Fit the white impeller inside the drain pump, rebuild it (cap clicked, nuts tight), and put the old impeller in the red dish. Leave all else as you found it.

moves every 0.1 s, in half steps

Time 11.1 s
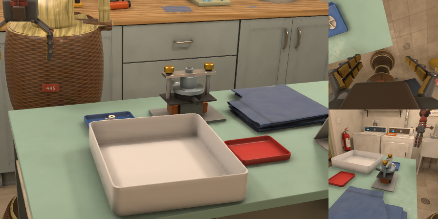C521 R401607635500600499400500490132e400465710

R499496501500500500460
R514486500500508500460
R537470498500522500460
R567462495500540500500
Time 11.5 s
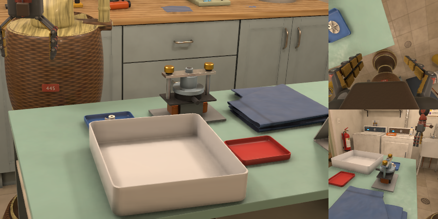C521 R407604634499600499400499501124e401464712

R592464490501554499460
R606472490501560499460
R611476489501564499460
R611476489500564497460
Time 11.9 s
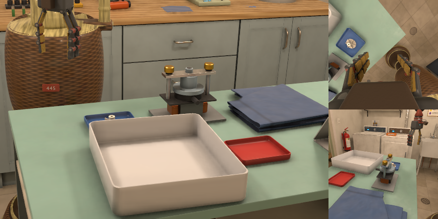C521 R429598632499600500411499545088e409464712

R611476489500564497460
R609480490500564497460
R609482490499564499461
R609482487499564499500
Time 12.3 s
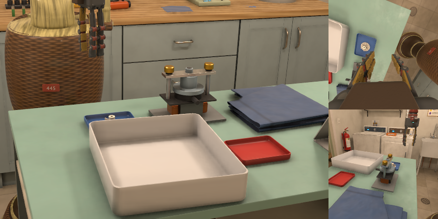C521 R453594629499600500441500581052e417465709

R611482489500564497500
R611484489500564497500
R611484489500564497500
R611486489499564499500
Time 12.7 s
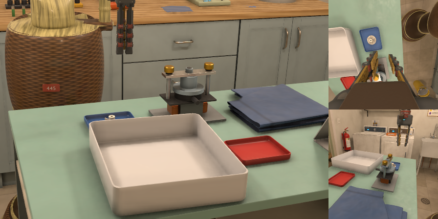C521 R477591627499600500484500599036e428469705

R611488489499564499500
R611490489499564499500
R608494489500564497500
R588504491500552497500
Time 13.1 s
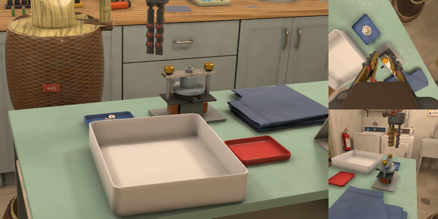C521 R501590624499600500530500595036e440476699

R558518495499532499500
R528518498499516499500
R507506502
hold
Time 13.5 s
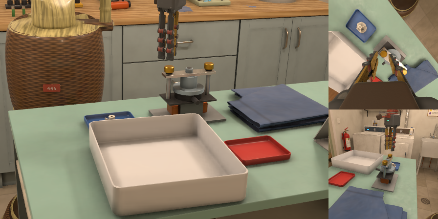C521 R507594623499600500541500591036e446480697

hold
R499498501
hold
R500502503
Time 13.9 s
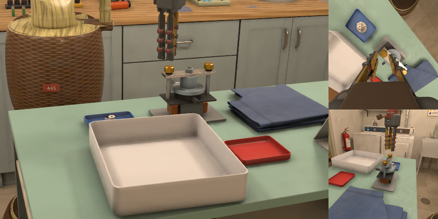C521 R507594623500600500540500592036e446480697

R500522506
R501542507
R500546506
R499532501
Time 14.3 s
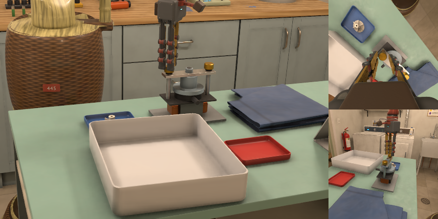C521 R508602624499600500540500592036e448483695

R496514501
hold
hold
hold
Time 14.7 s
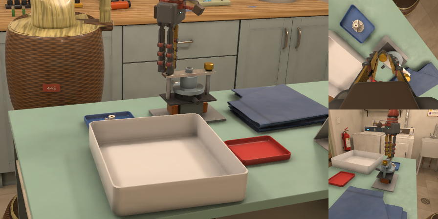C521 R508604624500600500540500592036e448484695

hold
hold
R497494503
hold
hold
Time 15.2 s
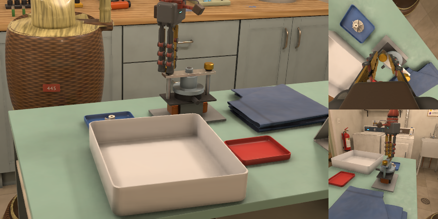C521 R508603624500600500540500592036e448484695

R497494503
hold
R497496503500500500480
hold
hold
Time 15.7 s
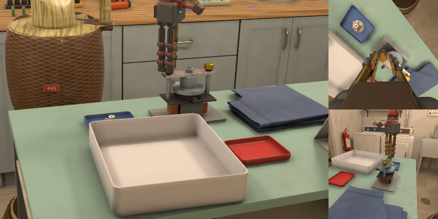C521 R508603624500600500540500592035e448483695

hold
hold
hold
hold
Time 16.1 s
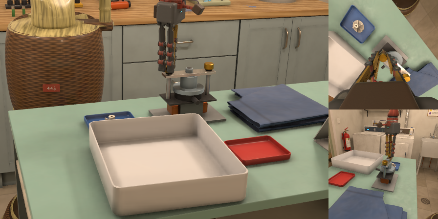C521 R507603624500600500540500591026e448483695

hold
hold
R498496504499470499500
R498496504500422497500
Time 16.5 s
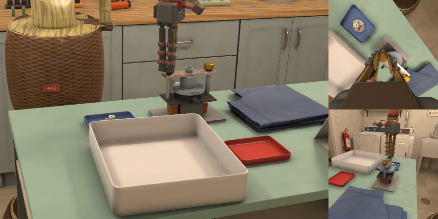C521 R507603624500600500533500594026e448483695

R498496504501388499500
R498496504500378500500
R498496504500376500500
R498496504501376499500
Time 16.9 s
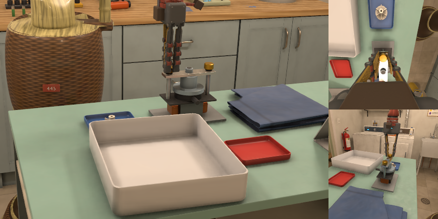C521 R507603624500600500452500588026e448483695

R500496506501376499500
R500496506501378499500
R500496506501378499500
R498496507501376499500
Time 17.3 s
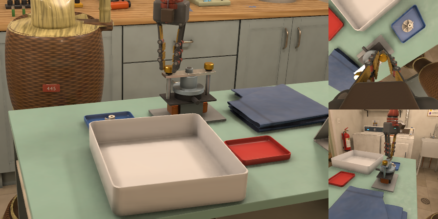C521 R507603623500600499402500518026e448483695

R498496507501376499500
R498496507501378499500
R498496507501378499500
R498496507501376499500
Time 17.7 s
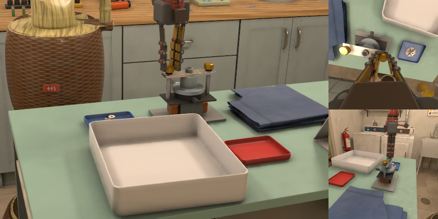C521 R508603623500600499425499434026e447483695

R497496506501376499500
R496496507503376500500
R496496507503378500500
R496496507503378500500
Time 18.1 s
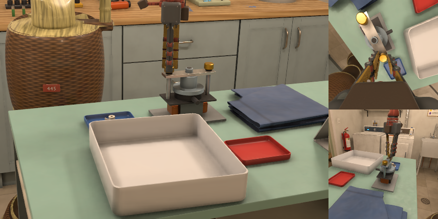C521 R508603624500600499504499400026e447483696

R497496506503376500500
R497496506503376500500
R496496504503378500500
R496496504501378501500
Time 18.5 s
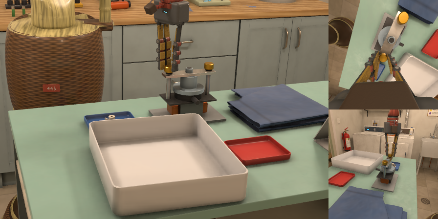C521 R508603624501600499580499441026e447483695

R496496504501376501500
R496496504501376501500
R497496503501408501500
R497496503500456500500
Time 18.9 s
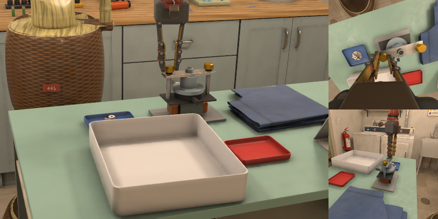C521 R508603624501600500598499518026e447483695

hold
hold
R497496503500500500510
R497496503500500500508
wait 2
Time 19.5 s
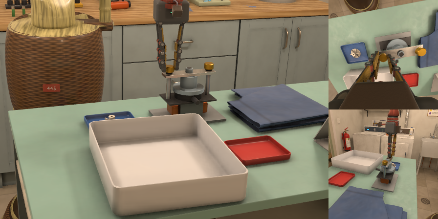C521 R508603624501600500597499523026e447483695

hold
hold
hold
R499496501500530500500
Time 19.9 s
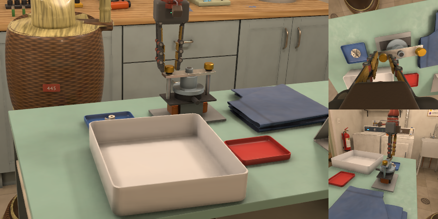C521 R508603624501600500597499523034e447484695

R497496503500578500500
R497496503500612500500
R497496503500622503500
R499496501500622503500
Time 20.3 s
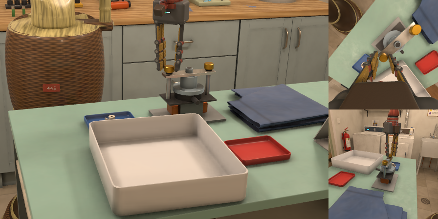C521 R507603624500600500589500454034e447484695

R499496501500622500500
R497496503500622500500
R496496501500620500500
R497496503500620500500
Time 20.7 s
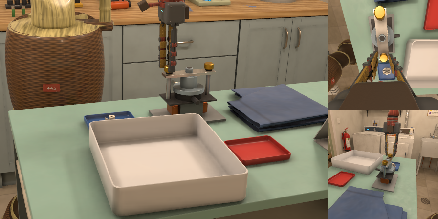C521 R508603624500600500520500402034e447484695

R497496503500622500500
R497496503500622503500
R497496503500622503500
R499496501500622500500
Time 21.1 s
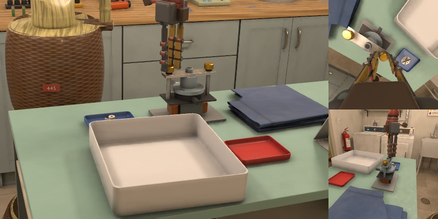C521 R508603624500600500436500423034e448484695

R499496501500622500500
R497496503500622500500
R497496503500620500500
R497496503500620500500
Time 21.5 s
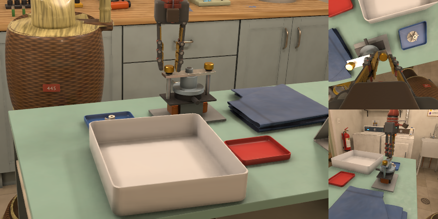C521 R508603624500600500400500501034e447484695

R497496503499622501500
R497496503499622501500
R499496501500622500500
R497496503500622500500
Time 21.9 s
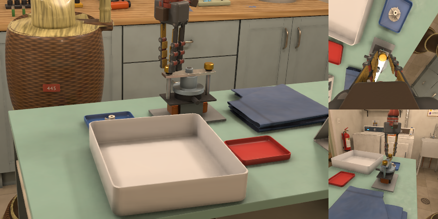C521 R508603624500600500438500579034e447484695

R497496503500622500500
R497496503500620500500
R499496501500620500500
R499496501500590500500
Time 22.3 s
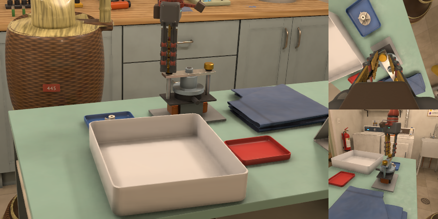C521 R508603624500600500522500597034e447484695

R499496501500544500500
hold
R497496503
hold
hold
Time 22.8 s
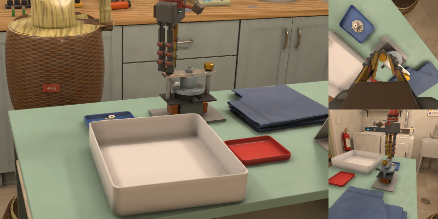C521 R508603624500600500541499591034e447484695

R497496503499500501482
hold
hold
hold
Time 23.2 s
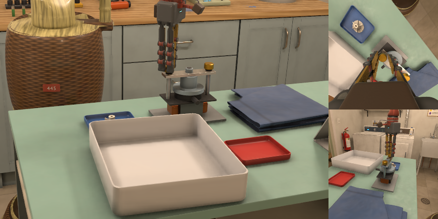C521 R508603624500600500541500591030e447484695

hold
R498496504
hold
hold
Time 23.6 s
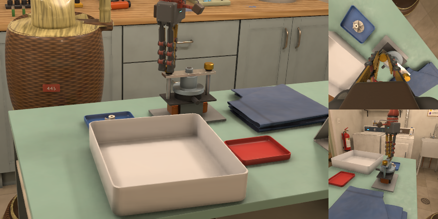C521 R507603624500600500541500591026e447484695

R498496504501488499500
R498496504501444499500
R498496504501402499500
R498496504501382499500
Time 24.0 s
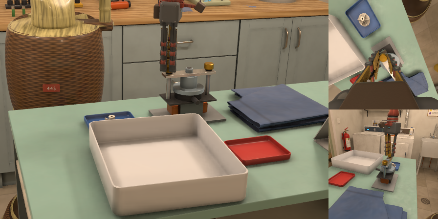C521 R507603624500600500505500600026e447484695

R498496504501378499500
R498496504501376499500
R500496506501376499500
R500496506501376499500
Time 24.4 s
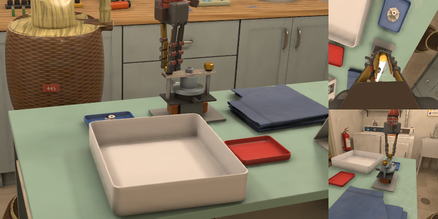C521 R507603623500600499426500567026e447484695

R500496506501378499500
R498496507501378499500
R498496507501376499500
R498496507503376500500
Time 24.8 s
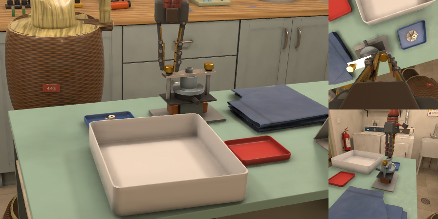C521 R508603623500600499401500484026e447484696

R497496506503378500500
R497496506503378500500
R497496506501376499500
R497496506501376499500
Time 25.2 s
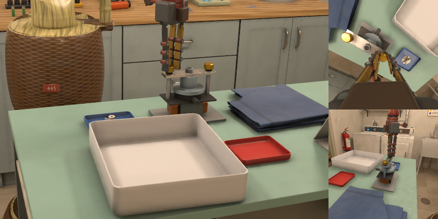C521 R508603623500600499451499413026e447484696

R497496506503376500500
R497496506503378500500
R497496506503378500500
R497496506503376500500
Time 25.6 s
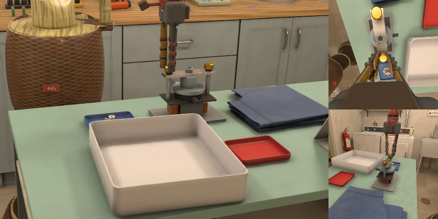C521 R508603624500600499537499407026e447484696

R496496504503376500500
R496496504503378500500
R496496504501378501500
R496496504500376500500
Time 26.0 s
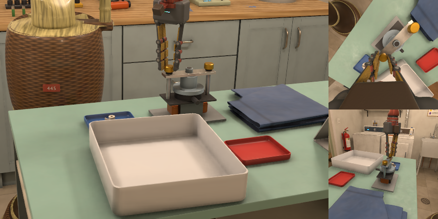C521 R508603624501600500595499470026e447484696

R497496503500388500500
R497496503500432500500
R497496503500474500500
hold
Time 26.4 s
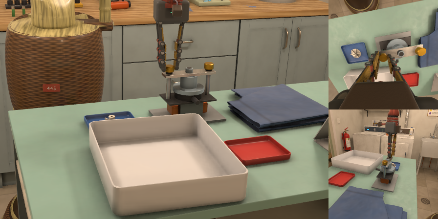C521 R508603624500600500597500523026e447484695

hold
R497496503500500500510
R497496503500500500508e513504488
Re509504489
hold
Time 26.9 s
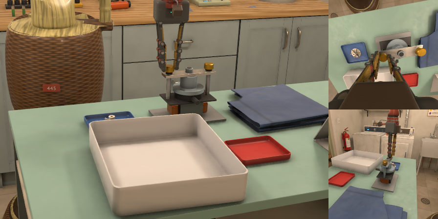C521 R508603624500600500597500523026e447483695

hold
hold
R499496501500512500500
R499496501500556500500
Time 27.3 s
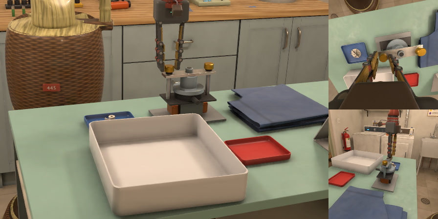C521 R508603624500600500598500520034e447483695

R497496503500598500500
R497496503500618500500
R497496503500620500500
R499496501501622501500
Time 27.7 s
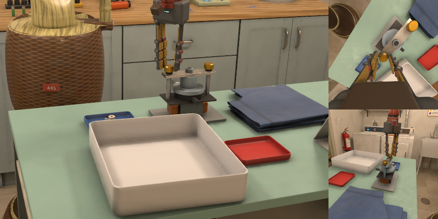C521 R508603624501600500583499445034e447483695

R499496501501622501500
R499496501499622501500
R497496503499622501500
R496496504500622500500
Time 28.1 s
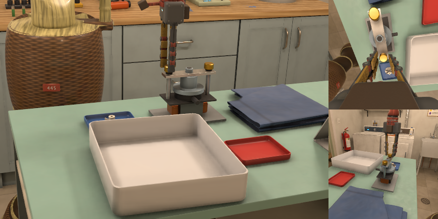C521 R508603624500600500509500400034e447483695

R497496503500622500500
R497496503500620500500
R499498501500620500500
R497498503500622500500
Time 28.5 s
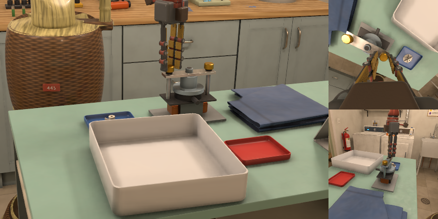C521 R508603624500600500428500430034e447483695

R497496503501622501500
R497494503500622500500
R497496500500622500500
R497496503500622500500
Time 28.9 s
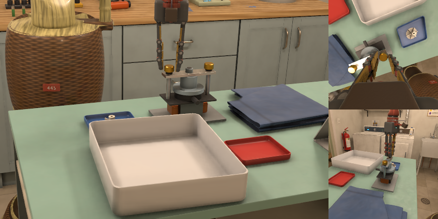C521 R508603624500600500401500513034e447483695

R497496503500622500500
R497496503500620500500
R497496503500620500500
R499496501500622500500
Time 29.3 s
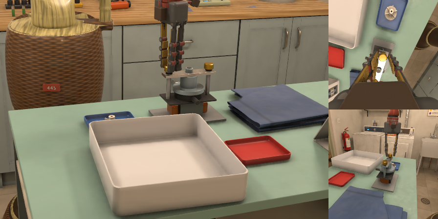C521 R507603624500600500447500585034e447483695

R499496501500622500500
R497496503501622501500
R497496503500610503500
R499496501499566501500
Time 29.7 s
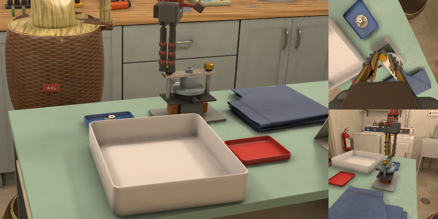C521 R507603624500600500531500595034e447484695

R499496501499524499500
R497496503
hold
hold
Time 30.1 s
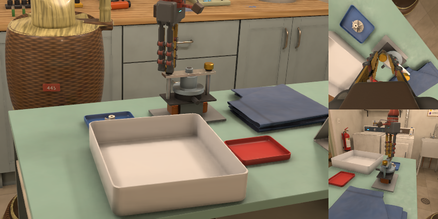C521 R507603624500600500541500591034e447483695

R499496501500500500482
hold
hold
R497496503
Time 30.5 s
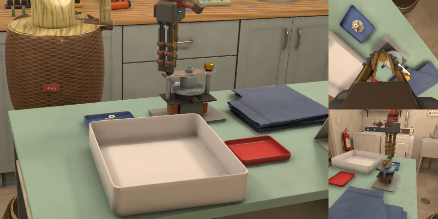C521 R508603624500600500541500591034e447484695

hold
hold
hold
hold
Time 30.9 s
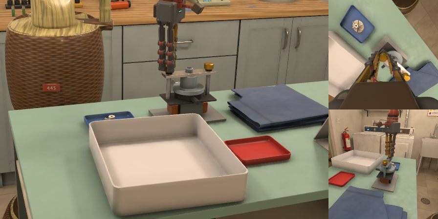C521 R507603624500600500541500591026e447484695

hold
hold
R498496504500498500500
R498496504500468500500
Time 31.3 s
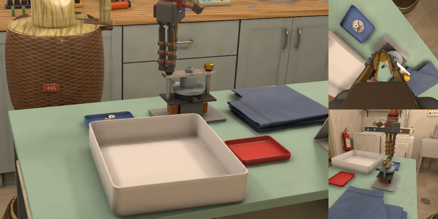C521 R507603624500600500539500592026e447484695

R498496504500420500500
R498496504500388500500
R498496504500378500500
R498496504501378499500
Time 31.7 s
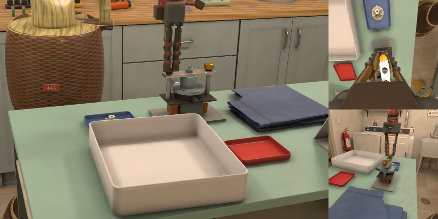C521 R507603624500600500461500592026e447484695

R498496504501378499500
R498496504501378499500
R498496504501376499500
R498496504501376499500
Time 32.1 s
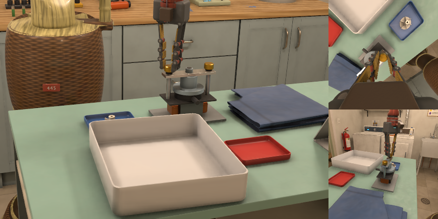C521 R507603623500600499404500528026e447484695

R497496506501376499500
R497496506501378499500
R497496506501378499500
R497496506501376499500
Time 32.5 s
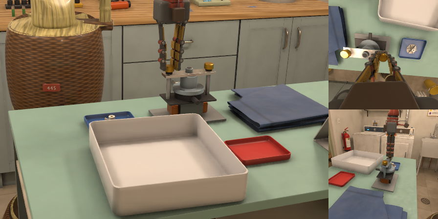C521 R508603623500600499418499443026e447483696

R497496506503376500500
R497496506503378500500
R497496506503378500500
R497496506501376499500
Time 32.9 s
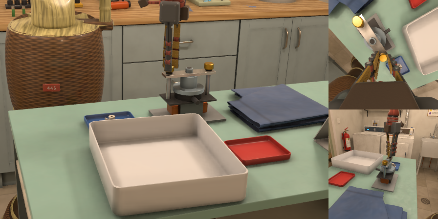C521 R508603624500600499493499400026e447483696

R497496506503376500500
R497496506503378500500
R497496506503378500500
R497496506503376500500
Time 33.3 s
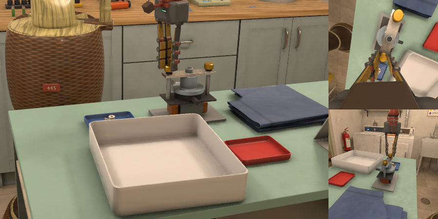C521 R508603624500600500573499432026e447483696

R497496506500376500500
R496496504500378500500
R496496504500378500500
R496496504500408500500
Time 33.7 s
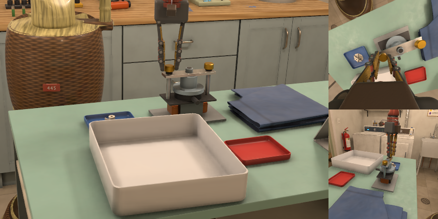C521 R508603624500600499599500512026e447483696

R497496503500456500500
hold
hold
R498496504500498500510
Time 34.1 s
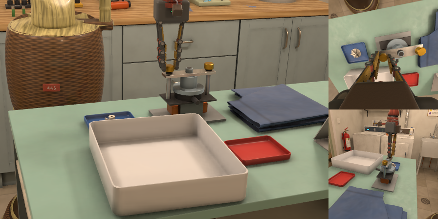C521 R508603624500600499598500522026e447484696

R497496503500498500508
hold
hold
hold
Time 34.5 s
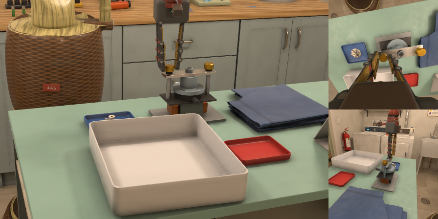C521 R508603624500600500597500523034e447484696

hold
R499496501500512500500
R497496503500554500500
R497496503500598500500
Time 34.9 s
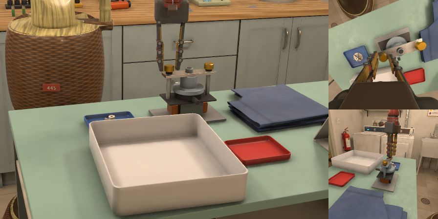C521 R508603624500600500600500507034e447484695

R497496503500618500500
R499496501500622500500
R499496501500622500500
R497496503500622500500
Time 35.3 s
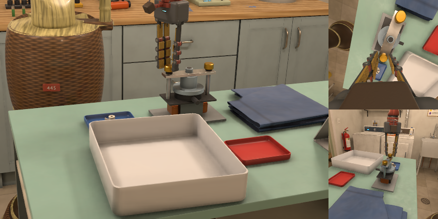C521 R508603624500600500560500420034e447484695

R497496503500622500500
R497496503501620501500
R499496501501620501500
R499496501500622500500
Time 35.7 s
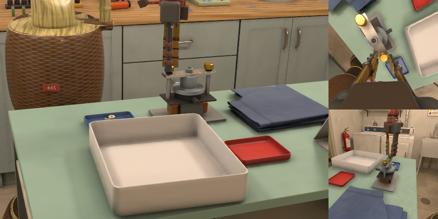C521 R508603624500600500476500403034e447484695

R497496503499622501500
R497496503499622501500
R497496503500622500500
R497496503500622500500
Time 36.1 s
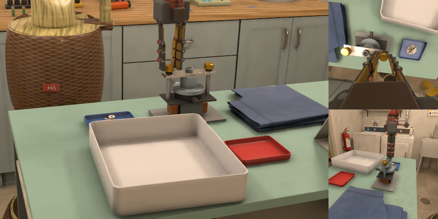C521 R508603624500600500409500458034e447484695

R496496501500622500500
R499496501500620500500
R499496501500620500500
R497496503500622500500
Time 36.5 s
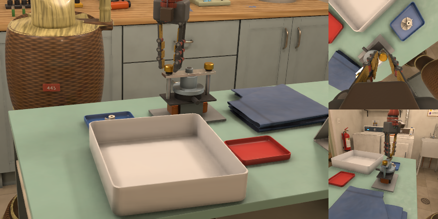C521 R508603624500600500410500544034e447484695

R497496503500622500500
R497496503500622500500
R499496501500622500500
R497496503500622500500
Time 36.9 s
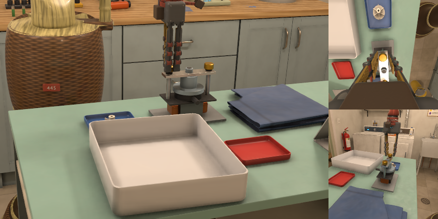C521 R508603624500600500479500598034e447484695

R497496503499622501500
R497496503499610501500
R499496501500566500500
hold
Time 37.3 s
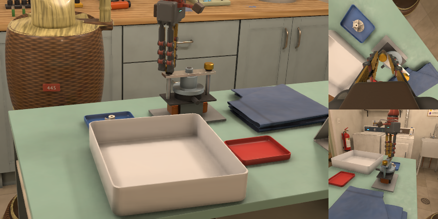C521 R508603624500600500540500591034e447484695

R497496503500504500500
R497496503
hold
R499496501500498500482
Re510500490
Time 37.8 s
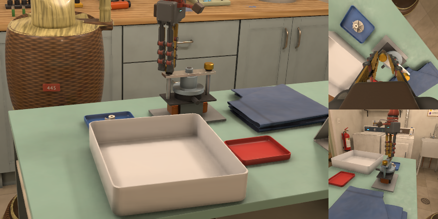C521 R508603624500600500541500591034e447484695

hold
hold
hold
hold
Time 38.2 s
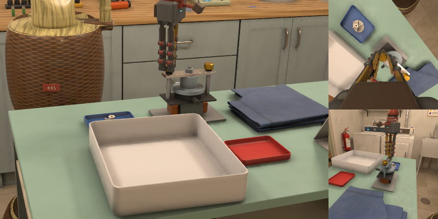C521 R508603624500600500540500592027e447483695

hold
hold
hold
hold
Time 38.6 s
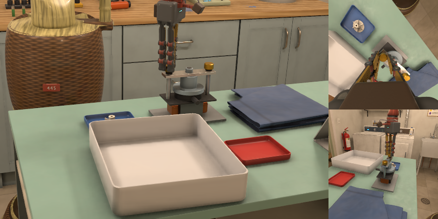C521 R508603624500600500540500592026e447483695

R497496506500490500500
R497496506500446500500
R497496506501402499500
R497496506501382499500
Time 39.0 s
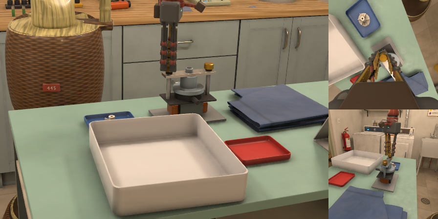C521 R508603624500600500505500600026e447483695

R498496504501378499500
R498496504501376499500
R498496504501376499500
R498496504501378499500
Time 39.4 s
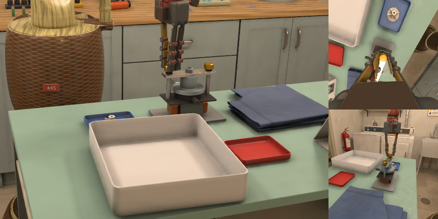C521 R508603624500600499425500567026e447483695

R498496504501378499500
R498496504501376499500
R498496504501376499500
R498496504501378499500
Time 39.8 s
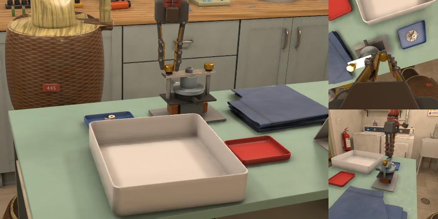C521 R508603624500600499401500484026e447483695

R497496506501378499500
R497496506501376499500
R497496506501376499500
R497496506503378500500
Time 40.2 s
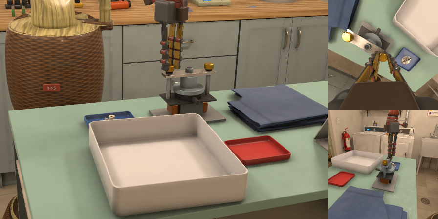C521 R508603624500600499451499413026e447483696

R497496506503378500500
R497496506501376499500
R497496506501376499500
R497496506500378500500
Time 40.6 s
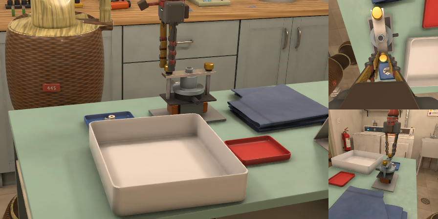C521 R508602624500600500537500407026e447483695

R497496506500378500500
R497496506500376500500
R497496506500376500500
R497496506501376499500
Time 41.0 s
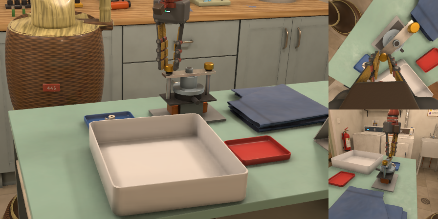C521 R508602624500600500596500471026e447483696

R497496506501388499500
R497496506500432500500
hold
R497496506501496499500
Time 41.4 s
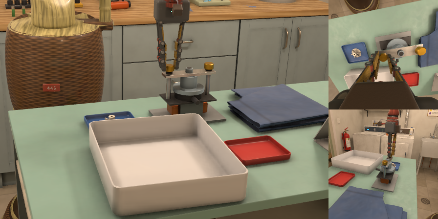C521 R508602624500600499598500522026e447483696

hold
hold
R497496506501498499510
R497496506501498499508
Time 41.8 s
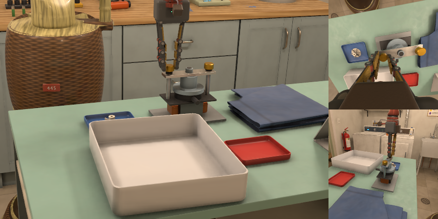C521 R508602624500600499597500523026e447483696

hold
hold
hold
hold
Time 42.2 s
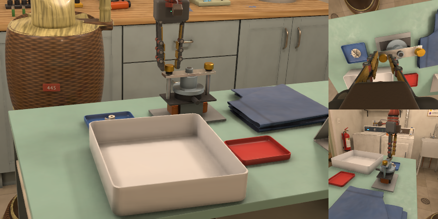C521 R508602624500600500597500523034e447483696

R499496499500512500500
R497496500500556500500
R497496503499598501500
R497496503499618501500
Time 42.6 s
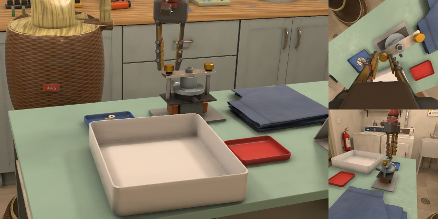C521 R507602624500600500597500475034e447483695

R500496503500620500500
R499496501500622500500
R496496501500622500500
R497496503500622500500
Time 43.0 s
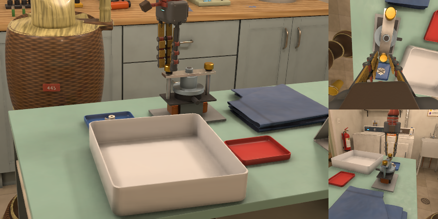C521 R508602624500600500541500409034e447483695

R497496503500622500500
R497496503501622501500
R499496501501620501500
R499496501500620500500
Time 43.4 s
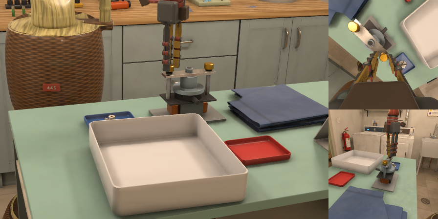C521 R508602624500600500455500411034e447484695

R499496501499622501500
R497496503499622501500
R497496503500622500500
R497496503500622500500
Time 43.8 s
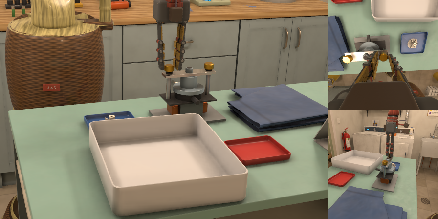C521 R508602624500600500402500479034e447484695

R496496501500622500500
R497496503500622500500
R497496503500622500500
R497496503500620500500
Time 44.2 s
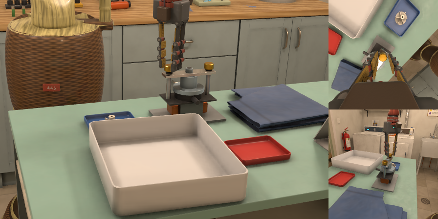C521 R507602624500600500423500563034e447484695

R499496501500620500500
R499496501500622500500
R497496503499622501500
R497496503499622501500
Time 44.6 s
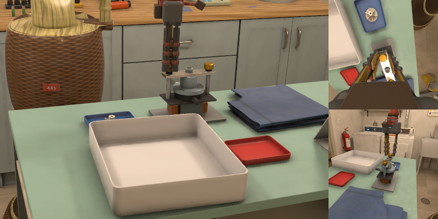C521 R507602624500600500501500600034e447484695

R498496504500610500500
R499496501500566500500
R499496501500524500500
hold
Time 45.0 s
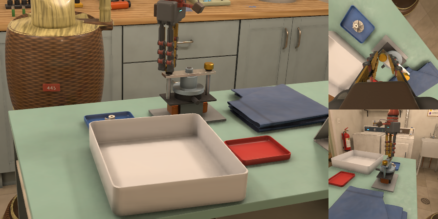C521 R508602624500600500541500591034e447484695

R497496503
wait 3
R497496503
hold
hold
R496496501500500500482
hold
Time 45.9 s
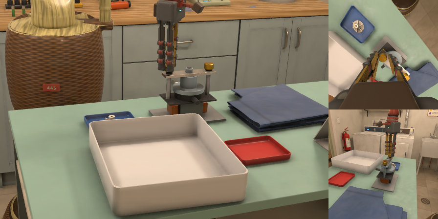C521 R507602624500600500541500591034e447484695

hold
hold
hold
hold
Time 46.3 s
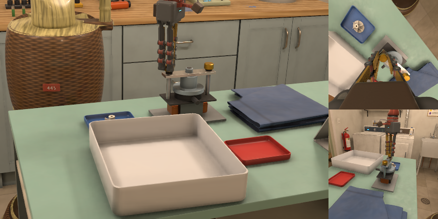C521 R507602624500600500541500591027e447484695

hold
hold
hold
R498494504500468500500
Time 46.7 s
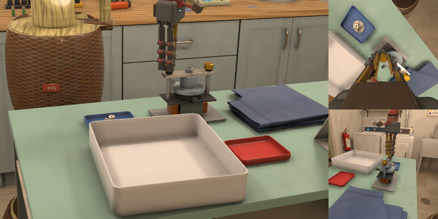C521 R507602624500600500541500591026e447484695

R498494504500420500500
R498494504500388497500
R498494504500380497500
R500494506501378499500
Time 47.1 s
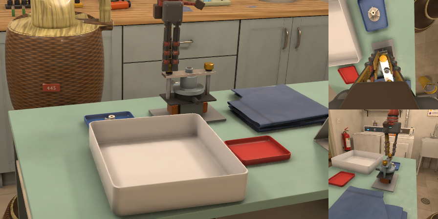C521 R507602623500600500472500596026e447483696

R500494506500376500500
R498494507501376499500
R498494507501378499500
R498494507501378499500
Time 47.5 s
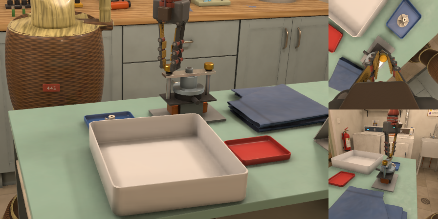C521 R507602623500600499408500539026e447483696

R497494508501376499500
R497494508501376499500
R497494508503376500500
R494494508503378500500
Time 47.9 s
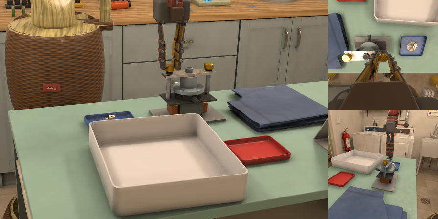C521 R508602623500600499412500452026e447483696

R494494508503378500500
R494494508503376500500
R494494508503376500500
R493494507501378501500
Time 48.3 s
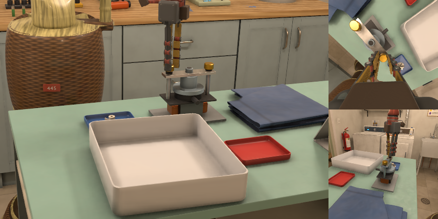C521 R508602624501600499482499402026e447483696

R494494506501378501500
R494494506501376501500
R493494504501376501500
R494496503501378501500
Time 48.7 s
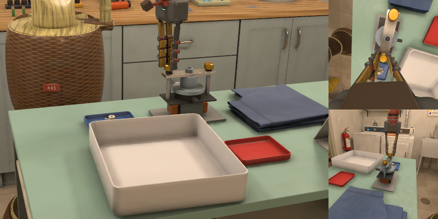C521 R508602624500600499566499425026e447483696

R494496503500378500500
R494496503501378499500
R496494501500378500500
R497494503500408500500
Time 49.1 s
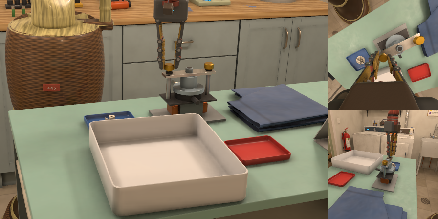C521 R507602624500600500600500504026e447483696

R497494503500456500500
hold
hold
hold
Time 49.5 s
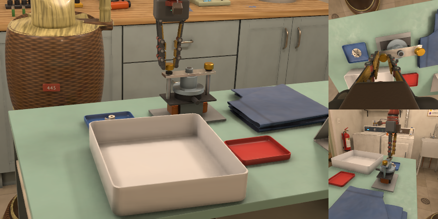C521 R507601624500600500597500523026e447484696

hold
R494474503500510500500
R487458504500522500500
R460464507499552499500
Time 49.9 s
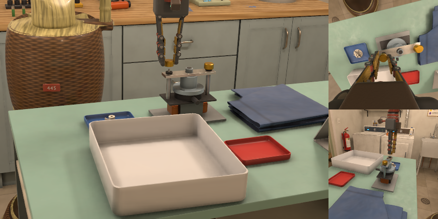C521 R507597624500600500599500516026e445481697

R435490512500582500500
R423512512500596500500
R425526511501598501500
R429538512501600501500
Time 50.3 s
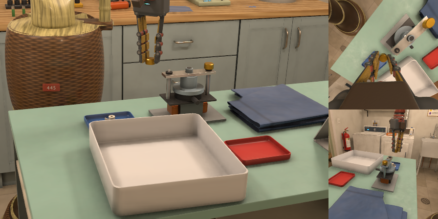C521 R492599626501600500588499452026e438477699

R432542512500600503500
R433544514500598503500
R435546512499598501500
R436548511500600500500
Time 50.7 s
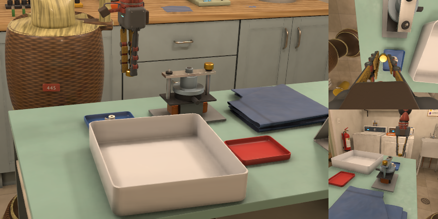C521 R478610628500600500534500406026e433477699

R439552511501600501500
R443554510501600501500
R447556508499598501500
R449560510499598501500
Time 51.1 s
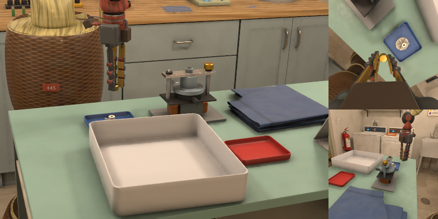C521 R467622630500600500462501408026e430480696

R454562510499598501500
R464562509500590500500
R477556505500576500500
R489542503500546500500
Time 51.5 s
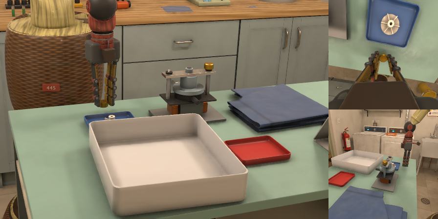C521 R459636631501600500414501450026e430485690

R496526501
R497510503499502501500
hold
R497494503500500500500
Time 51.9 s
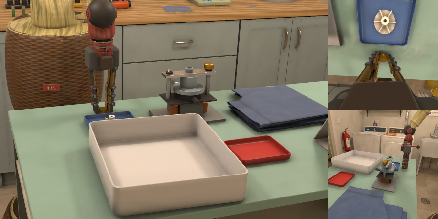C521 R459640631500600500410500456026e431487688

hold
hold
hold
hold
R500496503
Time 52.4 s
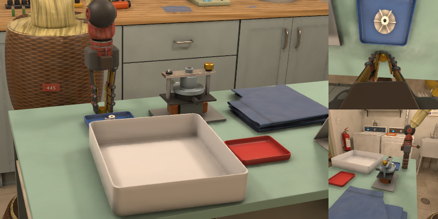C521 R459640631500600500410500456026e430488688

hold
hold
R499498501
hold
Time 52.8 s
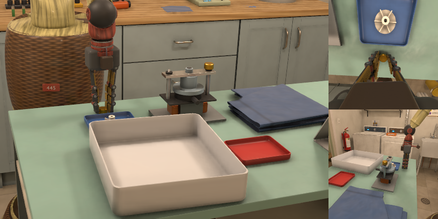C521 R459640631500600500410500456026e431488688

hold
R499496501500500500511
hold
hold
hold
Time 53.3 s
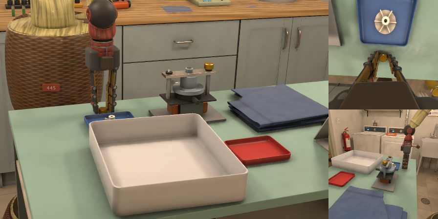C521 R459640631500600500410500456034e431488688

hold
hold
R497480503499502499500
R499452501499508499500
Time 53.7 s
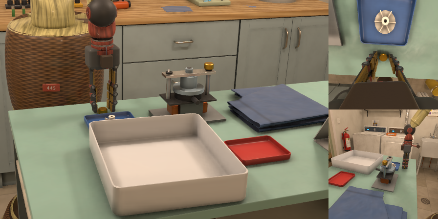C521 R459638631500600500410500457037e430487689

R506420500500524500500
R517404503501550501500
R535400502500568500500
R551406504500574500500
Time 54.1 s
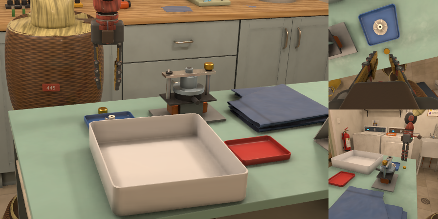C521 R464619631501600499400501494037e428478698

R566414503501574501500
R578424504501574501500
R586434504501574499500
R590442505501574499500
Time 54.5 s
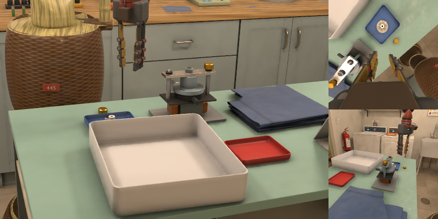C521 R482604632500600500412500547037e432474703

R593450505501574499500
R599456506500574500500
R600462507500574500500
R602468506500572500500
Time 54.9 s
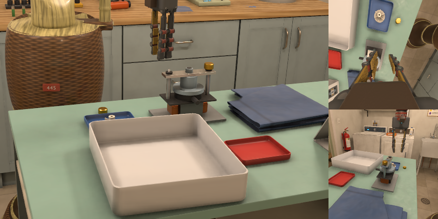C521 R503595633499600500449499586037e441476703

R602474506499572499500
R603478507499574499500
R603484507500574497500
R602492506500572497500
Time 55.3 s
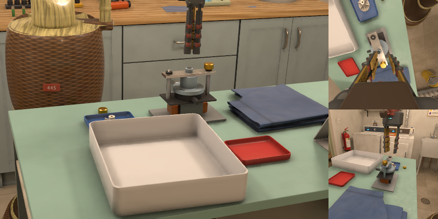C521 R526592634499600500500500600037e453482701

R585504505499560499500
R558518506499538499500
R527520505499518499500
R506510503500506497500
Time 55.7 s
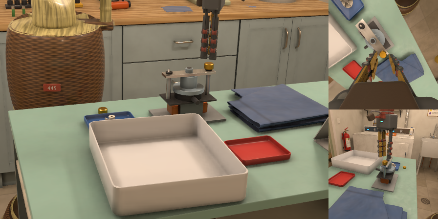C521 R537596634499600500525500597037e461490699

hold
hold
R499496501499500499500
hold
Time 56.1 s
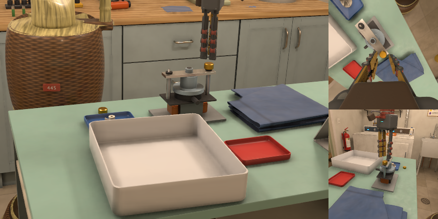C521 R537596634500600500525500597037e461490699

hold
R497514503
R497532503
R496536504
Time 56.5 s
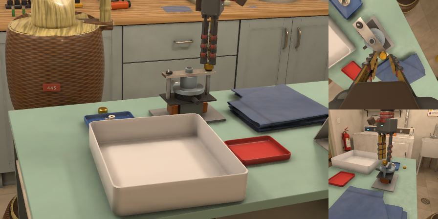C521 R537600634500600500525500597037e462491698

R497526503
R497512503
hold
hold
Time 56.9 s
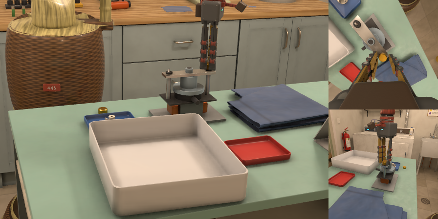C521 R537603635500600500525500597037e463492698

hold
hold
R499496501500500500479
hold
R497496503
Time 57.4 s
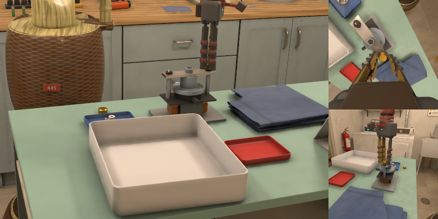C521 R537603634500600500525500597037e463492698

hold
hold
hold
hold
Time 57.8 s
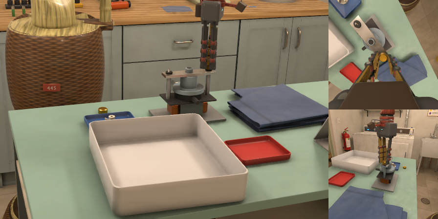C521 R537603634500600500525500597026e463492698

hold
hold
hold
R497496503500474500500
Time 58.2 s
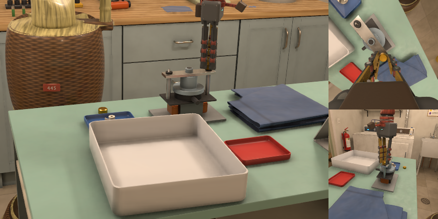C521 R537603634500600500525500597026e463492698

R497496503500426500500
R497496503500392500500
R497496503500380500500
R497496503500378500500
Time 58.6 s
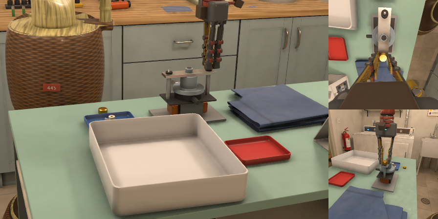C521 R537603634500600500448500586026e463492698

R497496503501378499500
R498496504501378499500
R498496504501378499500
R500496503501378499500
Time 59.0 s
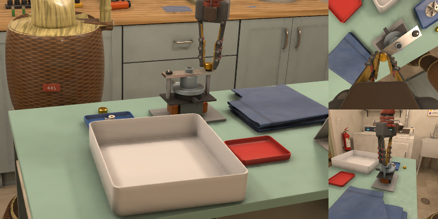C521 R537603634500600500401500513026e463492698

R500496503501378499500
R500496503501378499500
R500496503501378499500
R500496503501378499500
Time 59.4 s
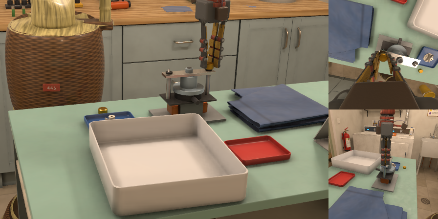C521 R537603634500600500428499431026e463493698

R500496503501378499500
R498496504501380499500
R498496504501380499500
R498496504501378499500
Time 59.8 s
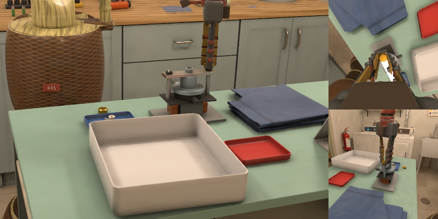C521 R537603634500600499508499400026e463492698

R498496504501378499500
R498496504503378500500
R498496504503378500500
R498496504503378500500
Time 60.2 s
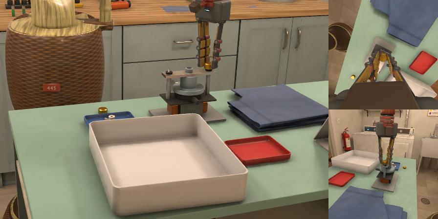C521 R537603634500600499583499444026e463492698

R498496504503378500500
R498496504503378500500
R498496504501378499500
R498496504501406499500
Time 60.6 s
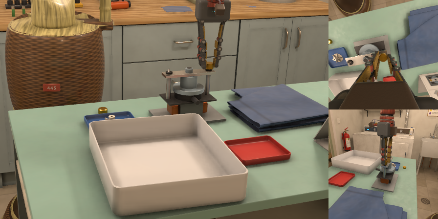C521 R537603634500600500596500528026e463492698

R498496504500452500500
hold
hold
R498496504500502500510
R498496504500502500508
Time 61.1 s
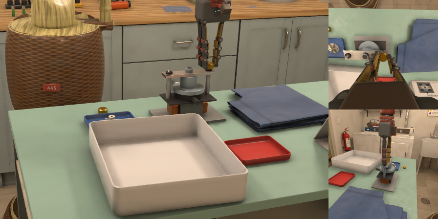C521 R537603634500600500592500539026e463492698

hold
hold
hold
hold
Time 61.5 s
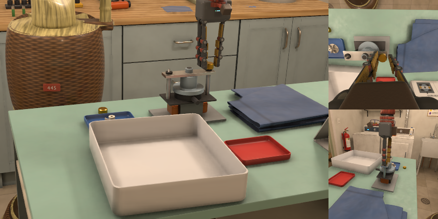C521 R537603635500600500592500539034e463493698

R496496501500508500500
R496496501500550500500
R497494503500594500500
R497494503500616500500
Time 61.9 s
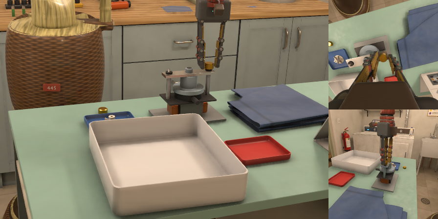C521 R537603635500600500600500505034e463493698

R499496501500622500500
R499496501499622501500
R499496501499622501500
R497496503500622500500
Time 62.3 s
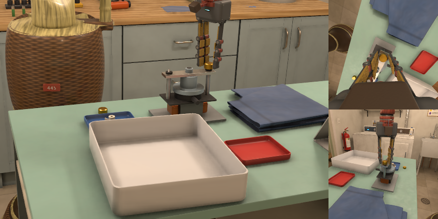C521 R537603634500600500566500425034e463493698

R497496503500622500500
R496496501500622500500
R497496503499620501500
R497496503499620501500
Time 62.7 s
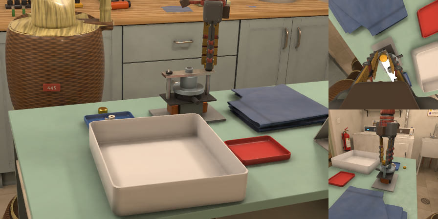C521 R537603634500600500483500401034e463492698

R497496503500622500500
R497496503500622500500
R496496501500622500500
R499496501500622500500
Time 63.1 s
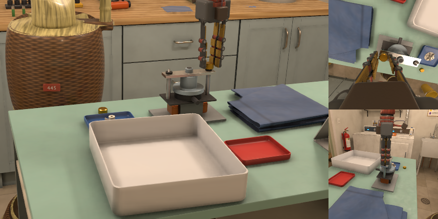C521 R537603635500600500413500451034e463492698

R497496503500622500500
R497496503500622500500
R497496503500620500500
R497496503500620500500
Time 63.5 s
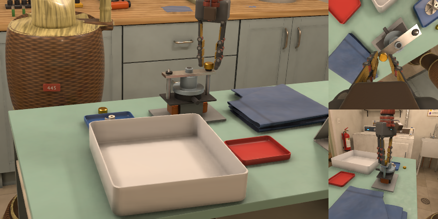C521 R537603635500600500407500537034e463492698

R497496503500622500500
R499496501499622501500
R499496501499622501500
R497496503500622500500
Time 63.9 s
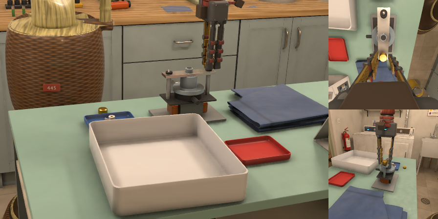C521 R537603634500600500471500596034e463493698

R497496503500614500500
R497494503500572500500
hold
hold
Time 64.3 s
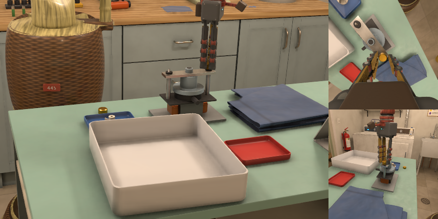C521 R537603635500600500525500597034e463493698

hold
R497496503500500500482
hold
hold
R497496500
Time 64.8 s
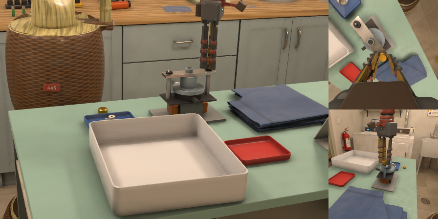C521 R537603635500600500525500597032e463493698

hold
hold
Re510500493
hold
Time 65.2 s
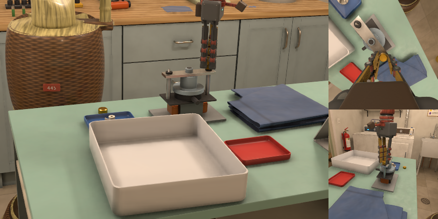C521 R537603634500600500525500597026e463492698

hold
hold
R498496504500474500500
R498496504499426499500
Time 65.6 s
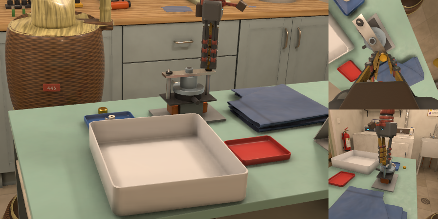C521 R537603634500600500518500598026e463492698

R498496504499392499500
R498496504501380499500
R497496503501378499500
R497496503501376499500
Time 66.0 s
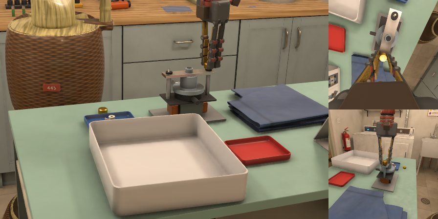C521 R537603634500600500431500572026e463492698

R497496503501378499500
R498496504501378499500
R498496504500378500500
R498496504500378500500
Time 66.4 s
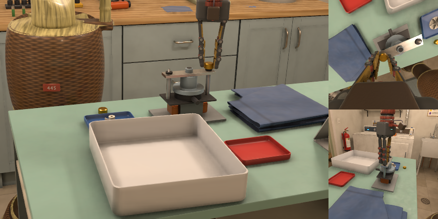C521 R537603634500600500400500502026e463492698

R500496503501378499500
R500496503501378499500
R500496503500378500500
R498496504500378500500
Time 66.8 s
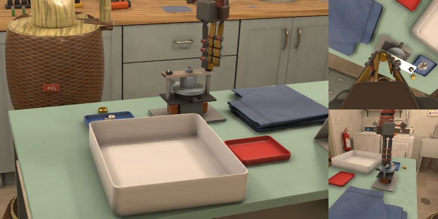C521 R537603634500600500445500417026e463492698

R498496504501378499500
R498496504501378499500
R498496504501378499500
R498496504501378499500
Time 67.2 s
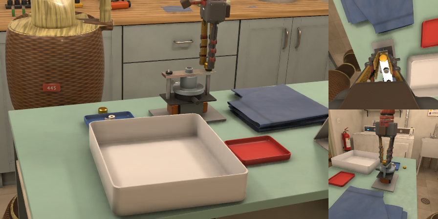C521 R537603634500600500530500405026e463492698

R498496504501380499500
R498496504501380499500
R498496504501378499500
R498496504501378499500
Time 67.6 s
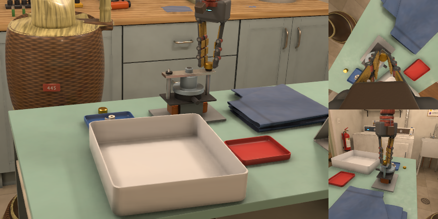C521 R537603634500600500593500464026e463492698

R498496504501378499500
R498496504501378499500
R498496504501404499500
R498496504499452499500
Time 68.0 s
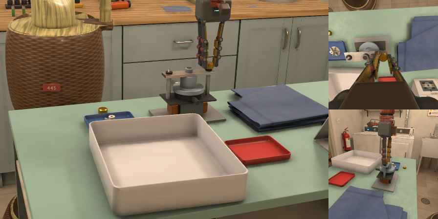C521 R537603634500600500593500537026e463492698

hold
hold
R498496504501500499510
R498496504501500499508
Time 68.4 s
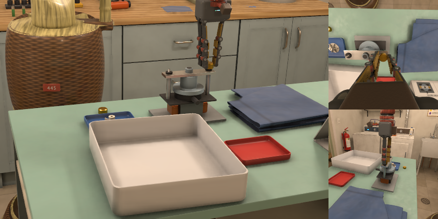C521 R537603634500600500592500539026e463492698

hold
hold
hold
hold
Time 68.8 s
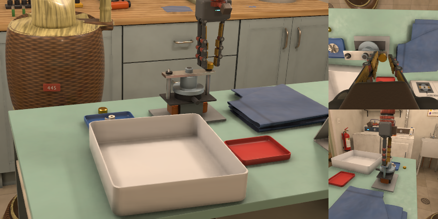C521 R537603635500600500592500539034e463492698

R496496501500510500500
R496496501500550500500
R497496503500594500500
R497496503500618500500
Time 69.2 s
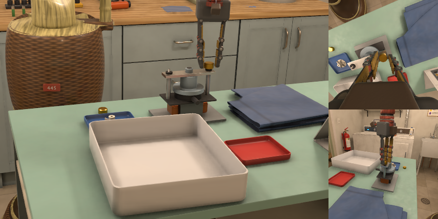C521 R537603635500600500600500494034e463492698

R497496503500622500500
R499496501499622501500
R499496501499622501500
R497496503500622500500
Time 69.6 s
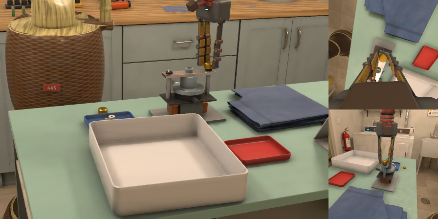C521 R537603635500600500557500418034e463492698

R497496503500620500500
R496496501500620500500
R497496503500622500500
R497496503500622500500
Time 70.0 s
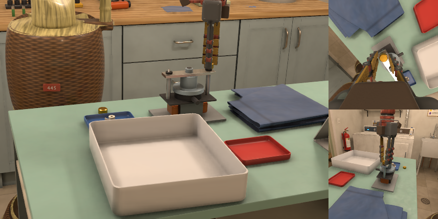C521 R537603635500600500472500404034e462492698

R497496503500622500500
R497496503500622500500
R499496501500622500500
R499496501501622501500
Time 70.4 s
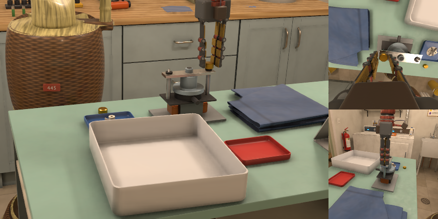C521 R537603635500600500408500461034e463492698

R497496503501620501500
R497496503500620500500
R497496503499622501500
R497496503499622501500
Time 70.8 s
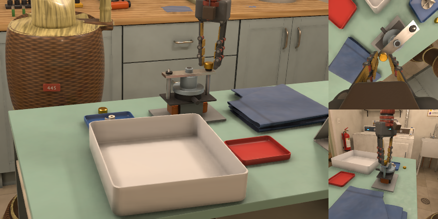C521 R537603635500600500412500548034e463492698

R497496503500622500500
R497496503499622499500
R496496501500622500500
R497496503500620500500
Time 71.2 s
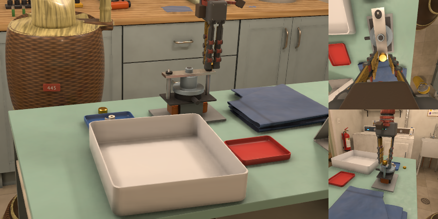C521 R537603635500600500482500598034e463492698

R499496501500612500500
R497496503499572501500
R497496503499528501500
hold
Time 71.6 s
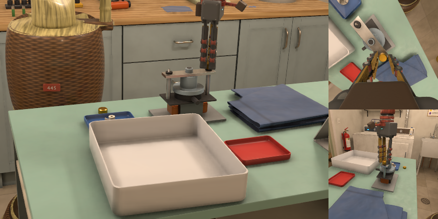C521 R537603635500600500525500597034e463492698

hold
R497496503501500499482
hold
hold
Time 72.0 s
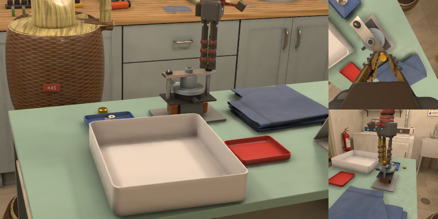C521 R537603635500600500525499597031e463492698

hold
R497496503
hold
hold
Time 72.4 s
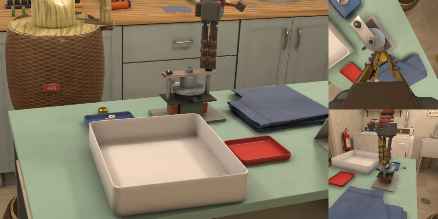C521 R537603634500600500525500597026e463492698

hold
R498496504500492500500
R498496504500450500500
R498496504500404500500
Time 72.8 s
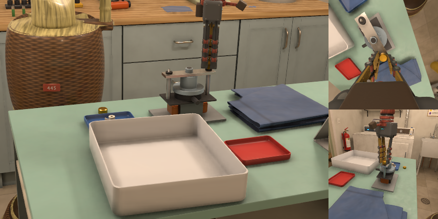C521 R537603634500600500501500600026e463492698

R498496504500382500500
R497496503500378500500
R497496503501378499500
R497496503501378499500
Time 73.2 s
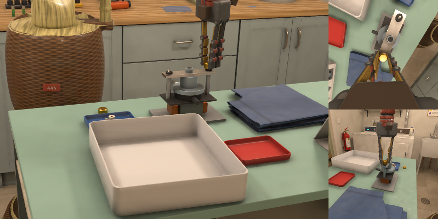C521 R537603634500600500423500564026e463492698

R497496503501378499500
R498496504500378500500
R500496503501378499500
R500496503501378499500
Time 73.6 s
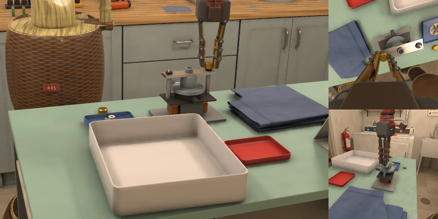C521 R537603634500600500402500480026e463492698

R500496503501378499500
R500496503500378497500
R500496503500378497500
R500496503500378497500
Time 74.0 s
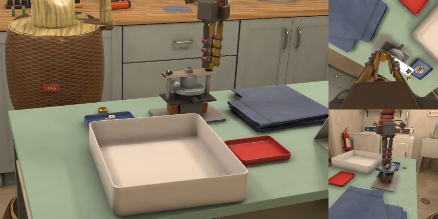C521 R537603634500600500454500411026e463492698

R500496503501378499500
R500496503501378499500
R498496504501378499500
R498496504501378499500
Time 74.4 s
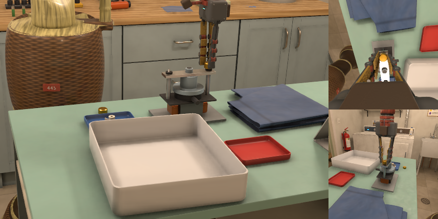C521 R537603634500600499541499409026e463492698

R498496504501378499500
R498496504501378499500
R498496504501378499500
R498496504503378500500
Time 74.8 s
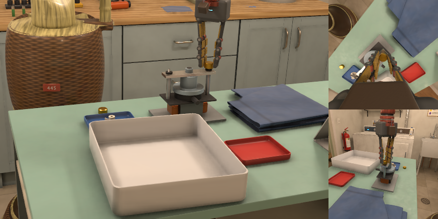C521 R537603634500600499597500474026e462492698

R498496504503378500500
R498496504501388499500
R498496504500428500500
hold
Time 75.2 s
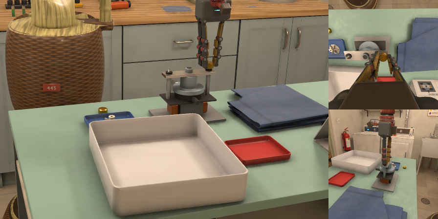C521 R537603634500600500592500539026e463492698

R498496504501496499500
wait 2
R498496504500500500510
R498496504500500500508
hold
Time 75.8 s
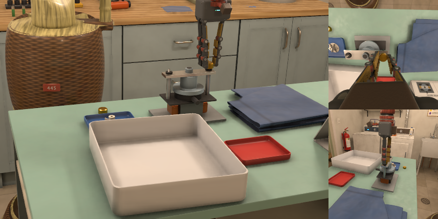C521 R537603634500600500592500540026e463492698

hold
hold
hold
hold
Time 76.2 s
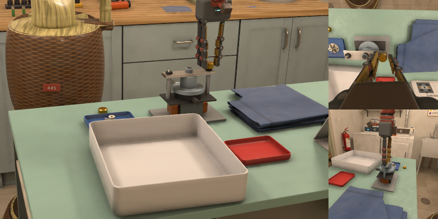C521 R537603635500600500592500539034e463492698

hold
R496496501500510500500
R497496503500550500500
R497494503500594500500
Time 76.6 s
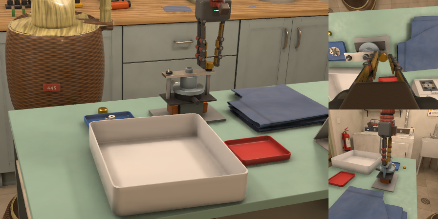C521 R537603635500600500597500525034e463492698

R497494503500618500500
R499496501500622500500
R499496501499622501500
R497496503499622501500
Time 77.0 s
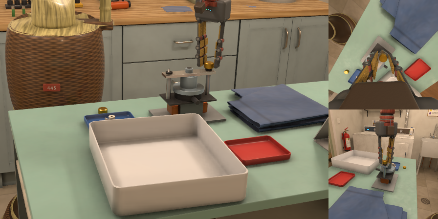C521 R537603635500600500581500442034e463492698

R497496503500622500500
R497496503500622500500
R496496501499620501500
R497496503499620501500
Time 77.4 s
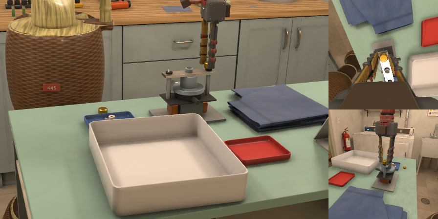C521 R537603635500600500506500400034e463492698

R497496503500622500500
R499496501500622500500
R497496500500622500500
R497496503500622500500
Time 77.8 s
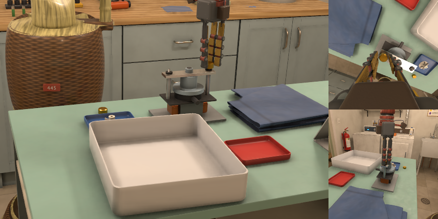C521 R537603634500600500426500433034e463492698

R497496503500622500500
R497496503500620500500
R497496503500620500500
R497496503500622500500
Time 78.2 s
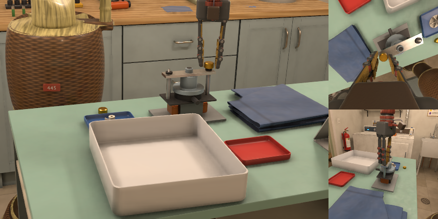C521 R537603635500600500401500516034e462492698

R497496503500622500500
R497496503499622501500
R497496503499622501500
R499496501500622500500
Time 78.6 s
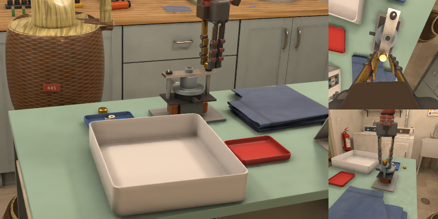C521 R537603635500600500441500581034e463492698

R499494501500622500500
R497494503500612500500
R497496503500572500500
hold
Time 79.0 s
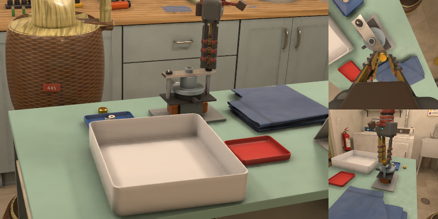C521 R537603635500600500523500597034e463492698

hold
hold
R497496503500500500482
hold
hold
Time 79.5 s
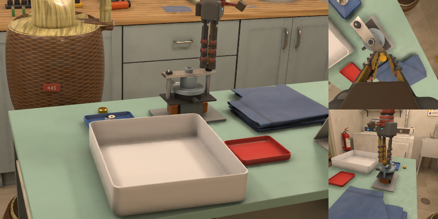C521 R537603635500600500525500597032e463492698

hold
hold
Re509502492
hold
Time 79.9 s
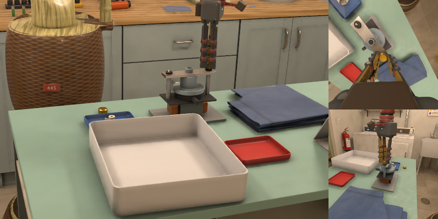C521 R537603634500600500525500597026e463492698

hold
R498496504499472499500
R498496504499426499500
R498496504499392499500
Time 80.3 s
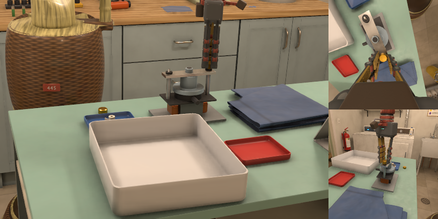C521 R537603634500600500491500600026e463492698

R498496504500378500500
R500496503500376500500
R500496503500378497500
R500496503500378497500
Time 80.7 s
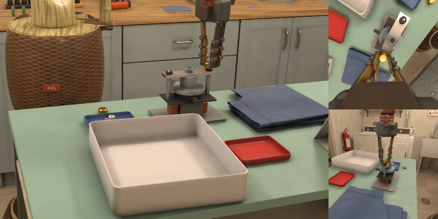C521 R537603634500600500417500556026e463492698

R500494503501376499500
R498494504501376499500
R498494504500378497500
R498494504500378497500
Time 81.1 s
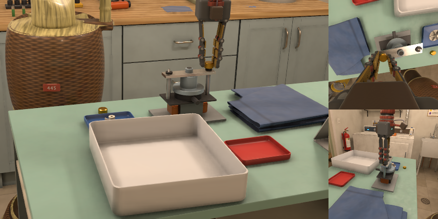C521 R537603634500600499405499470026e463492698

R498496504501376499500
R498496504501376499500
R498496504501376499500
R498494504501378499500
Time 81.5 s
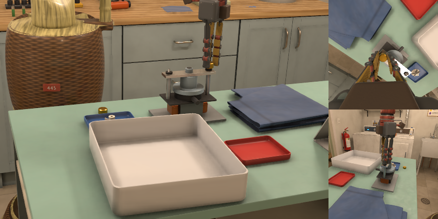C521 R537603634500600499464499407026e463492698

R498494504501378499500
R498494504503376500500
R498496504503376500500
R498496504503378500500
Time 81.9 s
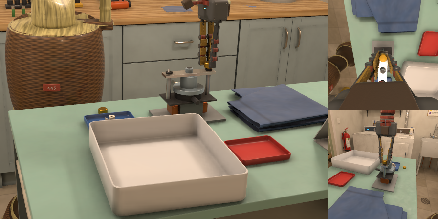C521 R537603634500600499550499413026e463491698

R498496504503378500500
R498496504503376500500
R498496504503376500500
R498494504501378501500
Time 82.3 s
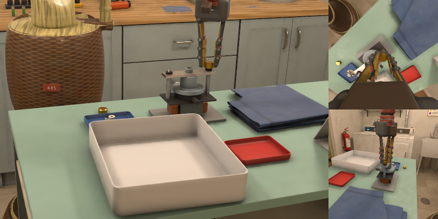C521 R537603634501600500599499485026e462492698

R498494504501378501500
R498494504500404500500
R498496504500450500500
hold
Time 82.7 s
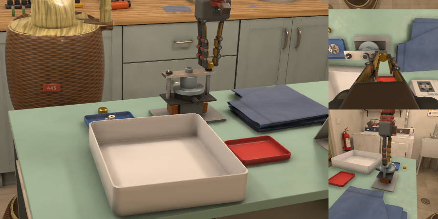C521 R537603634500600500592500538026e462492698

hold
hold
R498496504500500500510
R498496504500500500508
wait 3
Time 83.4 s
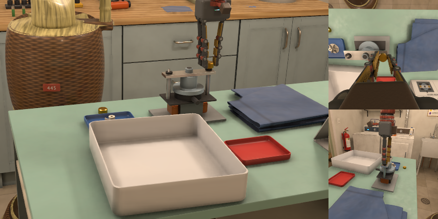C521 R537603635500600500592500538030e463492698

R497496503
hold
hold
R496496501500526500500
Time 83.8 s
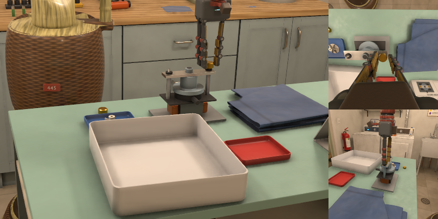C521 R537603635500600500593500537034e463492698

R497496503500574500500
R497496503500608500500
R497496503500620500500
R497496503500622500500
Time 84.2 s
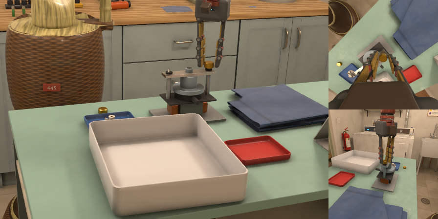C521 R537603635501600500592499461034e462492698

R499496501500622500500
R499496501500622503500
R497496503500622503500
R497496503500622500500
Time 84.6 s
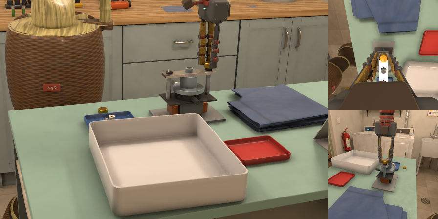C521 R537603635500600500527500404034e463492698

R497494503499620499500
R496494501500620500500
R497496503500622500500
R499498501500622500500
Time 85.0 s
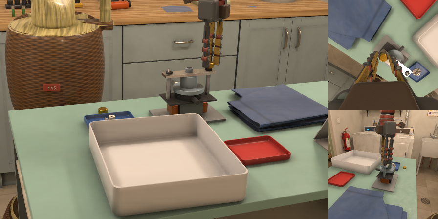C521 R537602635501600500442500418034e462492698

R497498503501622501500
R497496503501622501500
R497496503499622501500
R497494503499620501500
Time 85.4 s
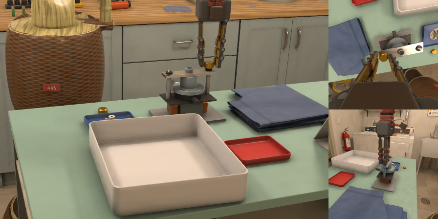C521 R537603635500600500400500494034e463492698

R497494503500620500500
R499496501500622500500
R499498501500622500500
R497496503500622500500
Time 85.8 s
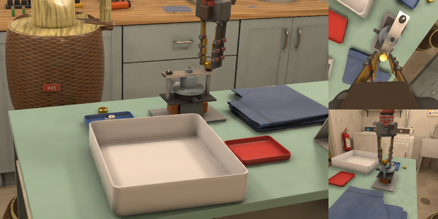C521 R537603635500600500432500574034e463492698

R497494503499622501500
R497494503499622501500
R497496503499622501500
R496496501499594499500
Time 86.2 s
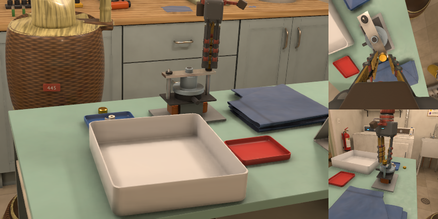C521 R537602635500600500514500599034e463492698

R497498503499546499500
R497496503500512500500
hold
hold
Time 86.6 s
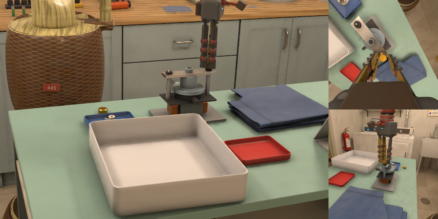C521 R537602635500600500525500597034e463492698

R497496503500500500482
R497496503
hold
hold
hold
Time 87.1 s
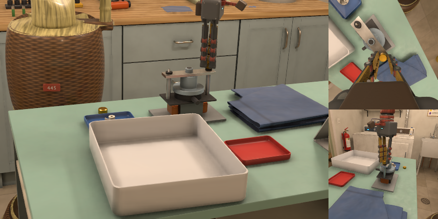C521 R537602634500600500525500597027e463492698

hold
hold
hold
R497496503500474500500
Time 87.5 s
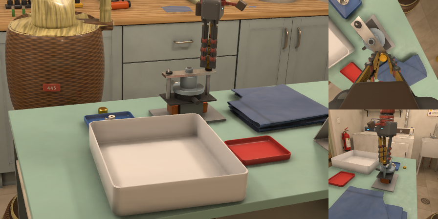C521 R537602634500600500525500597026e463492698

R497496503499426499500
R497496503500390497500
R497496503501380499500
R498496504500380500500
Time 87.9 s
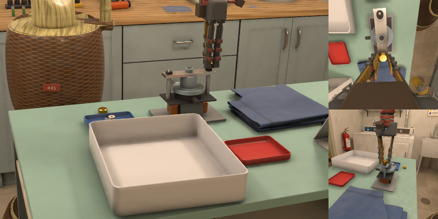C521 R537602634500600500458500591026e463492698

R500496503500378500500
R500496503501378499500
R500496503501378499500
R500496503501378499500
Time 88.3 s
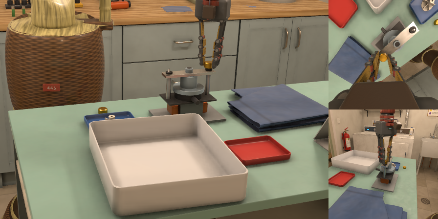C521 R537602634500600500403500524026e463492698

R500496503501378499500
R500496503501378499500
R498496504501378499500
R498496504501378499500
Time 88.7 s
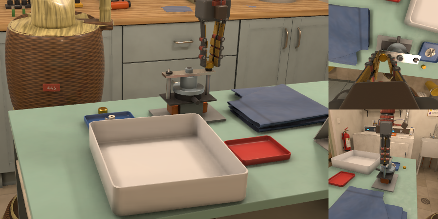C521 R537602634500600499420499440026e463492698

R498496504501378499500
R498496504501378499500
R498496504501380499500
R498496504503380500500
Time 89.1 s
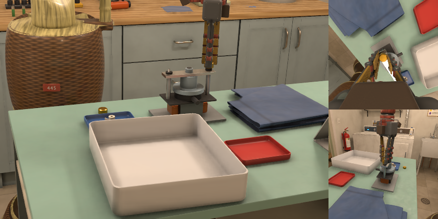C521 R537602634500600499497499400026e462492698

R498496504503378500500
R498496504503378500500
R498494504503378500500
R498494504501378499500
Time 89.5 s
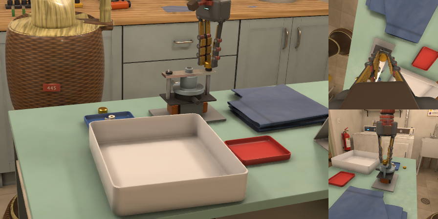C521 R537602634500600500568500427026e463492698

R498494504501378499500
R498492504501378499500
R498492504501378499500
R497492503501406499500
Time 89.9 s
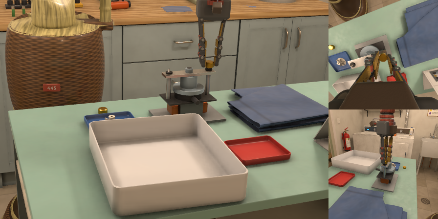C521 R537602634500600500598500519026e463492698

R497494503501454499500
R497494503e510502493
Re510502493
R497494503500500500500
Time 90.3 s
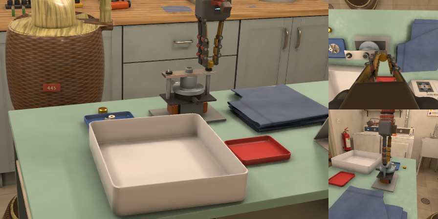C521 R537602634500600500592500539026e463491698

hold
hold
R497478511499504499500
R494466525499510499500
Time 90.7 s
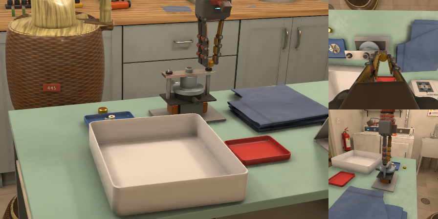C521 R537601635500600500593500538026e462490699

R490476556500524500500
R485506586501536501500
R486538593500542503500
R488562586500544500500
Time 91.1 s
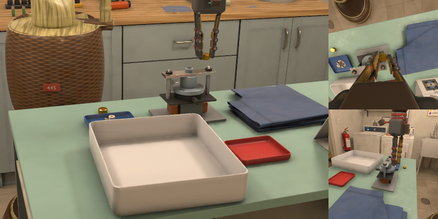C521 R535602650500600499599500516026e460484707

R488582569500546500500
R490592553500546500500
R492600538501546499500
R494600528501544499500
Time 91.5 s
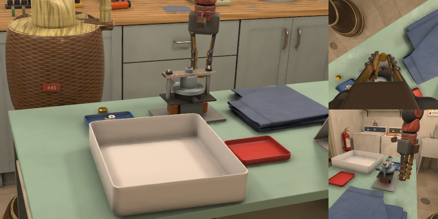C521 R533622662500600500598500482026e464488709

R495588518500538500500
R495572510500530500500
R497548506499518499500
R497528503
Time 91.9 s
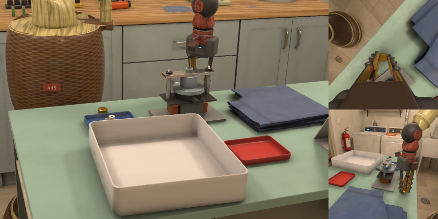C521 R533639664500600500592501460026e469496706

R499510501
hold
hold
hold
R496496501500500500523
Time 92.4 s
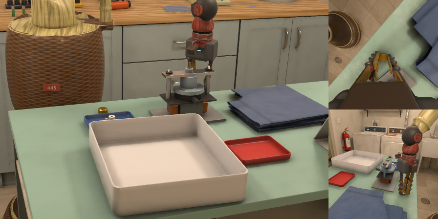C521 R533640664500600500592500460026e470497706

hold
hold
hold
hold
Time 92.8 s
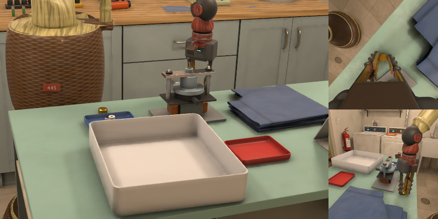C521 R533640664500600500592500460031e470497706

hold
hold
hold
hold
hold
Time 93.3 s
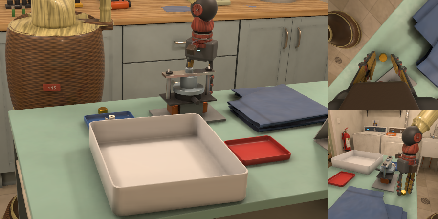C521 R533640664500600500592500460049e470497706

R499480501500502500500
R499450501500504500500
R499418499500514500500
R496398493500528500500
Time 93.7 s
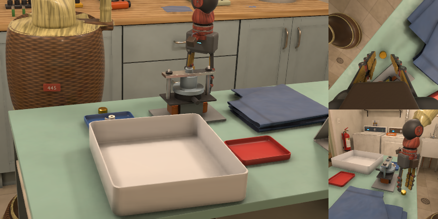C521 R533632664500600500590500456049e467492708

R492390486500538500500
R491392476500540500500
R488396461500540500500
R483404447501542501500
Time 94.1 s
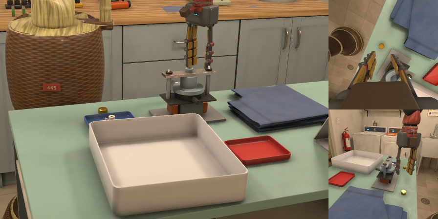C521 R531609659501600500574499433049e459482710

R478416433501542501500
R474430423501540501500
R470450413499540501500
R469470406499540501500
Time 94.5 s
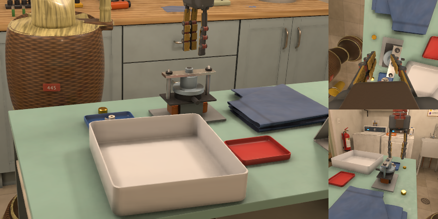C521 R526595642500600500550500414049e454481705

R473496419500532500500
R482520446500520500500
R489524474499510501500
R494512494497504500500
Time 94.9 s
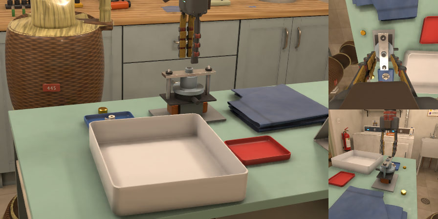C521 R522598629500600501535501406049e454485697

hold
hold
hold
R499520499
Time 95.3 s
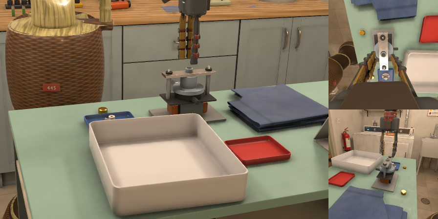C521 R522598629500600500534500406049e454485697

R500540500
R497544503
R497530503
R496514504
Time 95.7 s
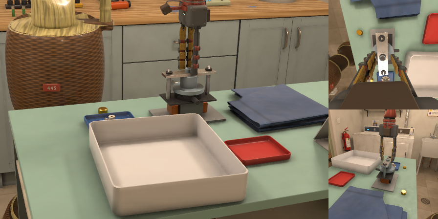C521 R522606629500600500534500406049e456488695

hold
hold
hold
R499496501500500500475
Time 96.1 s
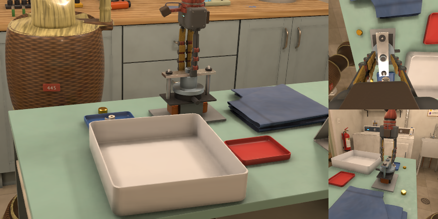C521 R522607629500600500534500406049e456489695

hold
hold
hold
hold
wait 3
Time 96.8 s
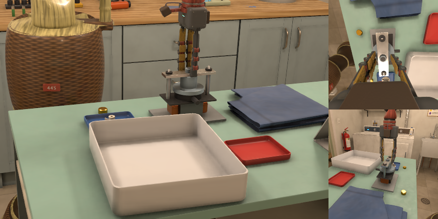C521 R522607629500600500534500406046e456489695

hold
hold
hold
hold
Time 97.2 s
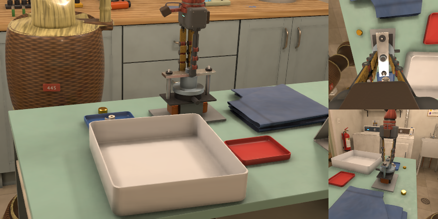C521 R522607629500600500534500406036e456489695

hold
hold
R497494503
R497478503
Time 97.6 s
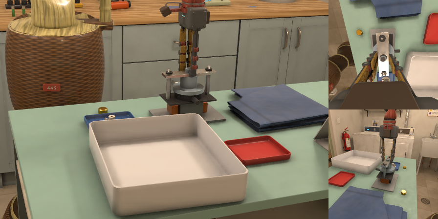C521 R522607629500600500534500406035e456489695

R499458501
R499446501
R502448496
R519462476
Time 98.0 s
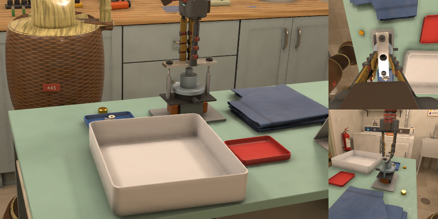C521 R523598629500600500534500406035e454486697

R537480454
R547506442
R548524440
R542540449
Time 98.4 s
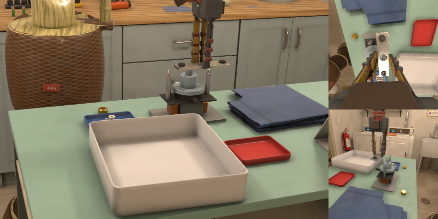C521 R532599617499600501534501406035e462497689

R535550456
R529560464
R523568470
R519574476
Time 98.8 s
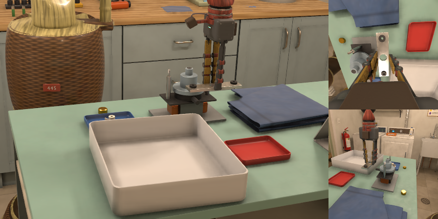C521 R539612608499600501534501406035e468513681

R513578482
R507580490
R504578493
R502572496
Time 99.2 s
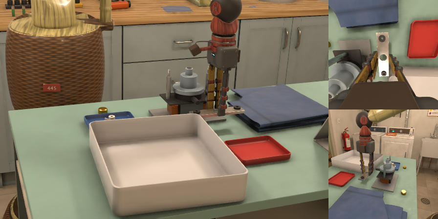C521 R542629605500600501534501406035e472526677

R499562499
R499544501
R497524503
R497508503
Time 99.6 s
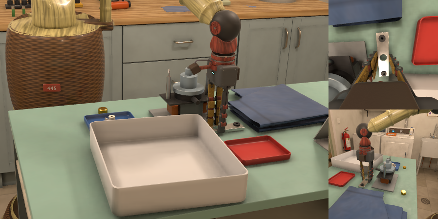C521 R543640605500600500534500406035e473533676

hold
hold
R497498503500500500510
hold
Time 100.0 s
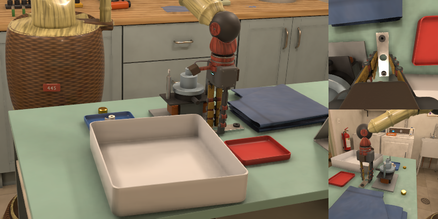C521 R543640605500600500534500406035e473533676

hold
hold
hold
hold
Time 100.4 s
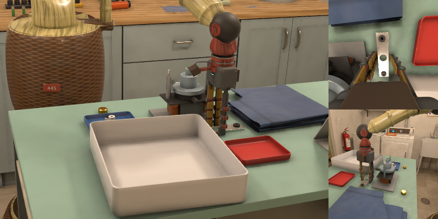C521 R543641605500600500534500406045e474533676

R497480503500502500500
R497454503500506500500
R496424504499524499500
R491406508500552500500
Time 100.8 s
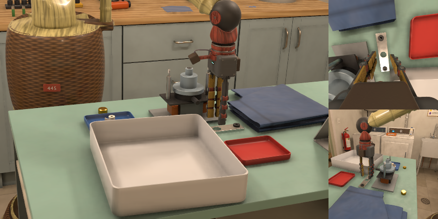C521 R543630605501600500522500402045e472528677

R487398515500574500500
R481398521500580500500
R475402529501580501500
R466408537501580501500
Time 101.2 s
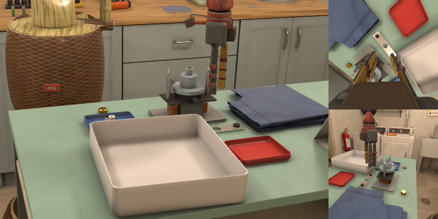C521 R539610609501600499465500407045e468512682

R458418548501582501500
R450424558501582501500
R446438565501580501500
R443456568501576501500
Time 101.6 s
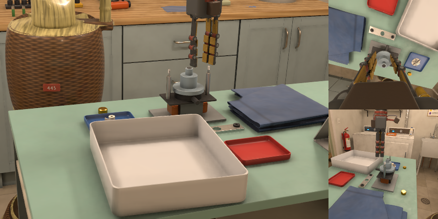C521 R528596621501600499418500442045e459493692

R449484559501562501500
R465510541503540503500
R482522522504520502500
hold
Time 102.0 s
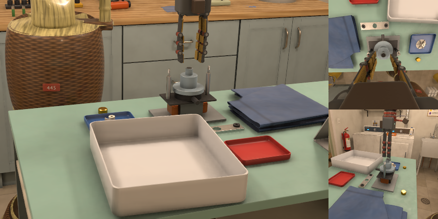C521 R522598629500600500406500466045e454486697

R497500503
hold
hold
hold
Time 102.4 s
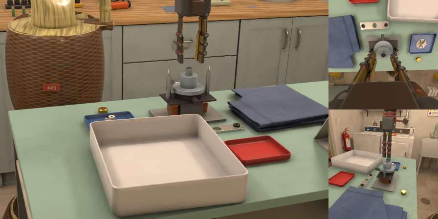C521 R522598629500600500406500466045e454486697

R496518501500500500490
R493538501
R493542504
R497528503
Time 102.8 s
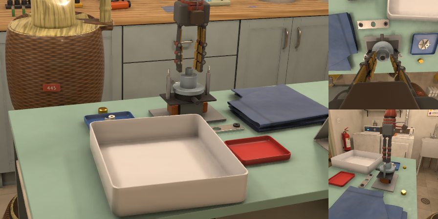C521 R522606629500600501406500466043e455488696

R497512503
hold
hold
hold
R499496501
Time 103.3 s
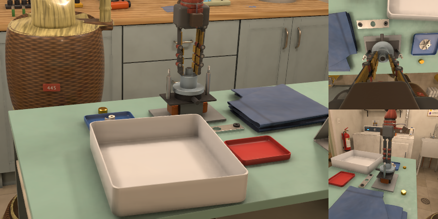C521 R522607629500600500406500466035e455489695

hold
hold
hold
R497496503500500500475
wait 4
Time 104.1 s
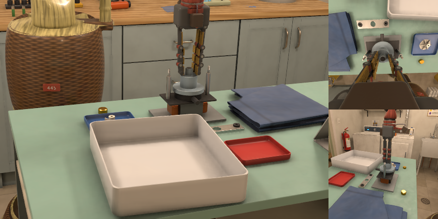C521 R522607629500600500406500466030e456489695

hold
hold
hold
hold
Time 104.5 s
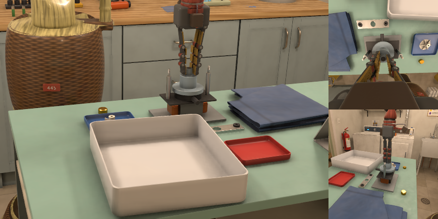C521 R522607629500600500406500466020e456489695

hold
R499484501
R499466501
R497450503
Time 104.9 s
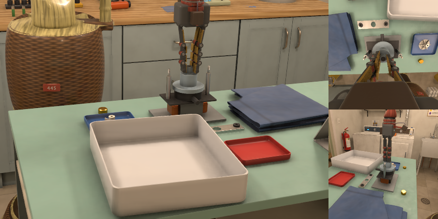C521 R522604629500600500406500466020e455488696

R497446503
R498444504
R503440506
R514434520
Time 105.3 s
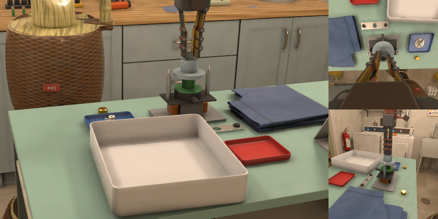C521 R522593629500600500406500466022e453484698

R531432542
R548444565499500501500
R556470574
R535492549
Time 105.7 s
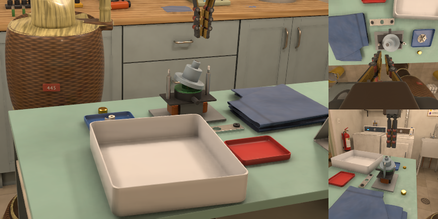C521 R531582641500600499406500466010e455480706

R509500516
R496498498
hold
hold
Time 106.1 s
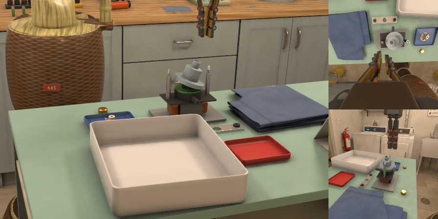C521 R533583642500600500406500466010e455480706

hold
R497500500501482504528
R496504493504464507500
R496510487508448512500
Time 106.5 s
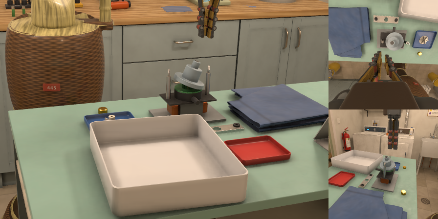C521 R533583642497600501411498454011e457482705

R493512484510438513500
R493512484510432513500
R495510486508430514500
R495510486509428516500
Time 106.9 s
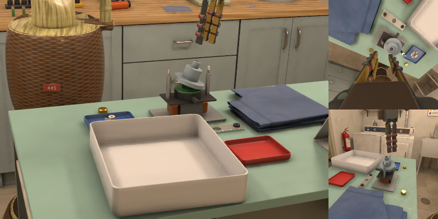C521 R532587638485599504443495418038e463489700

R495512486509428516500
R495512483508430514500
R495512483508430514500
R493512484508434514500
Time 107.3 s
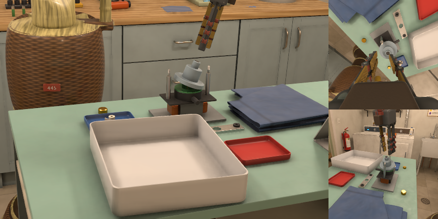C521 R532590634473596499493497400038e469496698

R495510486508440512500
R496506490507450510500
R496504493505460509500
R496500496501476504500
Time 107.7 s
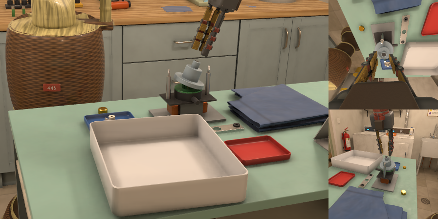C521 R532592631466594493530504405038e473500697

hold
hold
hold
hold
hold
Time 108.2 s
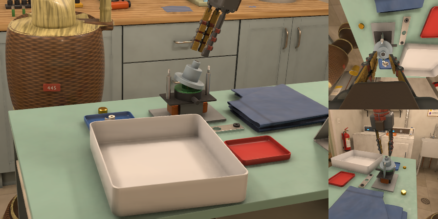C521 R532593631466594492534504406038e473500698

R493512501
R486526500
R483532500
R484528498
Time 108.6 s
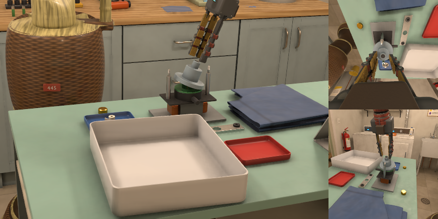C521 R530597630466594492534504406038e472500697

R487524501
R490518501
hold
hold
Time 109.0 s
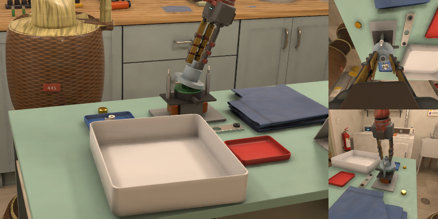C521 R528602630466594492534504406038e472501696

R497496503
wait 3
R497496503500500500472
hold
hold
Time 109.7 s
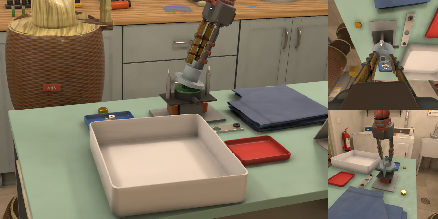C521 R528602630466594492534504406036e472501696

hold
hold
hold
hold
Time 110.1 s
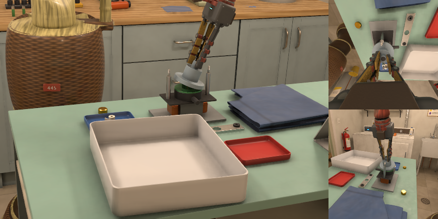C521 R528602630466594492534504406020e472501696

hold
hold
hold
R499494501
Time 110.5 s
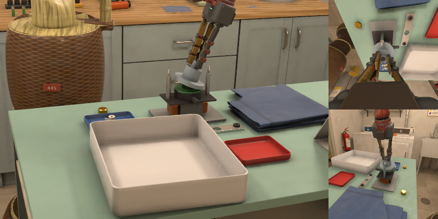C521 R528602630466594492534504406020e472501696

R499488501
R496482501502500496500
R490474501503500489500
R483470500503500480500
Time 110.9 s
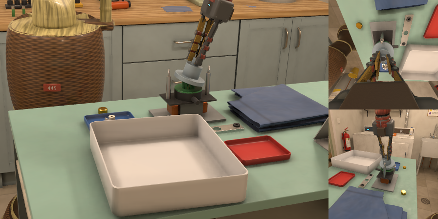C521 R528599630471595493534504406020e470498697

R480466499506500475500
R479464498506502472500
R482464498506502472500
R483468500506500475500
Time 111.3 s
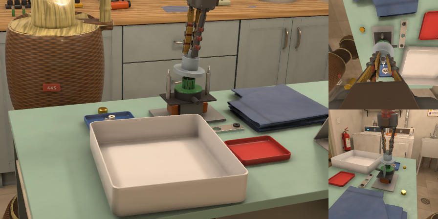C521 R524593629491600498534501406020e459488698

R486470500506500478500
R489476500503500483500
hold
hold
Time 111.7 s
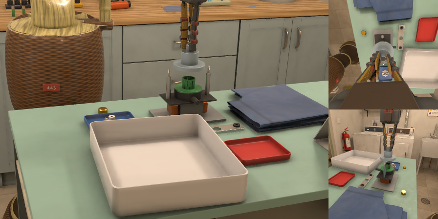C521 R522589629501600500534499406020e452482699

hold
hold
R508472517500514500500
R523452536500530500500
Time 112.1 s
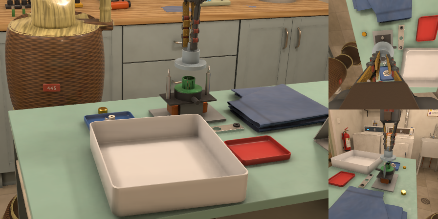C521 R524587630500600500527500404020e452482700

R545454562500546500500
R560478581500560500500
R568504587500568500500
R567526585500570500500
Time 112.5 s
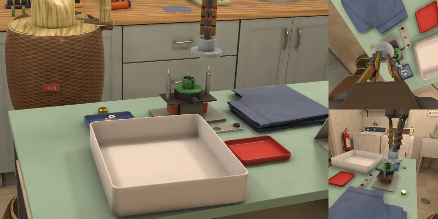C521 R537584647500600499484499401020e456480707

R559552577501570499500
R549568566501568499500
R538584555501568499500
R530596543500570500500
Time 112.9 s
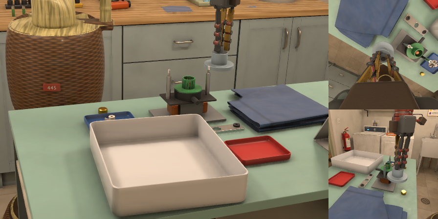C521 R548600660499600500438499422020e465486711

R520604530500570500500
R512606522499568499500
R504594513500560497500
R498578507500548497500
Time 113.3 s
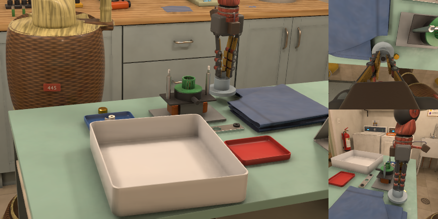C521 R551622664499600500409500458020e473495709

R497552503499528499500
R494544503
R496546501500504503500
hold
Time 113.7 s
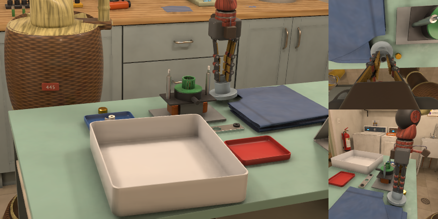C521 R550623664502600500406502466021e474498708

hold
hold
R499508501
R499474501
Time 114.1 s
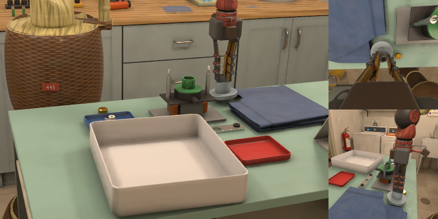C521 R551623664501600501406501466020e474498708

R493434498
R477398497
R444396487
R416422478
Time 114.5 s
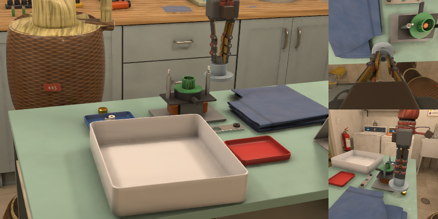C521 R544606662501600499406501466020e466487711

R403454468
R402472463
R399486463
R395490465
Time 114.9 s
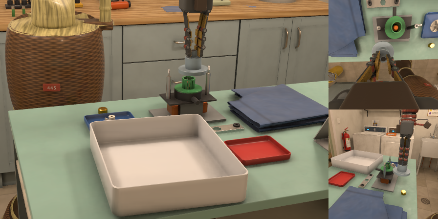C521 R523601654501600500406501466020e453479711

R392492465
R392496465
R395502465
R396506463
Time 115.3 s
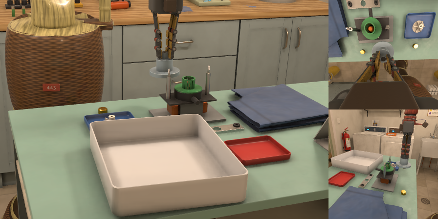C521 R501601646501600500406501466020e442474710

R396508463
R395510465
R395510465
R396514466
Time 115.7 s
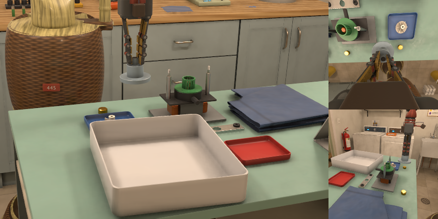C521 R479604638501600500406501466020e432471707

R396516466
R396518466
R398520465
R399522466
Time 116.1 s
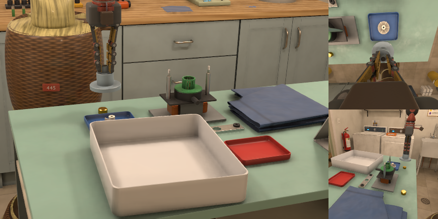C521 R461608631501600500406501466020e424472703

R399526466
R399528466
R402532469
R410536469
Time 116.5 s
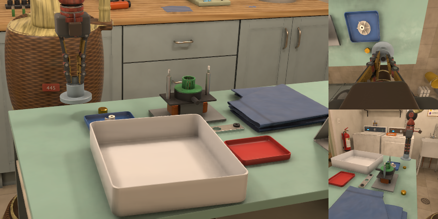C521 R437616623501600500406501466020e416474697

R434542480
R461540488
R483524497
hold
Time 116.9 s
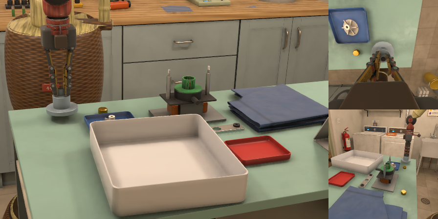C521 R430623620500600500406500466020e413478691

hold
R499512501
R499526501
R499528501
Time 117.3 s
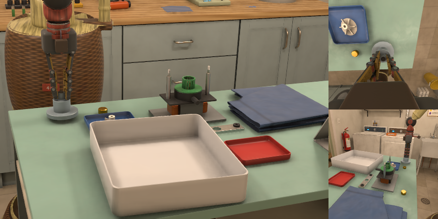C521 R430627620500600500406500466020e414480690

R499516501
R497506503
hold
hold
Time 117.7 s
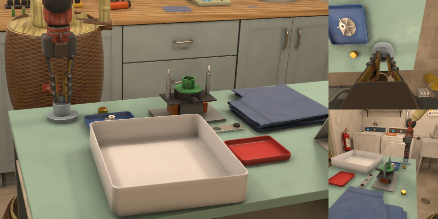C521 R430628620500600500406500466020e414481689

hold
R499498501500500500531
hold
hold
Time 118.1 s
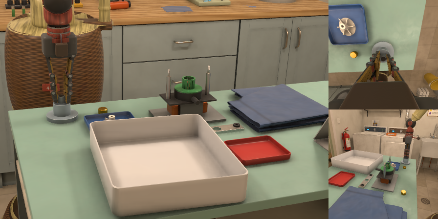C521 R430629620499600500406499466022e414481688

hold
hold
hold
hold
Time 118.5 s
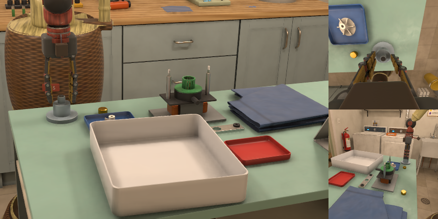C521 R430629620500600500406500466051e414481688

hold
R499492501
R503466503
R514440503
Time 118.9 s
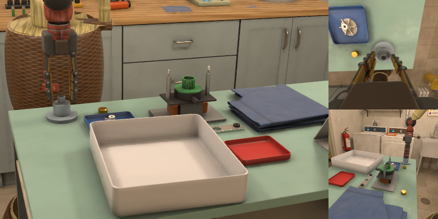C521 R431625620500600500406500466051e414480690

R547430506
R578438509
R597448510
R600454510
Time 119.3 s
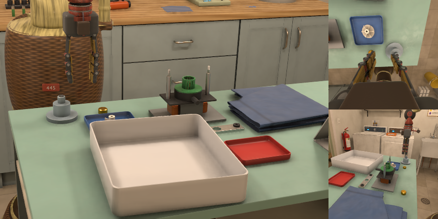C521 R448612622499600499406499466051e419475696

R600456510
R600458510
R602460511
R604462511
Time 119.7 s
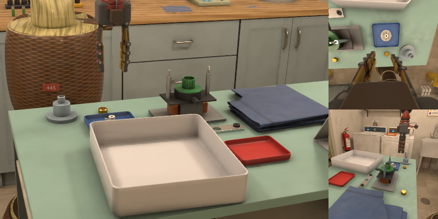C521 R470604624499600500406499466051e428474699

R604466511
R604468511
R604472511
R607474511
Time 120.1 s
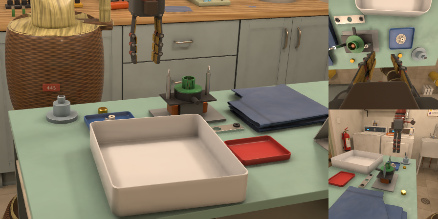C521 R493598626499600500406499466051e437476700

R607482511
R606490513
R602506511
R593522511
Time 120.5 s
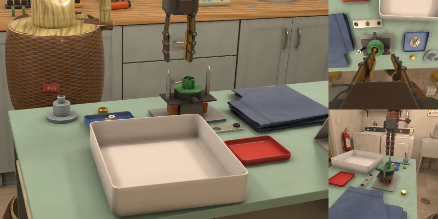C521 R516598628499600500406499466051e449483698

R561538509
R527546505
R503530503
hold
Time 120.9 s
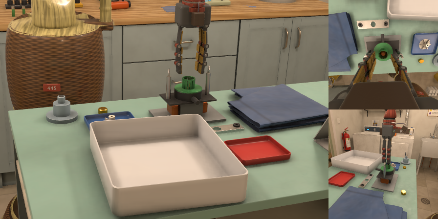C521 R522606629499600500406499466051e456489696

hold
hold
R499518501
R497538500
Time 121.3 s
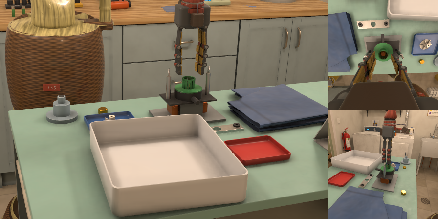C521 R522609629500600500406500466051e456489696

R496542501
R497528500
R497512503
hold
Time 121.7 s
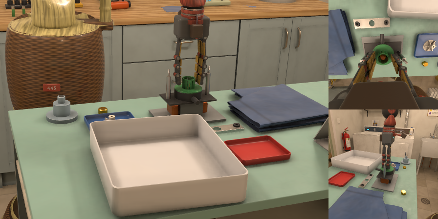C521 R522615629500600500406500466051e457492694

R497496503
hold
hold
hold
R497496503500500500475
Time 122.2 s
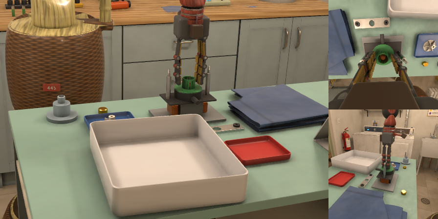C521 R522615629500600500406500466051e457492694

hold
hold
hold
hold
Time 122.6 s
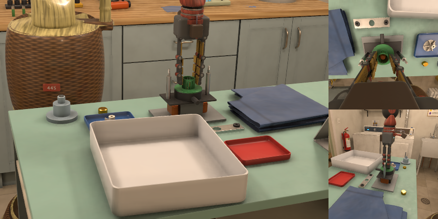C521 R522615629500600500406500466037e457492694

hold
hold
hold
hold
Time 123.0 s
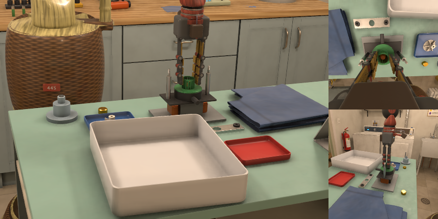C521 R522615629500600500406500466037e457492694

hold
R499484501
R499464501
R499448501
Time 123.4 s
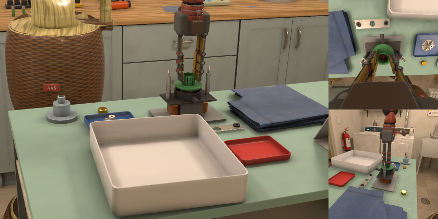C521 R522610629500600500406500466036e457491694

R497444503
R490434504
R479420506
R456420514
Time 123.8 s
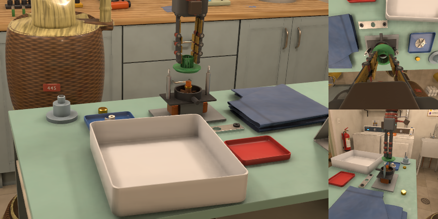C521 R519596630500600500406500466036e453485698

R424436525
R401470533
R397504534
R403538531
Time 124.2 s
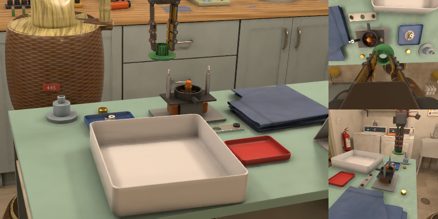C521 R502592635501600499406501466036e440474706

R414562529
R426578526
R437588524
R449596518
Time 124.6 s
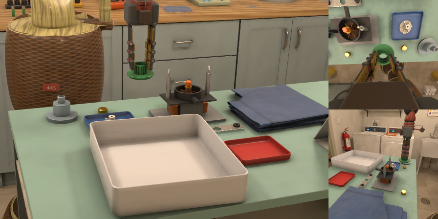C521 R485611641500600500406500466036e436474705

R461600515
R474596511
R484584507
R493562504
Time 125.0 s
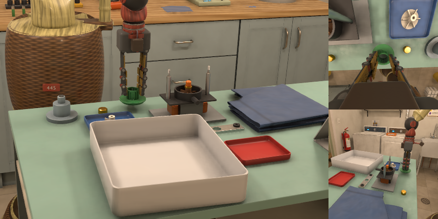C521 R481631642499600500406500466036e439482698

R497540503
R497520503
hold
hold
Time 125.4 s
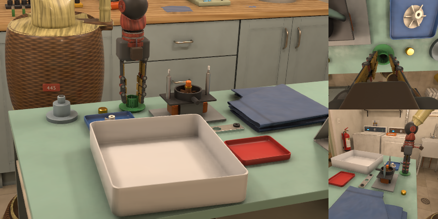C521 R480636642500600500406500466036e441485696

hold
hold
R499498501500500500510
hold
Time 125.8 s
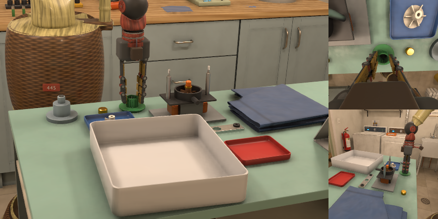C521 R480636642500600500406500466036e441486696

R499496501
hold
hold
hold
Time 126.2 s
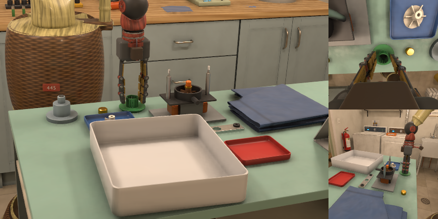C521 R481636642500600500406500466047e441486696

hold
hold
R499480501
R499450501
R511422497
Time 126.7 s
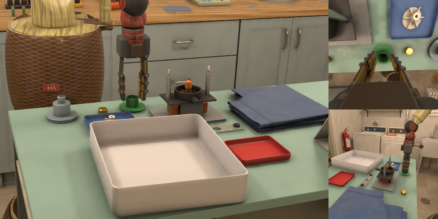C521 R481632642500600500406500466047e439483698

R531408492
R553406483
R567414478
R574422477
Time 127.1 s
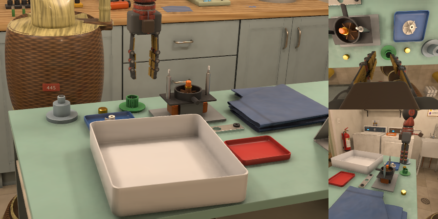C521 R491613639500600500406500466047e439478703

R578426475
R583434474
R587444473
R590472473
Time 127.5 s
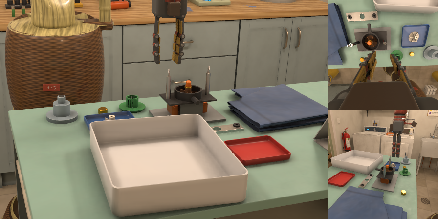C521 R508599633499600500406499466047e446480701

R583508474
R560540482
R530552491
R506542500
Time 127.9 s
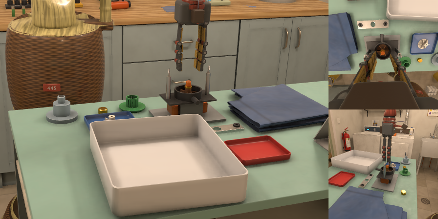C521 R522606629499600501406499466047e456489696

R496518504
hold
hold
R499500501
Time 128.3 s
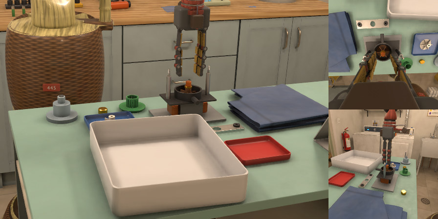C521 R522608629500600500406500466047e456490695

hold
hold
R497496500
hold
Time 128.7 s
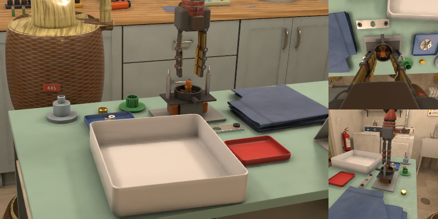C521 R522609629500600500406500466047e456490695

R497498503
hold
hold
R497512503499500499482
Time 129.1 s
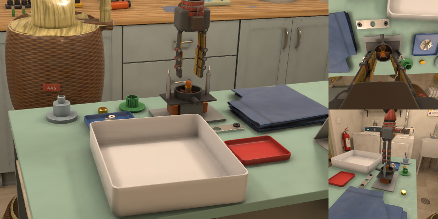C521 R522609629500600500406500466047e456490695

R496528501
R496534501
R499524501
R497510503
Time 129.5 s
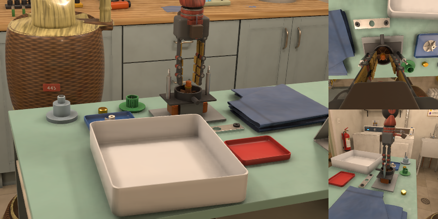C521 R522615628500600500406500466037e457493694

hold
hold
hold
hold
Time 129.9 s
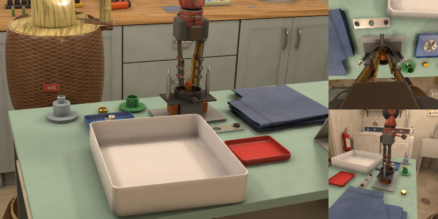C521 R522616629500600500406500466029e457493694

hold
hold
hold
R497494503
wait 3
R497496503500500500478
hold
hold
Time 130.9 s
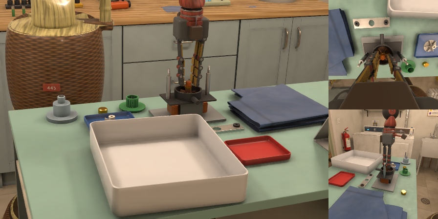C521 R522616629500600500406500466029e457493694

hold
hold
hold
hold
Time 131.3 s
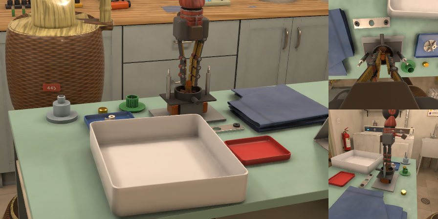C521 R522616629500600500406500466015e457493694

hold
hold
hold
R497488503
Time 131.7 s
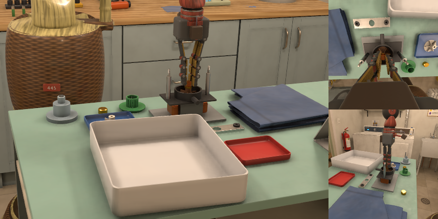C521 R522616629500600500406500466014e457493694

R497476503
R497464503
R497462503
R497466508
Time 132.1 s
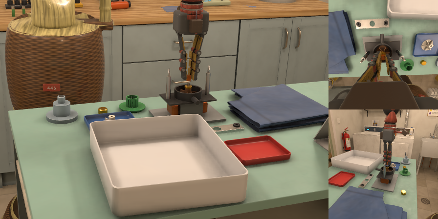C521 R522610629500600499406500466013e456490695

R498468521
R496480548
R494496580
R490526597
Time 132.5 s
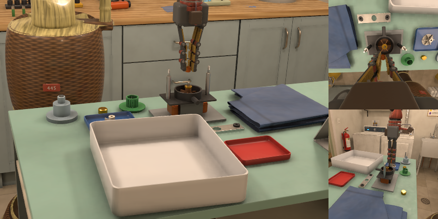C521 R521607638500600499406500466013e454485701

R490554592
R492582571
R496600545503500500500
R496602525
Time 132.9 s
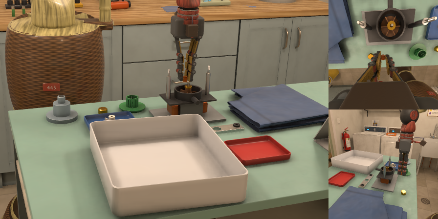C521 R520623654500600500406500466013e458487705

R497588511
R496564507
R496540504
R497520503
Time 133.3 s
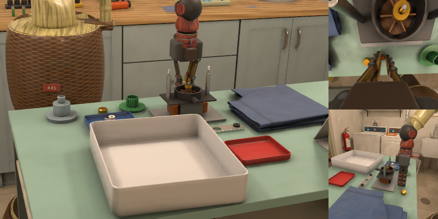C521 R520639655500600500406500466013e462495701

R499506501
hold
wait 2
R499496501500500500521
hold
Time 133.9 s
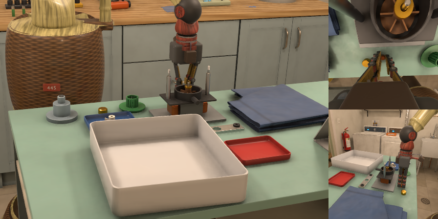C521 R520641655500600500406500466013e463496701

hold
hold
hold
hold
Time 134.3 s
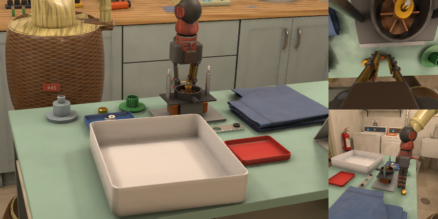C521 R520641655500600500406500466030e463496701

hold
hold
R497480503
R497452503
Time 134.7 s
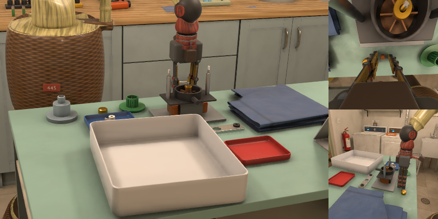C521 R520640655500600500406500466035e462495701

R499422499
R497402494
R498396486
R501396475
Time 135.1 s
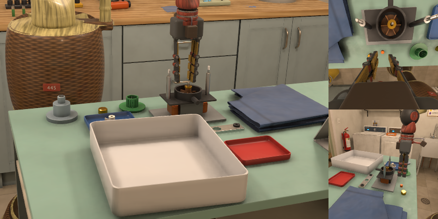C521 R520619653501600500406500466035e456486706

R503406459
R504416441
R504442422
R504474411
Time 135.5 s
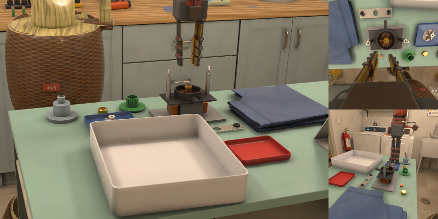C521 R521604639500600500406500466035e453483703

R502508421
R501528449
R499528479
R497512497
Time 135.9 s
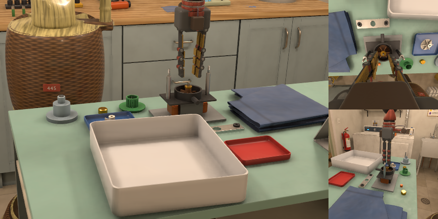C521 R522609629500600501406500466035e456490695

hold
hold
hold
hold
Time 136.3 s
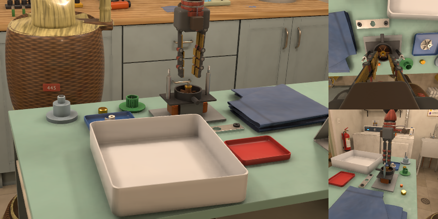C521 R522609629500600500406500466035e456490695

hold
R499498501
hold
hold
hold
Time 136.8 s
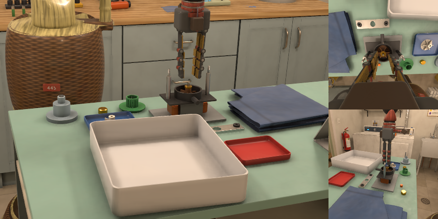C521 R522610629500600500406500466035e456491695

R497514503
R496534501
R496540501
R499526501
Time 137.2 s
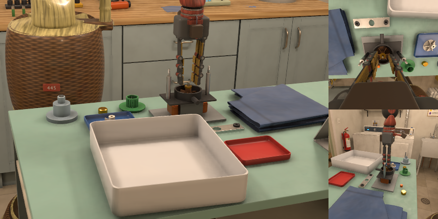C521 R522616629500600500406500466035e458493693

R497510503
hold
R497496503
hold
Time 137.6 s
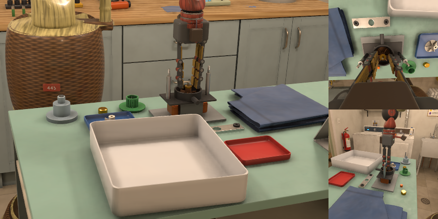C521 R522617629500600500406500466035e458494693

R499498501499500499476
hold
hold
hold
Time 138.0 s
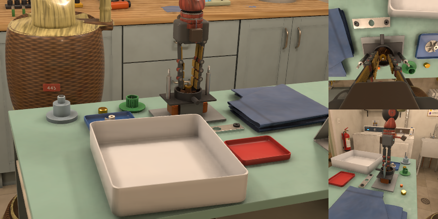C521 R522618629500600500406500466028e458494693

hold
hold
hold
hold
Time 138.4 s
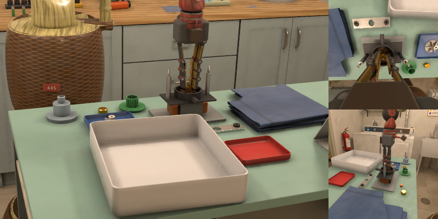C521 R522618629500600500406500466019e458494693

R497492503
R497478503
R497460503
R494450506
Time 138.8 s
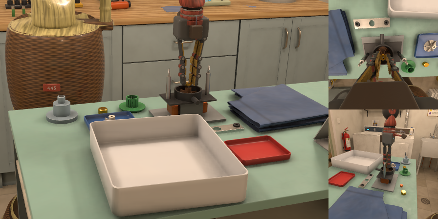C521 R522614629501600500406500466019e457492694

R485452514
R462466533
R442482552
R432510562501500501500
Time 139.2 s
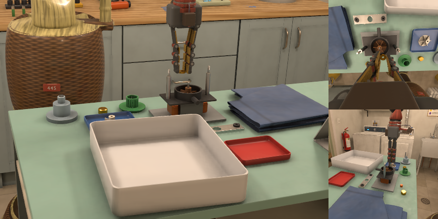C521 R515608635501600499406501466019e451484700

R433536560
R445564549
R458580537
R471590528
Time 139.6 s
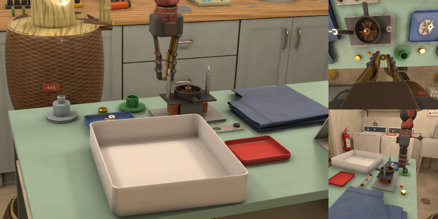C521 R504620645500600500406500466019e448483703

R480590519
R487576512
R491560508
R494540506
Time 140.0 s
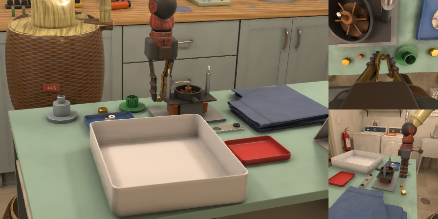C521 R501638648500600500406500466019e452490698

R497522503
R499508501
hold
hold
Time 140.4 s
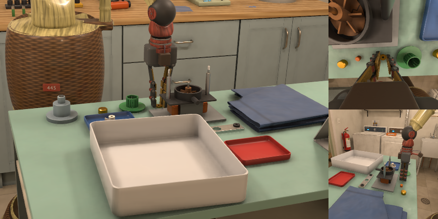C521 R501641648500600500406500466019e453492697

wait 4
R499494501
hold
hold
hold
R497496503500500500512
hold
hold
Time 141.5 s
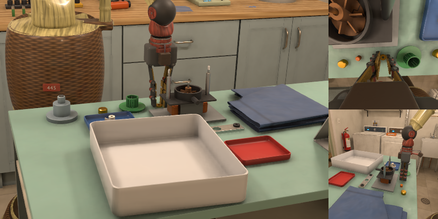C521 R501641648500600500406500466019e453492697

hold
hold
hold
hold
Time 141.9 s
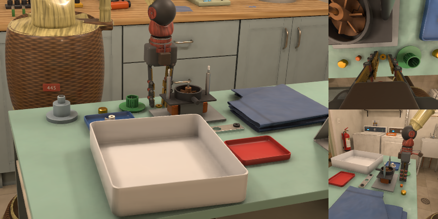C521 R501641648500600500406500466031e453492697

hold
R497480500
R497452500
R501422499
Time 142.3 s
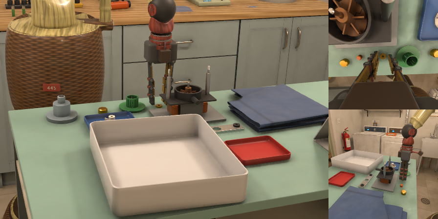C521 R501637648500600500406500466031e451490699

R506402497
R515394486
R525396477
R536408466
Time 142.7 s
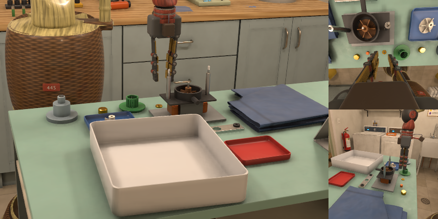C521 R504616645500600500406500466031e447481704

R551420455
R561442445500500500500
R568470438
R558502448
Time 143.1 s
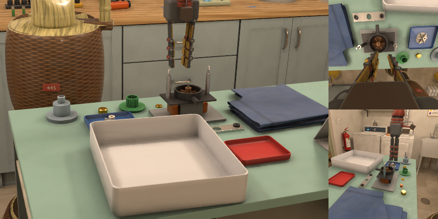C521 R517604634500600500406500466031e451484699

R538528467
R516530488
R501514499
R497500503
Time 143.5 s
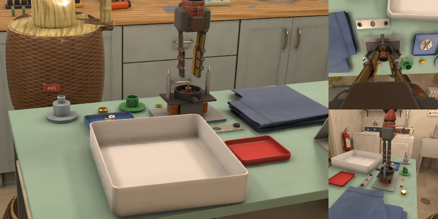C521 R522609629500600500406500466031e456490695

hold
hold
hold
hold
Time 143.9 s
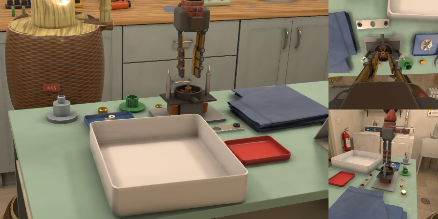C521 R522609629500600500406500466031e456490695

R499496501
hold
hold
R497524503500500500496
R496548501
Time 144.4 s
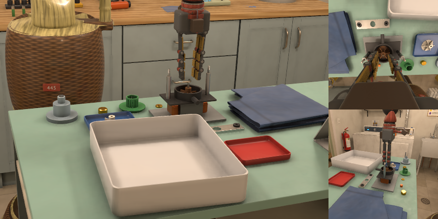C521 R522613629500600500406500466031e457491695

R496554501
R500534500
R496518504
R496502504
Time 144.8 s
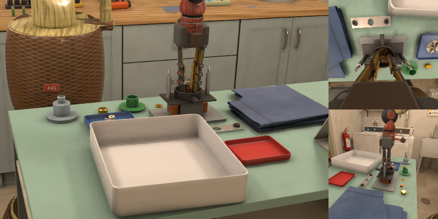C521 R522620629500600500406500466027e459495692

hold
hold
hold
hold
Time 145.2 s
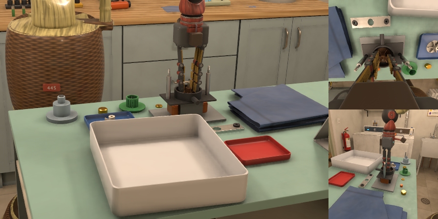C521 R522620629500600500406500466027e458495693

R499496501500500500481
hold
hold
R497496503
hold
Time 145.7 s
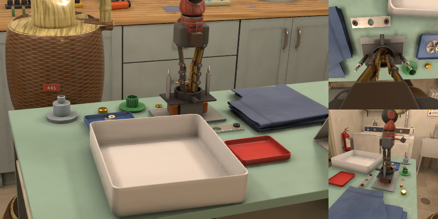C521 R522620629500600500406500466016e459495692

hold
hold
hold
R497484503
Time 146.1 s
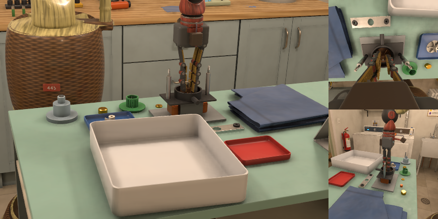C521 R522620629500600500406500466015e459495692

R497466503
R499450501
R497446503
R497448503
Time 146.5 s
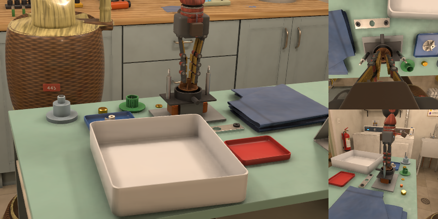C521 R522612629500600500406500466015e457491695

R499448501
R494440494
R486428483
R471428464
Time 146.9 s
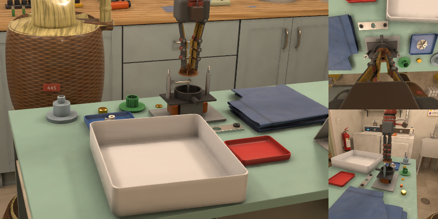C521 R521600627500600500406500466015e454487696

R455444438
R443478422
R441512415
R446542422
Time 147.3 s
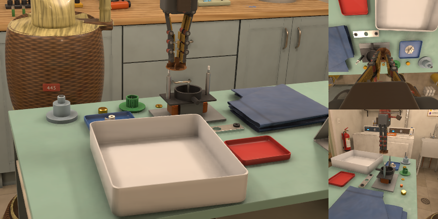C521 R511595612500600501406500466015e449489689

R450560432
R459574445
R466588458
R475598471
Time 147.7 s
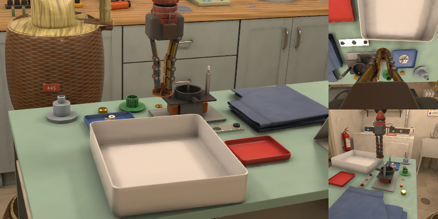C521 R502610599500600501406500466015e448499679

R483602483
R490594490
R496580498
R498560504
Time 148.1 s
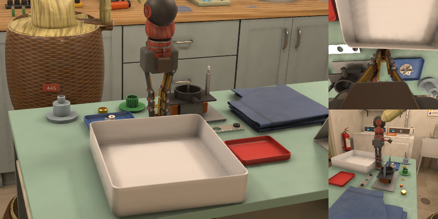C521 R500631595499600501406500466015e450510673

R500538506
R498518504
hold
hold
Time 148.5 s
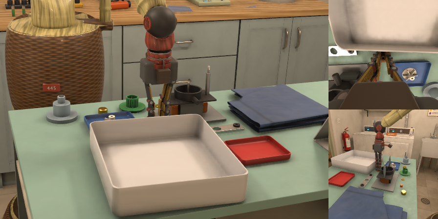C521 R500637596500600500406500466015e451512672

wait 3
R497496503
hold
hold
R497496503499500499516
hold
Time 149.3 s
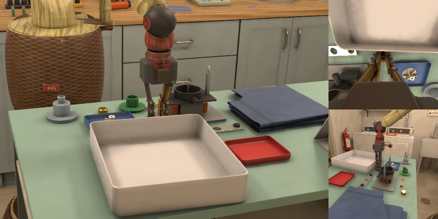C521 R500637596500600499406500466015e451512672

hold
hold
hold
hold
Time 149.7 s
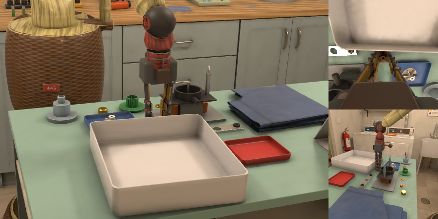C521 R500637596500600499406500466029e451512672

hold
hold
R496484504
R489460505
R470446512
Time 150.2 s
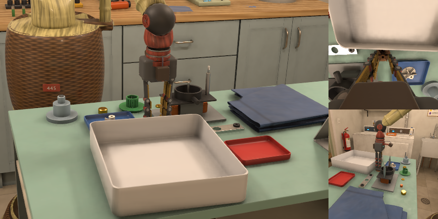C521 R499634596500600500406500466031e450509673

R441450525
R418464536
R408472537
R411482537503500500500
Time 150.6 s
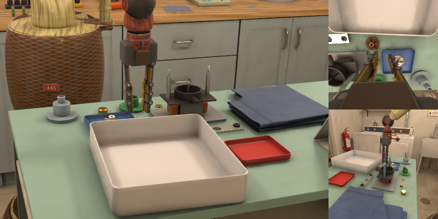C521 R484626602501600499406500466031e441497679

R413492536
R428504529
R451518521
R477520511
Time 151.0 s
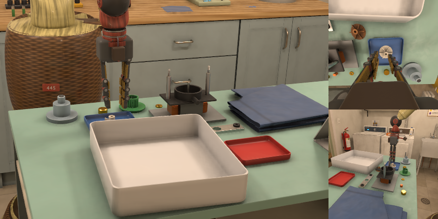C521 R470627608501600500406501466031e433491682

R491512505
hold
hold
hold
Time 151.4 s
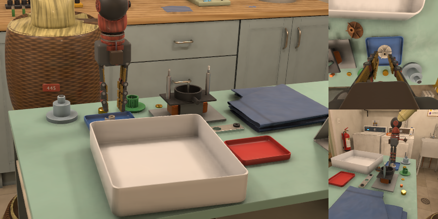C521 R469629608500600500406501466031e433492681

R497496503
R496498501
R493502496
R492508491
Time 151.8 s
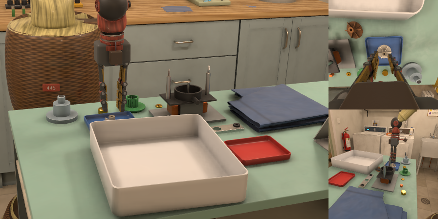C521 R468629608500600500406500466031e433492681

R493516493
R496520498
R497520503
R498516504
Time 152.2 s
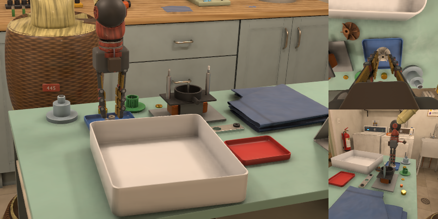C521 R468634607500600500406501466031e434495678

R497508503
hold
hold
R499496501
R499496501500500500477
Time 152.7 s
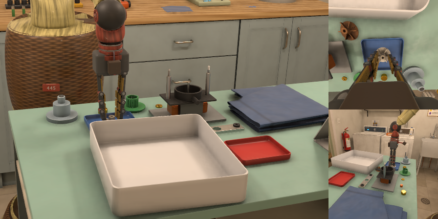C521 R468636607500600500406500466031e434496678

hold
hold
hold
hold
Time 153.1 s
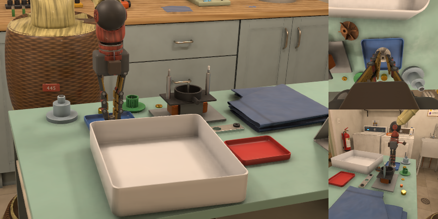C521 R468636607500600500406500466016e434496678

hold
hold
hold
R497492503
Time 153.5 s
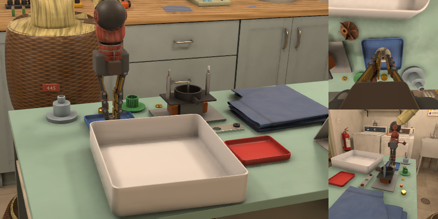C521 R468636607500600500406500466015e434496678

R500468503
R503438503
R513410507
R522400515
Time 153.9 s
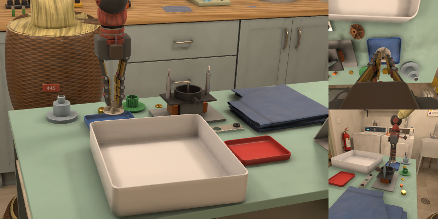C521 R470622608501600500406501466015e433490682

R536400518
R550406521
R562416524
R570426530
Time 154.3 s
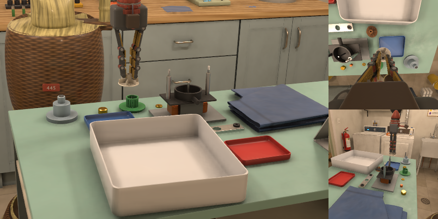C521 R481603612500600500406500466015e434482691

R577436535
R584444536500500500500
R588456538
R592470539
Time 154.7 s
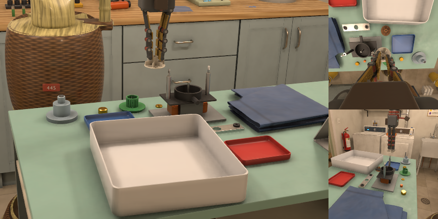C521 R500593620499600500406499466015e441480696

R595486539
R591506541
R578532536
R563554529
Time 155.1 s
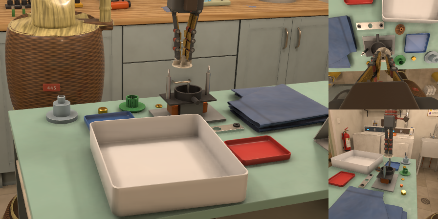C521 R518597627499600500406499466015e451484697

R536560518
R513552507
R497528503
R494508503
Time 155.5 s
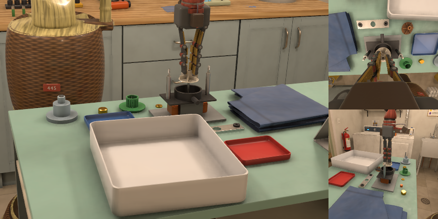C521 R522607629500600500406500466015e455489696

hold
hold
R501500501
R500506500
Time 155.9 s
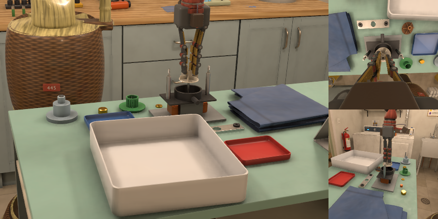C521 R522607629500600500406500466015e456490696

R499512501
R497516503
R497514503
R497510503
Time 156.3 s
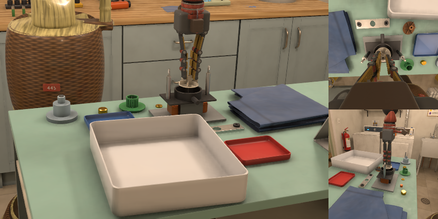C521 R522611629500600500406500466015e456491695

hold
R497498503
hold
hold
R499516501
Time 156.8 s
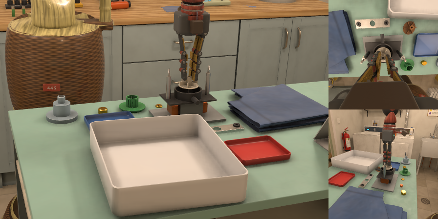C521 R522612629500600500406500466015e457491695

R499534501
R497540503
R497528503
R497512503
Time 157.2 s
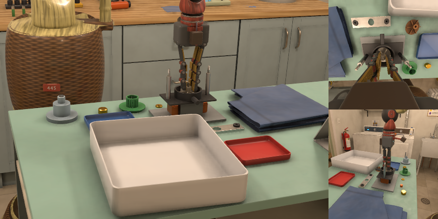C521 R522620629500600500406500466015e458495693

R497500503
hold
hold
R499496501500500500513
hold
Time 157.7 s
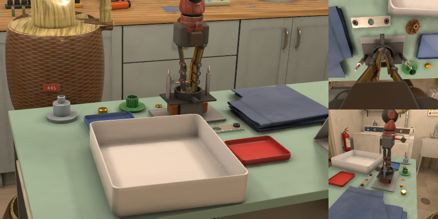C521 R522620629500600500406500466015e458495693

hold
hold
hold
hold
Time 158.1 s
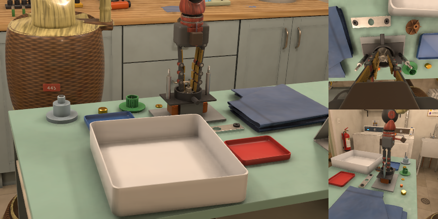C521 R522620629500600500406500466028e458495693

R497490503
R497464503
R493436507
R474418522
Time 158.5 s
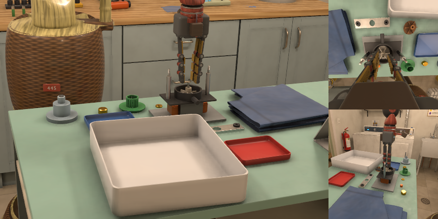C521 R521612630500600500406500466028e457492695

R454426541
R438470556
R430520563
R436562558
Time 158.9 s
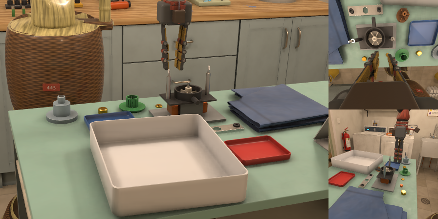C521 R509609641501600500406500466028e448481703

R449580545
R462594536
R472594526
R483580517
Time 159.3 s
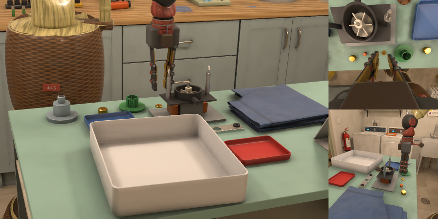C521 R502629648500600500406500466028e449485702

R491560508
R496530504
hold
hold
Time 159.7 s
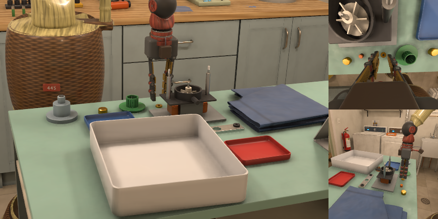C521 R501635648500600500406500466028e451489699

hold
hold
R497512500500500500507
R496524501
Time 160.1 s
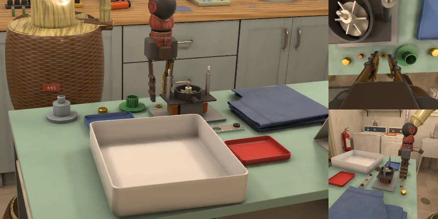C521 R501637648500600500406500466028e451490699

R494526503
R497516503
R497508503
hold
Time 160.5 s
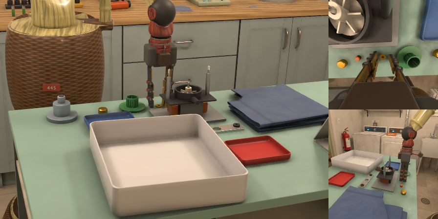C521 R501641648500600500406500466035e453492697

hold
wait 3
R499496501499500499475
hold
hold
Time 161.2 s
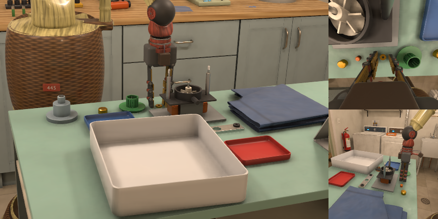C521 R501641648501600500406500466035e453492697

hold
hold
hold
hold
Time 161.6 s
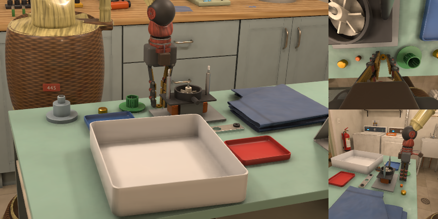C521 R501641648500600500406500466020e453492697

hold
hold
hold
hold
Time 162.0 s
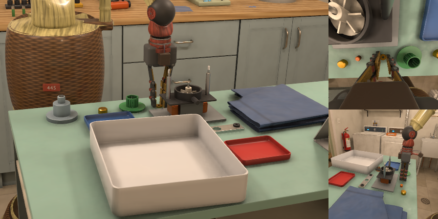C521 R501641648500600500406500466019e453492697

hold
R499480501
R499454501
R501424499
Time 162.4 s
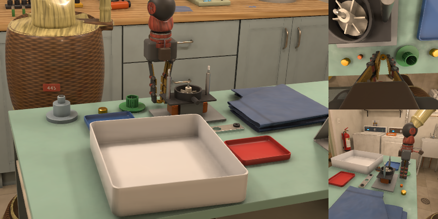C521 R501635648501600499406501466019e451490699

R506406494
R515400486
R525402477
R536414466
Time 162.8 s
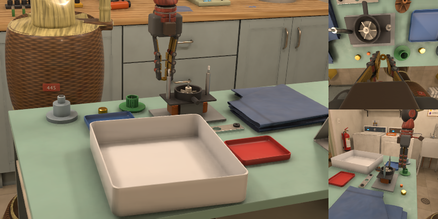C521 R505615644501600499406501466019e447482704

R549428453501500501500
R561450445
R567476440
R557502449
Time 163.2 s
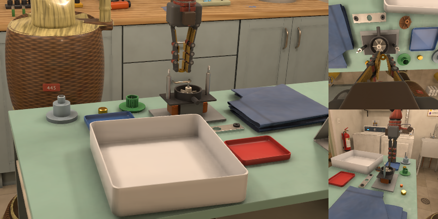C521 R518607632499600501406500466019e452486699

R536524466
R516526485
hold
hold
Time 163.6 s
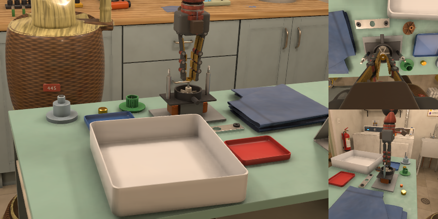C521 R522611629500600500406500466019e456491695

hold
hold
R500504500
R500508503
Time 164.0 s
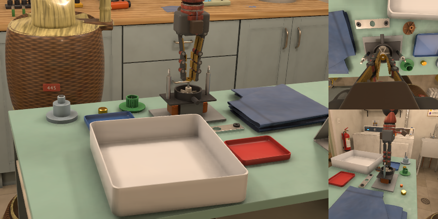C521 R522612629500600500406500466019e456492694

R498512504
R497514503
R497516503
R497518503
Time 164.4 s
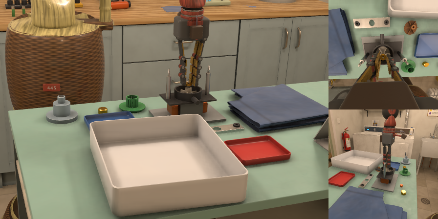C521 R522616629500600500406500466019e457493694

R499512501
R499506501
hold
hold
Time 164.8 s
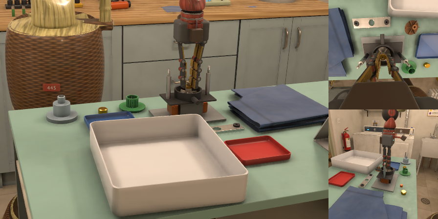C521 R522618629500600500406500466019e458494693

R497500503500500500512
hold
hold
hold
hold
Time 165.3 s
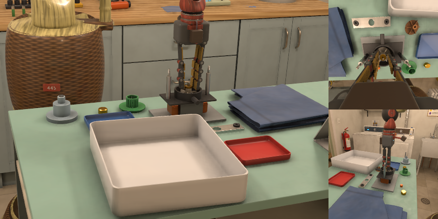C521 R522618629500600500406500466031e458495693

hold
R497478503
R497452506
R497432520
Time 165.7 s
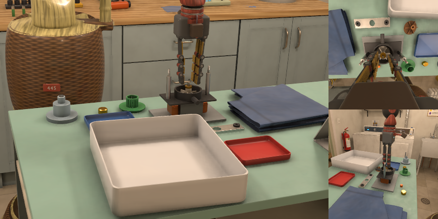C521 R522612629500600500406500466031e457492694

R494428549
R492454573
R492498587
R493542583
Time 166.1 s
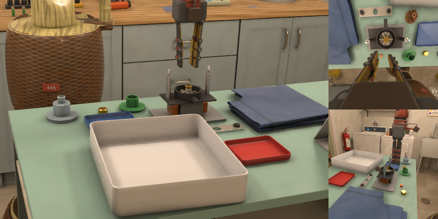C521 R521607645500600499406500466031e453483704

R495568568
R496582551
R495590535
R495582521
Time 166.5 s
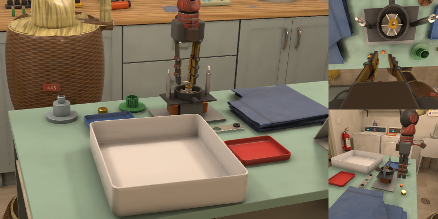C521 R521626654500600500406500466031e457487705

R495566513
R497538506
R496516504
hold
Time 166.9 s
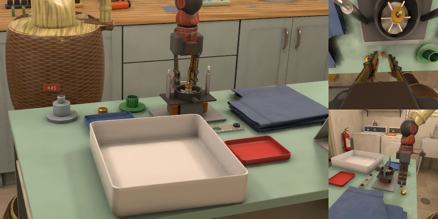C521 R520634655500600500406500466031e460492703

hold
hold
hold
R499514499
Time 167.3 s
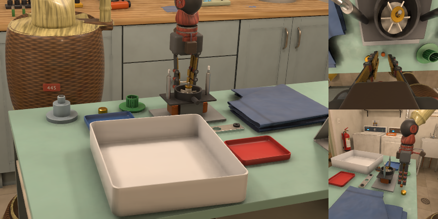C521 R520634655500600500406500466031e460492703

R499528499
R497534500
R499524501
R497510503
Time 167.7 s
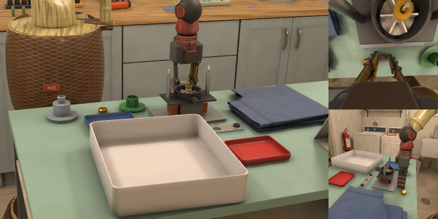C521 R521641655500600500406500466031e462496701

R497500503
hold
hold
R499496501500500500476
hold
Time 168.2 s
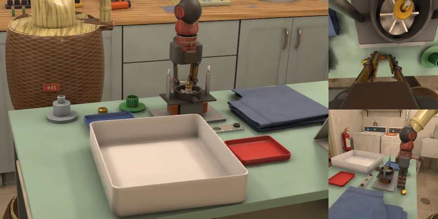C521 R520641655500600500406500466031e463496701

hold
hold
hold
hold
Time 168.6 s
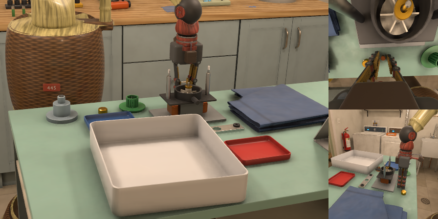C521 R521641655500600500406500466021e463496701

hold
hold
hold
hold
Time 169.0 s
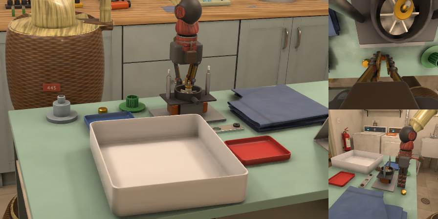C521 R521641655500600500406500466014e463496701

R497492503
R497470503
R497442500
R499416496
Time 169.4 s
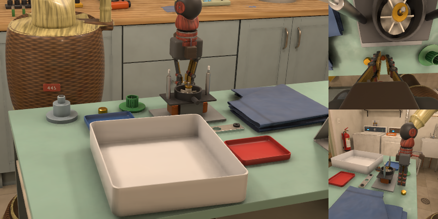C521 R520635655500600500406500466014e461493703

R499404493
R501402480
R501408466
R503422445
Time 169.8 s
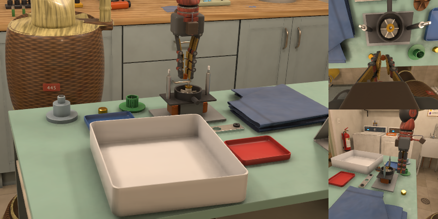C521 R521616650500600500406500466014e455485705

R505436427
R504462417
R504484417
R500508439
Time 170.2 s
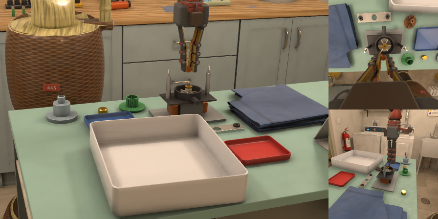C521 R522607634500600501406500466014e455488698

R500522465
R497516489
R497502500
hold
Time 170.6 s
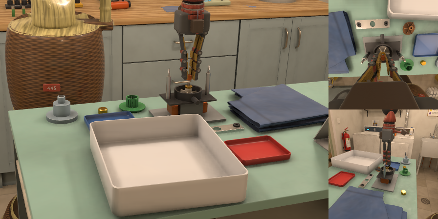C521 R522611628500600500406500466014e456491695

hold
R499504501
R499508501
R499512501
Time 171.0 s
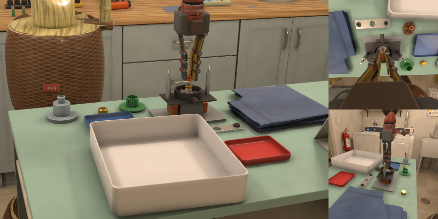C521 R522612629500600500406500466014e457492694

R499510501
R497512503
R497512503
R497516503
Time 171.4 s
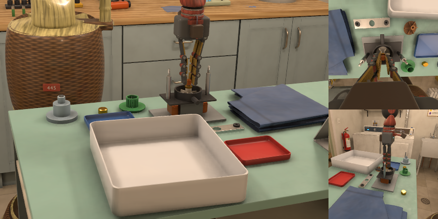C521 R522615629500600500406500466014e457493694

R499512501
R499512501
R499516501
hold
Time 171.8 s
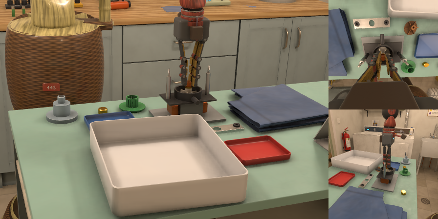C521 R522616629500600500406500466014e458494693

hold
R499506501
R499496501
R497494503
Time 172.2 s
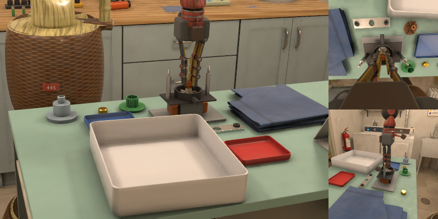C521 R522616629499600500406500466014e458494693

hold
hold
R499494501499500499537
hold
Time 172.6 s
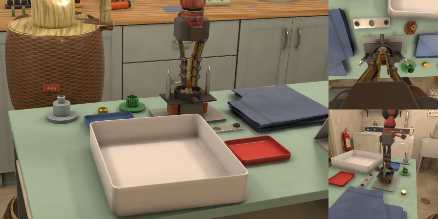C521 R522616629500600500406500466014e458494694

hold
hold
hold
hold
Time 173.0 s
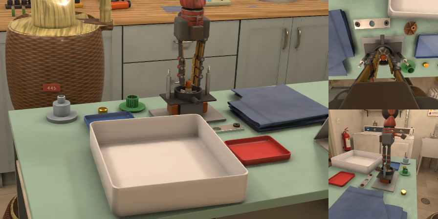C521 R522616628500600500406500466033e457493694

hold
hold
R497496503
hold
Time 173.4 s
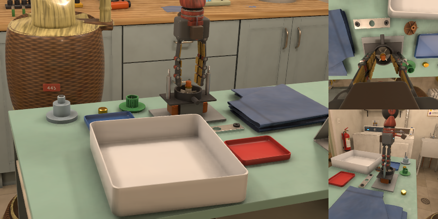C521 R522616629500600500406500466051e457493694

R497480503
R497450503
R486424505
R467412512
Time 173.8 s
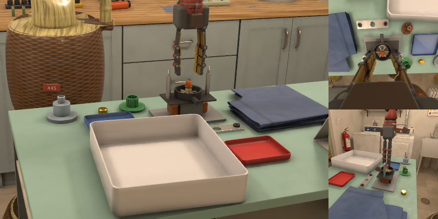C521 R520605629500600499406500466051e455489696

R441432520
R417470526
R403512531
R406538531
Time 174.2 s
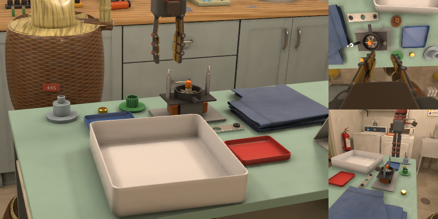C521 R503602635501600499406500466051e444479702

R412552529
R417562529
R423566526
R429570524
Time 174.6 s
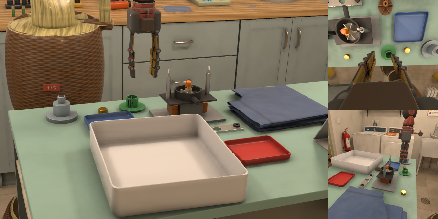C521 R487616640501600500406500466051e438478703

R443568518
R466560513
R484540507
hold
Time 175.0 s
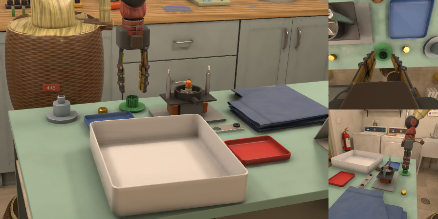C521 R480628642500600500406500466051e438481700

R497500503
hold
hold
R497516503
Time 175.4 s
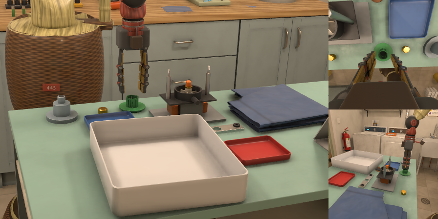C521 R480628642500600499406500466051e438481700

R497534503
R497538503
R499526501
R497514503
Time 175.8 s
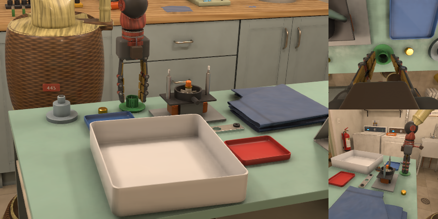C521 R480635642500600500406500466051e440485697

hold
hold
hold
R499496501500500500475
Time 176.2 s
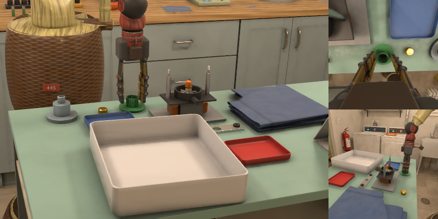C521 R480636642500600500406500466051e440486697

hold
hold
hold
hold
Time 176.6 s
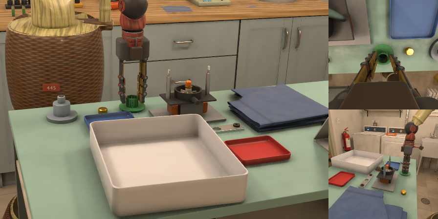C521 R480636642500600500406500466038e440486697

hold
hold
hold
hold
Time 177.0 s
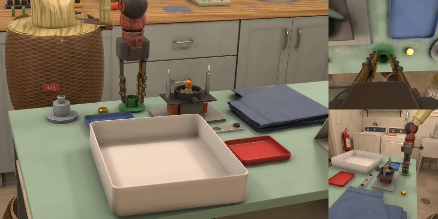C521 R480636642500600500406500466037e440486697

hold
R499492501
R499466501
R501436501
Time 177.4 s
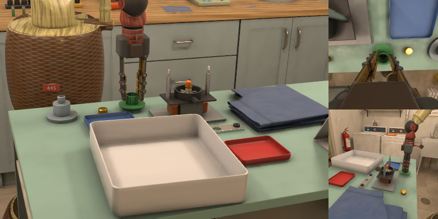C521 R481631642500600499406500466036e439484698

R507408499
R513396499
R526392492
R536398488
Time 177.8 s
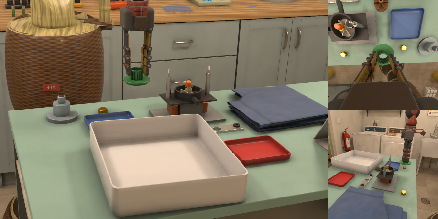C521 R485610641500600499406500466036e435476705

R549406484
R561412480
R574426477
R584442473
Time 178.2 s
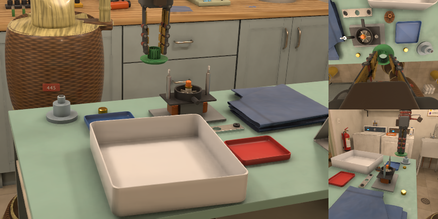C521 R499594636500600500406499466036e438473707

R593466473
R596490470
R586526474
R570552481
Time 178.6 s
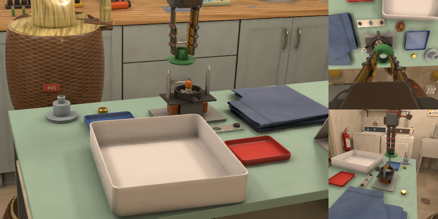C521 R518595630499600500406499466036e449482700

R538562491
R514552498
R499528501
R496508504
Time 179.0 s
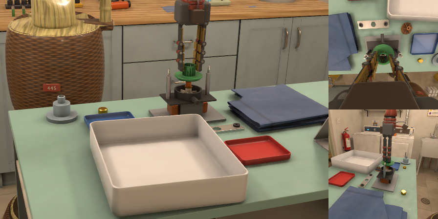C521 R522604629500600500406500466036e455488696

hold
hold
hold
hold
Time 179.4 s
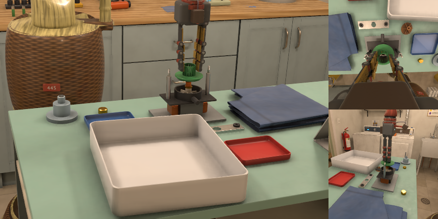C521 R522604629500600500406500466036e455489696

R497500500
R497508500
R496526501
R497540503
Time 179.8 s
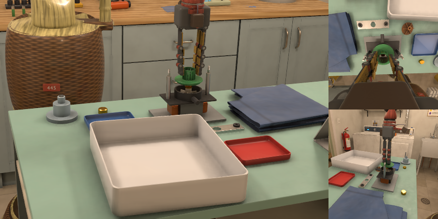C521 R522609629500600500406500466036e456490696

R497538503
R499524501
R497510503
R497504503
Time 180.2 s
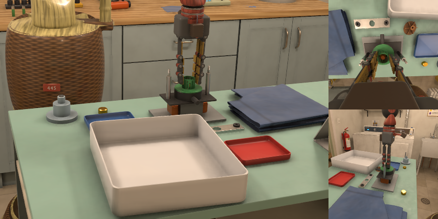C521 R522614629500600500406500466036e457493694

R497498503
hold
hold
R499498501500500500510
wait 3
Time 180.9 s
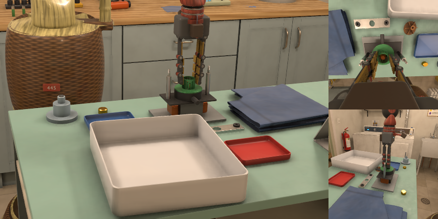C521 R522614629500600500406500466037e457493694

hold
R497494503
R497488503
R497462503
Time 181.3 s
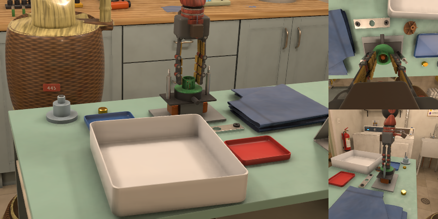C521 R522614629500600500406500466047e457493694

R493432501
R468414498
R438416495
R411438493
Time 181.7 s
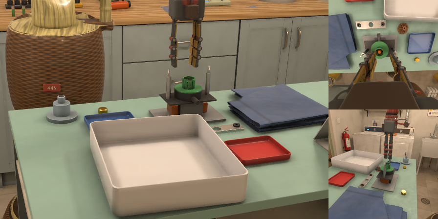C521 R516599628500600499406500466047e450484698

R394464493
R384490491
R386500490
R386512490501500501500
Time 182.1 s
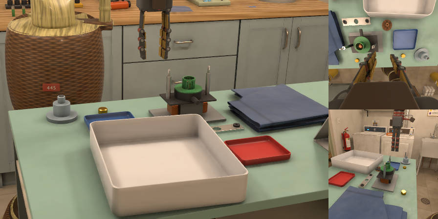C521 R493596626501600500406500466047e437476701

R384516491
R386522493
R388524493
R388528493
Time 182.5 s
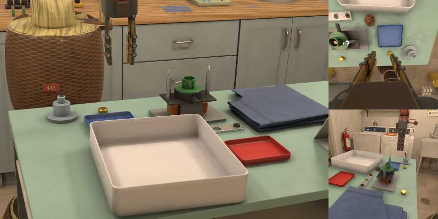C521 R469601624501600500406501466047e427474701

R390530491
R390536491
R391538493
R394542493
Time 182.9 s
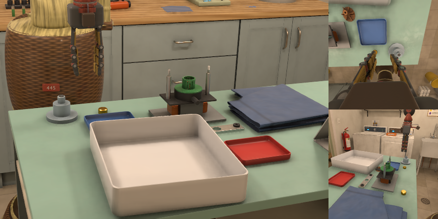C521 R446609621501600500406501466047e418474699

R403546493
R429546495
R458542499
R482524501
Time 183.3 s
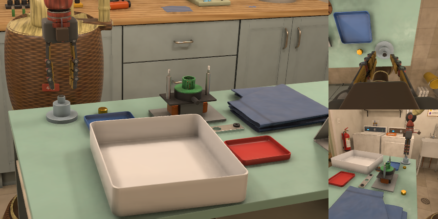C521 R431619620500600501406501466047e413477694

R493506501
hold
hold
R497518503500500500488
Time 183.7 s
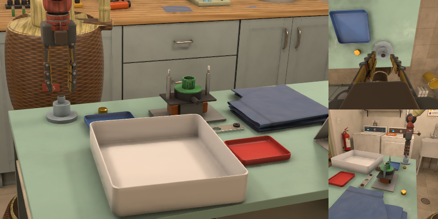C521 R430620620500600500406500466047e413478693

R496536504
R496540504
R496528501499500499500
R497514503
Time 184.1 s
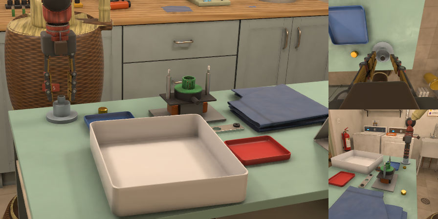C521 R430628620500600500406500466045e414481689

hold
hold
hold
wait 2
R499496501500500500475
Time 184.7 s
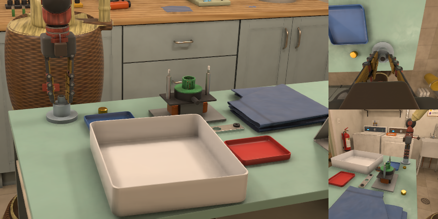C521 R430628620500600500406500466035e414482689

hold
hold
hold
hold
hold
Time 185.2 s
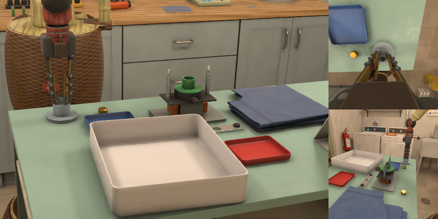C521 R430628620500600500406500466024e414482689

hold
hold
hold
hold
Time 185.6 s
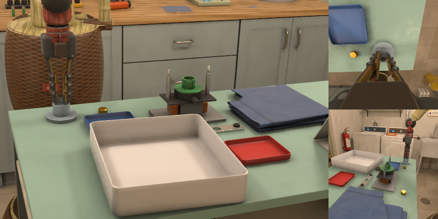C521 R430628620500600500406500466020e414482689

R503482503
R511456503
R531432504
R555422509
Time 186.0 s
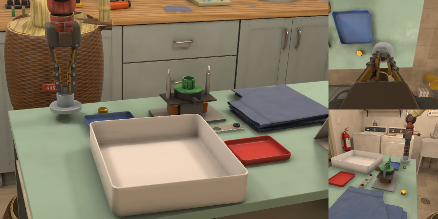C521 R435619620500600500406500466020e414478693

R573426510
R582430508
R586436507
R587438508
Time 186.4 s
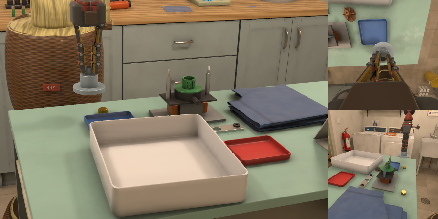C521 R453605622499600500406499466020e420473700

R589440510
R590444511
R593448511
R595450510
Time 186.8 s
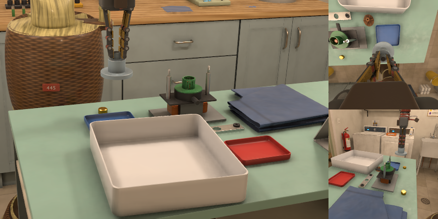C521 R473594624500600500406500466020e427472703

R595452510
R596456511
R599460511
R600464510
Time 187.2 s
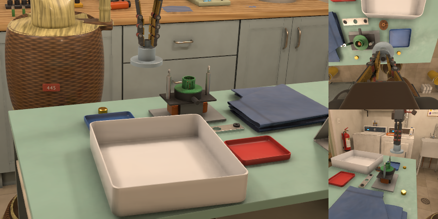C521 R494585626500600500406500466020e435473703

R602474511
R602484511
R596506511
R586530509
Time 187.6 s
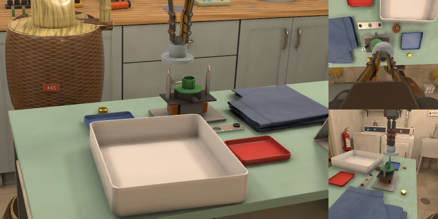C521 R513584628499600500406500466020e446479701

R561550509
R528554506
R504540504
R494516503
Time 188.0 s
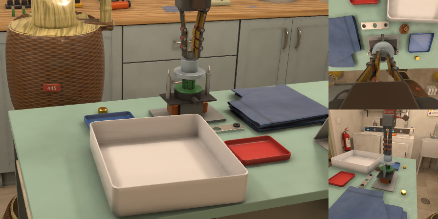C521 R522595629500600500406500466020e453485698

hold
hold
hold
R500502500
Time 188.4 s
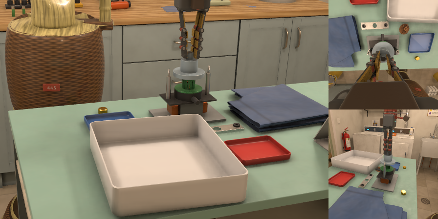C521 R522595629500600500406500466020e453485698

R500510500
R497526500
R496540501
R496538504
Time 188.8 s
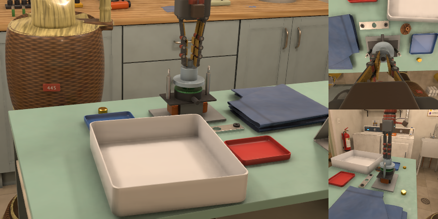C521 R522602629500600500406500466020e454487697

R497526503
R497516503
R497514503
R497508503
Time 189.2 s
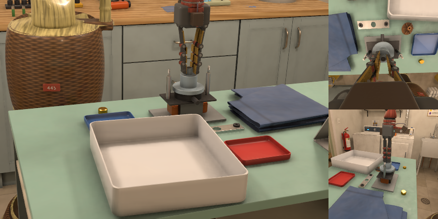C521 R522607629500600500406500466020e455489696

R497502503
Re514506489
hold
hold
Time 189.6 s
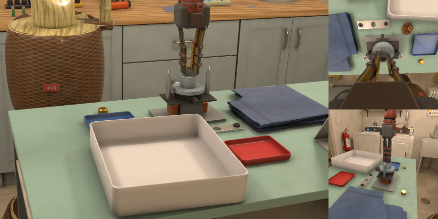C521 R522607629500600500406500466020e456489695

hold
R499500501500500500529
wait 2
R497500503
hold
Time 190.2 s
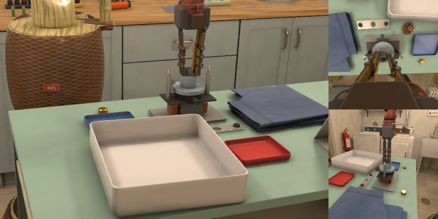C521 R522607629500600500406500466033e456490695

hold
hold
hold
R500480500500496500500
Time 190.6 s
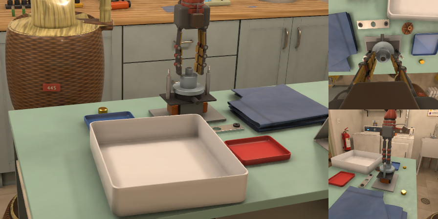C521 R522607629500600500406500466049e456489695

R504450493500490500500
R522442474500468500500
R547462445500436500500
R563504427500412500500
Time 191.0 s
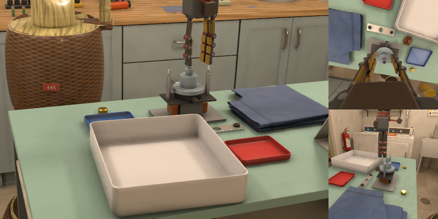C521 R529598621500600500422500437049e458492693

R566538421500404500500
R557566432499402499500
R542582449500402497500
R526594467499404496500
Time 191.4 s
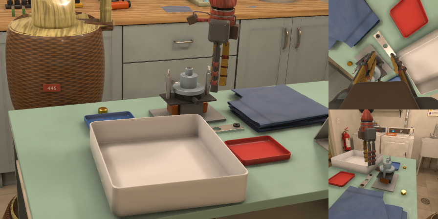C521 R541613607499600501482501402049e469514681

R516604479497404497500
R509596489497420497500
R503580497499446499500
R499552501499472499500
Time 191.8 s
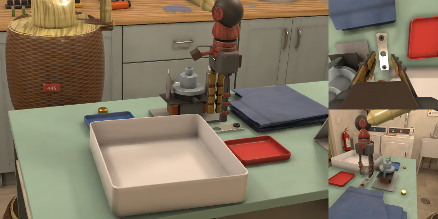C521 R543632604499600501532501405049e473529677

R497522503499488499500
hold
R496496504499500499500
hold
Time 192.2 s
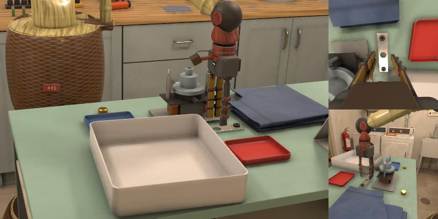C521 R543633605500600500534500406049e473530676

hold
R496514501
R496530501
R494536503
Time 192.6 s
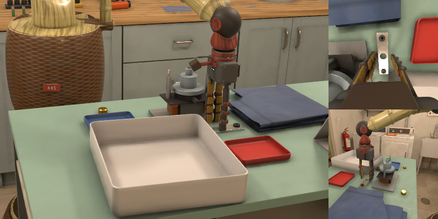C521 R543638604500600500534500406049e473532676

R496524501
R497508503
hold
hold
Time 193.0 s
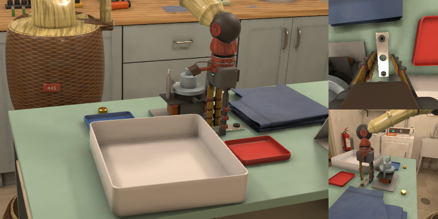C521 R543641604500600500534500406049e474534676

hold
R497496503500500500475
hold
hold
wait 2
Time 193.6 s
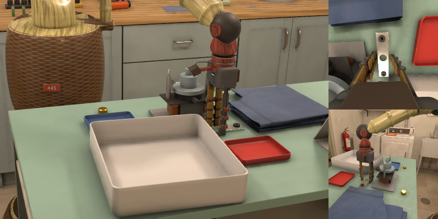C521 R543641604500600500534500406044e474534676

hold
hold
hold
hold
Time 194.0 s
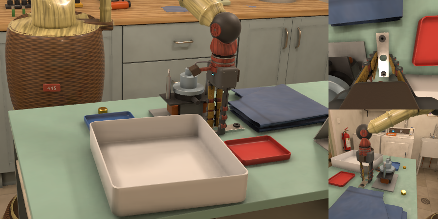C521 R543641605500600500534500406035e474534676

hold
R496492501
R496468501
R497440503
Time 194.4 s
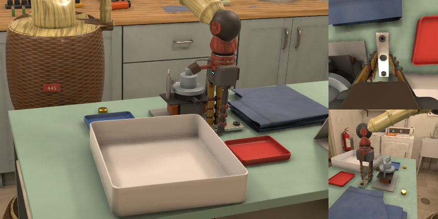C521 R543638604500600500534500406035e473533676

R496416507
R491412511
R488410514
R485412517
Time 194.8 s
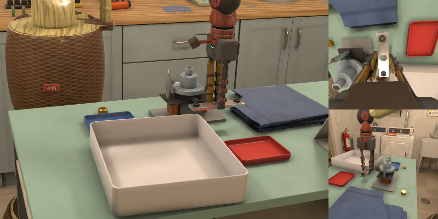C521 R541620606500600500534500406035e471521679

R480416522
R475420526
R469422535
R465428541
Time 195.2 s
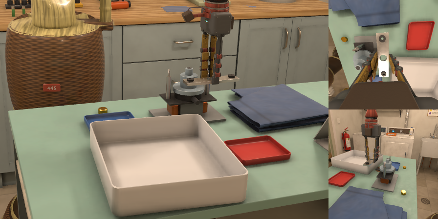C521 R536604612500600500534499406035e466506684

R459440550
R453450555
R447466561
R449480559
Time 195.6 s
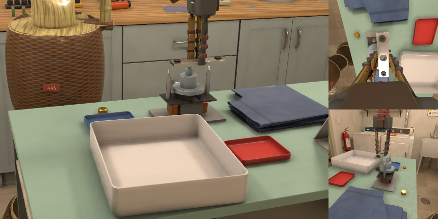C521 R526596624500600499534499406035e457491693

R459504547
R474520530
R488520514
R496506504
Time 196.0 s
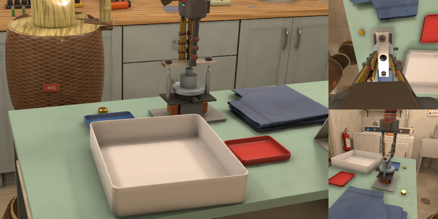C521 R522600629500600500534500406035e454487697

hold
hold
hold
hold
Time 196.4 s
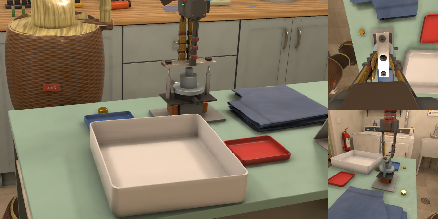C521 R522599629500600500534500406035e454486697

R498502504
R501506504499498499500
R500512506
R498514504
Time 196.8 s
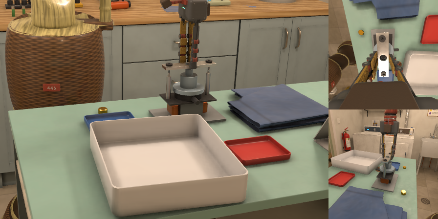C521 R522602629500600500535500406035e454487697

R497516503
R497516500
R496516501
R497516503
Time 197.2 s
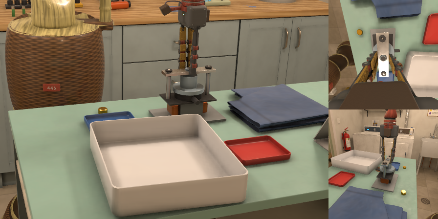C521 R522607629500600500535500406035e455489696

hold
R497500503
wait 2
R497498503500500500510
hold
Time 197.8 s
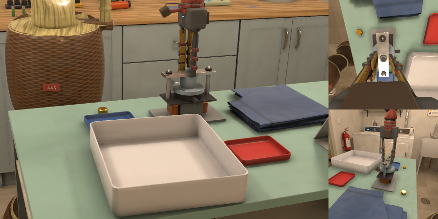C521 R522608629500600500535500406035e456489696

hold
hold
hold
hold
R497492503
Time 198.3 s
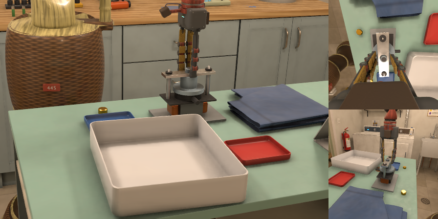C521 R522608629500600500535500406045e456489696

R498468507500498500500
R502446517500492500500
R513444548500478500500
R520462580500466500500
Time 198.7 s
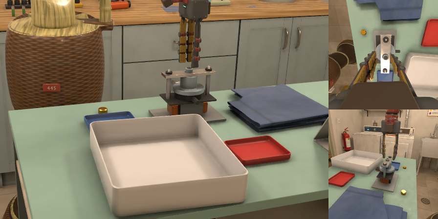C521 R523600634500600500542500409045e454485700

R527486596500460500500
R528508597500460500500
R523536588501460501500
R521556577501460499500
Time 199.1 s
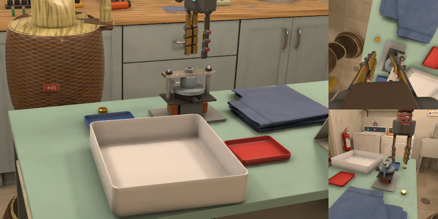C521 R530602653500600499567499425045e456481709

R514576561501460499500
R510586546501460499500
R506592530501460499500
R502590520501462499500
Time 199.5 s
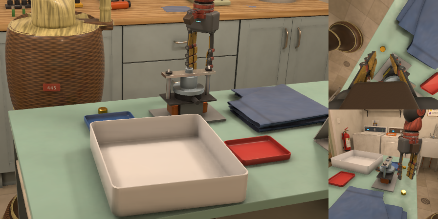C521 R533620663500600500586500448045e462488710

R500574511500474500500
R498554504499486499500
R497526503
hold
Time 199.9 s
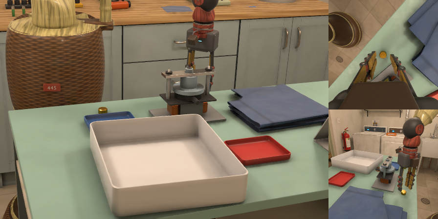C521 R533633664500600500592500460045e467494708

hold
R499496501
hold
hold
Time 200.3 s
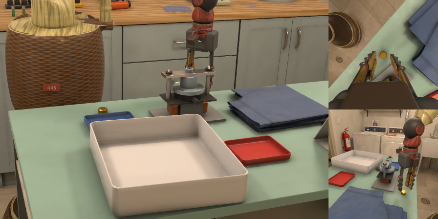C521 R533633664500600500592500460045e467494708

hold
R499496501
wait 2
R497514500500498500496
R496530498
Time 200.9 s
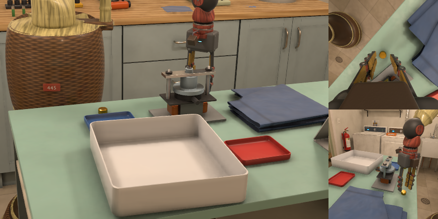C521 R533634664500600500592500460045e467495708

R496536501
R499524501
R497512503
hold
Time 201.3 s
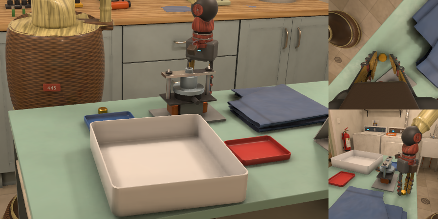C521 R533641664500600500592500461041e469498706

hold
hold
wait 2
R499496501500500500475
hold
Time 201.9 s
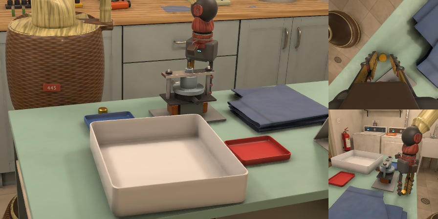C521 R533641664500600500592500461041e469498706

hold
hold
hold
hold
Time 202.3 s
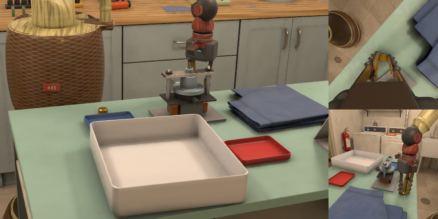C521 R533641664500600500592500461027e469498706

hold
hold
hold
hold
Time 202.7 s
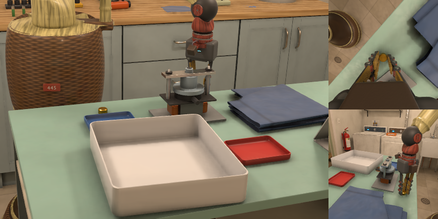C521 R533641664500600500592500461026e469498706

R499478501500496500500
R497446500500488500500
R499414496500476500500
R497394489500464500500
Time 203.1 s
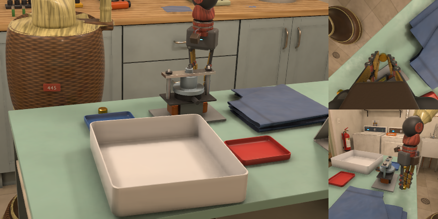C521 R533629663500600500596500473026e466493708

R502388476500456500500
R504390463500454500500
R507398449501454501500
R507408435501454501500
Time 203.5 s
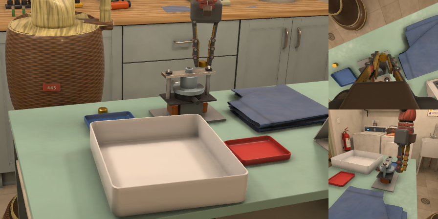C521 R534607654500600500600500506026e460485709

R508422421500454500500
R510438411500454500500
R508468418500462500500
R506500439499474499500
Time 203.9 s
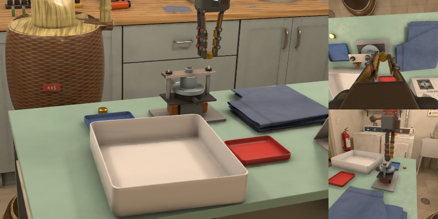C521 R536597636500600501594500535026e461489701

R502516470499486499500
R497508491
hold
hold
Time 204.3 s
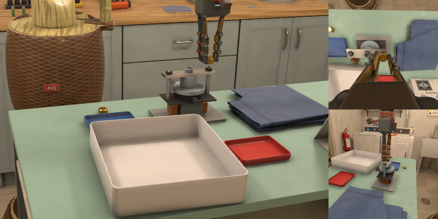C521 R537599634500600500592500539026e462491698

hold
hold
R500502503
R501506504
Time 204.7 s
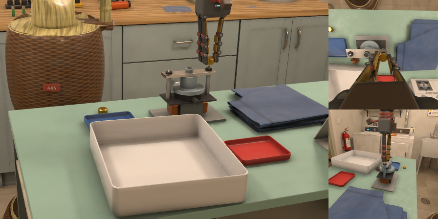C521 R537600634500600500592500539026e462491698

R500512506
R498514504
R497510503
hold
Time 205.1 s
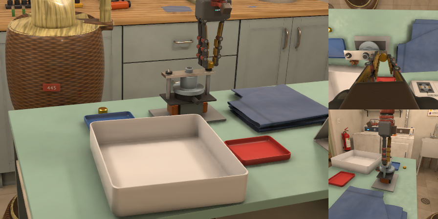C521 R537602634500600500592500539026e463493698

hold
R499500501499550499500
R499500501499600499500
R499500501500622500500
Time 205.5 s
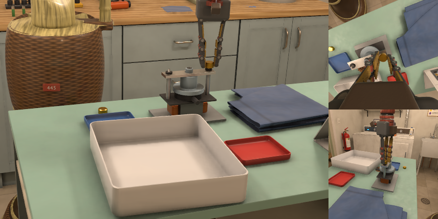C521 R537603634500600500600500494026e463493698

R499500501500622500500
R499500501500622500500
R499500501499624501500
R499500501499624501500
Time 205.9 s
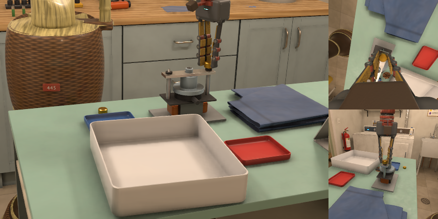C521 R537603634500600499558499418026e463492698

R499500501500622500500
R499500501500622500500
R500500503500624500500
R500500503500624500500
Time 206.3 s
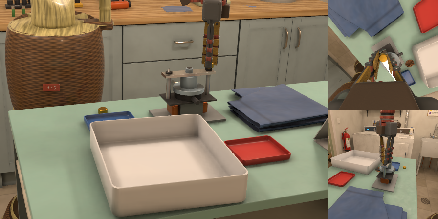C521 R537603634500600499484499401026e463493698

R501500501500624500500
R501500501500622500500
R501500501499622499500
R501500501499624499500
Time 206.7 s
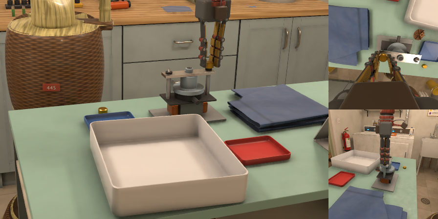C521 R537603634500600500408500460026e463493698

R501500501499624499500
R500500500499624499500
R500500500499622499500
R500500500500622500500
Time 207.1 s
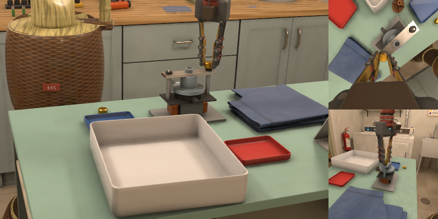C521 R537603634500600500412500547026e463493697

R500500500499624501500
R500500500499624501500
R500500500497624500500
R500500500499622499500
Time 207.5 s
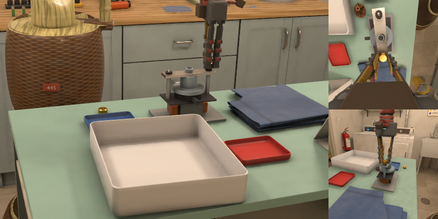C521 R537603634500600501481499598026e463493697

R500500500499614499500
R500500500497574500500
hold
R500500500497506500500
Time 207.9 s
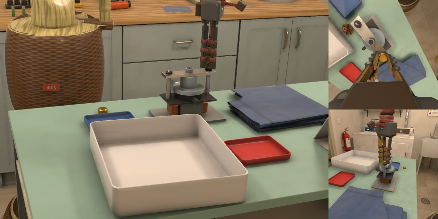C521 R537603634500600501524499597026e463493697

hold
hold
R500500500497500500510
R500500500497500500508
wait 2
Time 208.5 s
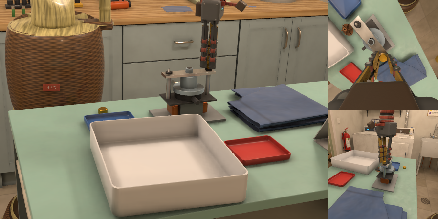C521 R537603634500600501525499597028e463493697

hold
hold
R494492503500492500500
R494494503500450500500
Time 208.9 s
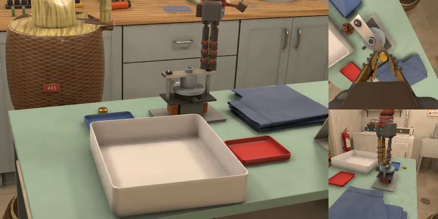C521 R537603634500600500523500597034e463493698

R497496503501406499500
R500496503501384499500
R499496501499378499500
R497496503499378499500
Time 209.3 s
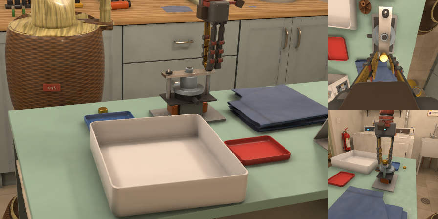C521 R537603634500600500448500586034e463493698

R496496504500378500500
R496496501500378500500
R497496500501378499500
R499496501501380499500
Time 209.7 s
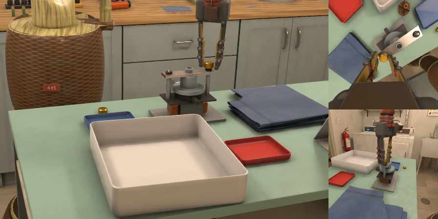C521 R537603634500600500401500513034e463493698

R497496503500380500500
R497496503500378500500
R497496503500378500500
R497496503499378499500
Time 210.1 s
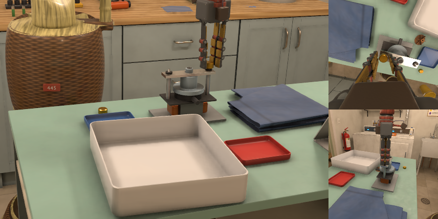C521 R537603634500600500427500431034e463493698

R497496503499378499500
R497496503500378500500
R499496501500378500500
R499496501500380500500
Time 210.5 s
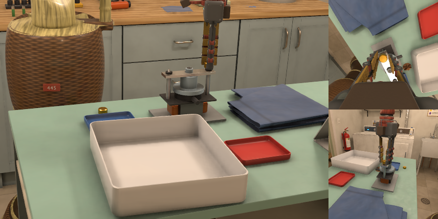C521 R537603634500600500509500400034e463493698

R497496503501380499500
R497496503501378499500
R496496501499378499500
R496496501499378499500
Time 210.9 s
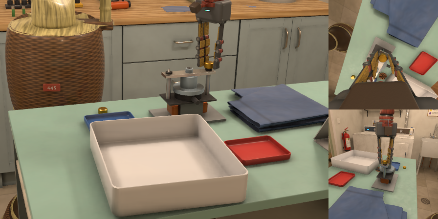C521 R537603634500600500583500444034e463493698

R497496503500378500500
R499496501500378500500
R499496501500386500500
R497496503501428499500
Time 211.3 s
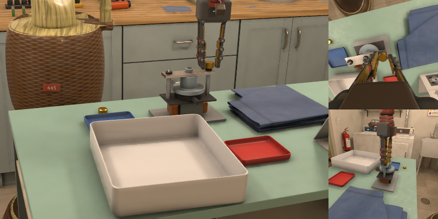C521 R537603634500600500596500528034e463493698

hold
hold
R497496503499500499500
hold
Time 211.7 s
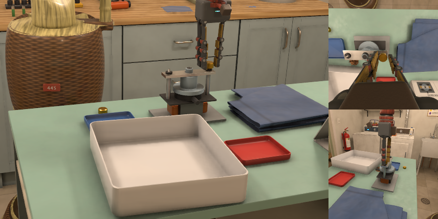C521 R537603634500600500592500539034e463493698

hold
hold
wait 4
R496494504500500500482
hold
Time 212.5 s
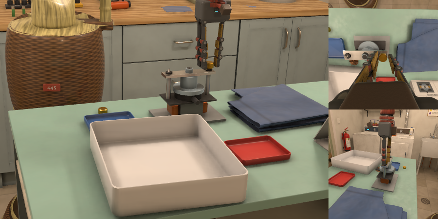C521 R537603634500600500592500539034e462493698

R497496503
hold
hold
hold
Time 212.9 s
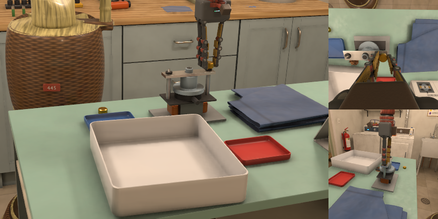C521 R537603634500600500592500539027e463493698

hold
hold
hold
hold
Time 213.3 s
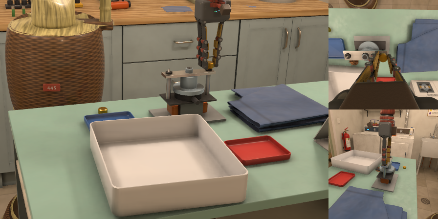C521 R537603634501600500592499539026e462493698

R497496503499526501500
R499496501499574501500
R497496503499610501500
R497496503500620503500
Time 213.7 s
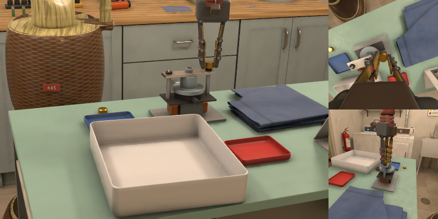C521 R537603634501600500600499493026e462492698

R497496503501620501500
R497496503501622501500
R497496503501622501500
R497496503501622501500
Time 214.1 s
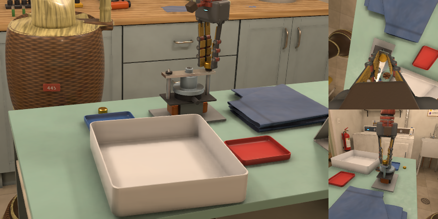C521 R537603634501600499558499418026e462492698

R497496503501622501500
R497496503501622501500
R499496501501622501500
R499496501501622501500
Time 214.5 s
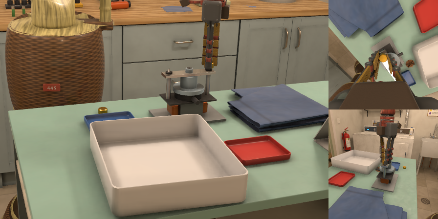C521 R537603634500600499473499404026e463492698

R499496501501622499500
R499496501501622499500
R499496501500622500500
R499496501499622499500
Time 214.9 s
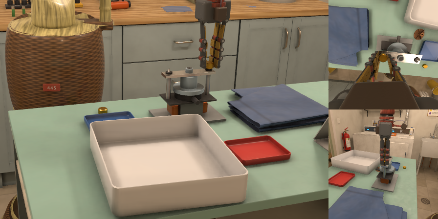C521 R537603634499600500408499461026e463493698

R499496501499622499500
R499496501499622499500
R499496501499622499500
R499496501500622500500
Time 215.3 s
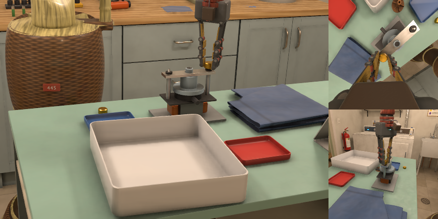C521 R537603634500600500412500548026e463493698

R499496501499622501500
R499496501499622501500
R499496501499620501500
R499496501497622500500
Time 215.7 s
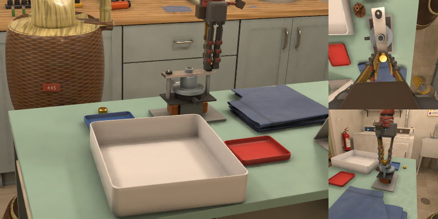C521 R537603634500600500482500598026e463493698

R499496501497596500500
R499496501500548500500
hold
hold
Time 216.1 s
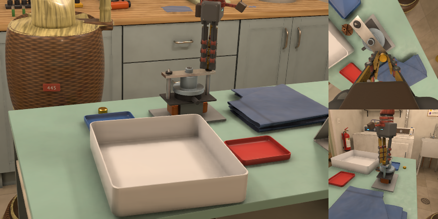C521 R537603634500600501525499597026e463493698

R499496501497498500510
R499496501497498500508
hold
hold
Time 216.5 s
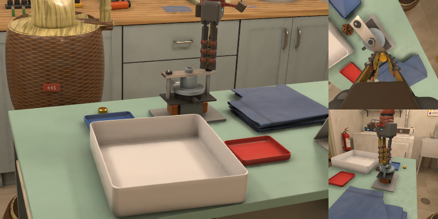C521 R537603634500600500525500597029e463493698

R497496503500500500500
hold
R496494501500492500500
R496496501500450500500
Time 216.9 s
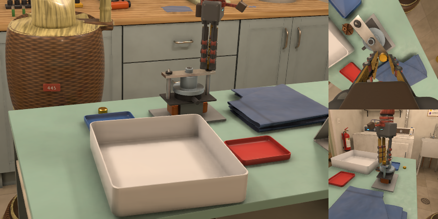C521 R537603634500600500523500597034e463493698

R497496503500406500500
R497496503499382499500
R497496503500378497500
R497496503501378499500
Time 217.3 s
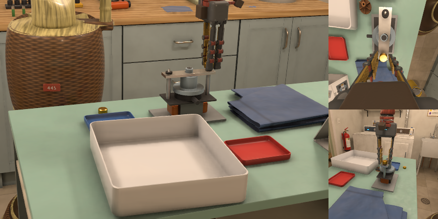C521 R537603634500600500448501586034e462493698

R497496503500378500500
R499496501500378500500
R497496503500378500500
R496496501500380500500
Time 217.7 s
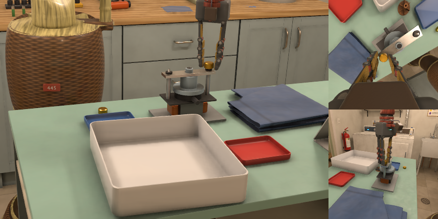C521 R537603634500600500401500513034e463493698

R496496501500380500500
R497496503501378499500
R497496503501378499500
R499496501500378500500
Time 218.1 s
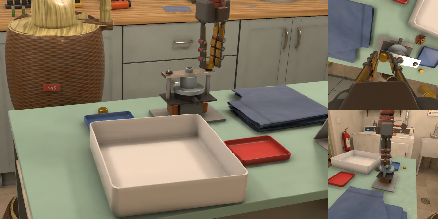C521 R537603634500600500427500431034e463493698

R499496501499378499500
R497496503499378499500
R497496503500380500500
R497496503500380500500
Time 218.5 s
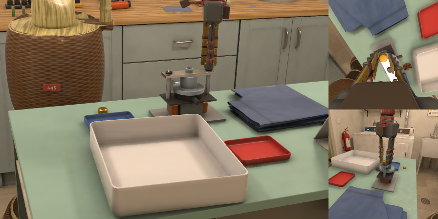C521 R537603634500600500508500400034e463493698

R499496501501378499500
R497496503501378499500
R497496503499378499500
R497496503499378499500
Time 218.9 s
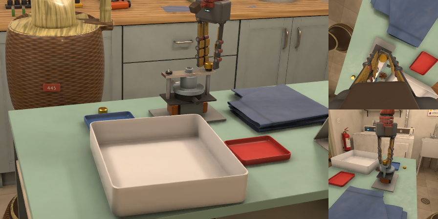C521 R537603634500600500583500444034e463493698

R497496503500378500500
R499496501500378500500
R497496503500388500500
R497496503501428499500
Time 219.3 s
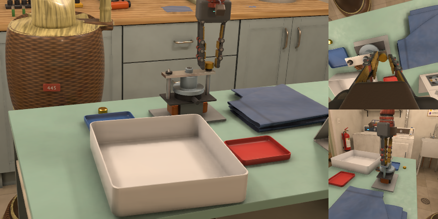C521 R537603634500600500598500518034e463493698

hold
R496496501499496499500
hold
hold
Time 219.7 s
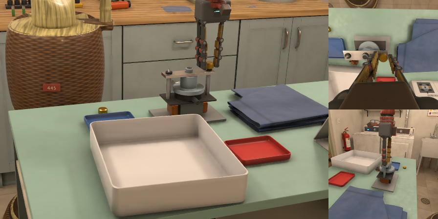C521 R537603634500600500592500539034e462493698

R499496501500500500482
R499496501
hold
hold
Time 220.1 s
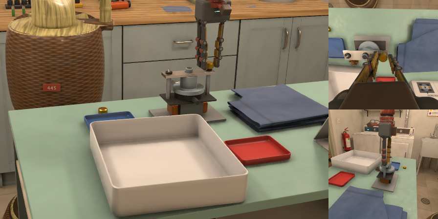C521 R537603634500600500592500539033e463493698

hold
hold
hold
hold
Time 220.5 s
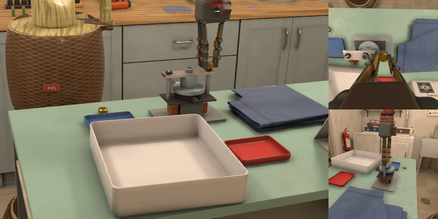C521 R537603634500600500592500539026e463493698

R497496503500510500500
R497496503500550500500
R497496503500594500500
R497496503500616500500
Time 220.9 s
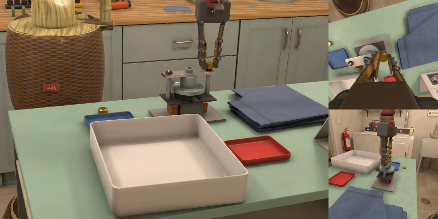C521 R537604634500600500600500505025e462493698

R497496503500622500500
R497496503500622500500
R497496503501622501500
R498496504501622501500
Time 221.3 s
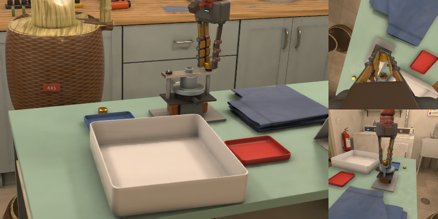C521 R537604634501600500574499433025e462493698

R500496503500622500500
R500496503501622501500
R500496503501622501500
R500496503500622500500
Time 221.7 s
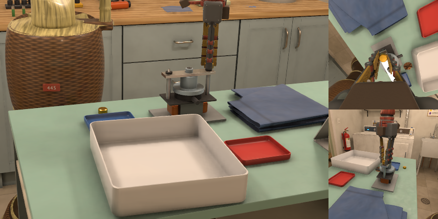C521 R537604634500600500483500401025e463493698

R499496501500622500500
R499496501500620500500
R499496501500620500500
R499496501500622500500
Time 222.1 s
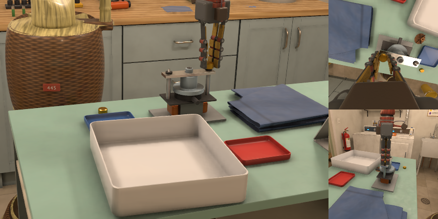C521 R537604634500600500413500451025e463493698

R499496501500622500500
R499496501499622501500
R499496501499622501500
R499496501499622501500
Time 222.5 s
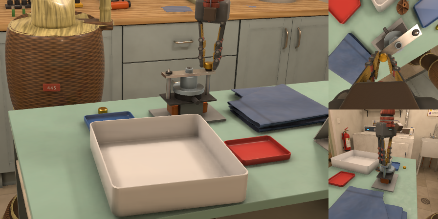C521 R537604634500600500404500527025e463493698

R499496501500622500500
R499496501500622500500
R497496500499622501500
R497496500499622501500
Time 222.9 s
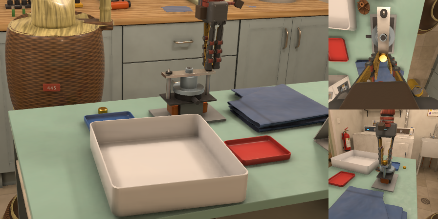C521 R537604634500600500471500596025e463493698

R499496501500614500500
R499496501500572500500
hold
R497496503500504500500
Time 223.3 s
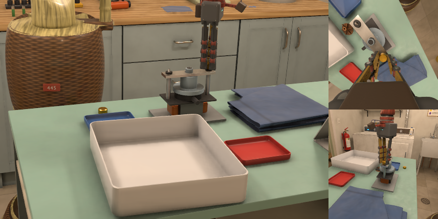C521 R537604634501600500525500597025e463493698

hold
hold
R496496501500500500510
R496496501500500500508
hold
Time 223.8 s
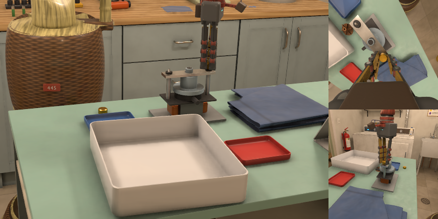C521 R537604634500600500525500597028e462493698

hold
hold
hold
R500496503500492500500
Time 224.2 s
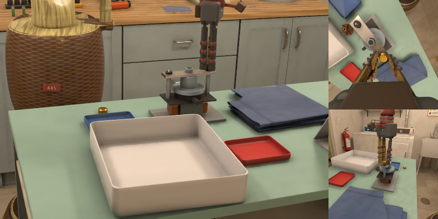C521 R537604634500600500525500597034e462493698

R500496503500450500500
R497496503500406500500
R497496503500382500500
R497496503500378500500
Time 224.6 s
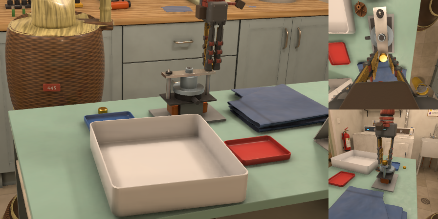C521 R537604634500600500458500591034e463493698

R497496503500378500500
R496496501501378499500
R496496501501378499500
R496496501500380500500
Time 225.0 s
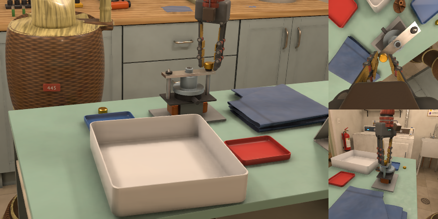C521 R537604634500600500403500524034e463493698

R497496503499380499500
R498496504501378499500
R497494503500378500500
R499496501500378500500
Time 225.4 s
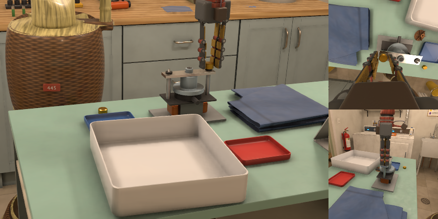C521 R537604634500600500420500440034e463493698

R499496501500378500500
R499496501501378499500
R497496503501378499500
R496496501499380499500
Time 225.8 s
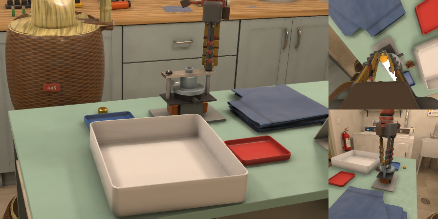C521 R537604634500600500497500400034e463493698

R497496503499380499500
R497496503500378500500
R497496503500378500500
R499496501501378499500
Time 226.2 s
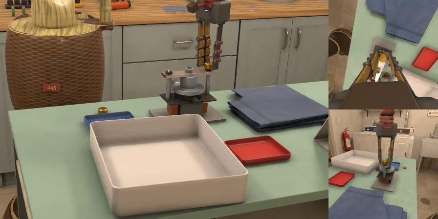C521 R537604634500600500576500435034e463493698

R497496503501378499500
R497496503499378499500
R497496503499378499500
R497496503500388500500
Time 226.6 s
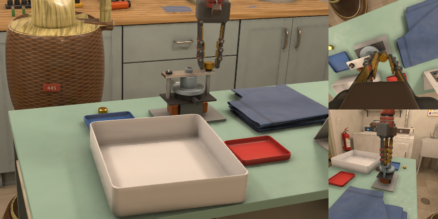C521 R537604634500600500598500518034e463493698

R499496501500428500500
hold
hold
hold
R496496501501500499482
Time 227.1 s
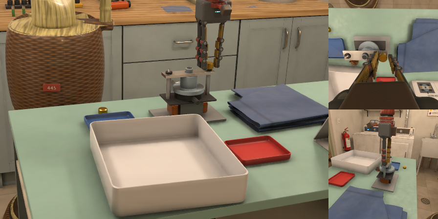C521 R537604634500600500592500539034e463493698

hold
R497496503
hold
hold
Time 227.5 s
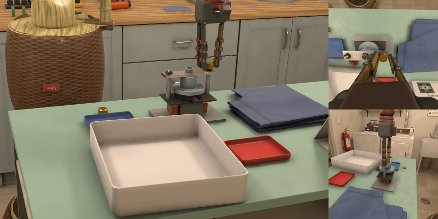C521 R537604634500600500592500539031e463493698

hold
hold
hold
hold
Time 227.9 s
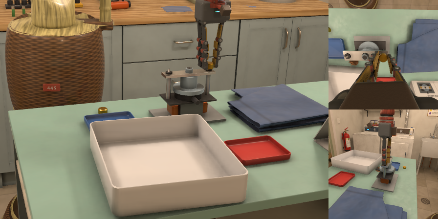C521 R537604634500600500592500539026e463493698

hold
R499496501500528500500
R499496501499574501500
R499496501499608501500
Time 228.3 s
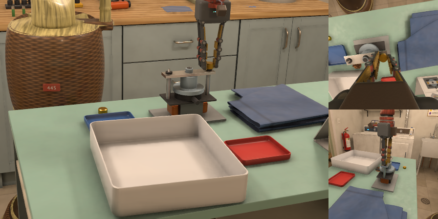C521 R537604634500600500599500515026e463493698

R499496501499620501500
R499496501500622500500
R499496501500622500500
R499496501500622500500
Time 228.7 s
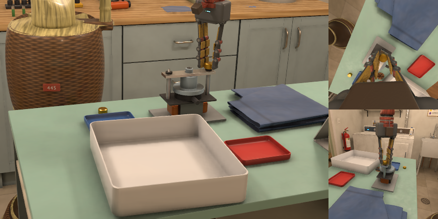C521 R537604634500600500575500434026e463493698

R499496501499624501500
R499496501499624501500
R499496501500622500500
R499496501499620499500
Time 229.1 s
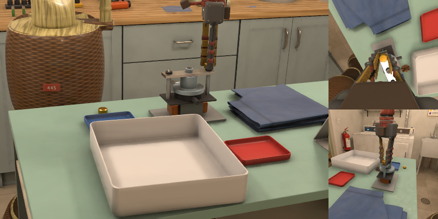C521 R537604634500600500494500400026e463493698

R499496501497622500500
R499496501499622501500
R499496501499622501500
R499496501499622501500
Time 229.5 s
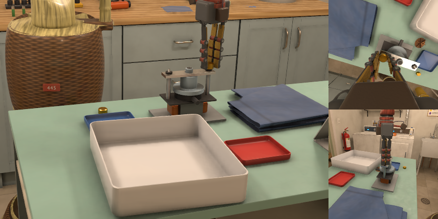C521 R537604634500600501419501442026e463493697

R499496501499622501500
R499496501499622501500
R499496501499622501500
R499496501500622503500
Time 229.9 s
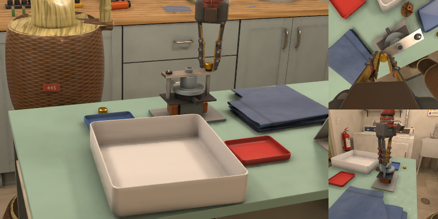C521 R537604634501600500404501527026e462493698

R499496501500620503500
R499496501500620503500
R499496501500622503500
R499496501501622501500
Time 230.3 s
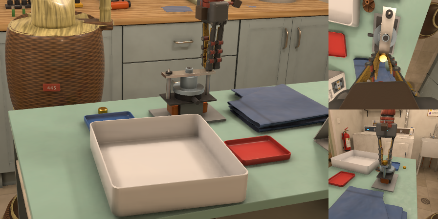C521 R537604634501600499460501592026e463493698

R499496501501622501500
R499496501501596501500
R499496501501548499500
hold
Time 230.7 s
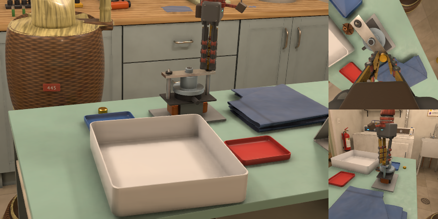C521 R537604634500600499524501597026e463493698

hold
R499494501501500499510
R499494501501500499508
hold
hold
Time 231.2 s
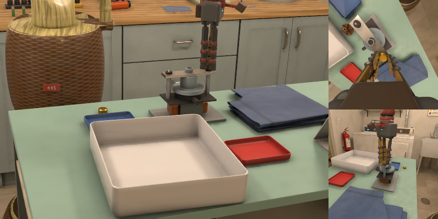C521 R537604634500600499525501597030e463493698

hold
hold
R496496504500492500500
R497496503500450500500
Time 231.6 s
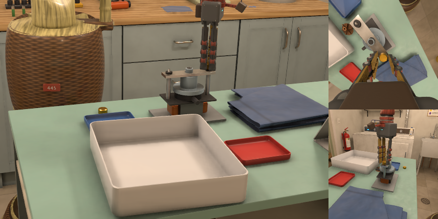C521 R537604634500600500523500597034e463493698

R497496503500406500500
R499496501500382500500
R497498503500378500500
R497496503501378499500
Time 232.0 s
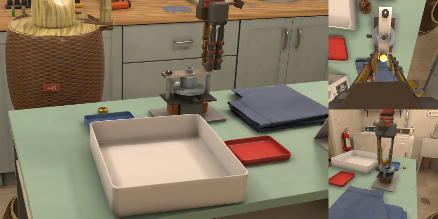C521 R537604634500600500448500586034e463493698

R496496501501378499500
R496496501501378499500
R497496503499380499500
R497496503499380499500
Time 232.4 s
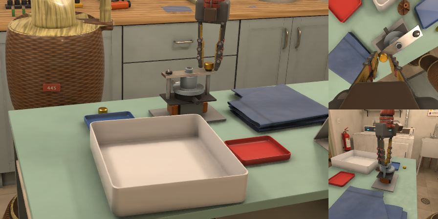C521 R537604634500600500401500514034e463493698

R497496503500378500500
R499496501500378500500
R499496501500378500500
R497496503500378500500
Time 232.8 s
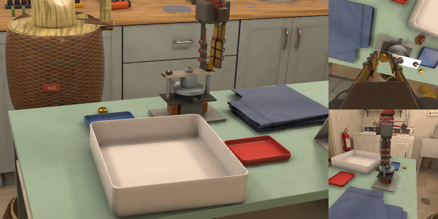C521 R537604634500600500428500431034e463493698

R497496503501378499500
R497496503501378499500
R497496500499380499500
R499496501499380499500
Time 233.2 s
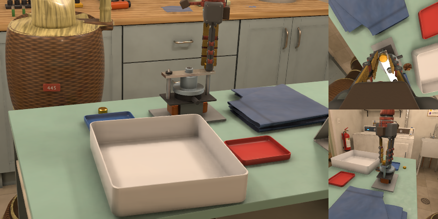C521 R537604634500600500508500400034e463493698

R497496503500378500500
R497496503500378500500
R497496503500378500500
R497496503501378499500
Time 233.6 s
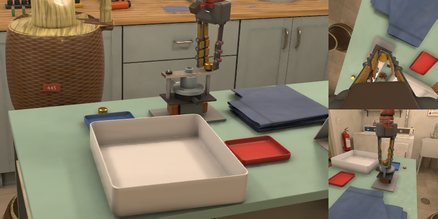C521 R537604634500600500583500444034e463493698

R497496503501378499500
R497496503499378499500
R497496503499388499500
R497494503500428500500
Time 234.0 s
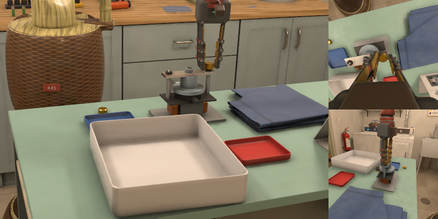C521 R537604634500600500596500527034e463493698

hold
R499496501
hold
R497496503500500500482
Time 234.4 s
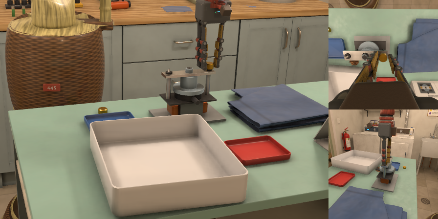C521 R537604634500600500592500539034e463493698

hold
hold
hold
hold
hold
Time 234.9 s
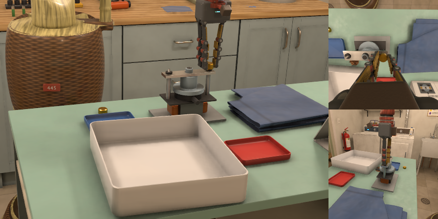C521 R537604634500600500592500539026e463493698

hold
hold
R499496501499508499500
R499496501499550499500
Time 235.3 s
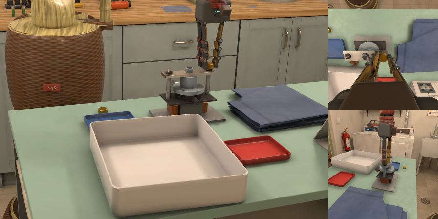C521 R537604634500600500593500537026e463493698

R499496501500594500500
R499496501500616500500
R499496501500622500500
R497496503500622500500
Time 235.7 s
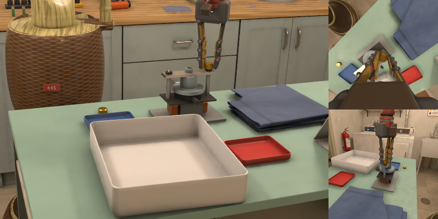C521 R537604634500600500592500461026e463493698

R497496503499622501500
R497496503499622501500
R497496503500622500500
R497496503500622500500
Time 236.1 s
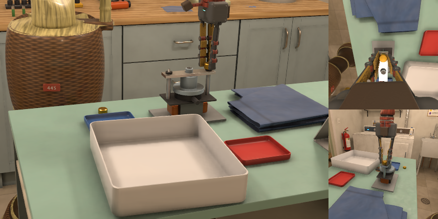C521 R537604634500600500527500404026e463493698

R497496503500622500500
R497496503500622500500
R499496501500622500500
R499496501500622500500
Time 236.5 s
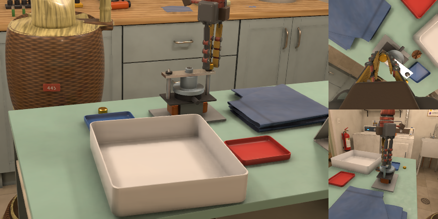C521 R537604634501600500442500418026e462493698

R499496501501620501500
R499496501501620501500
R499496501500622500500
R499496501499622501500
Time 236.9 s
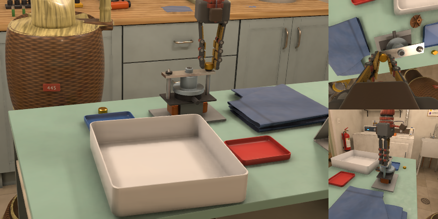C521 R537604634500600500400500493026e463493698

R499496501499622501500
R499496501499622501500
R499496501500622500500
R499496501500624500500
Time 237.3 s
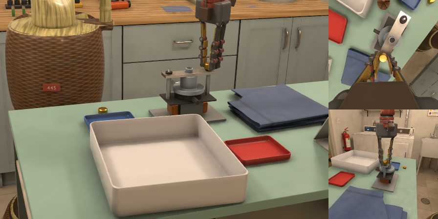C521 R537604635500600500431500573027e463493698

R497496500500626500500
R499496501497624500500
R496496501497616500500
R496496501500576500500
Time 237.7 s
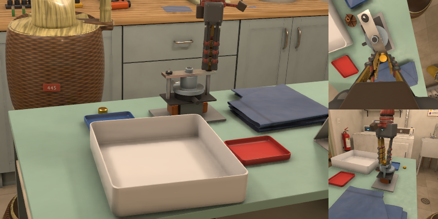C521 R537604634500600501512499599026e463493697

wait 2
R496496501497502500500
hold
R497496503497502500515
hold
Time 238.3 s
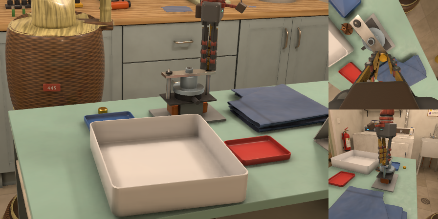C521 R537604634500600501524499597026e463493697

hold
hold
hold
hold
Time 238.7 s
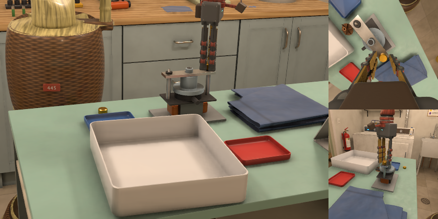C521 R537604634500600500525500597041e463493698

hold
hold
R496492501
R490470501500496500500
R479448501500486500500
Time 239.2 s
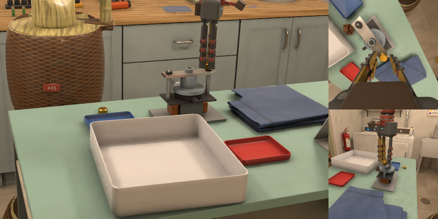C521 R536601634500600500522500597041e462492698

R445450500500458500500
R411470499500432500500
R394488499501418499500
R393494497500416500500
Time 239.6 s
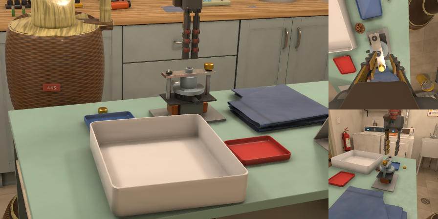C521 R518596634501600500473500596041e451483701

R393502497500416500500
R394506499501414501500
R394512499501414501500
R395518497499414501500
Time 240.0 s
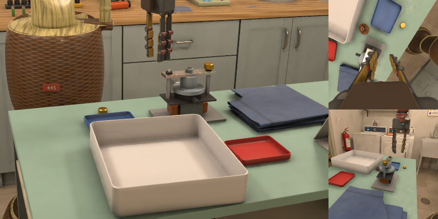C521 R496598633501600500422501562041e439476703

R397524499499416501500
R398530500499416501500
R402540499500416500500
R407548497501414501500
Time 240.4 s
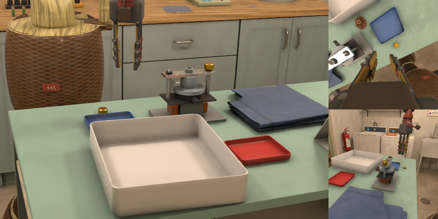C521 R475607632501600500400501505041e430474704

R415560498500414503500
R425570499499416501500
R443580501499418501500
R460584502499422501500
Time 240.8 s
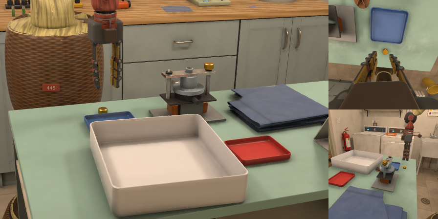C521 R461623631500600500415500447041e427478698

R477574502500442500500
R489556503499468499500
R496528501497488500500
hold
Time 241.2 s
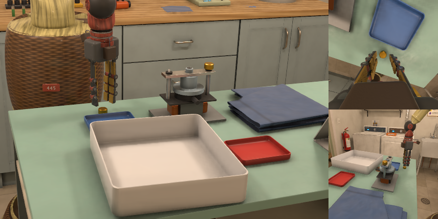C521 R459633631500600500429500430041e429484692

hold
R498496504500500500500
R499500501
R499514501
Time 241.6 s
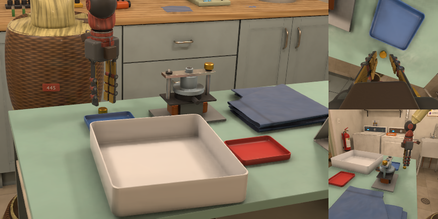C521 R459634631500600500429500430041e429484692

R499530501
R497534503
R499526501
R497510503
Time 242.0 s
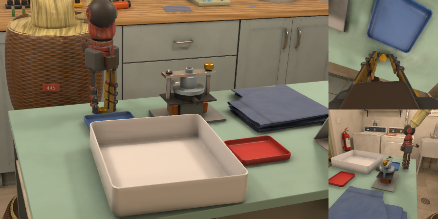C521 R459641631500600500429500430041e430488689

hold
hold
hold
R499498501500500500475
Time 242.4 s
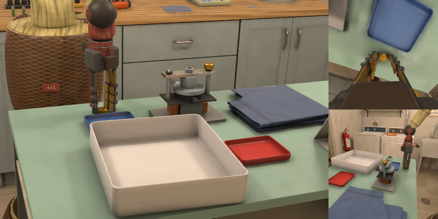C521 R459640631500600500429500430041e430488689

hold
hold
hold
hold
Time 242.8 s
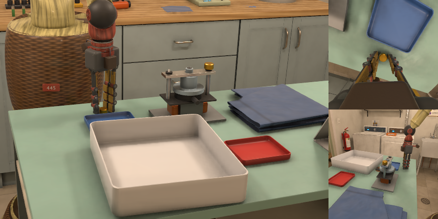C521 R459641631500600500429500430030e430488689

hold
hold
hold
hold
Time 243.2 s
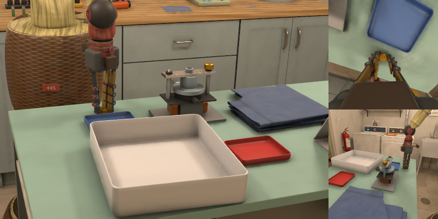C521 R459641631500600500429500430026e430488689

hold
R499492501499496499500
R503466500499478499500
R510438499500456500500
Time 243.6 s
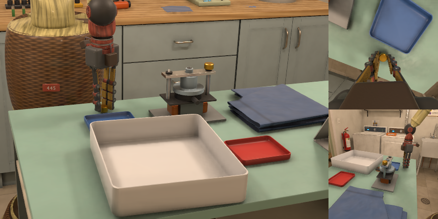C521 R460637631500600499437500423026e430487690

R526418495500428500500
R540418495501408499500
R553420492501398499500
R560424490500396500500
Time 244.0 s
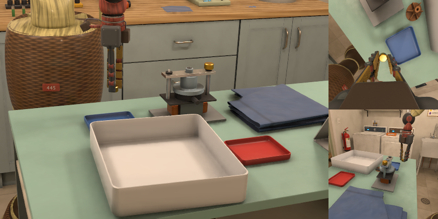C521 R467622630500600500489500401026e430480696

R563428490500396500500
R565432490500398500500
R570436492501398499500
R571438491500396497500
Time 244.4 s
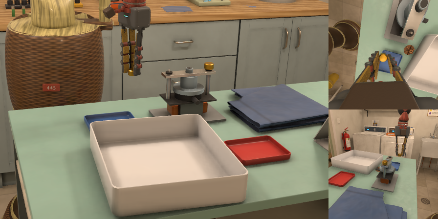C521 R484606627500600500568500427026e434478699

R572442489500396497500
R575446489501396499500
R580452488500396500500
R581466489500402497500
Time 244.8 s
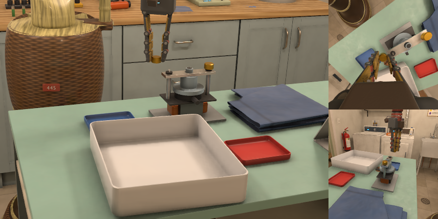C521 R498597625499600500599501485026e441479699

R560496493500426497500
R534520495500454497500
R511520500500480497500
hold
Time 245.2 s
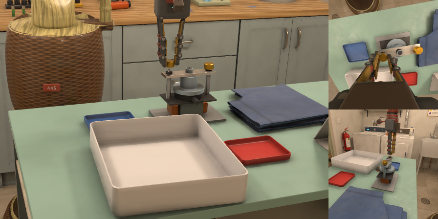C521 R508599623500600501597500523026e446484696

R496496504499500499500
hold
hold
R500500500
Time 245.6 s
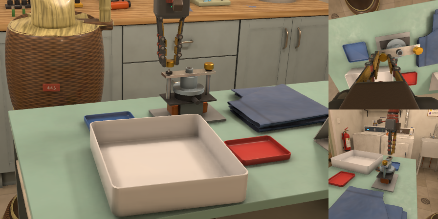C521 R508599624500600500597500523026e446483696

R499506501
R497512503
R496514504
R497508503
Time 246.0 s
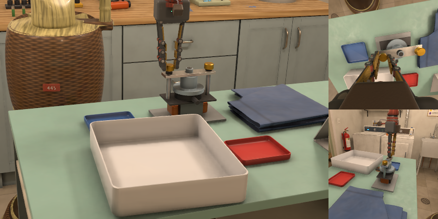C521 R508602624500600500597500523026e447484695

hold
R499500501
hold
hold
R499500501500550500500
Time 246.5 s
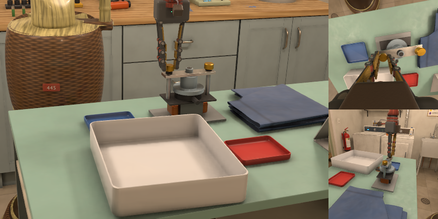C521 R508602624500600500597500523026e447485695

R499500501499600501500
R497500503499620501500
R497500503500622500500
R497500503500622500500
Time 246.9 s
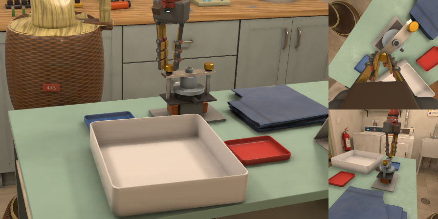C521 R508602624501600500585499447026e447485695

R497500503501622501500
R497500503501624501500
R497500503501624501500
R499500501501624501500
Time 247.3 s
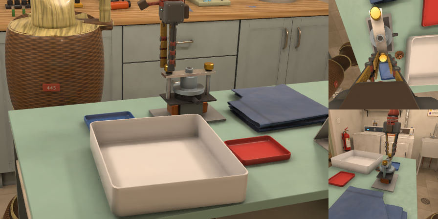C521 R508602624501600499523499403026e447484696

R499500501501622501500
R499500501500622500500
R499500501500624500500
R499500501500624500500
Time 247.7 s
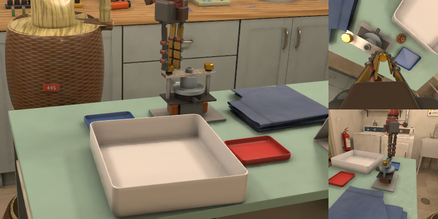C521 R508602624500600500430500428026e447485695

R499500501500624500500
R499500501500622500500
R499500501500622500500
R499500501500624500500
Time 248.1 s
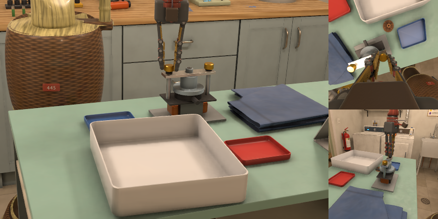C521 R507603624500600500400500509026e447485695

R499500501499624501500
R499500501499622501500
R499500501499622501500
R499500501500624500500
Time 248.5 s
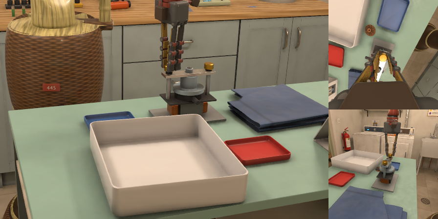C521 R508603624500600500435500576026e447485695

R499500501500624500500
R499500501499624501500
R499500501499614501500
R499500501500574500500
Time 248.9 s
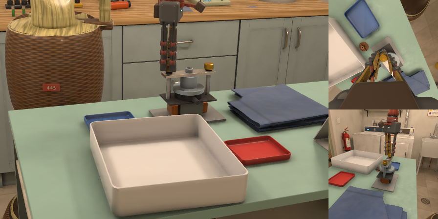C521 R508603624500600500528500596026e447485695

hold
hold
hold
R499500501499500499510
R499500501499500499508e510502490
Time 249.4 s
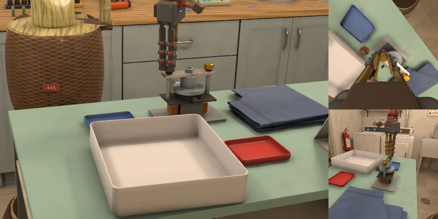C521 R508603624500600500540500592026e447485695

Re509504492
hold
hold
hold
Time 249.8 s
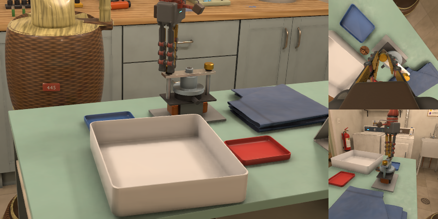C521 R508603624500600500540500592033e447484695

hold
hold
R497494503500474500500
R497496503500426500500
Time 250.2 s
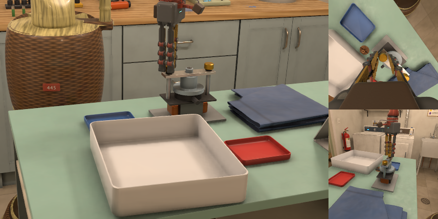C521 R508603624500600500533500594034e447484695

R499496501500392500500
R497496503500380500500
R496496501500378500500
R496496501499378499500
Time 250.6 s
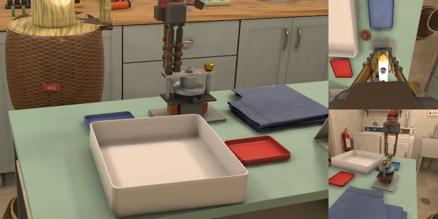C521 R508603624500600500452500588034e447484695

R499496501500380497500
R497496503501380499500
R497496503500378500500
R499496501500378500500
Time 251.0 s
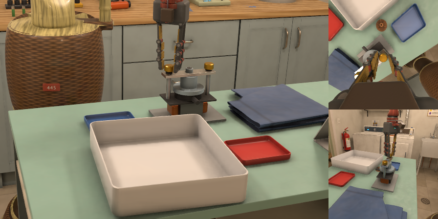C521 R508603624500600500402500518034e447484695

R499496501500378500500
R497496503500378500500
R497496503499378499500
R497496503499378499500
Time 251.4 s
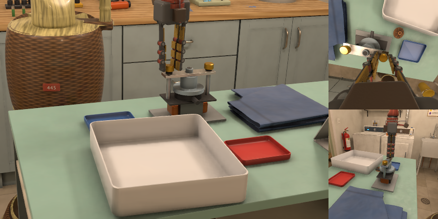C521 R508603624500600500424500435034e447484695

R497496503500378500500
R499496501500380500500
R499498501500380500500
R499496501500378500500
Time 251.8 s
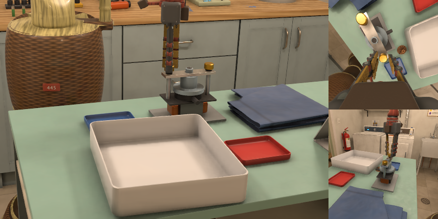C521 R508603624500600500503500400034e447484695

R497496503500378500500
R497496503501378499500
R497496503501378499500
R497496500499378499500
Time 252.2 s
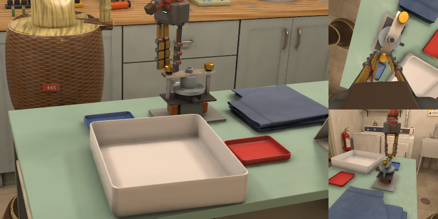C521 R508603624500600500580500440034e447485695

R499496501499380499500
R497496503500380500500
R497496503500404500500
R497496503500452500500
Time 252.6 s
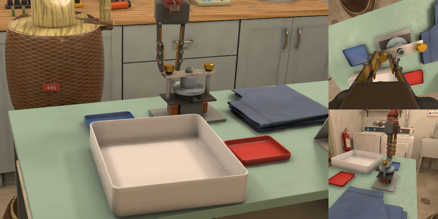C521 R508603624500600500598500518034e447484695

hold
hold
hold
R499496501501500499482
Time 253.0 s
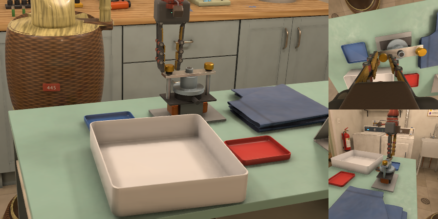C521 R508603624500600500597500523034e447484695

hold
R497496500499500499500
hold
hold
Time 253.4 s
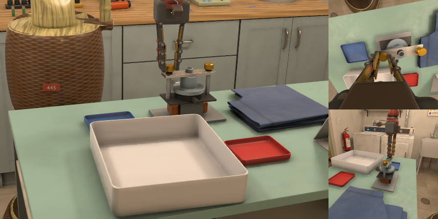C521 R508603623500600500597500523028e447484695

hold
hold
hold
hold
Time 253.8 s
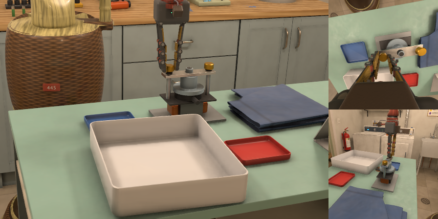C521 R508603623500600500597500523026e447484695

hold
R497496503500526500500
R497496503501574501500
R498496504501610501500
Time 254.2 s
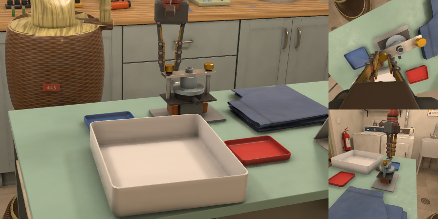C521 R508603623501600500599499489026e447484695

R498496504500620500500
R498496504500620503500
R498496504501622501500
R498496504501622501500
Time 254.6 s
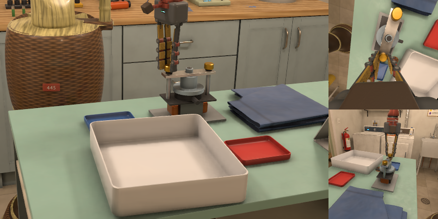C521 R507603623500600499553499415026e447484695

R500496503501622501500
R500496503500622500500
R500496503500622500500
R501496501501622499500
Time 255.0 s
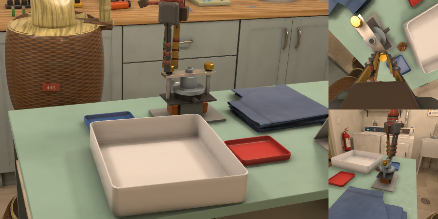C521 R507603624500600500468499405026e447484695

R501496501500622500500
R501496501500622500500
R501496501500622500500
R500496500499622499500
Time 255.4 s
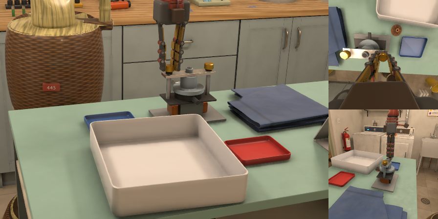C521 R507603624499600500406500466026e448485695

R500496500499620499500
R500496500499620499500
R499496499500622500500
R499496499499622501500
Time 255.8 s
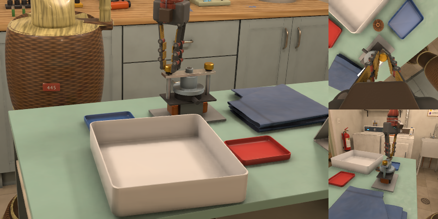C521 R508603624500600501414500552026e447485695

R499496499499622501500
R497496500499622501500
R497496500497622500500
R497496500499622501500
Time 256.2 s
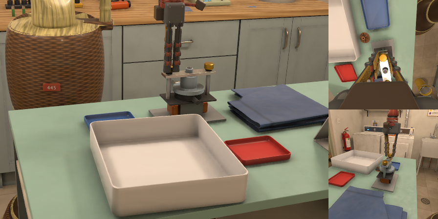C521 R508603624500600500487500599026e447485695

R497496500499622501500
R496496501499594501500
R496496501499548501500
hold
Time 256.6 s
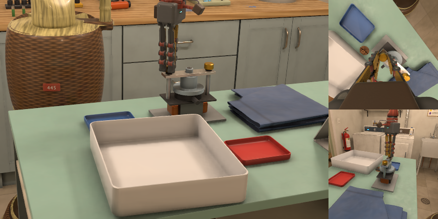C521 R508603624500600500541499591026e447485695

hold
hold
R496496501499498501510
R496496501499498501508
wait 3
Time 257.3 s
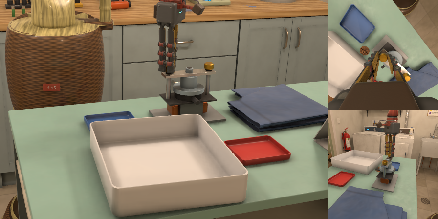C521 R508603623500600500540500592032e447485695

hold
hold
hold
R498496504500474500500
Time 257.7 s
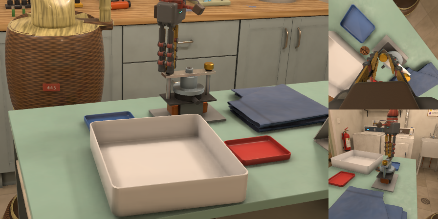C521 R508603623500600500538500592034e447485695

R497496503500426497500
R497496503500392497500
R496496501500380500500
R497496503500378500500
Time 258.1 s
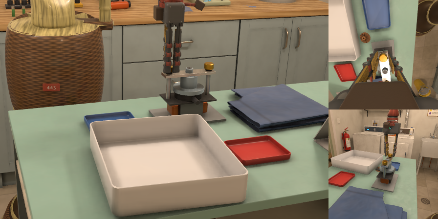C521 R508603624500600500463500593034e447484695

R499496501500378500500
R499496501500378500500
R497496503500378500500
R497496503501378499500
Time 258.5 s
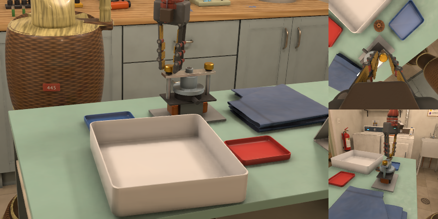C521 R508603624500600500404500529034e447485695

R497496503501378499500
R499496501499380499500
R499496501499380499500
R497496503500378500500
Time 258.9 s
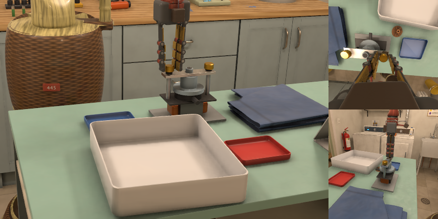C521 R508603624500600500417500444034e447484695

R497498503500378500500
R499496501500378500500
R497496503500378500500
R497496503500378500500
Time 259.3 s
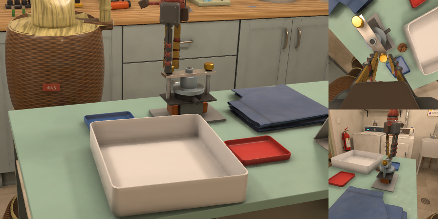C521 R508603624500600500492500400034e447485695

R497496503501378499500
R499496501501380499500
R497496500499380499500
R496496501499378499500
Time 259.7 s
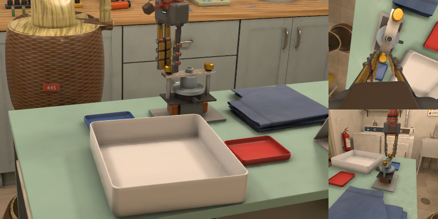C521 R508603623500600500573500431034e447485695

R497496503500378500500
R497496503500378500500
R499496501501378499500
R497496503501406499500
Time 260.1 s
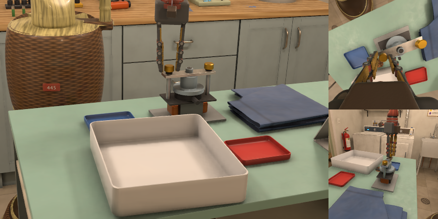C521 R508603623500600500599500512034e447485695

R497496503499452499500
hold
hold
hold
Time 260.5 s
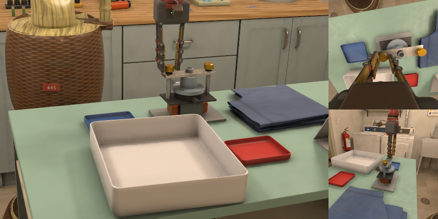C521 R508603624500600499597500524034e447484695

R499498501500502500482
hold
hold
hold
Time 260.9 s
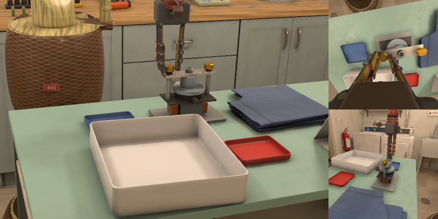C521 R508603623500600500597500523034e447485695

hold
hold
hold
hold
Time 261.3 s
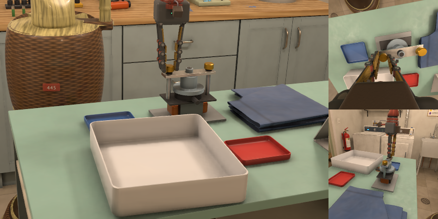C521 R508603624500600500597500523026e447485695

hold
hold
R497496503500526500500
R497496503500574500500
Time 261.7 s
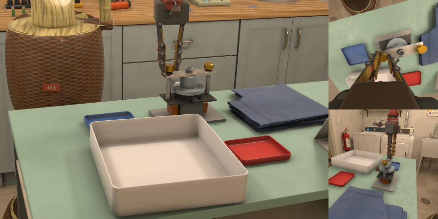C521 R508603624500600500600500509026e447484695

R497496503500608500500
R497496503501620501500
R497496503501622501500
R497496503501622501500
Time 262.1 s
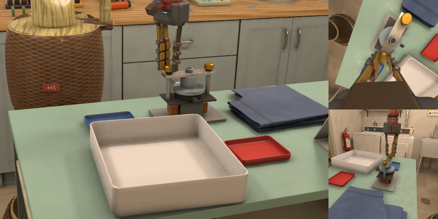C521 R508603623501600500571499429026e447484695

R499496501501620501500
R500496503501622501500
R500496503501622501500
R500496503501622501500
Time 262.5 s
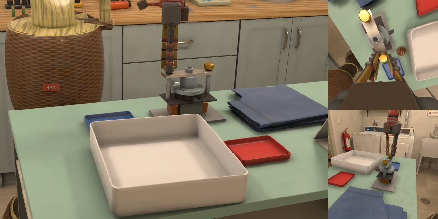C521 R507603624500600499490499401026e447485695

R500496503500622500500
R499496501500622500500
R499496501501622499500
R499496501500622500500
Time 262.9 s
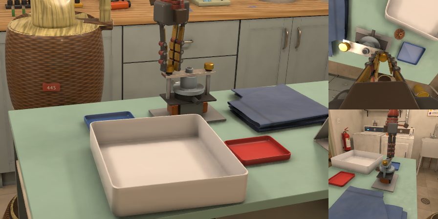C521 R507604624500600500416500446026e447485695

R499496501499622499500
R499496501499622499500
R499496501500622500500
R499496501500622500500
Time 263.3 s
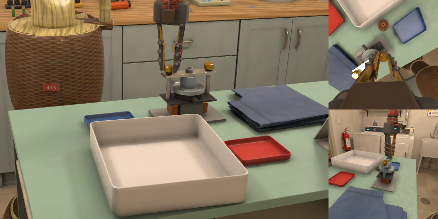C521 R508604624500600500405500532026e447485695

R499496501500620500500
R499496501499620501500
R499496501499622501500
R499496501499622501500
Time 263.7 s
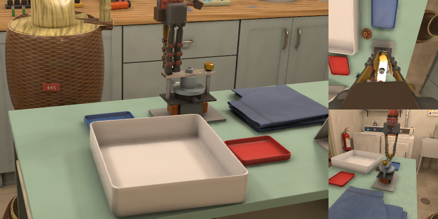C521 R508604624500600500465500594026e447485695

R499496501499622501500
R499496501499622501500
R499496501499596501500
R499496501500548500500
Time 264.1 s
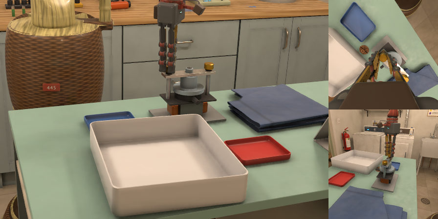C521 R508604624500600500539500592026e447485695

hold
hold
R499496501500500500510
R499496501499500501508
hold
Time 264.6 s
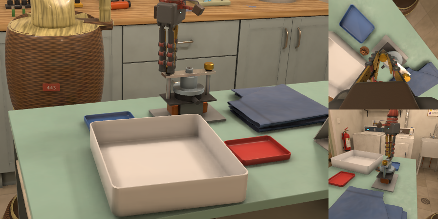C521 R508604624500600500541500591026e448485695

hold
R497496503499498499500
hold
R494494503500492500500
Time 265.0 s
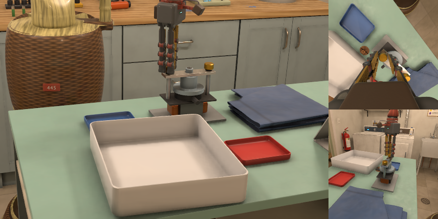C521 R508604624500600500540500592034e447485695

R496496501500450500500
R499498501500406500500
R499498501500384500500
R497496503500378500500
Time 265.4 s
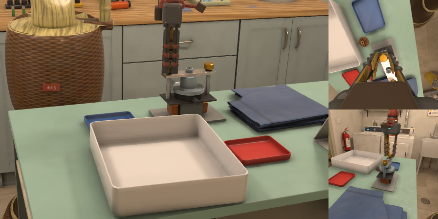C521 R508604623500600500484500599034e448485695

R497494503501378499500
R497494503501378499500
R499496501499378499500
R497498503499378499500
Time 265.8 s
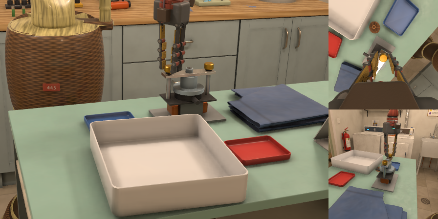C521 R508604623500600500413500549034e447485695

R497496503500378500500
R497496503500380500500
R499496501500380500500
R497496503500378500500
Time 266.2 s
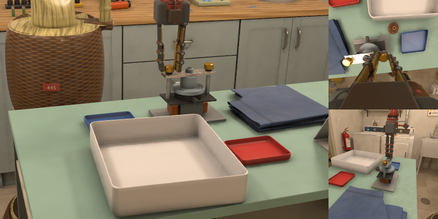C521 R508604624500600500407500464034e447485695

R497496503500378500500
R497496503501378499500
R499496501501378499500
R497496500500378500500
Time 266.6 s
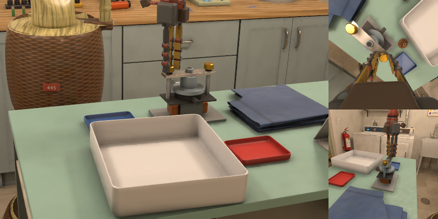C521 R508604624500600500470500404034e447485695

R497496500499378499500
R497496503499380499500
R497496503500380500500
R498496504500378500500
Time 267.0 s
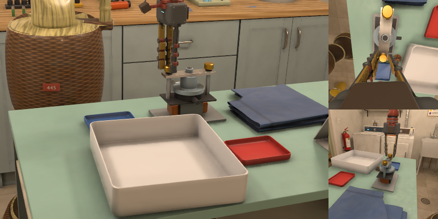C521 R508604624500600500555500417034e447485695

R499496501501378499500
R497496503500378497500
R497496503499378499500
R497496503499386499500
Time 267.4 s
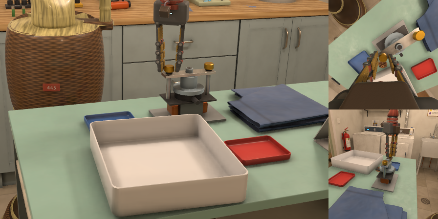C521 R508604624500600500600500492034e447485695

R499496501500428500500
R499496501500474500500
hold
R497496503
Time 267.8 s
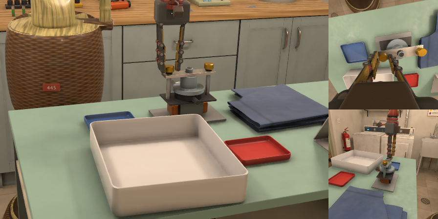C521 R508604624500600500597500523034e447485695

R497496503500500500482
hold
hold
hold
hold
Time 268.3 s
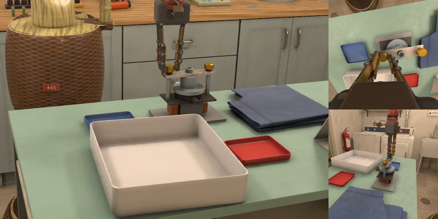C521 R508604624500600500597500524027e447485695

hold
hold
hold
hold
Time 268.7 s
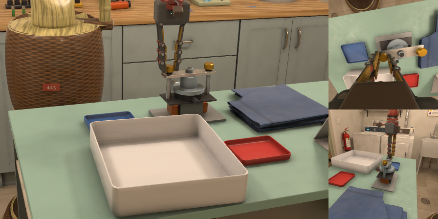C521 R508604624500600500597500524026e447485695

hold
R497496503500508500500
R497496503500550500500
R497496503500594500500
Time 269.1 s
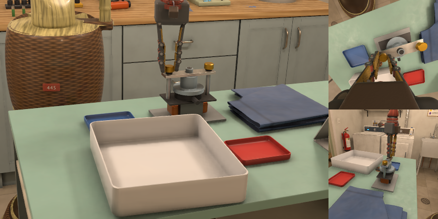C521 R508604624500600500600500499026e447485695

R497496503500618500500
R499496501500622500500
R499496501500622500500
R499496501500622500500
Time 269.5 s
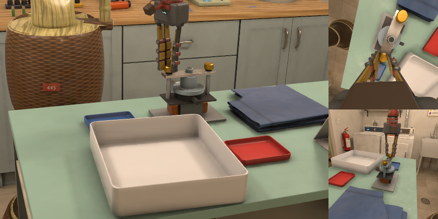C521 R508604624500600500562500422026e447485695

R499496501499622501500
R499496501499622501500
R499496501500620500500
R499496501500620500500
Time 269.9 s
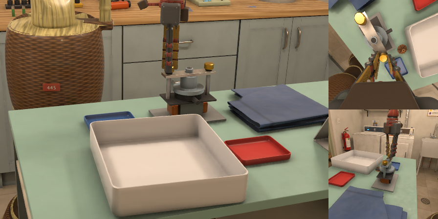C521 R508604624500600500479500402026e447485695

R499496501500622500500
R499496501500622500500
R499496501499622499500
R499496501497622500500
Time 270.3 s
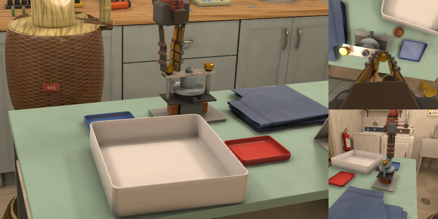C521 R508604624500600500410500455026e447485695

R499496501499622501500
R499496501499622501500
R499496501499622501500
R499496501499622501500
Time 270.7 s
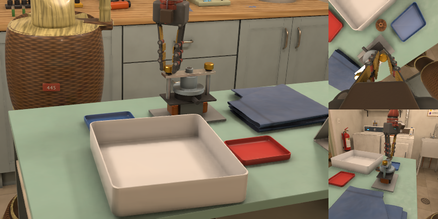C521 R508604624501600500405501532026e447485695

R499496501500622503500
R499496501500622503500
R499496501500622503500
R499496501501620501500
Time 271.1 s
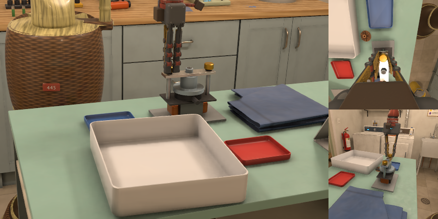C521 R508604624500600499476501597026e447485695

R499496501501620501500
R499496501501614501500
R499496501500574500500
hold
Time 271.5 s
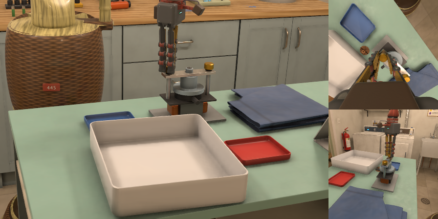C521 R508604624500600499540500592026e447485695

hold
hold
R499496501500500500510
R499496501500500500508
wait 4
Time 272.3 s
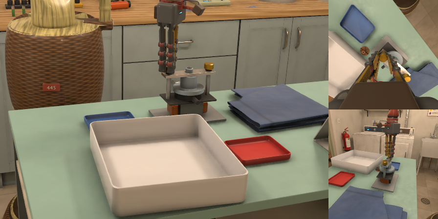C521 R508604624500600499541501591028e448485695

hold
hold
R494496503501472499500
R497496503501426499500
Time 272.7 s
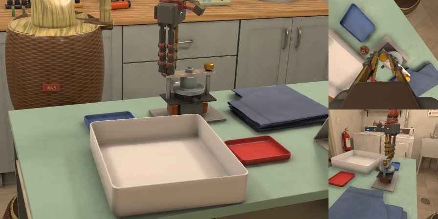C521 R508604624500600500534500594034e447485695

R497496503500392500500
R497496503499380499500
R497496503500378500500
R497496503500378500500
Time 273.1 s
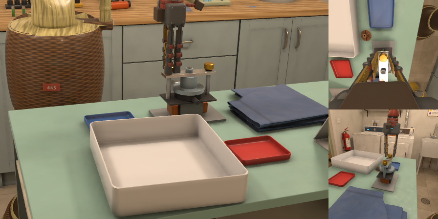C521 R508604624500600500453500588034e447485695

R499496501501378499500
R499496501501378499500
R497496500500378500500
R497496503499378499500
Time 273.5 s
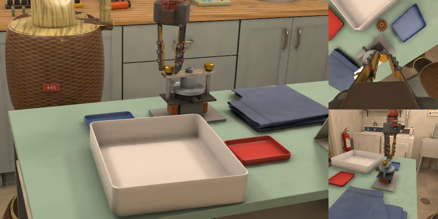C521 R508604623500600500402500518034e447485695

R497496503499378499500
R497496503500378500500
R497496503500380500500
R499496501500380500500
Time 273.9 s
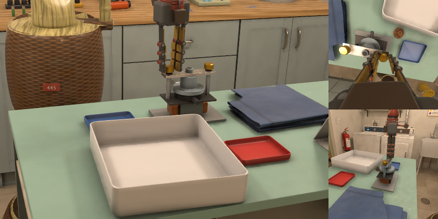C521 R508604624500600500424500435034e447485695

R499496501500378500500
R497496503500378500500
R497496503501378499500
R497496503501378499500
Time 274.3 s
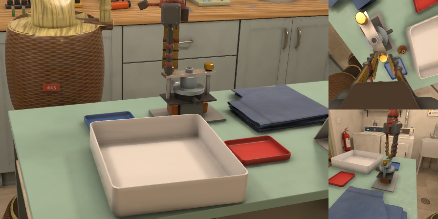C521 R508604624500600500503500400034e447485695

R499496501499378499500
R499496501499378499500
R497496503500378500500
R497496503500380500500
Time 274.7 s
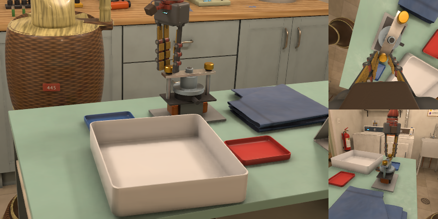C521 R508604624500600500580500440034e447485695

R497496503499380499500
R497496503500378497500
R497496503500404500500
R497496500500452500500
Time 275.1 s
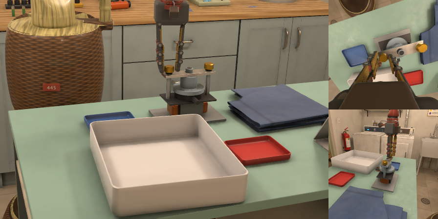C521 R508604624500600500598500518034e447485695

R499496501
hold
hold
R497496503500500500482
hold
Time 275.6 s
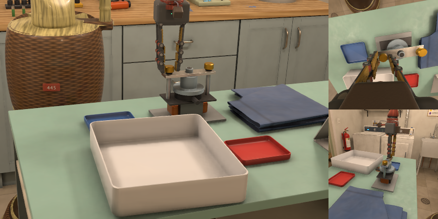C521 R508604624500600500597500524034e447485695

hold
hold
hold
hold
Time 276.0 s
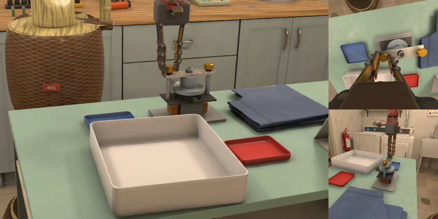C521 R508604624500600500597500524027e447485695

hold
hold
hold
hold
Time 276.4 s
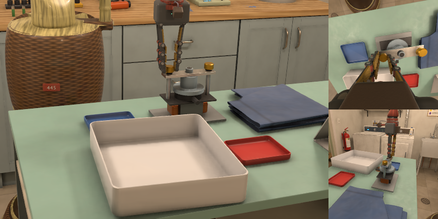C521 R508604624500600500597500524026e447485695

R497496503500528500500
R497496503500574500500
R497496503500608500500
R499496501500620500500
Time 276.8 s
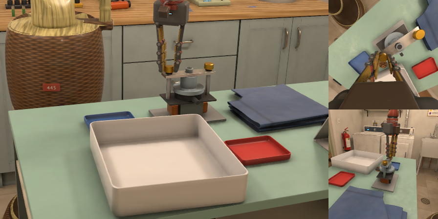C521 R508604624500600500595500467026e447485695

R499496501499622501500
R499496501499622501500
R499496501500622500500
R499496501500622500500
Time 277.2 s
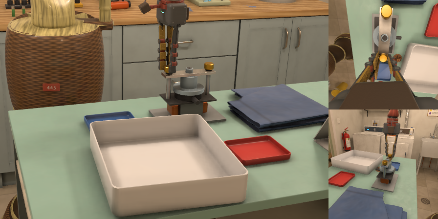C521 R508604624500600500534500406026e447485695

R499496501500622500500
R499496501500622500500
R499496501500622500500
R499496501500622500500
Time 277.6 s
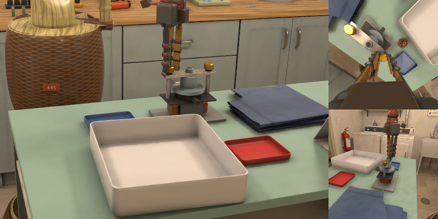C521 R508604624500600500448500415026e447485695

R499496501499622501500
R499496501499622501500
R499496501499622501500
R499496501499622501500
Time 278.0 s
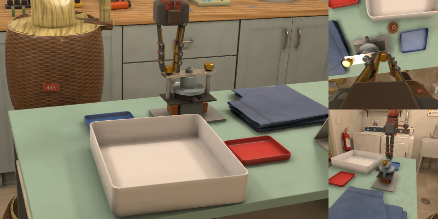C521 R508604624501600500401501488026e447485695

R499496501499622501500
R499496501500622503500
R499496501500620503500
R499496501500622503500
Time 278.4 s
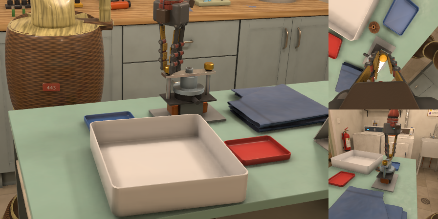C521 R508604624501600500427501569026e447485695

R499496501501624501500
R499496501500624500500
R497496500499624499500
R499496501497624500500
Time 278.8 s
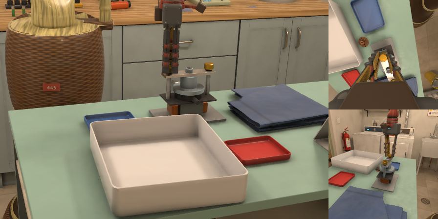C521 R508604624500600500496500600027e448485695

R496496501499598501500
R499496501500552500500
hold
hold
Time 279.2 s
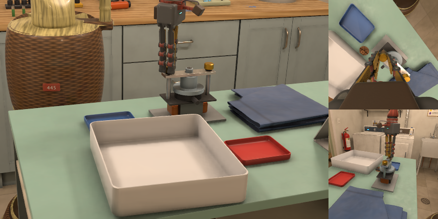C521 R508604624500600501540499592026e447485695

hold
R496496501499502501511
hold
hold
hold
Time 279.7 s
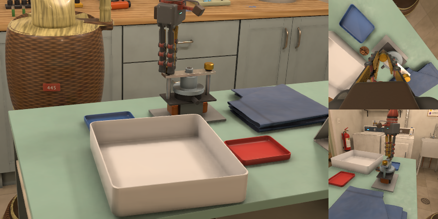C521 R508604624500600500540500592029e447485695

hold
R500496503
R500482500499496499500
R497456497499492499500
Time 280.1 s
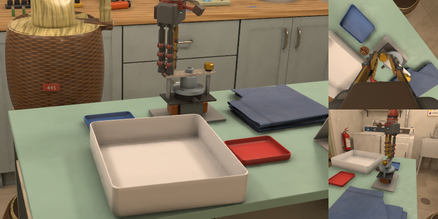C521 R508603623500600500539500592037e447485695

R491446481500470500500
R484460457500436500500
R479486437501412499500
R479504429501404499500
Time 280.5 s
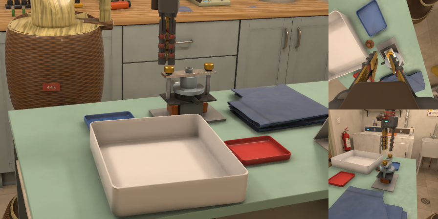C521 R505595615501600500500500600037e446485692

R481520436500402500500
R482532443497402500500
R484544454497402500500
R485554461499404499500
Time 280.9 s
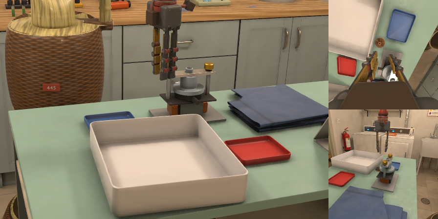C521 R502603602500600500434500575037e447493683

R488560470499404499500
R489566477499404499500
R492568486499402499500
R495570491499402499500
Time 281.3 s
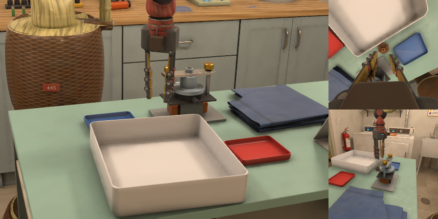C521 R500617596500600501401500514037e448502676

R497564497499418499500
R497556500499444499500
R497538503497470500500
R497516503497488500500
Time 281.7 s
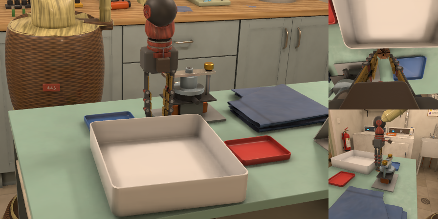C521 R500630595500600500405500470037e450509673

hold
hold
hold
R496512501500500500494
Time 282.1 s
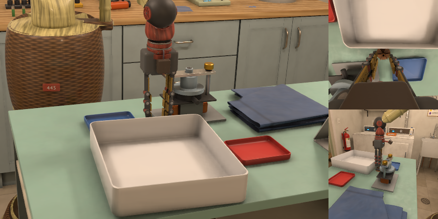C521 R500630596500600499405500469037e450509673

R494526503
R494530503
R499520501
R499508501
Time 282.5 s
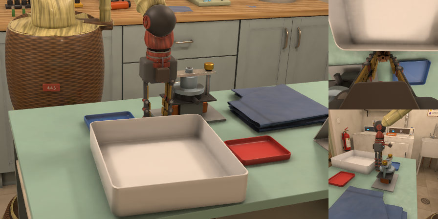C521 R500636595500600500405500469036e451512672

hold
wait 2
R497496503
hold
hold
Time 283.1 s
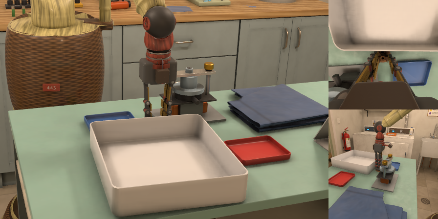C521 R500637596500600500405500469031e451512672

R499496501500500500477
hold
hold
hold
hold
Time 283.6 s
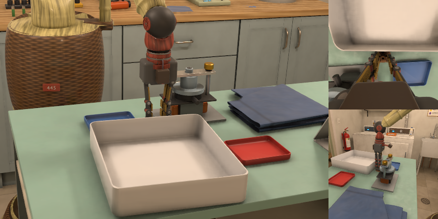C521 R500637595500600500405500469023e451512672

hold
hold
hold
hold
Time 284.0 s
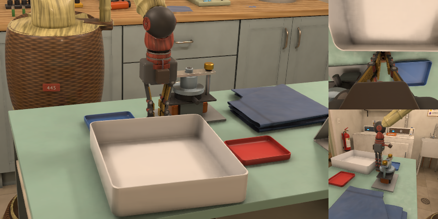C521 R500637595500600500405500469016e451512672

hold
R497480503
R497454503
R499426501
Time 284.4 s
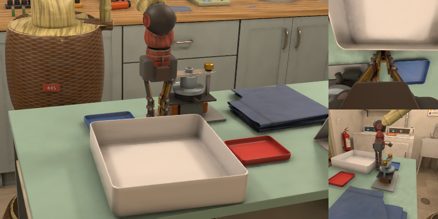C521 R500633596500600499405500469015e450510673

R499408501
R503404489
R511412468
R519434444
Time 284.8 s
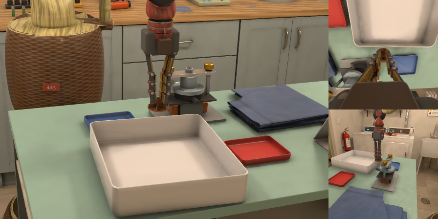C521 R501614593500600499405500469015e448504675

R525460427
R523486428
R517508445
R508514471
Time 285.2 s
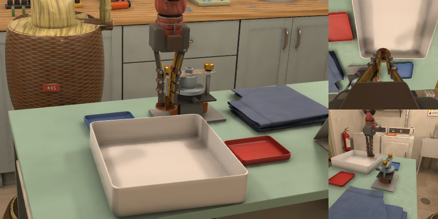C521 R506611578500600501405500469015e452517666

R500506492499500499500
hold
hold
hold
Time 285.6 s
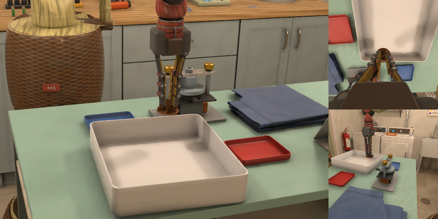C521 R507611577500600500405500469015e452519665

hold
hold
R499496501
hold
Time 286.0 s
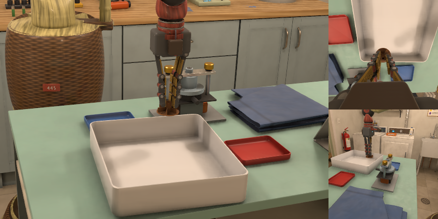C521 R507612577500600500405500469015e452520665

R497496503
hold
hold
B501503500
B503512500
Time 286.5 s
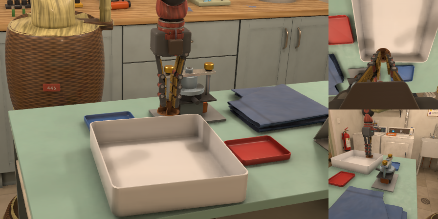C521 R507612576500600500405500469015e453520665

B505525500
B508538500
B510548500
B512556500
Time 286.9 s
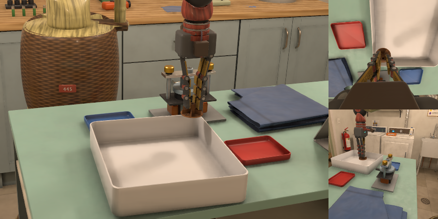C521 R525612574500600500405500469015e468521663

B513561501
B513562501
B513560500
B512554500
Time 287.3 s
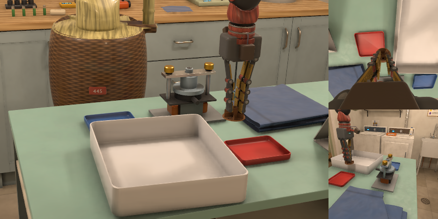C521 R552612571500600500405500469015e494520660

B510546501
B507535501
B505523500
hold
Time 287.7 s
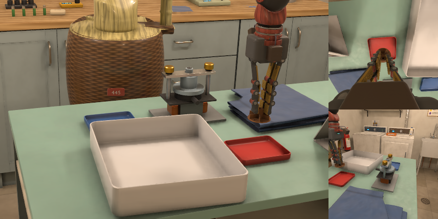C521 R565612570500600500405500468015e509519659

hold
hold
hold
hold
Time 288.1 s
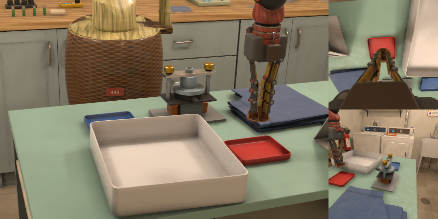C521 R564612570500600500405500468015e510519658

hold
hold
hold
hold
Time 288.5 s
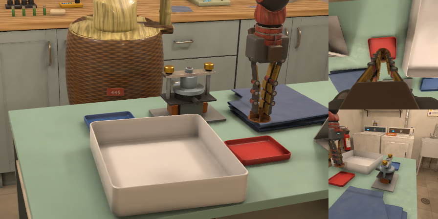C521 R565612570500600500405500468015e510520658

hold
R498500504
R498522504
R498546507
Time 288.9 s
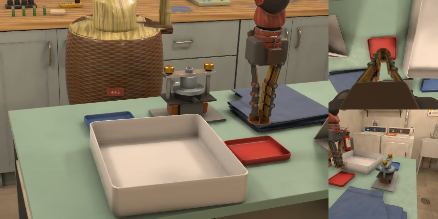C521 R565615570500600500405500468015e510521658

R498568507
R500576506
R498572507
R500554506
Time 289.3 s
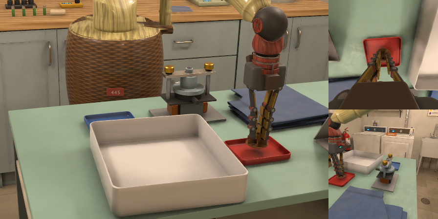C521 R565631571500600500405500468015e512528656

R498532504
R497520506
R496508504
hold
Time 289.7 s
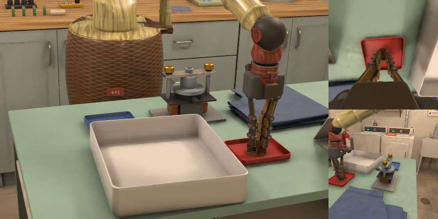C521 R565636571500600500405500468015e512531656

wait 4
R498494504
hold
hold
R496494504
hold
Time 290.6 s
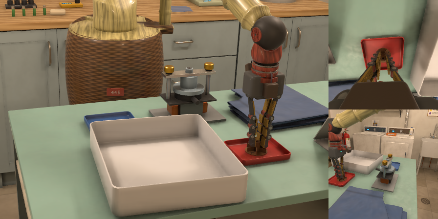C521 R565636571500600500405500468015e512530656

R497494503500500500519
hold
hold
hold
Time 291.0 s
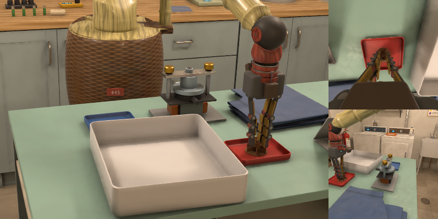C521 R565635571500600500405500468021e512530656

hold
hold
hold
hold
R497492503
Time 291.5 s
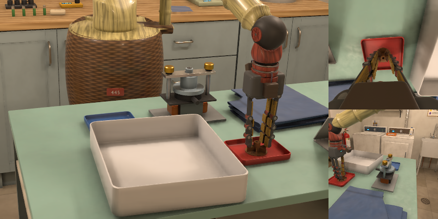C521 R565635571500600500405500468035e512530656

R497470503
R497442503
R497414503
R496404504
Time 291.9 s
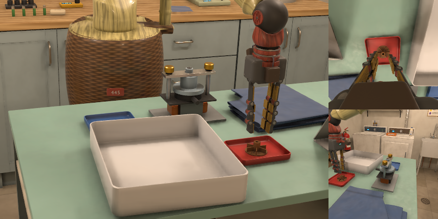C521 R565623571500600500405500468035e511525657

R497400503
R499406501
R499422501
R497442503
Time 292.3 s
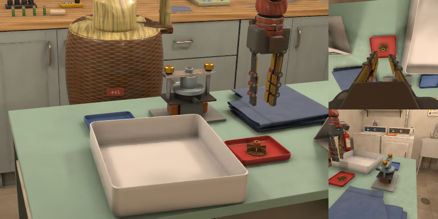C521 R565605571500600500405500468035e510517660

R497466503
hold
hold
R497496503
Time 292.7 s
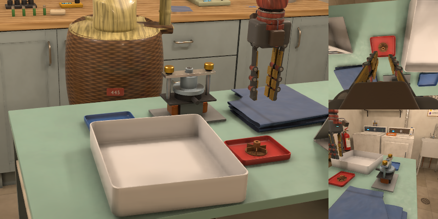C521 R565603571500600500405500468035e510516660

hold
hold
R496494504
hold
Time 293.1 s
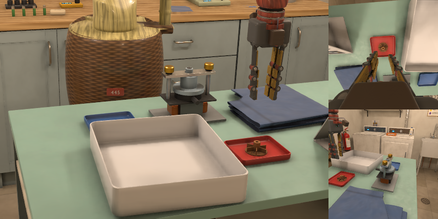C521 R565603571500600500405500468035e510516660

hold
hold
hold
hold
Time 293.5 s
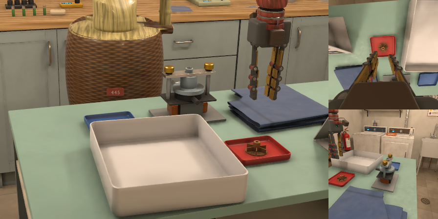C521 R565603571500600500405500468035e510516660

hold
hold
hold
hold
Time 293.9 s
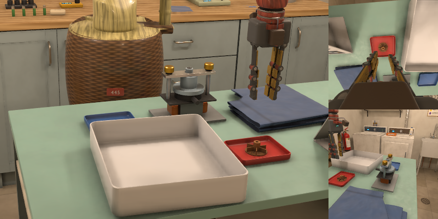C521 R565603571500600500405500468035e510516660

done
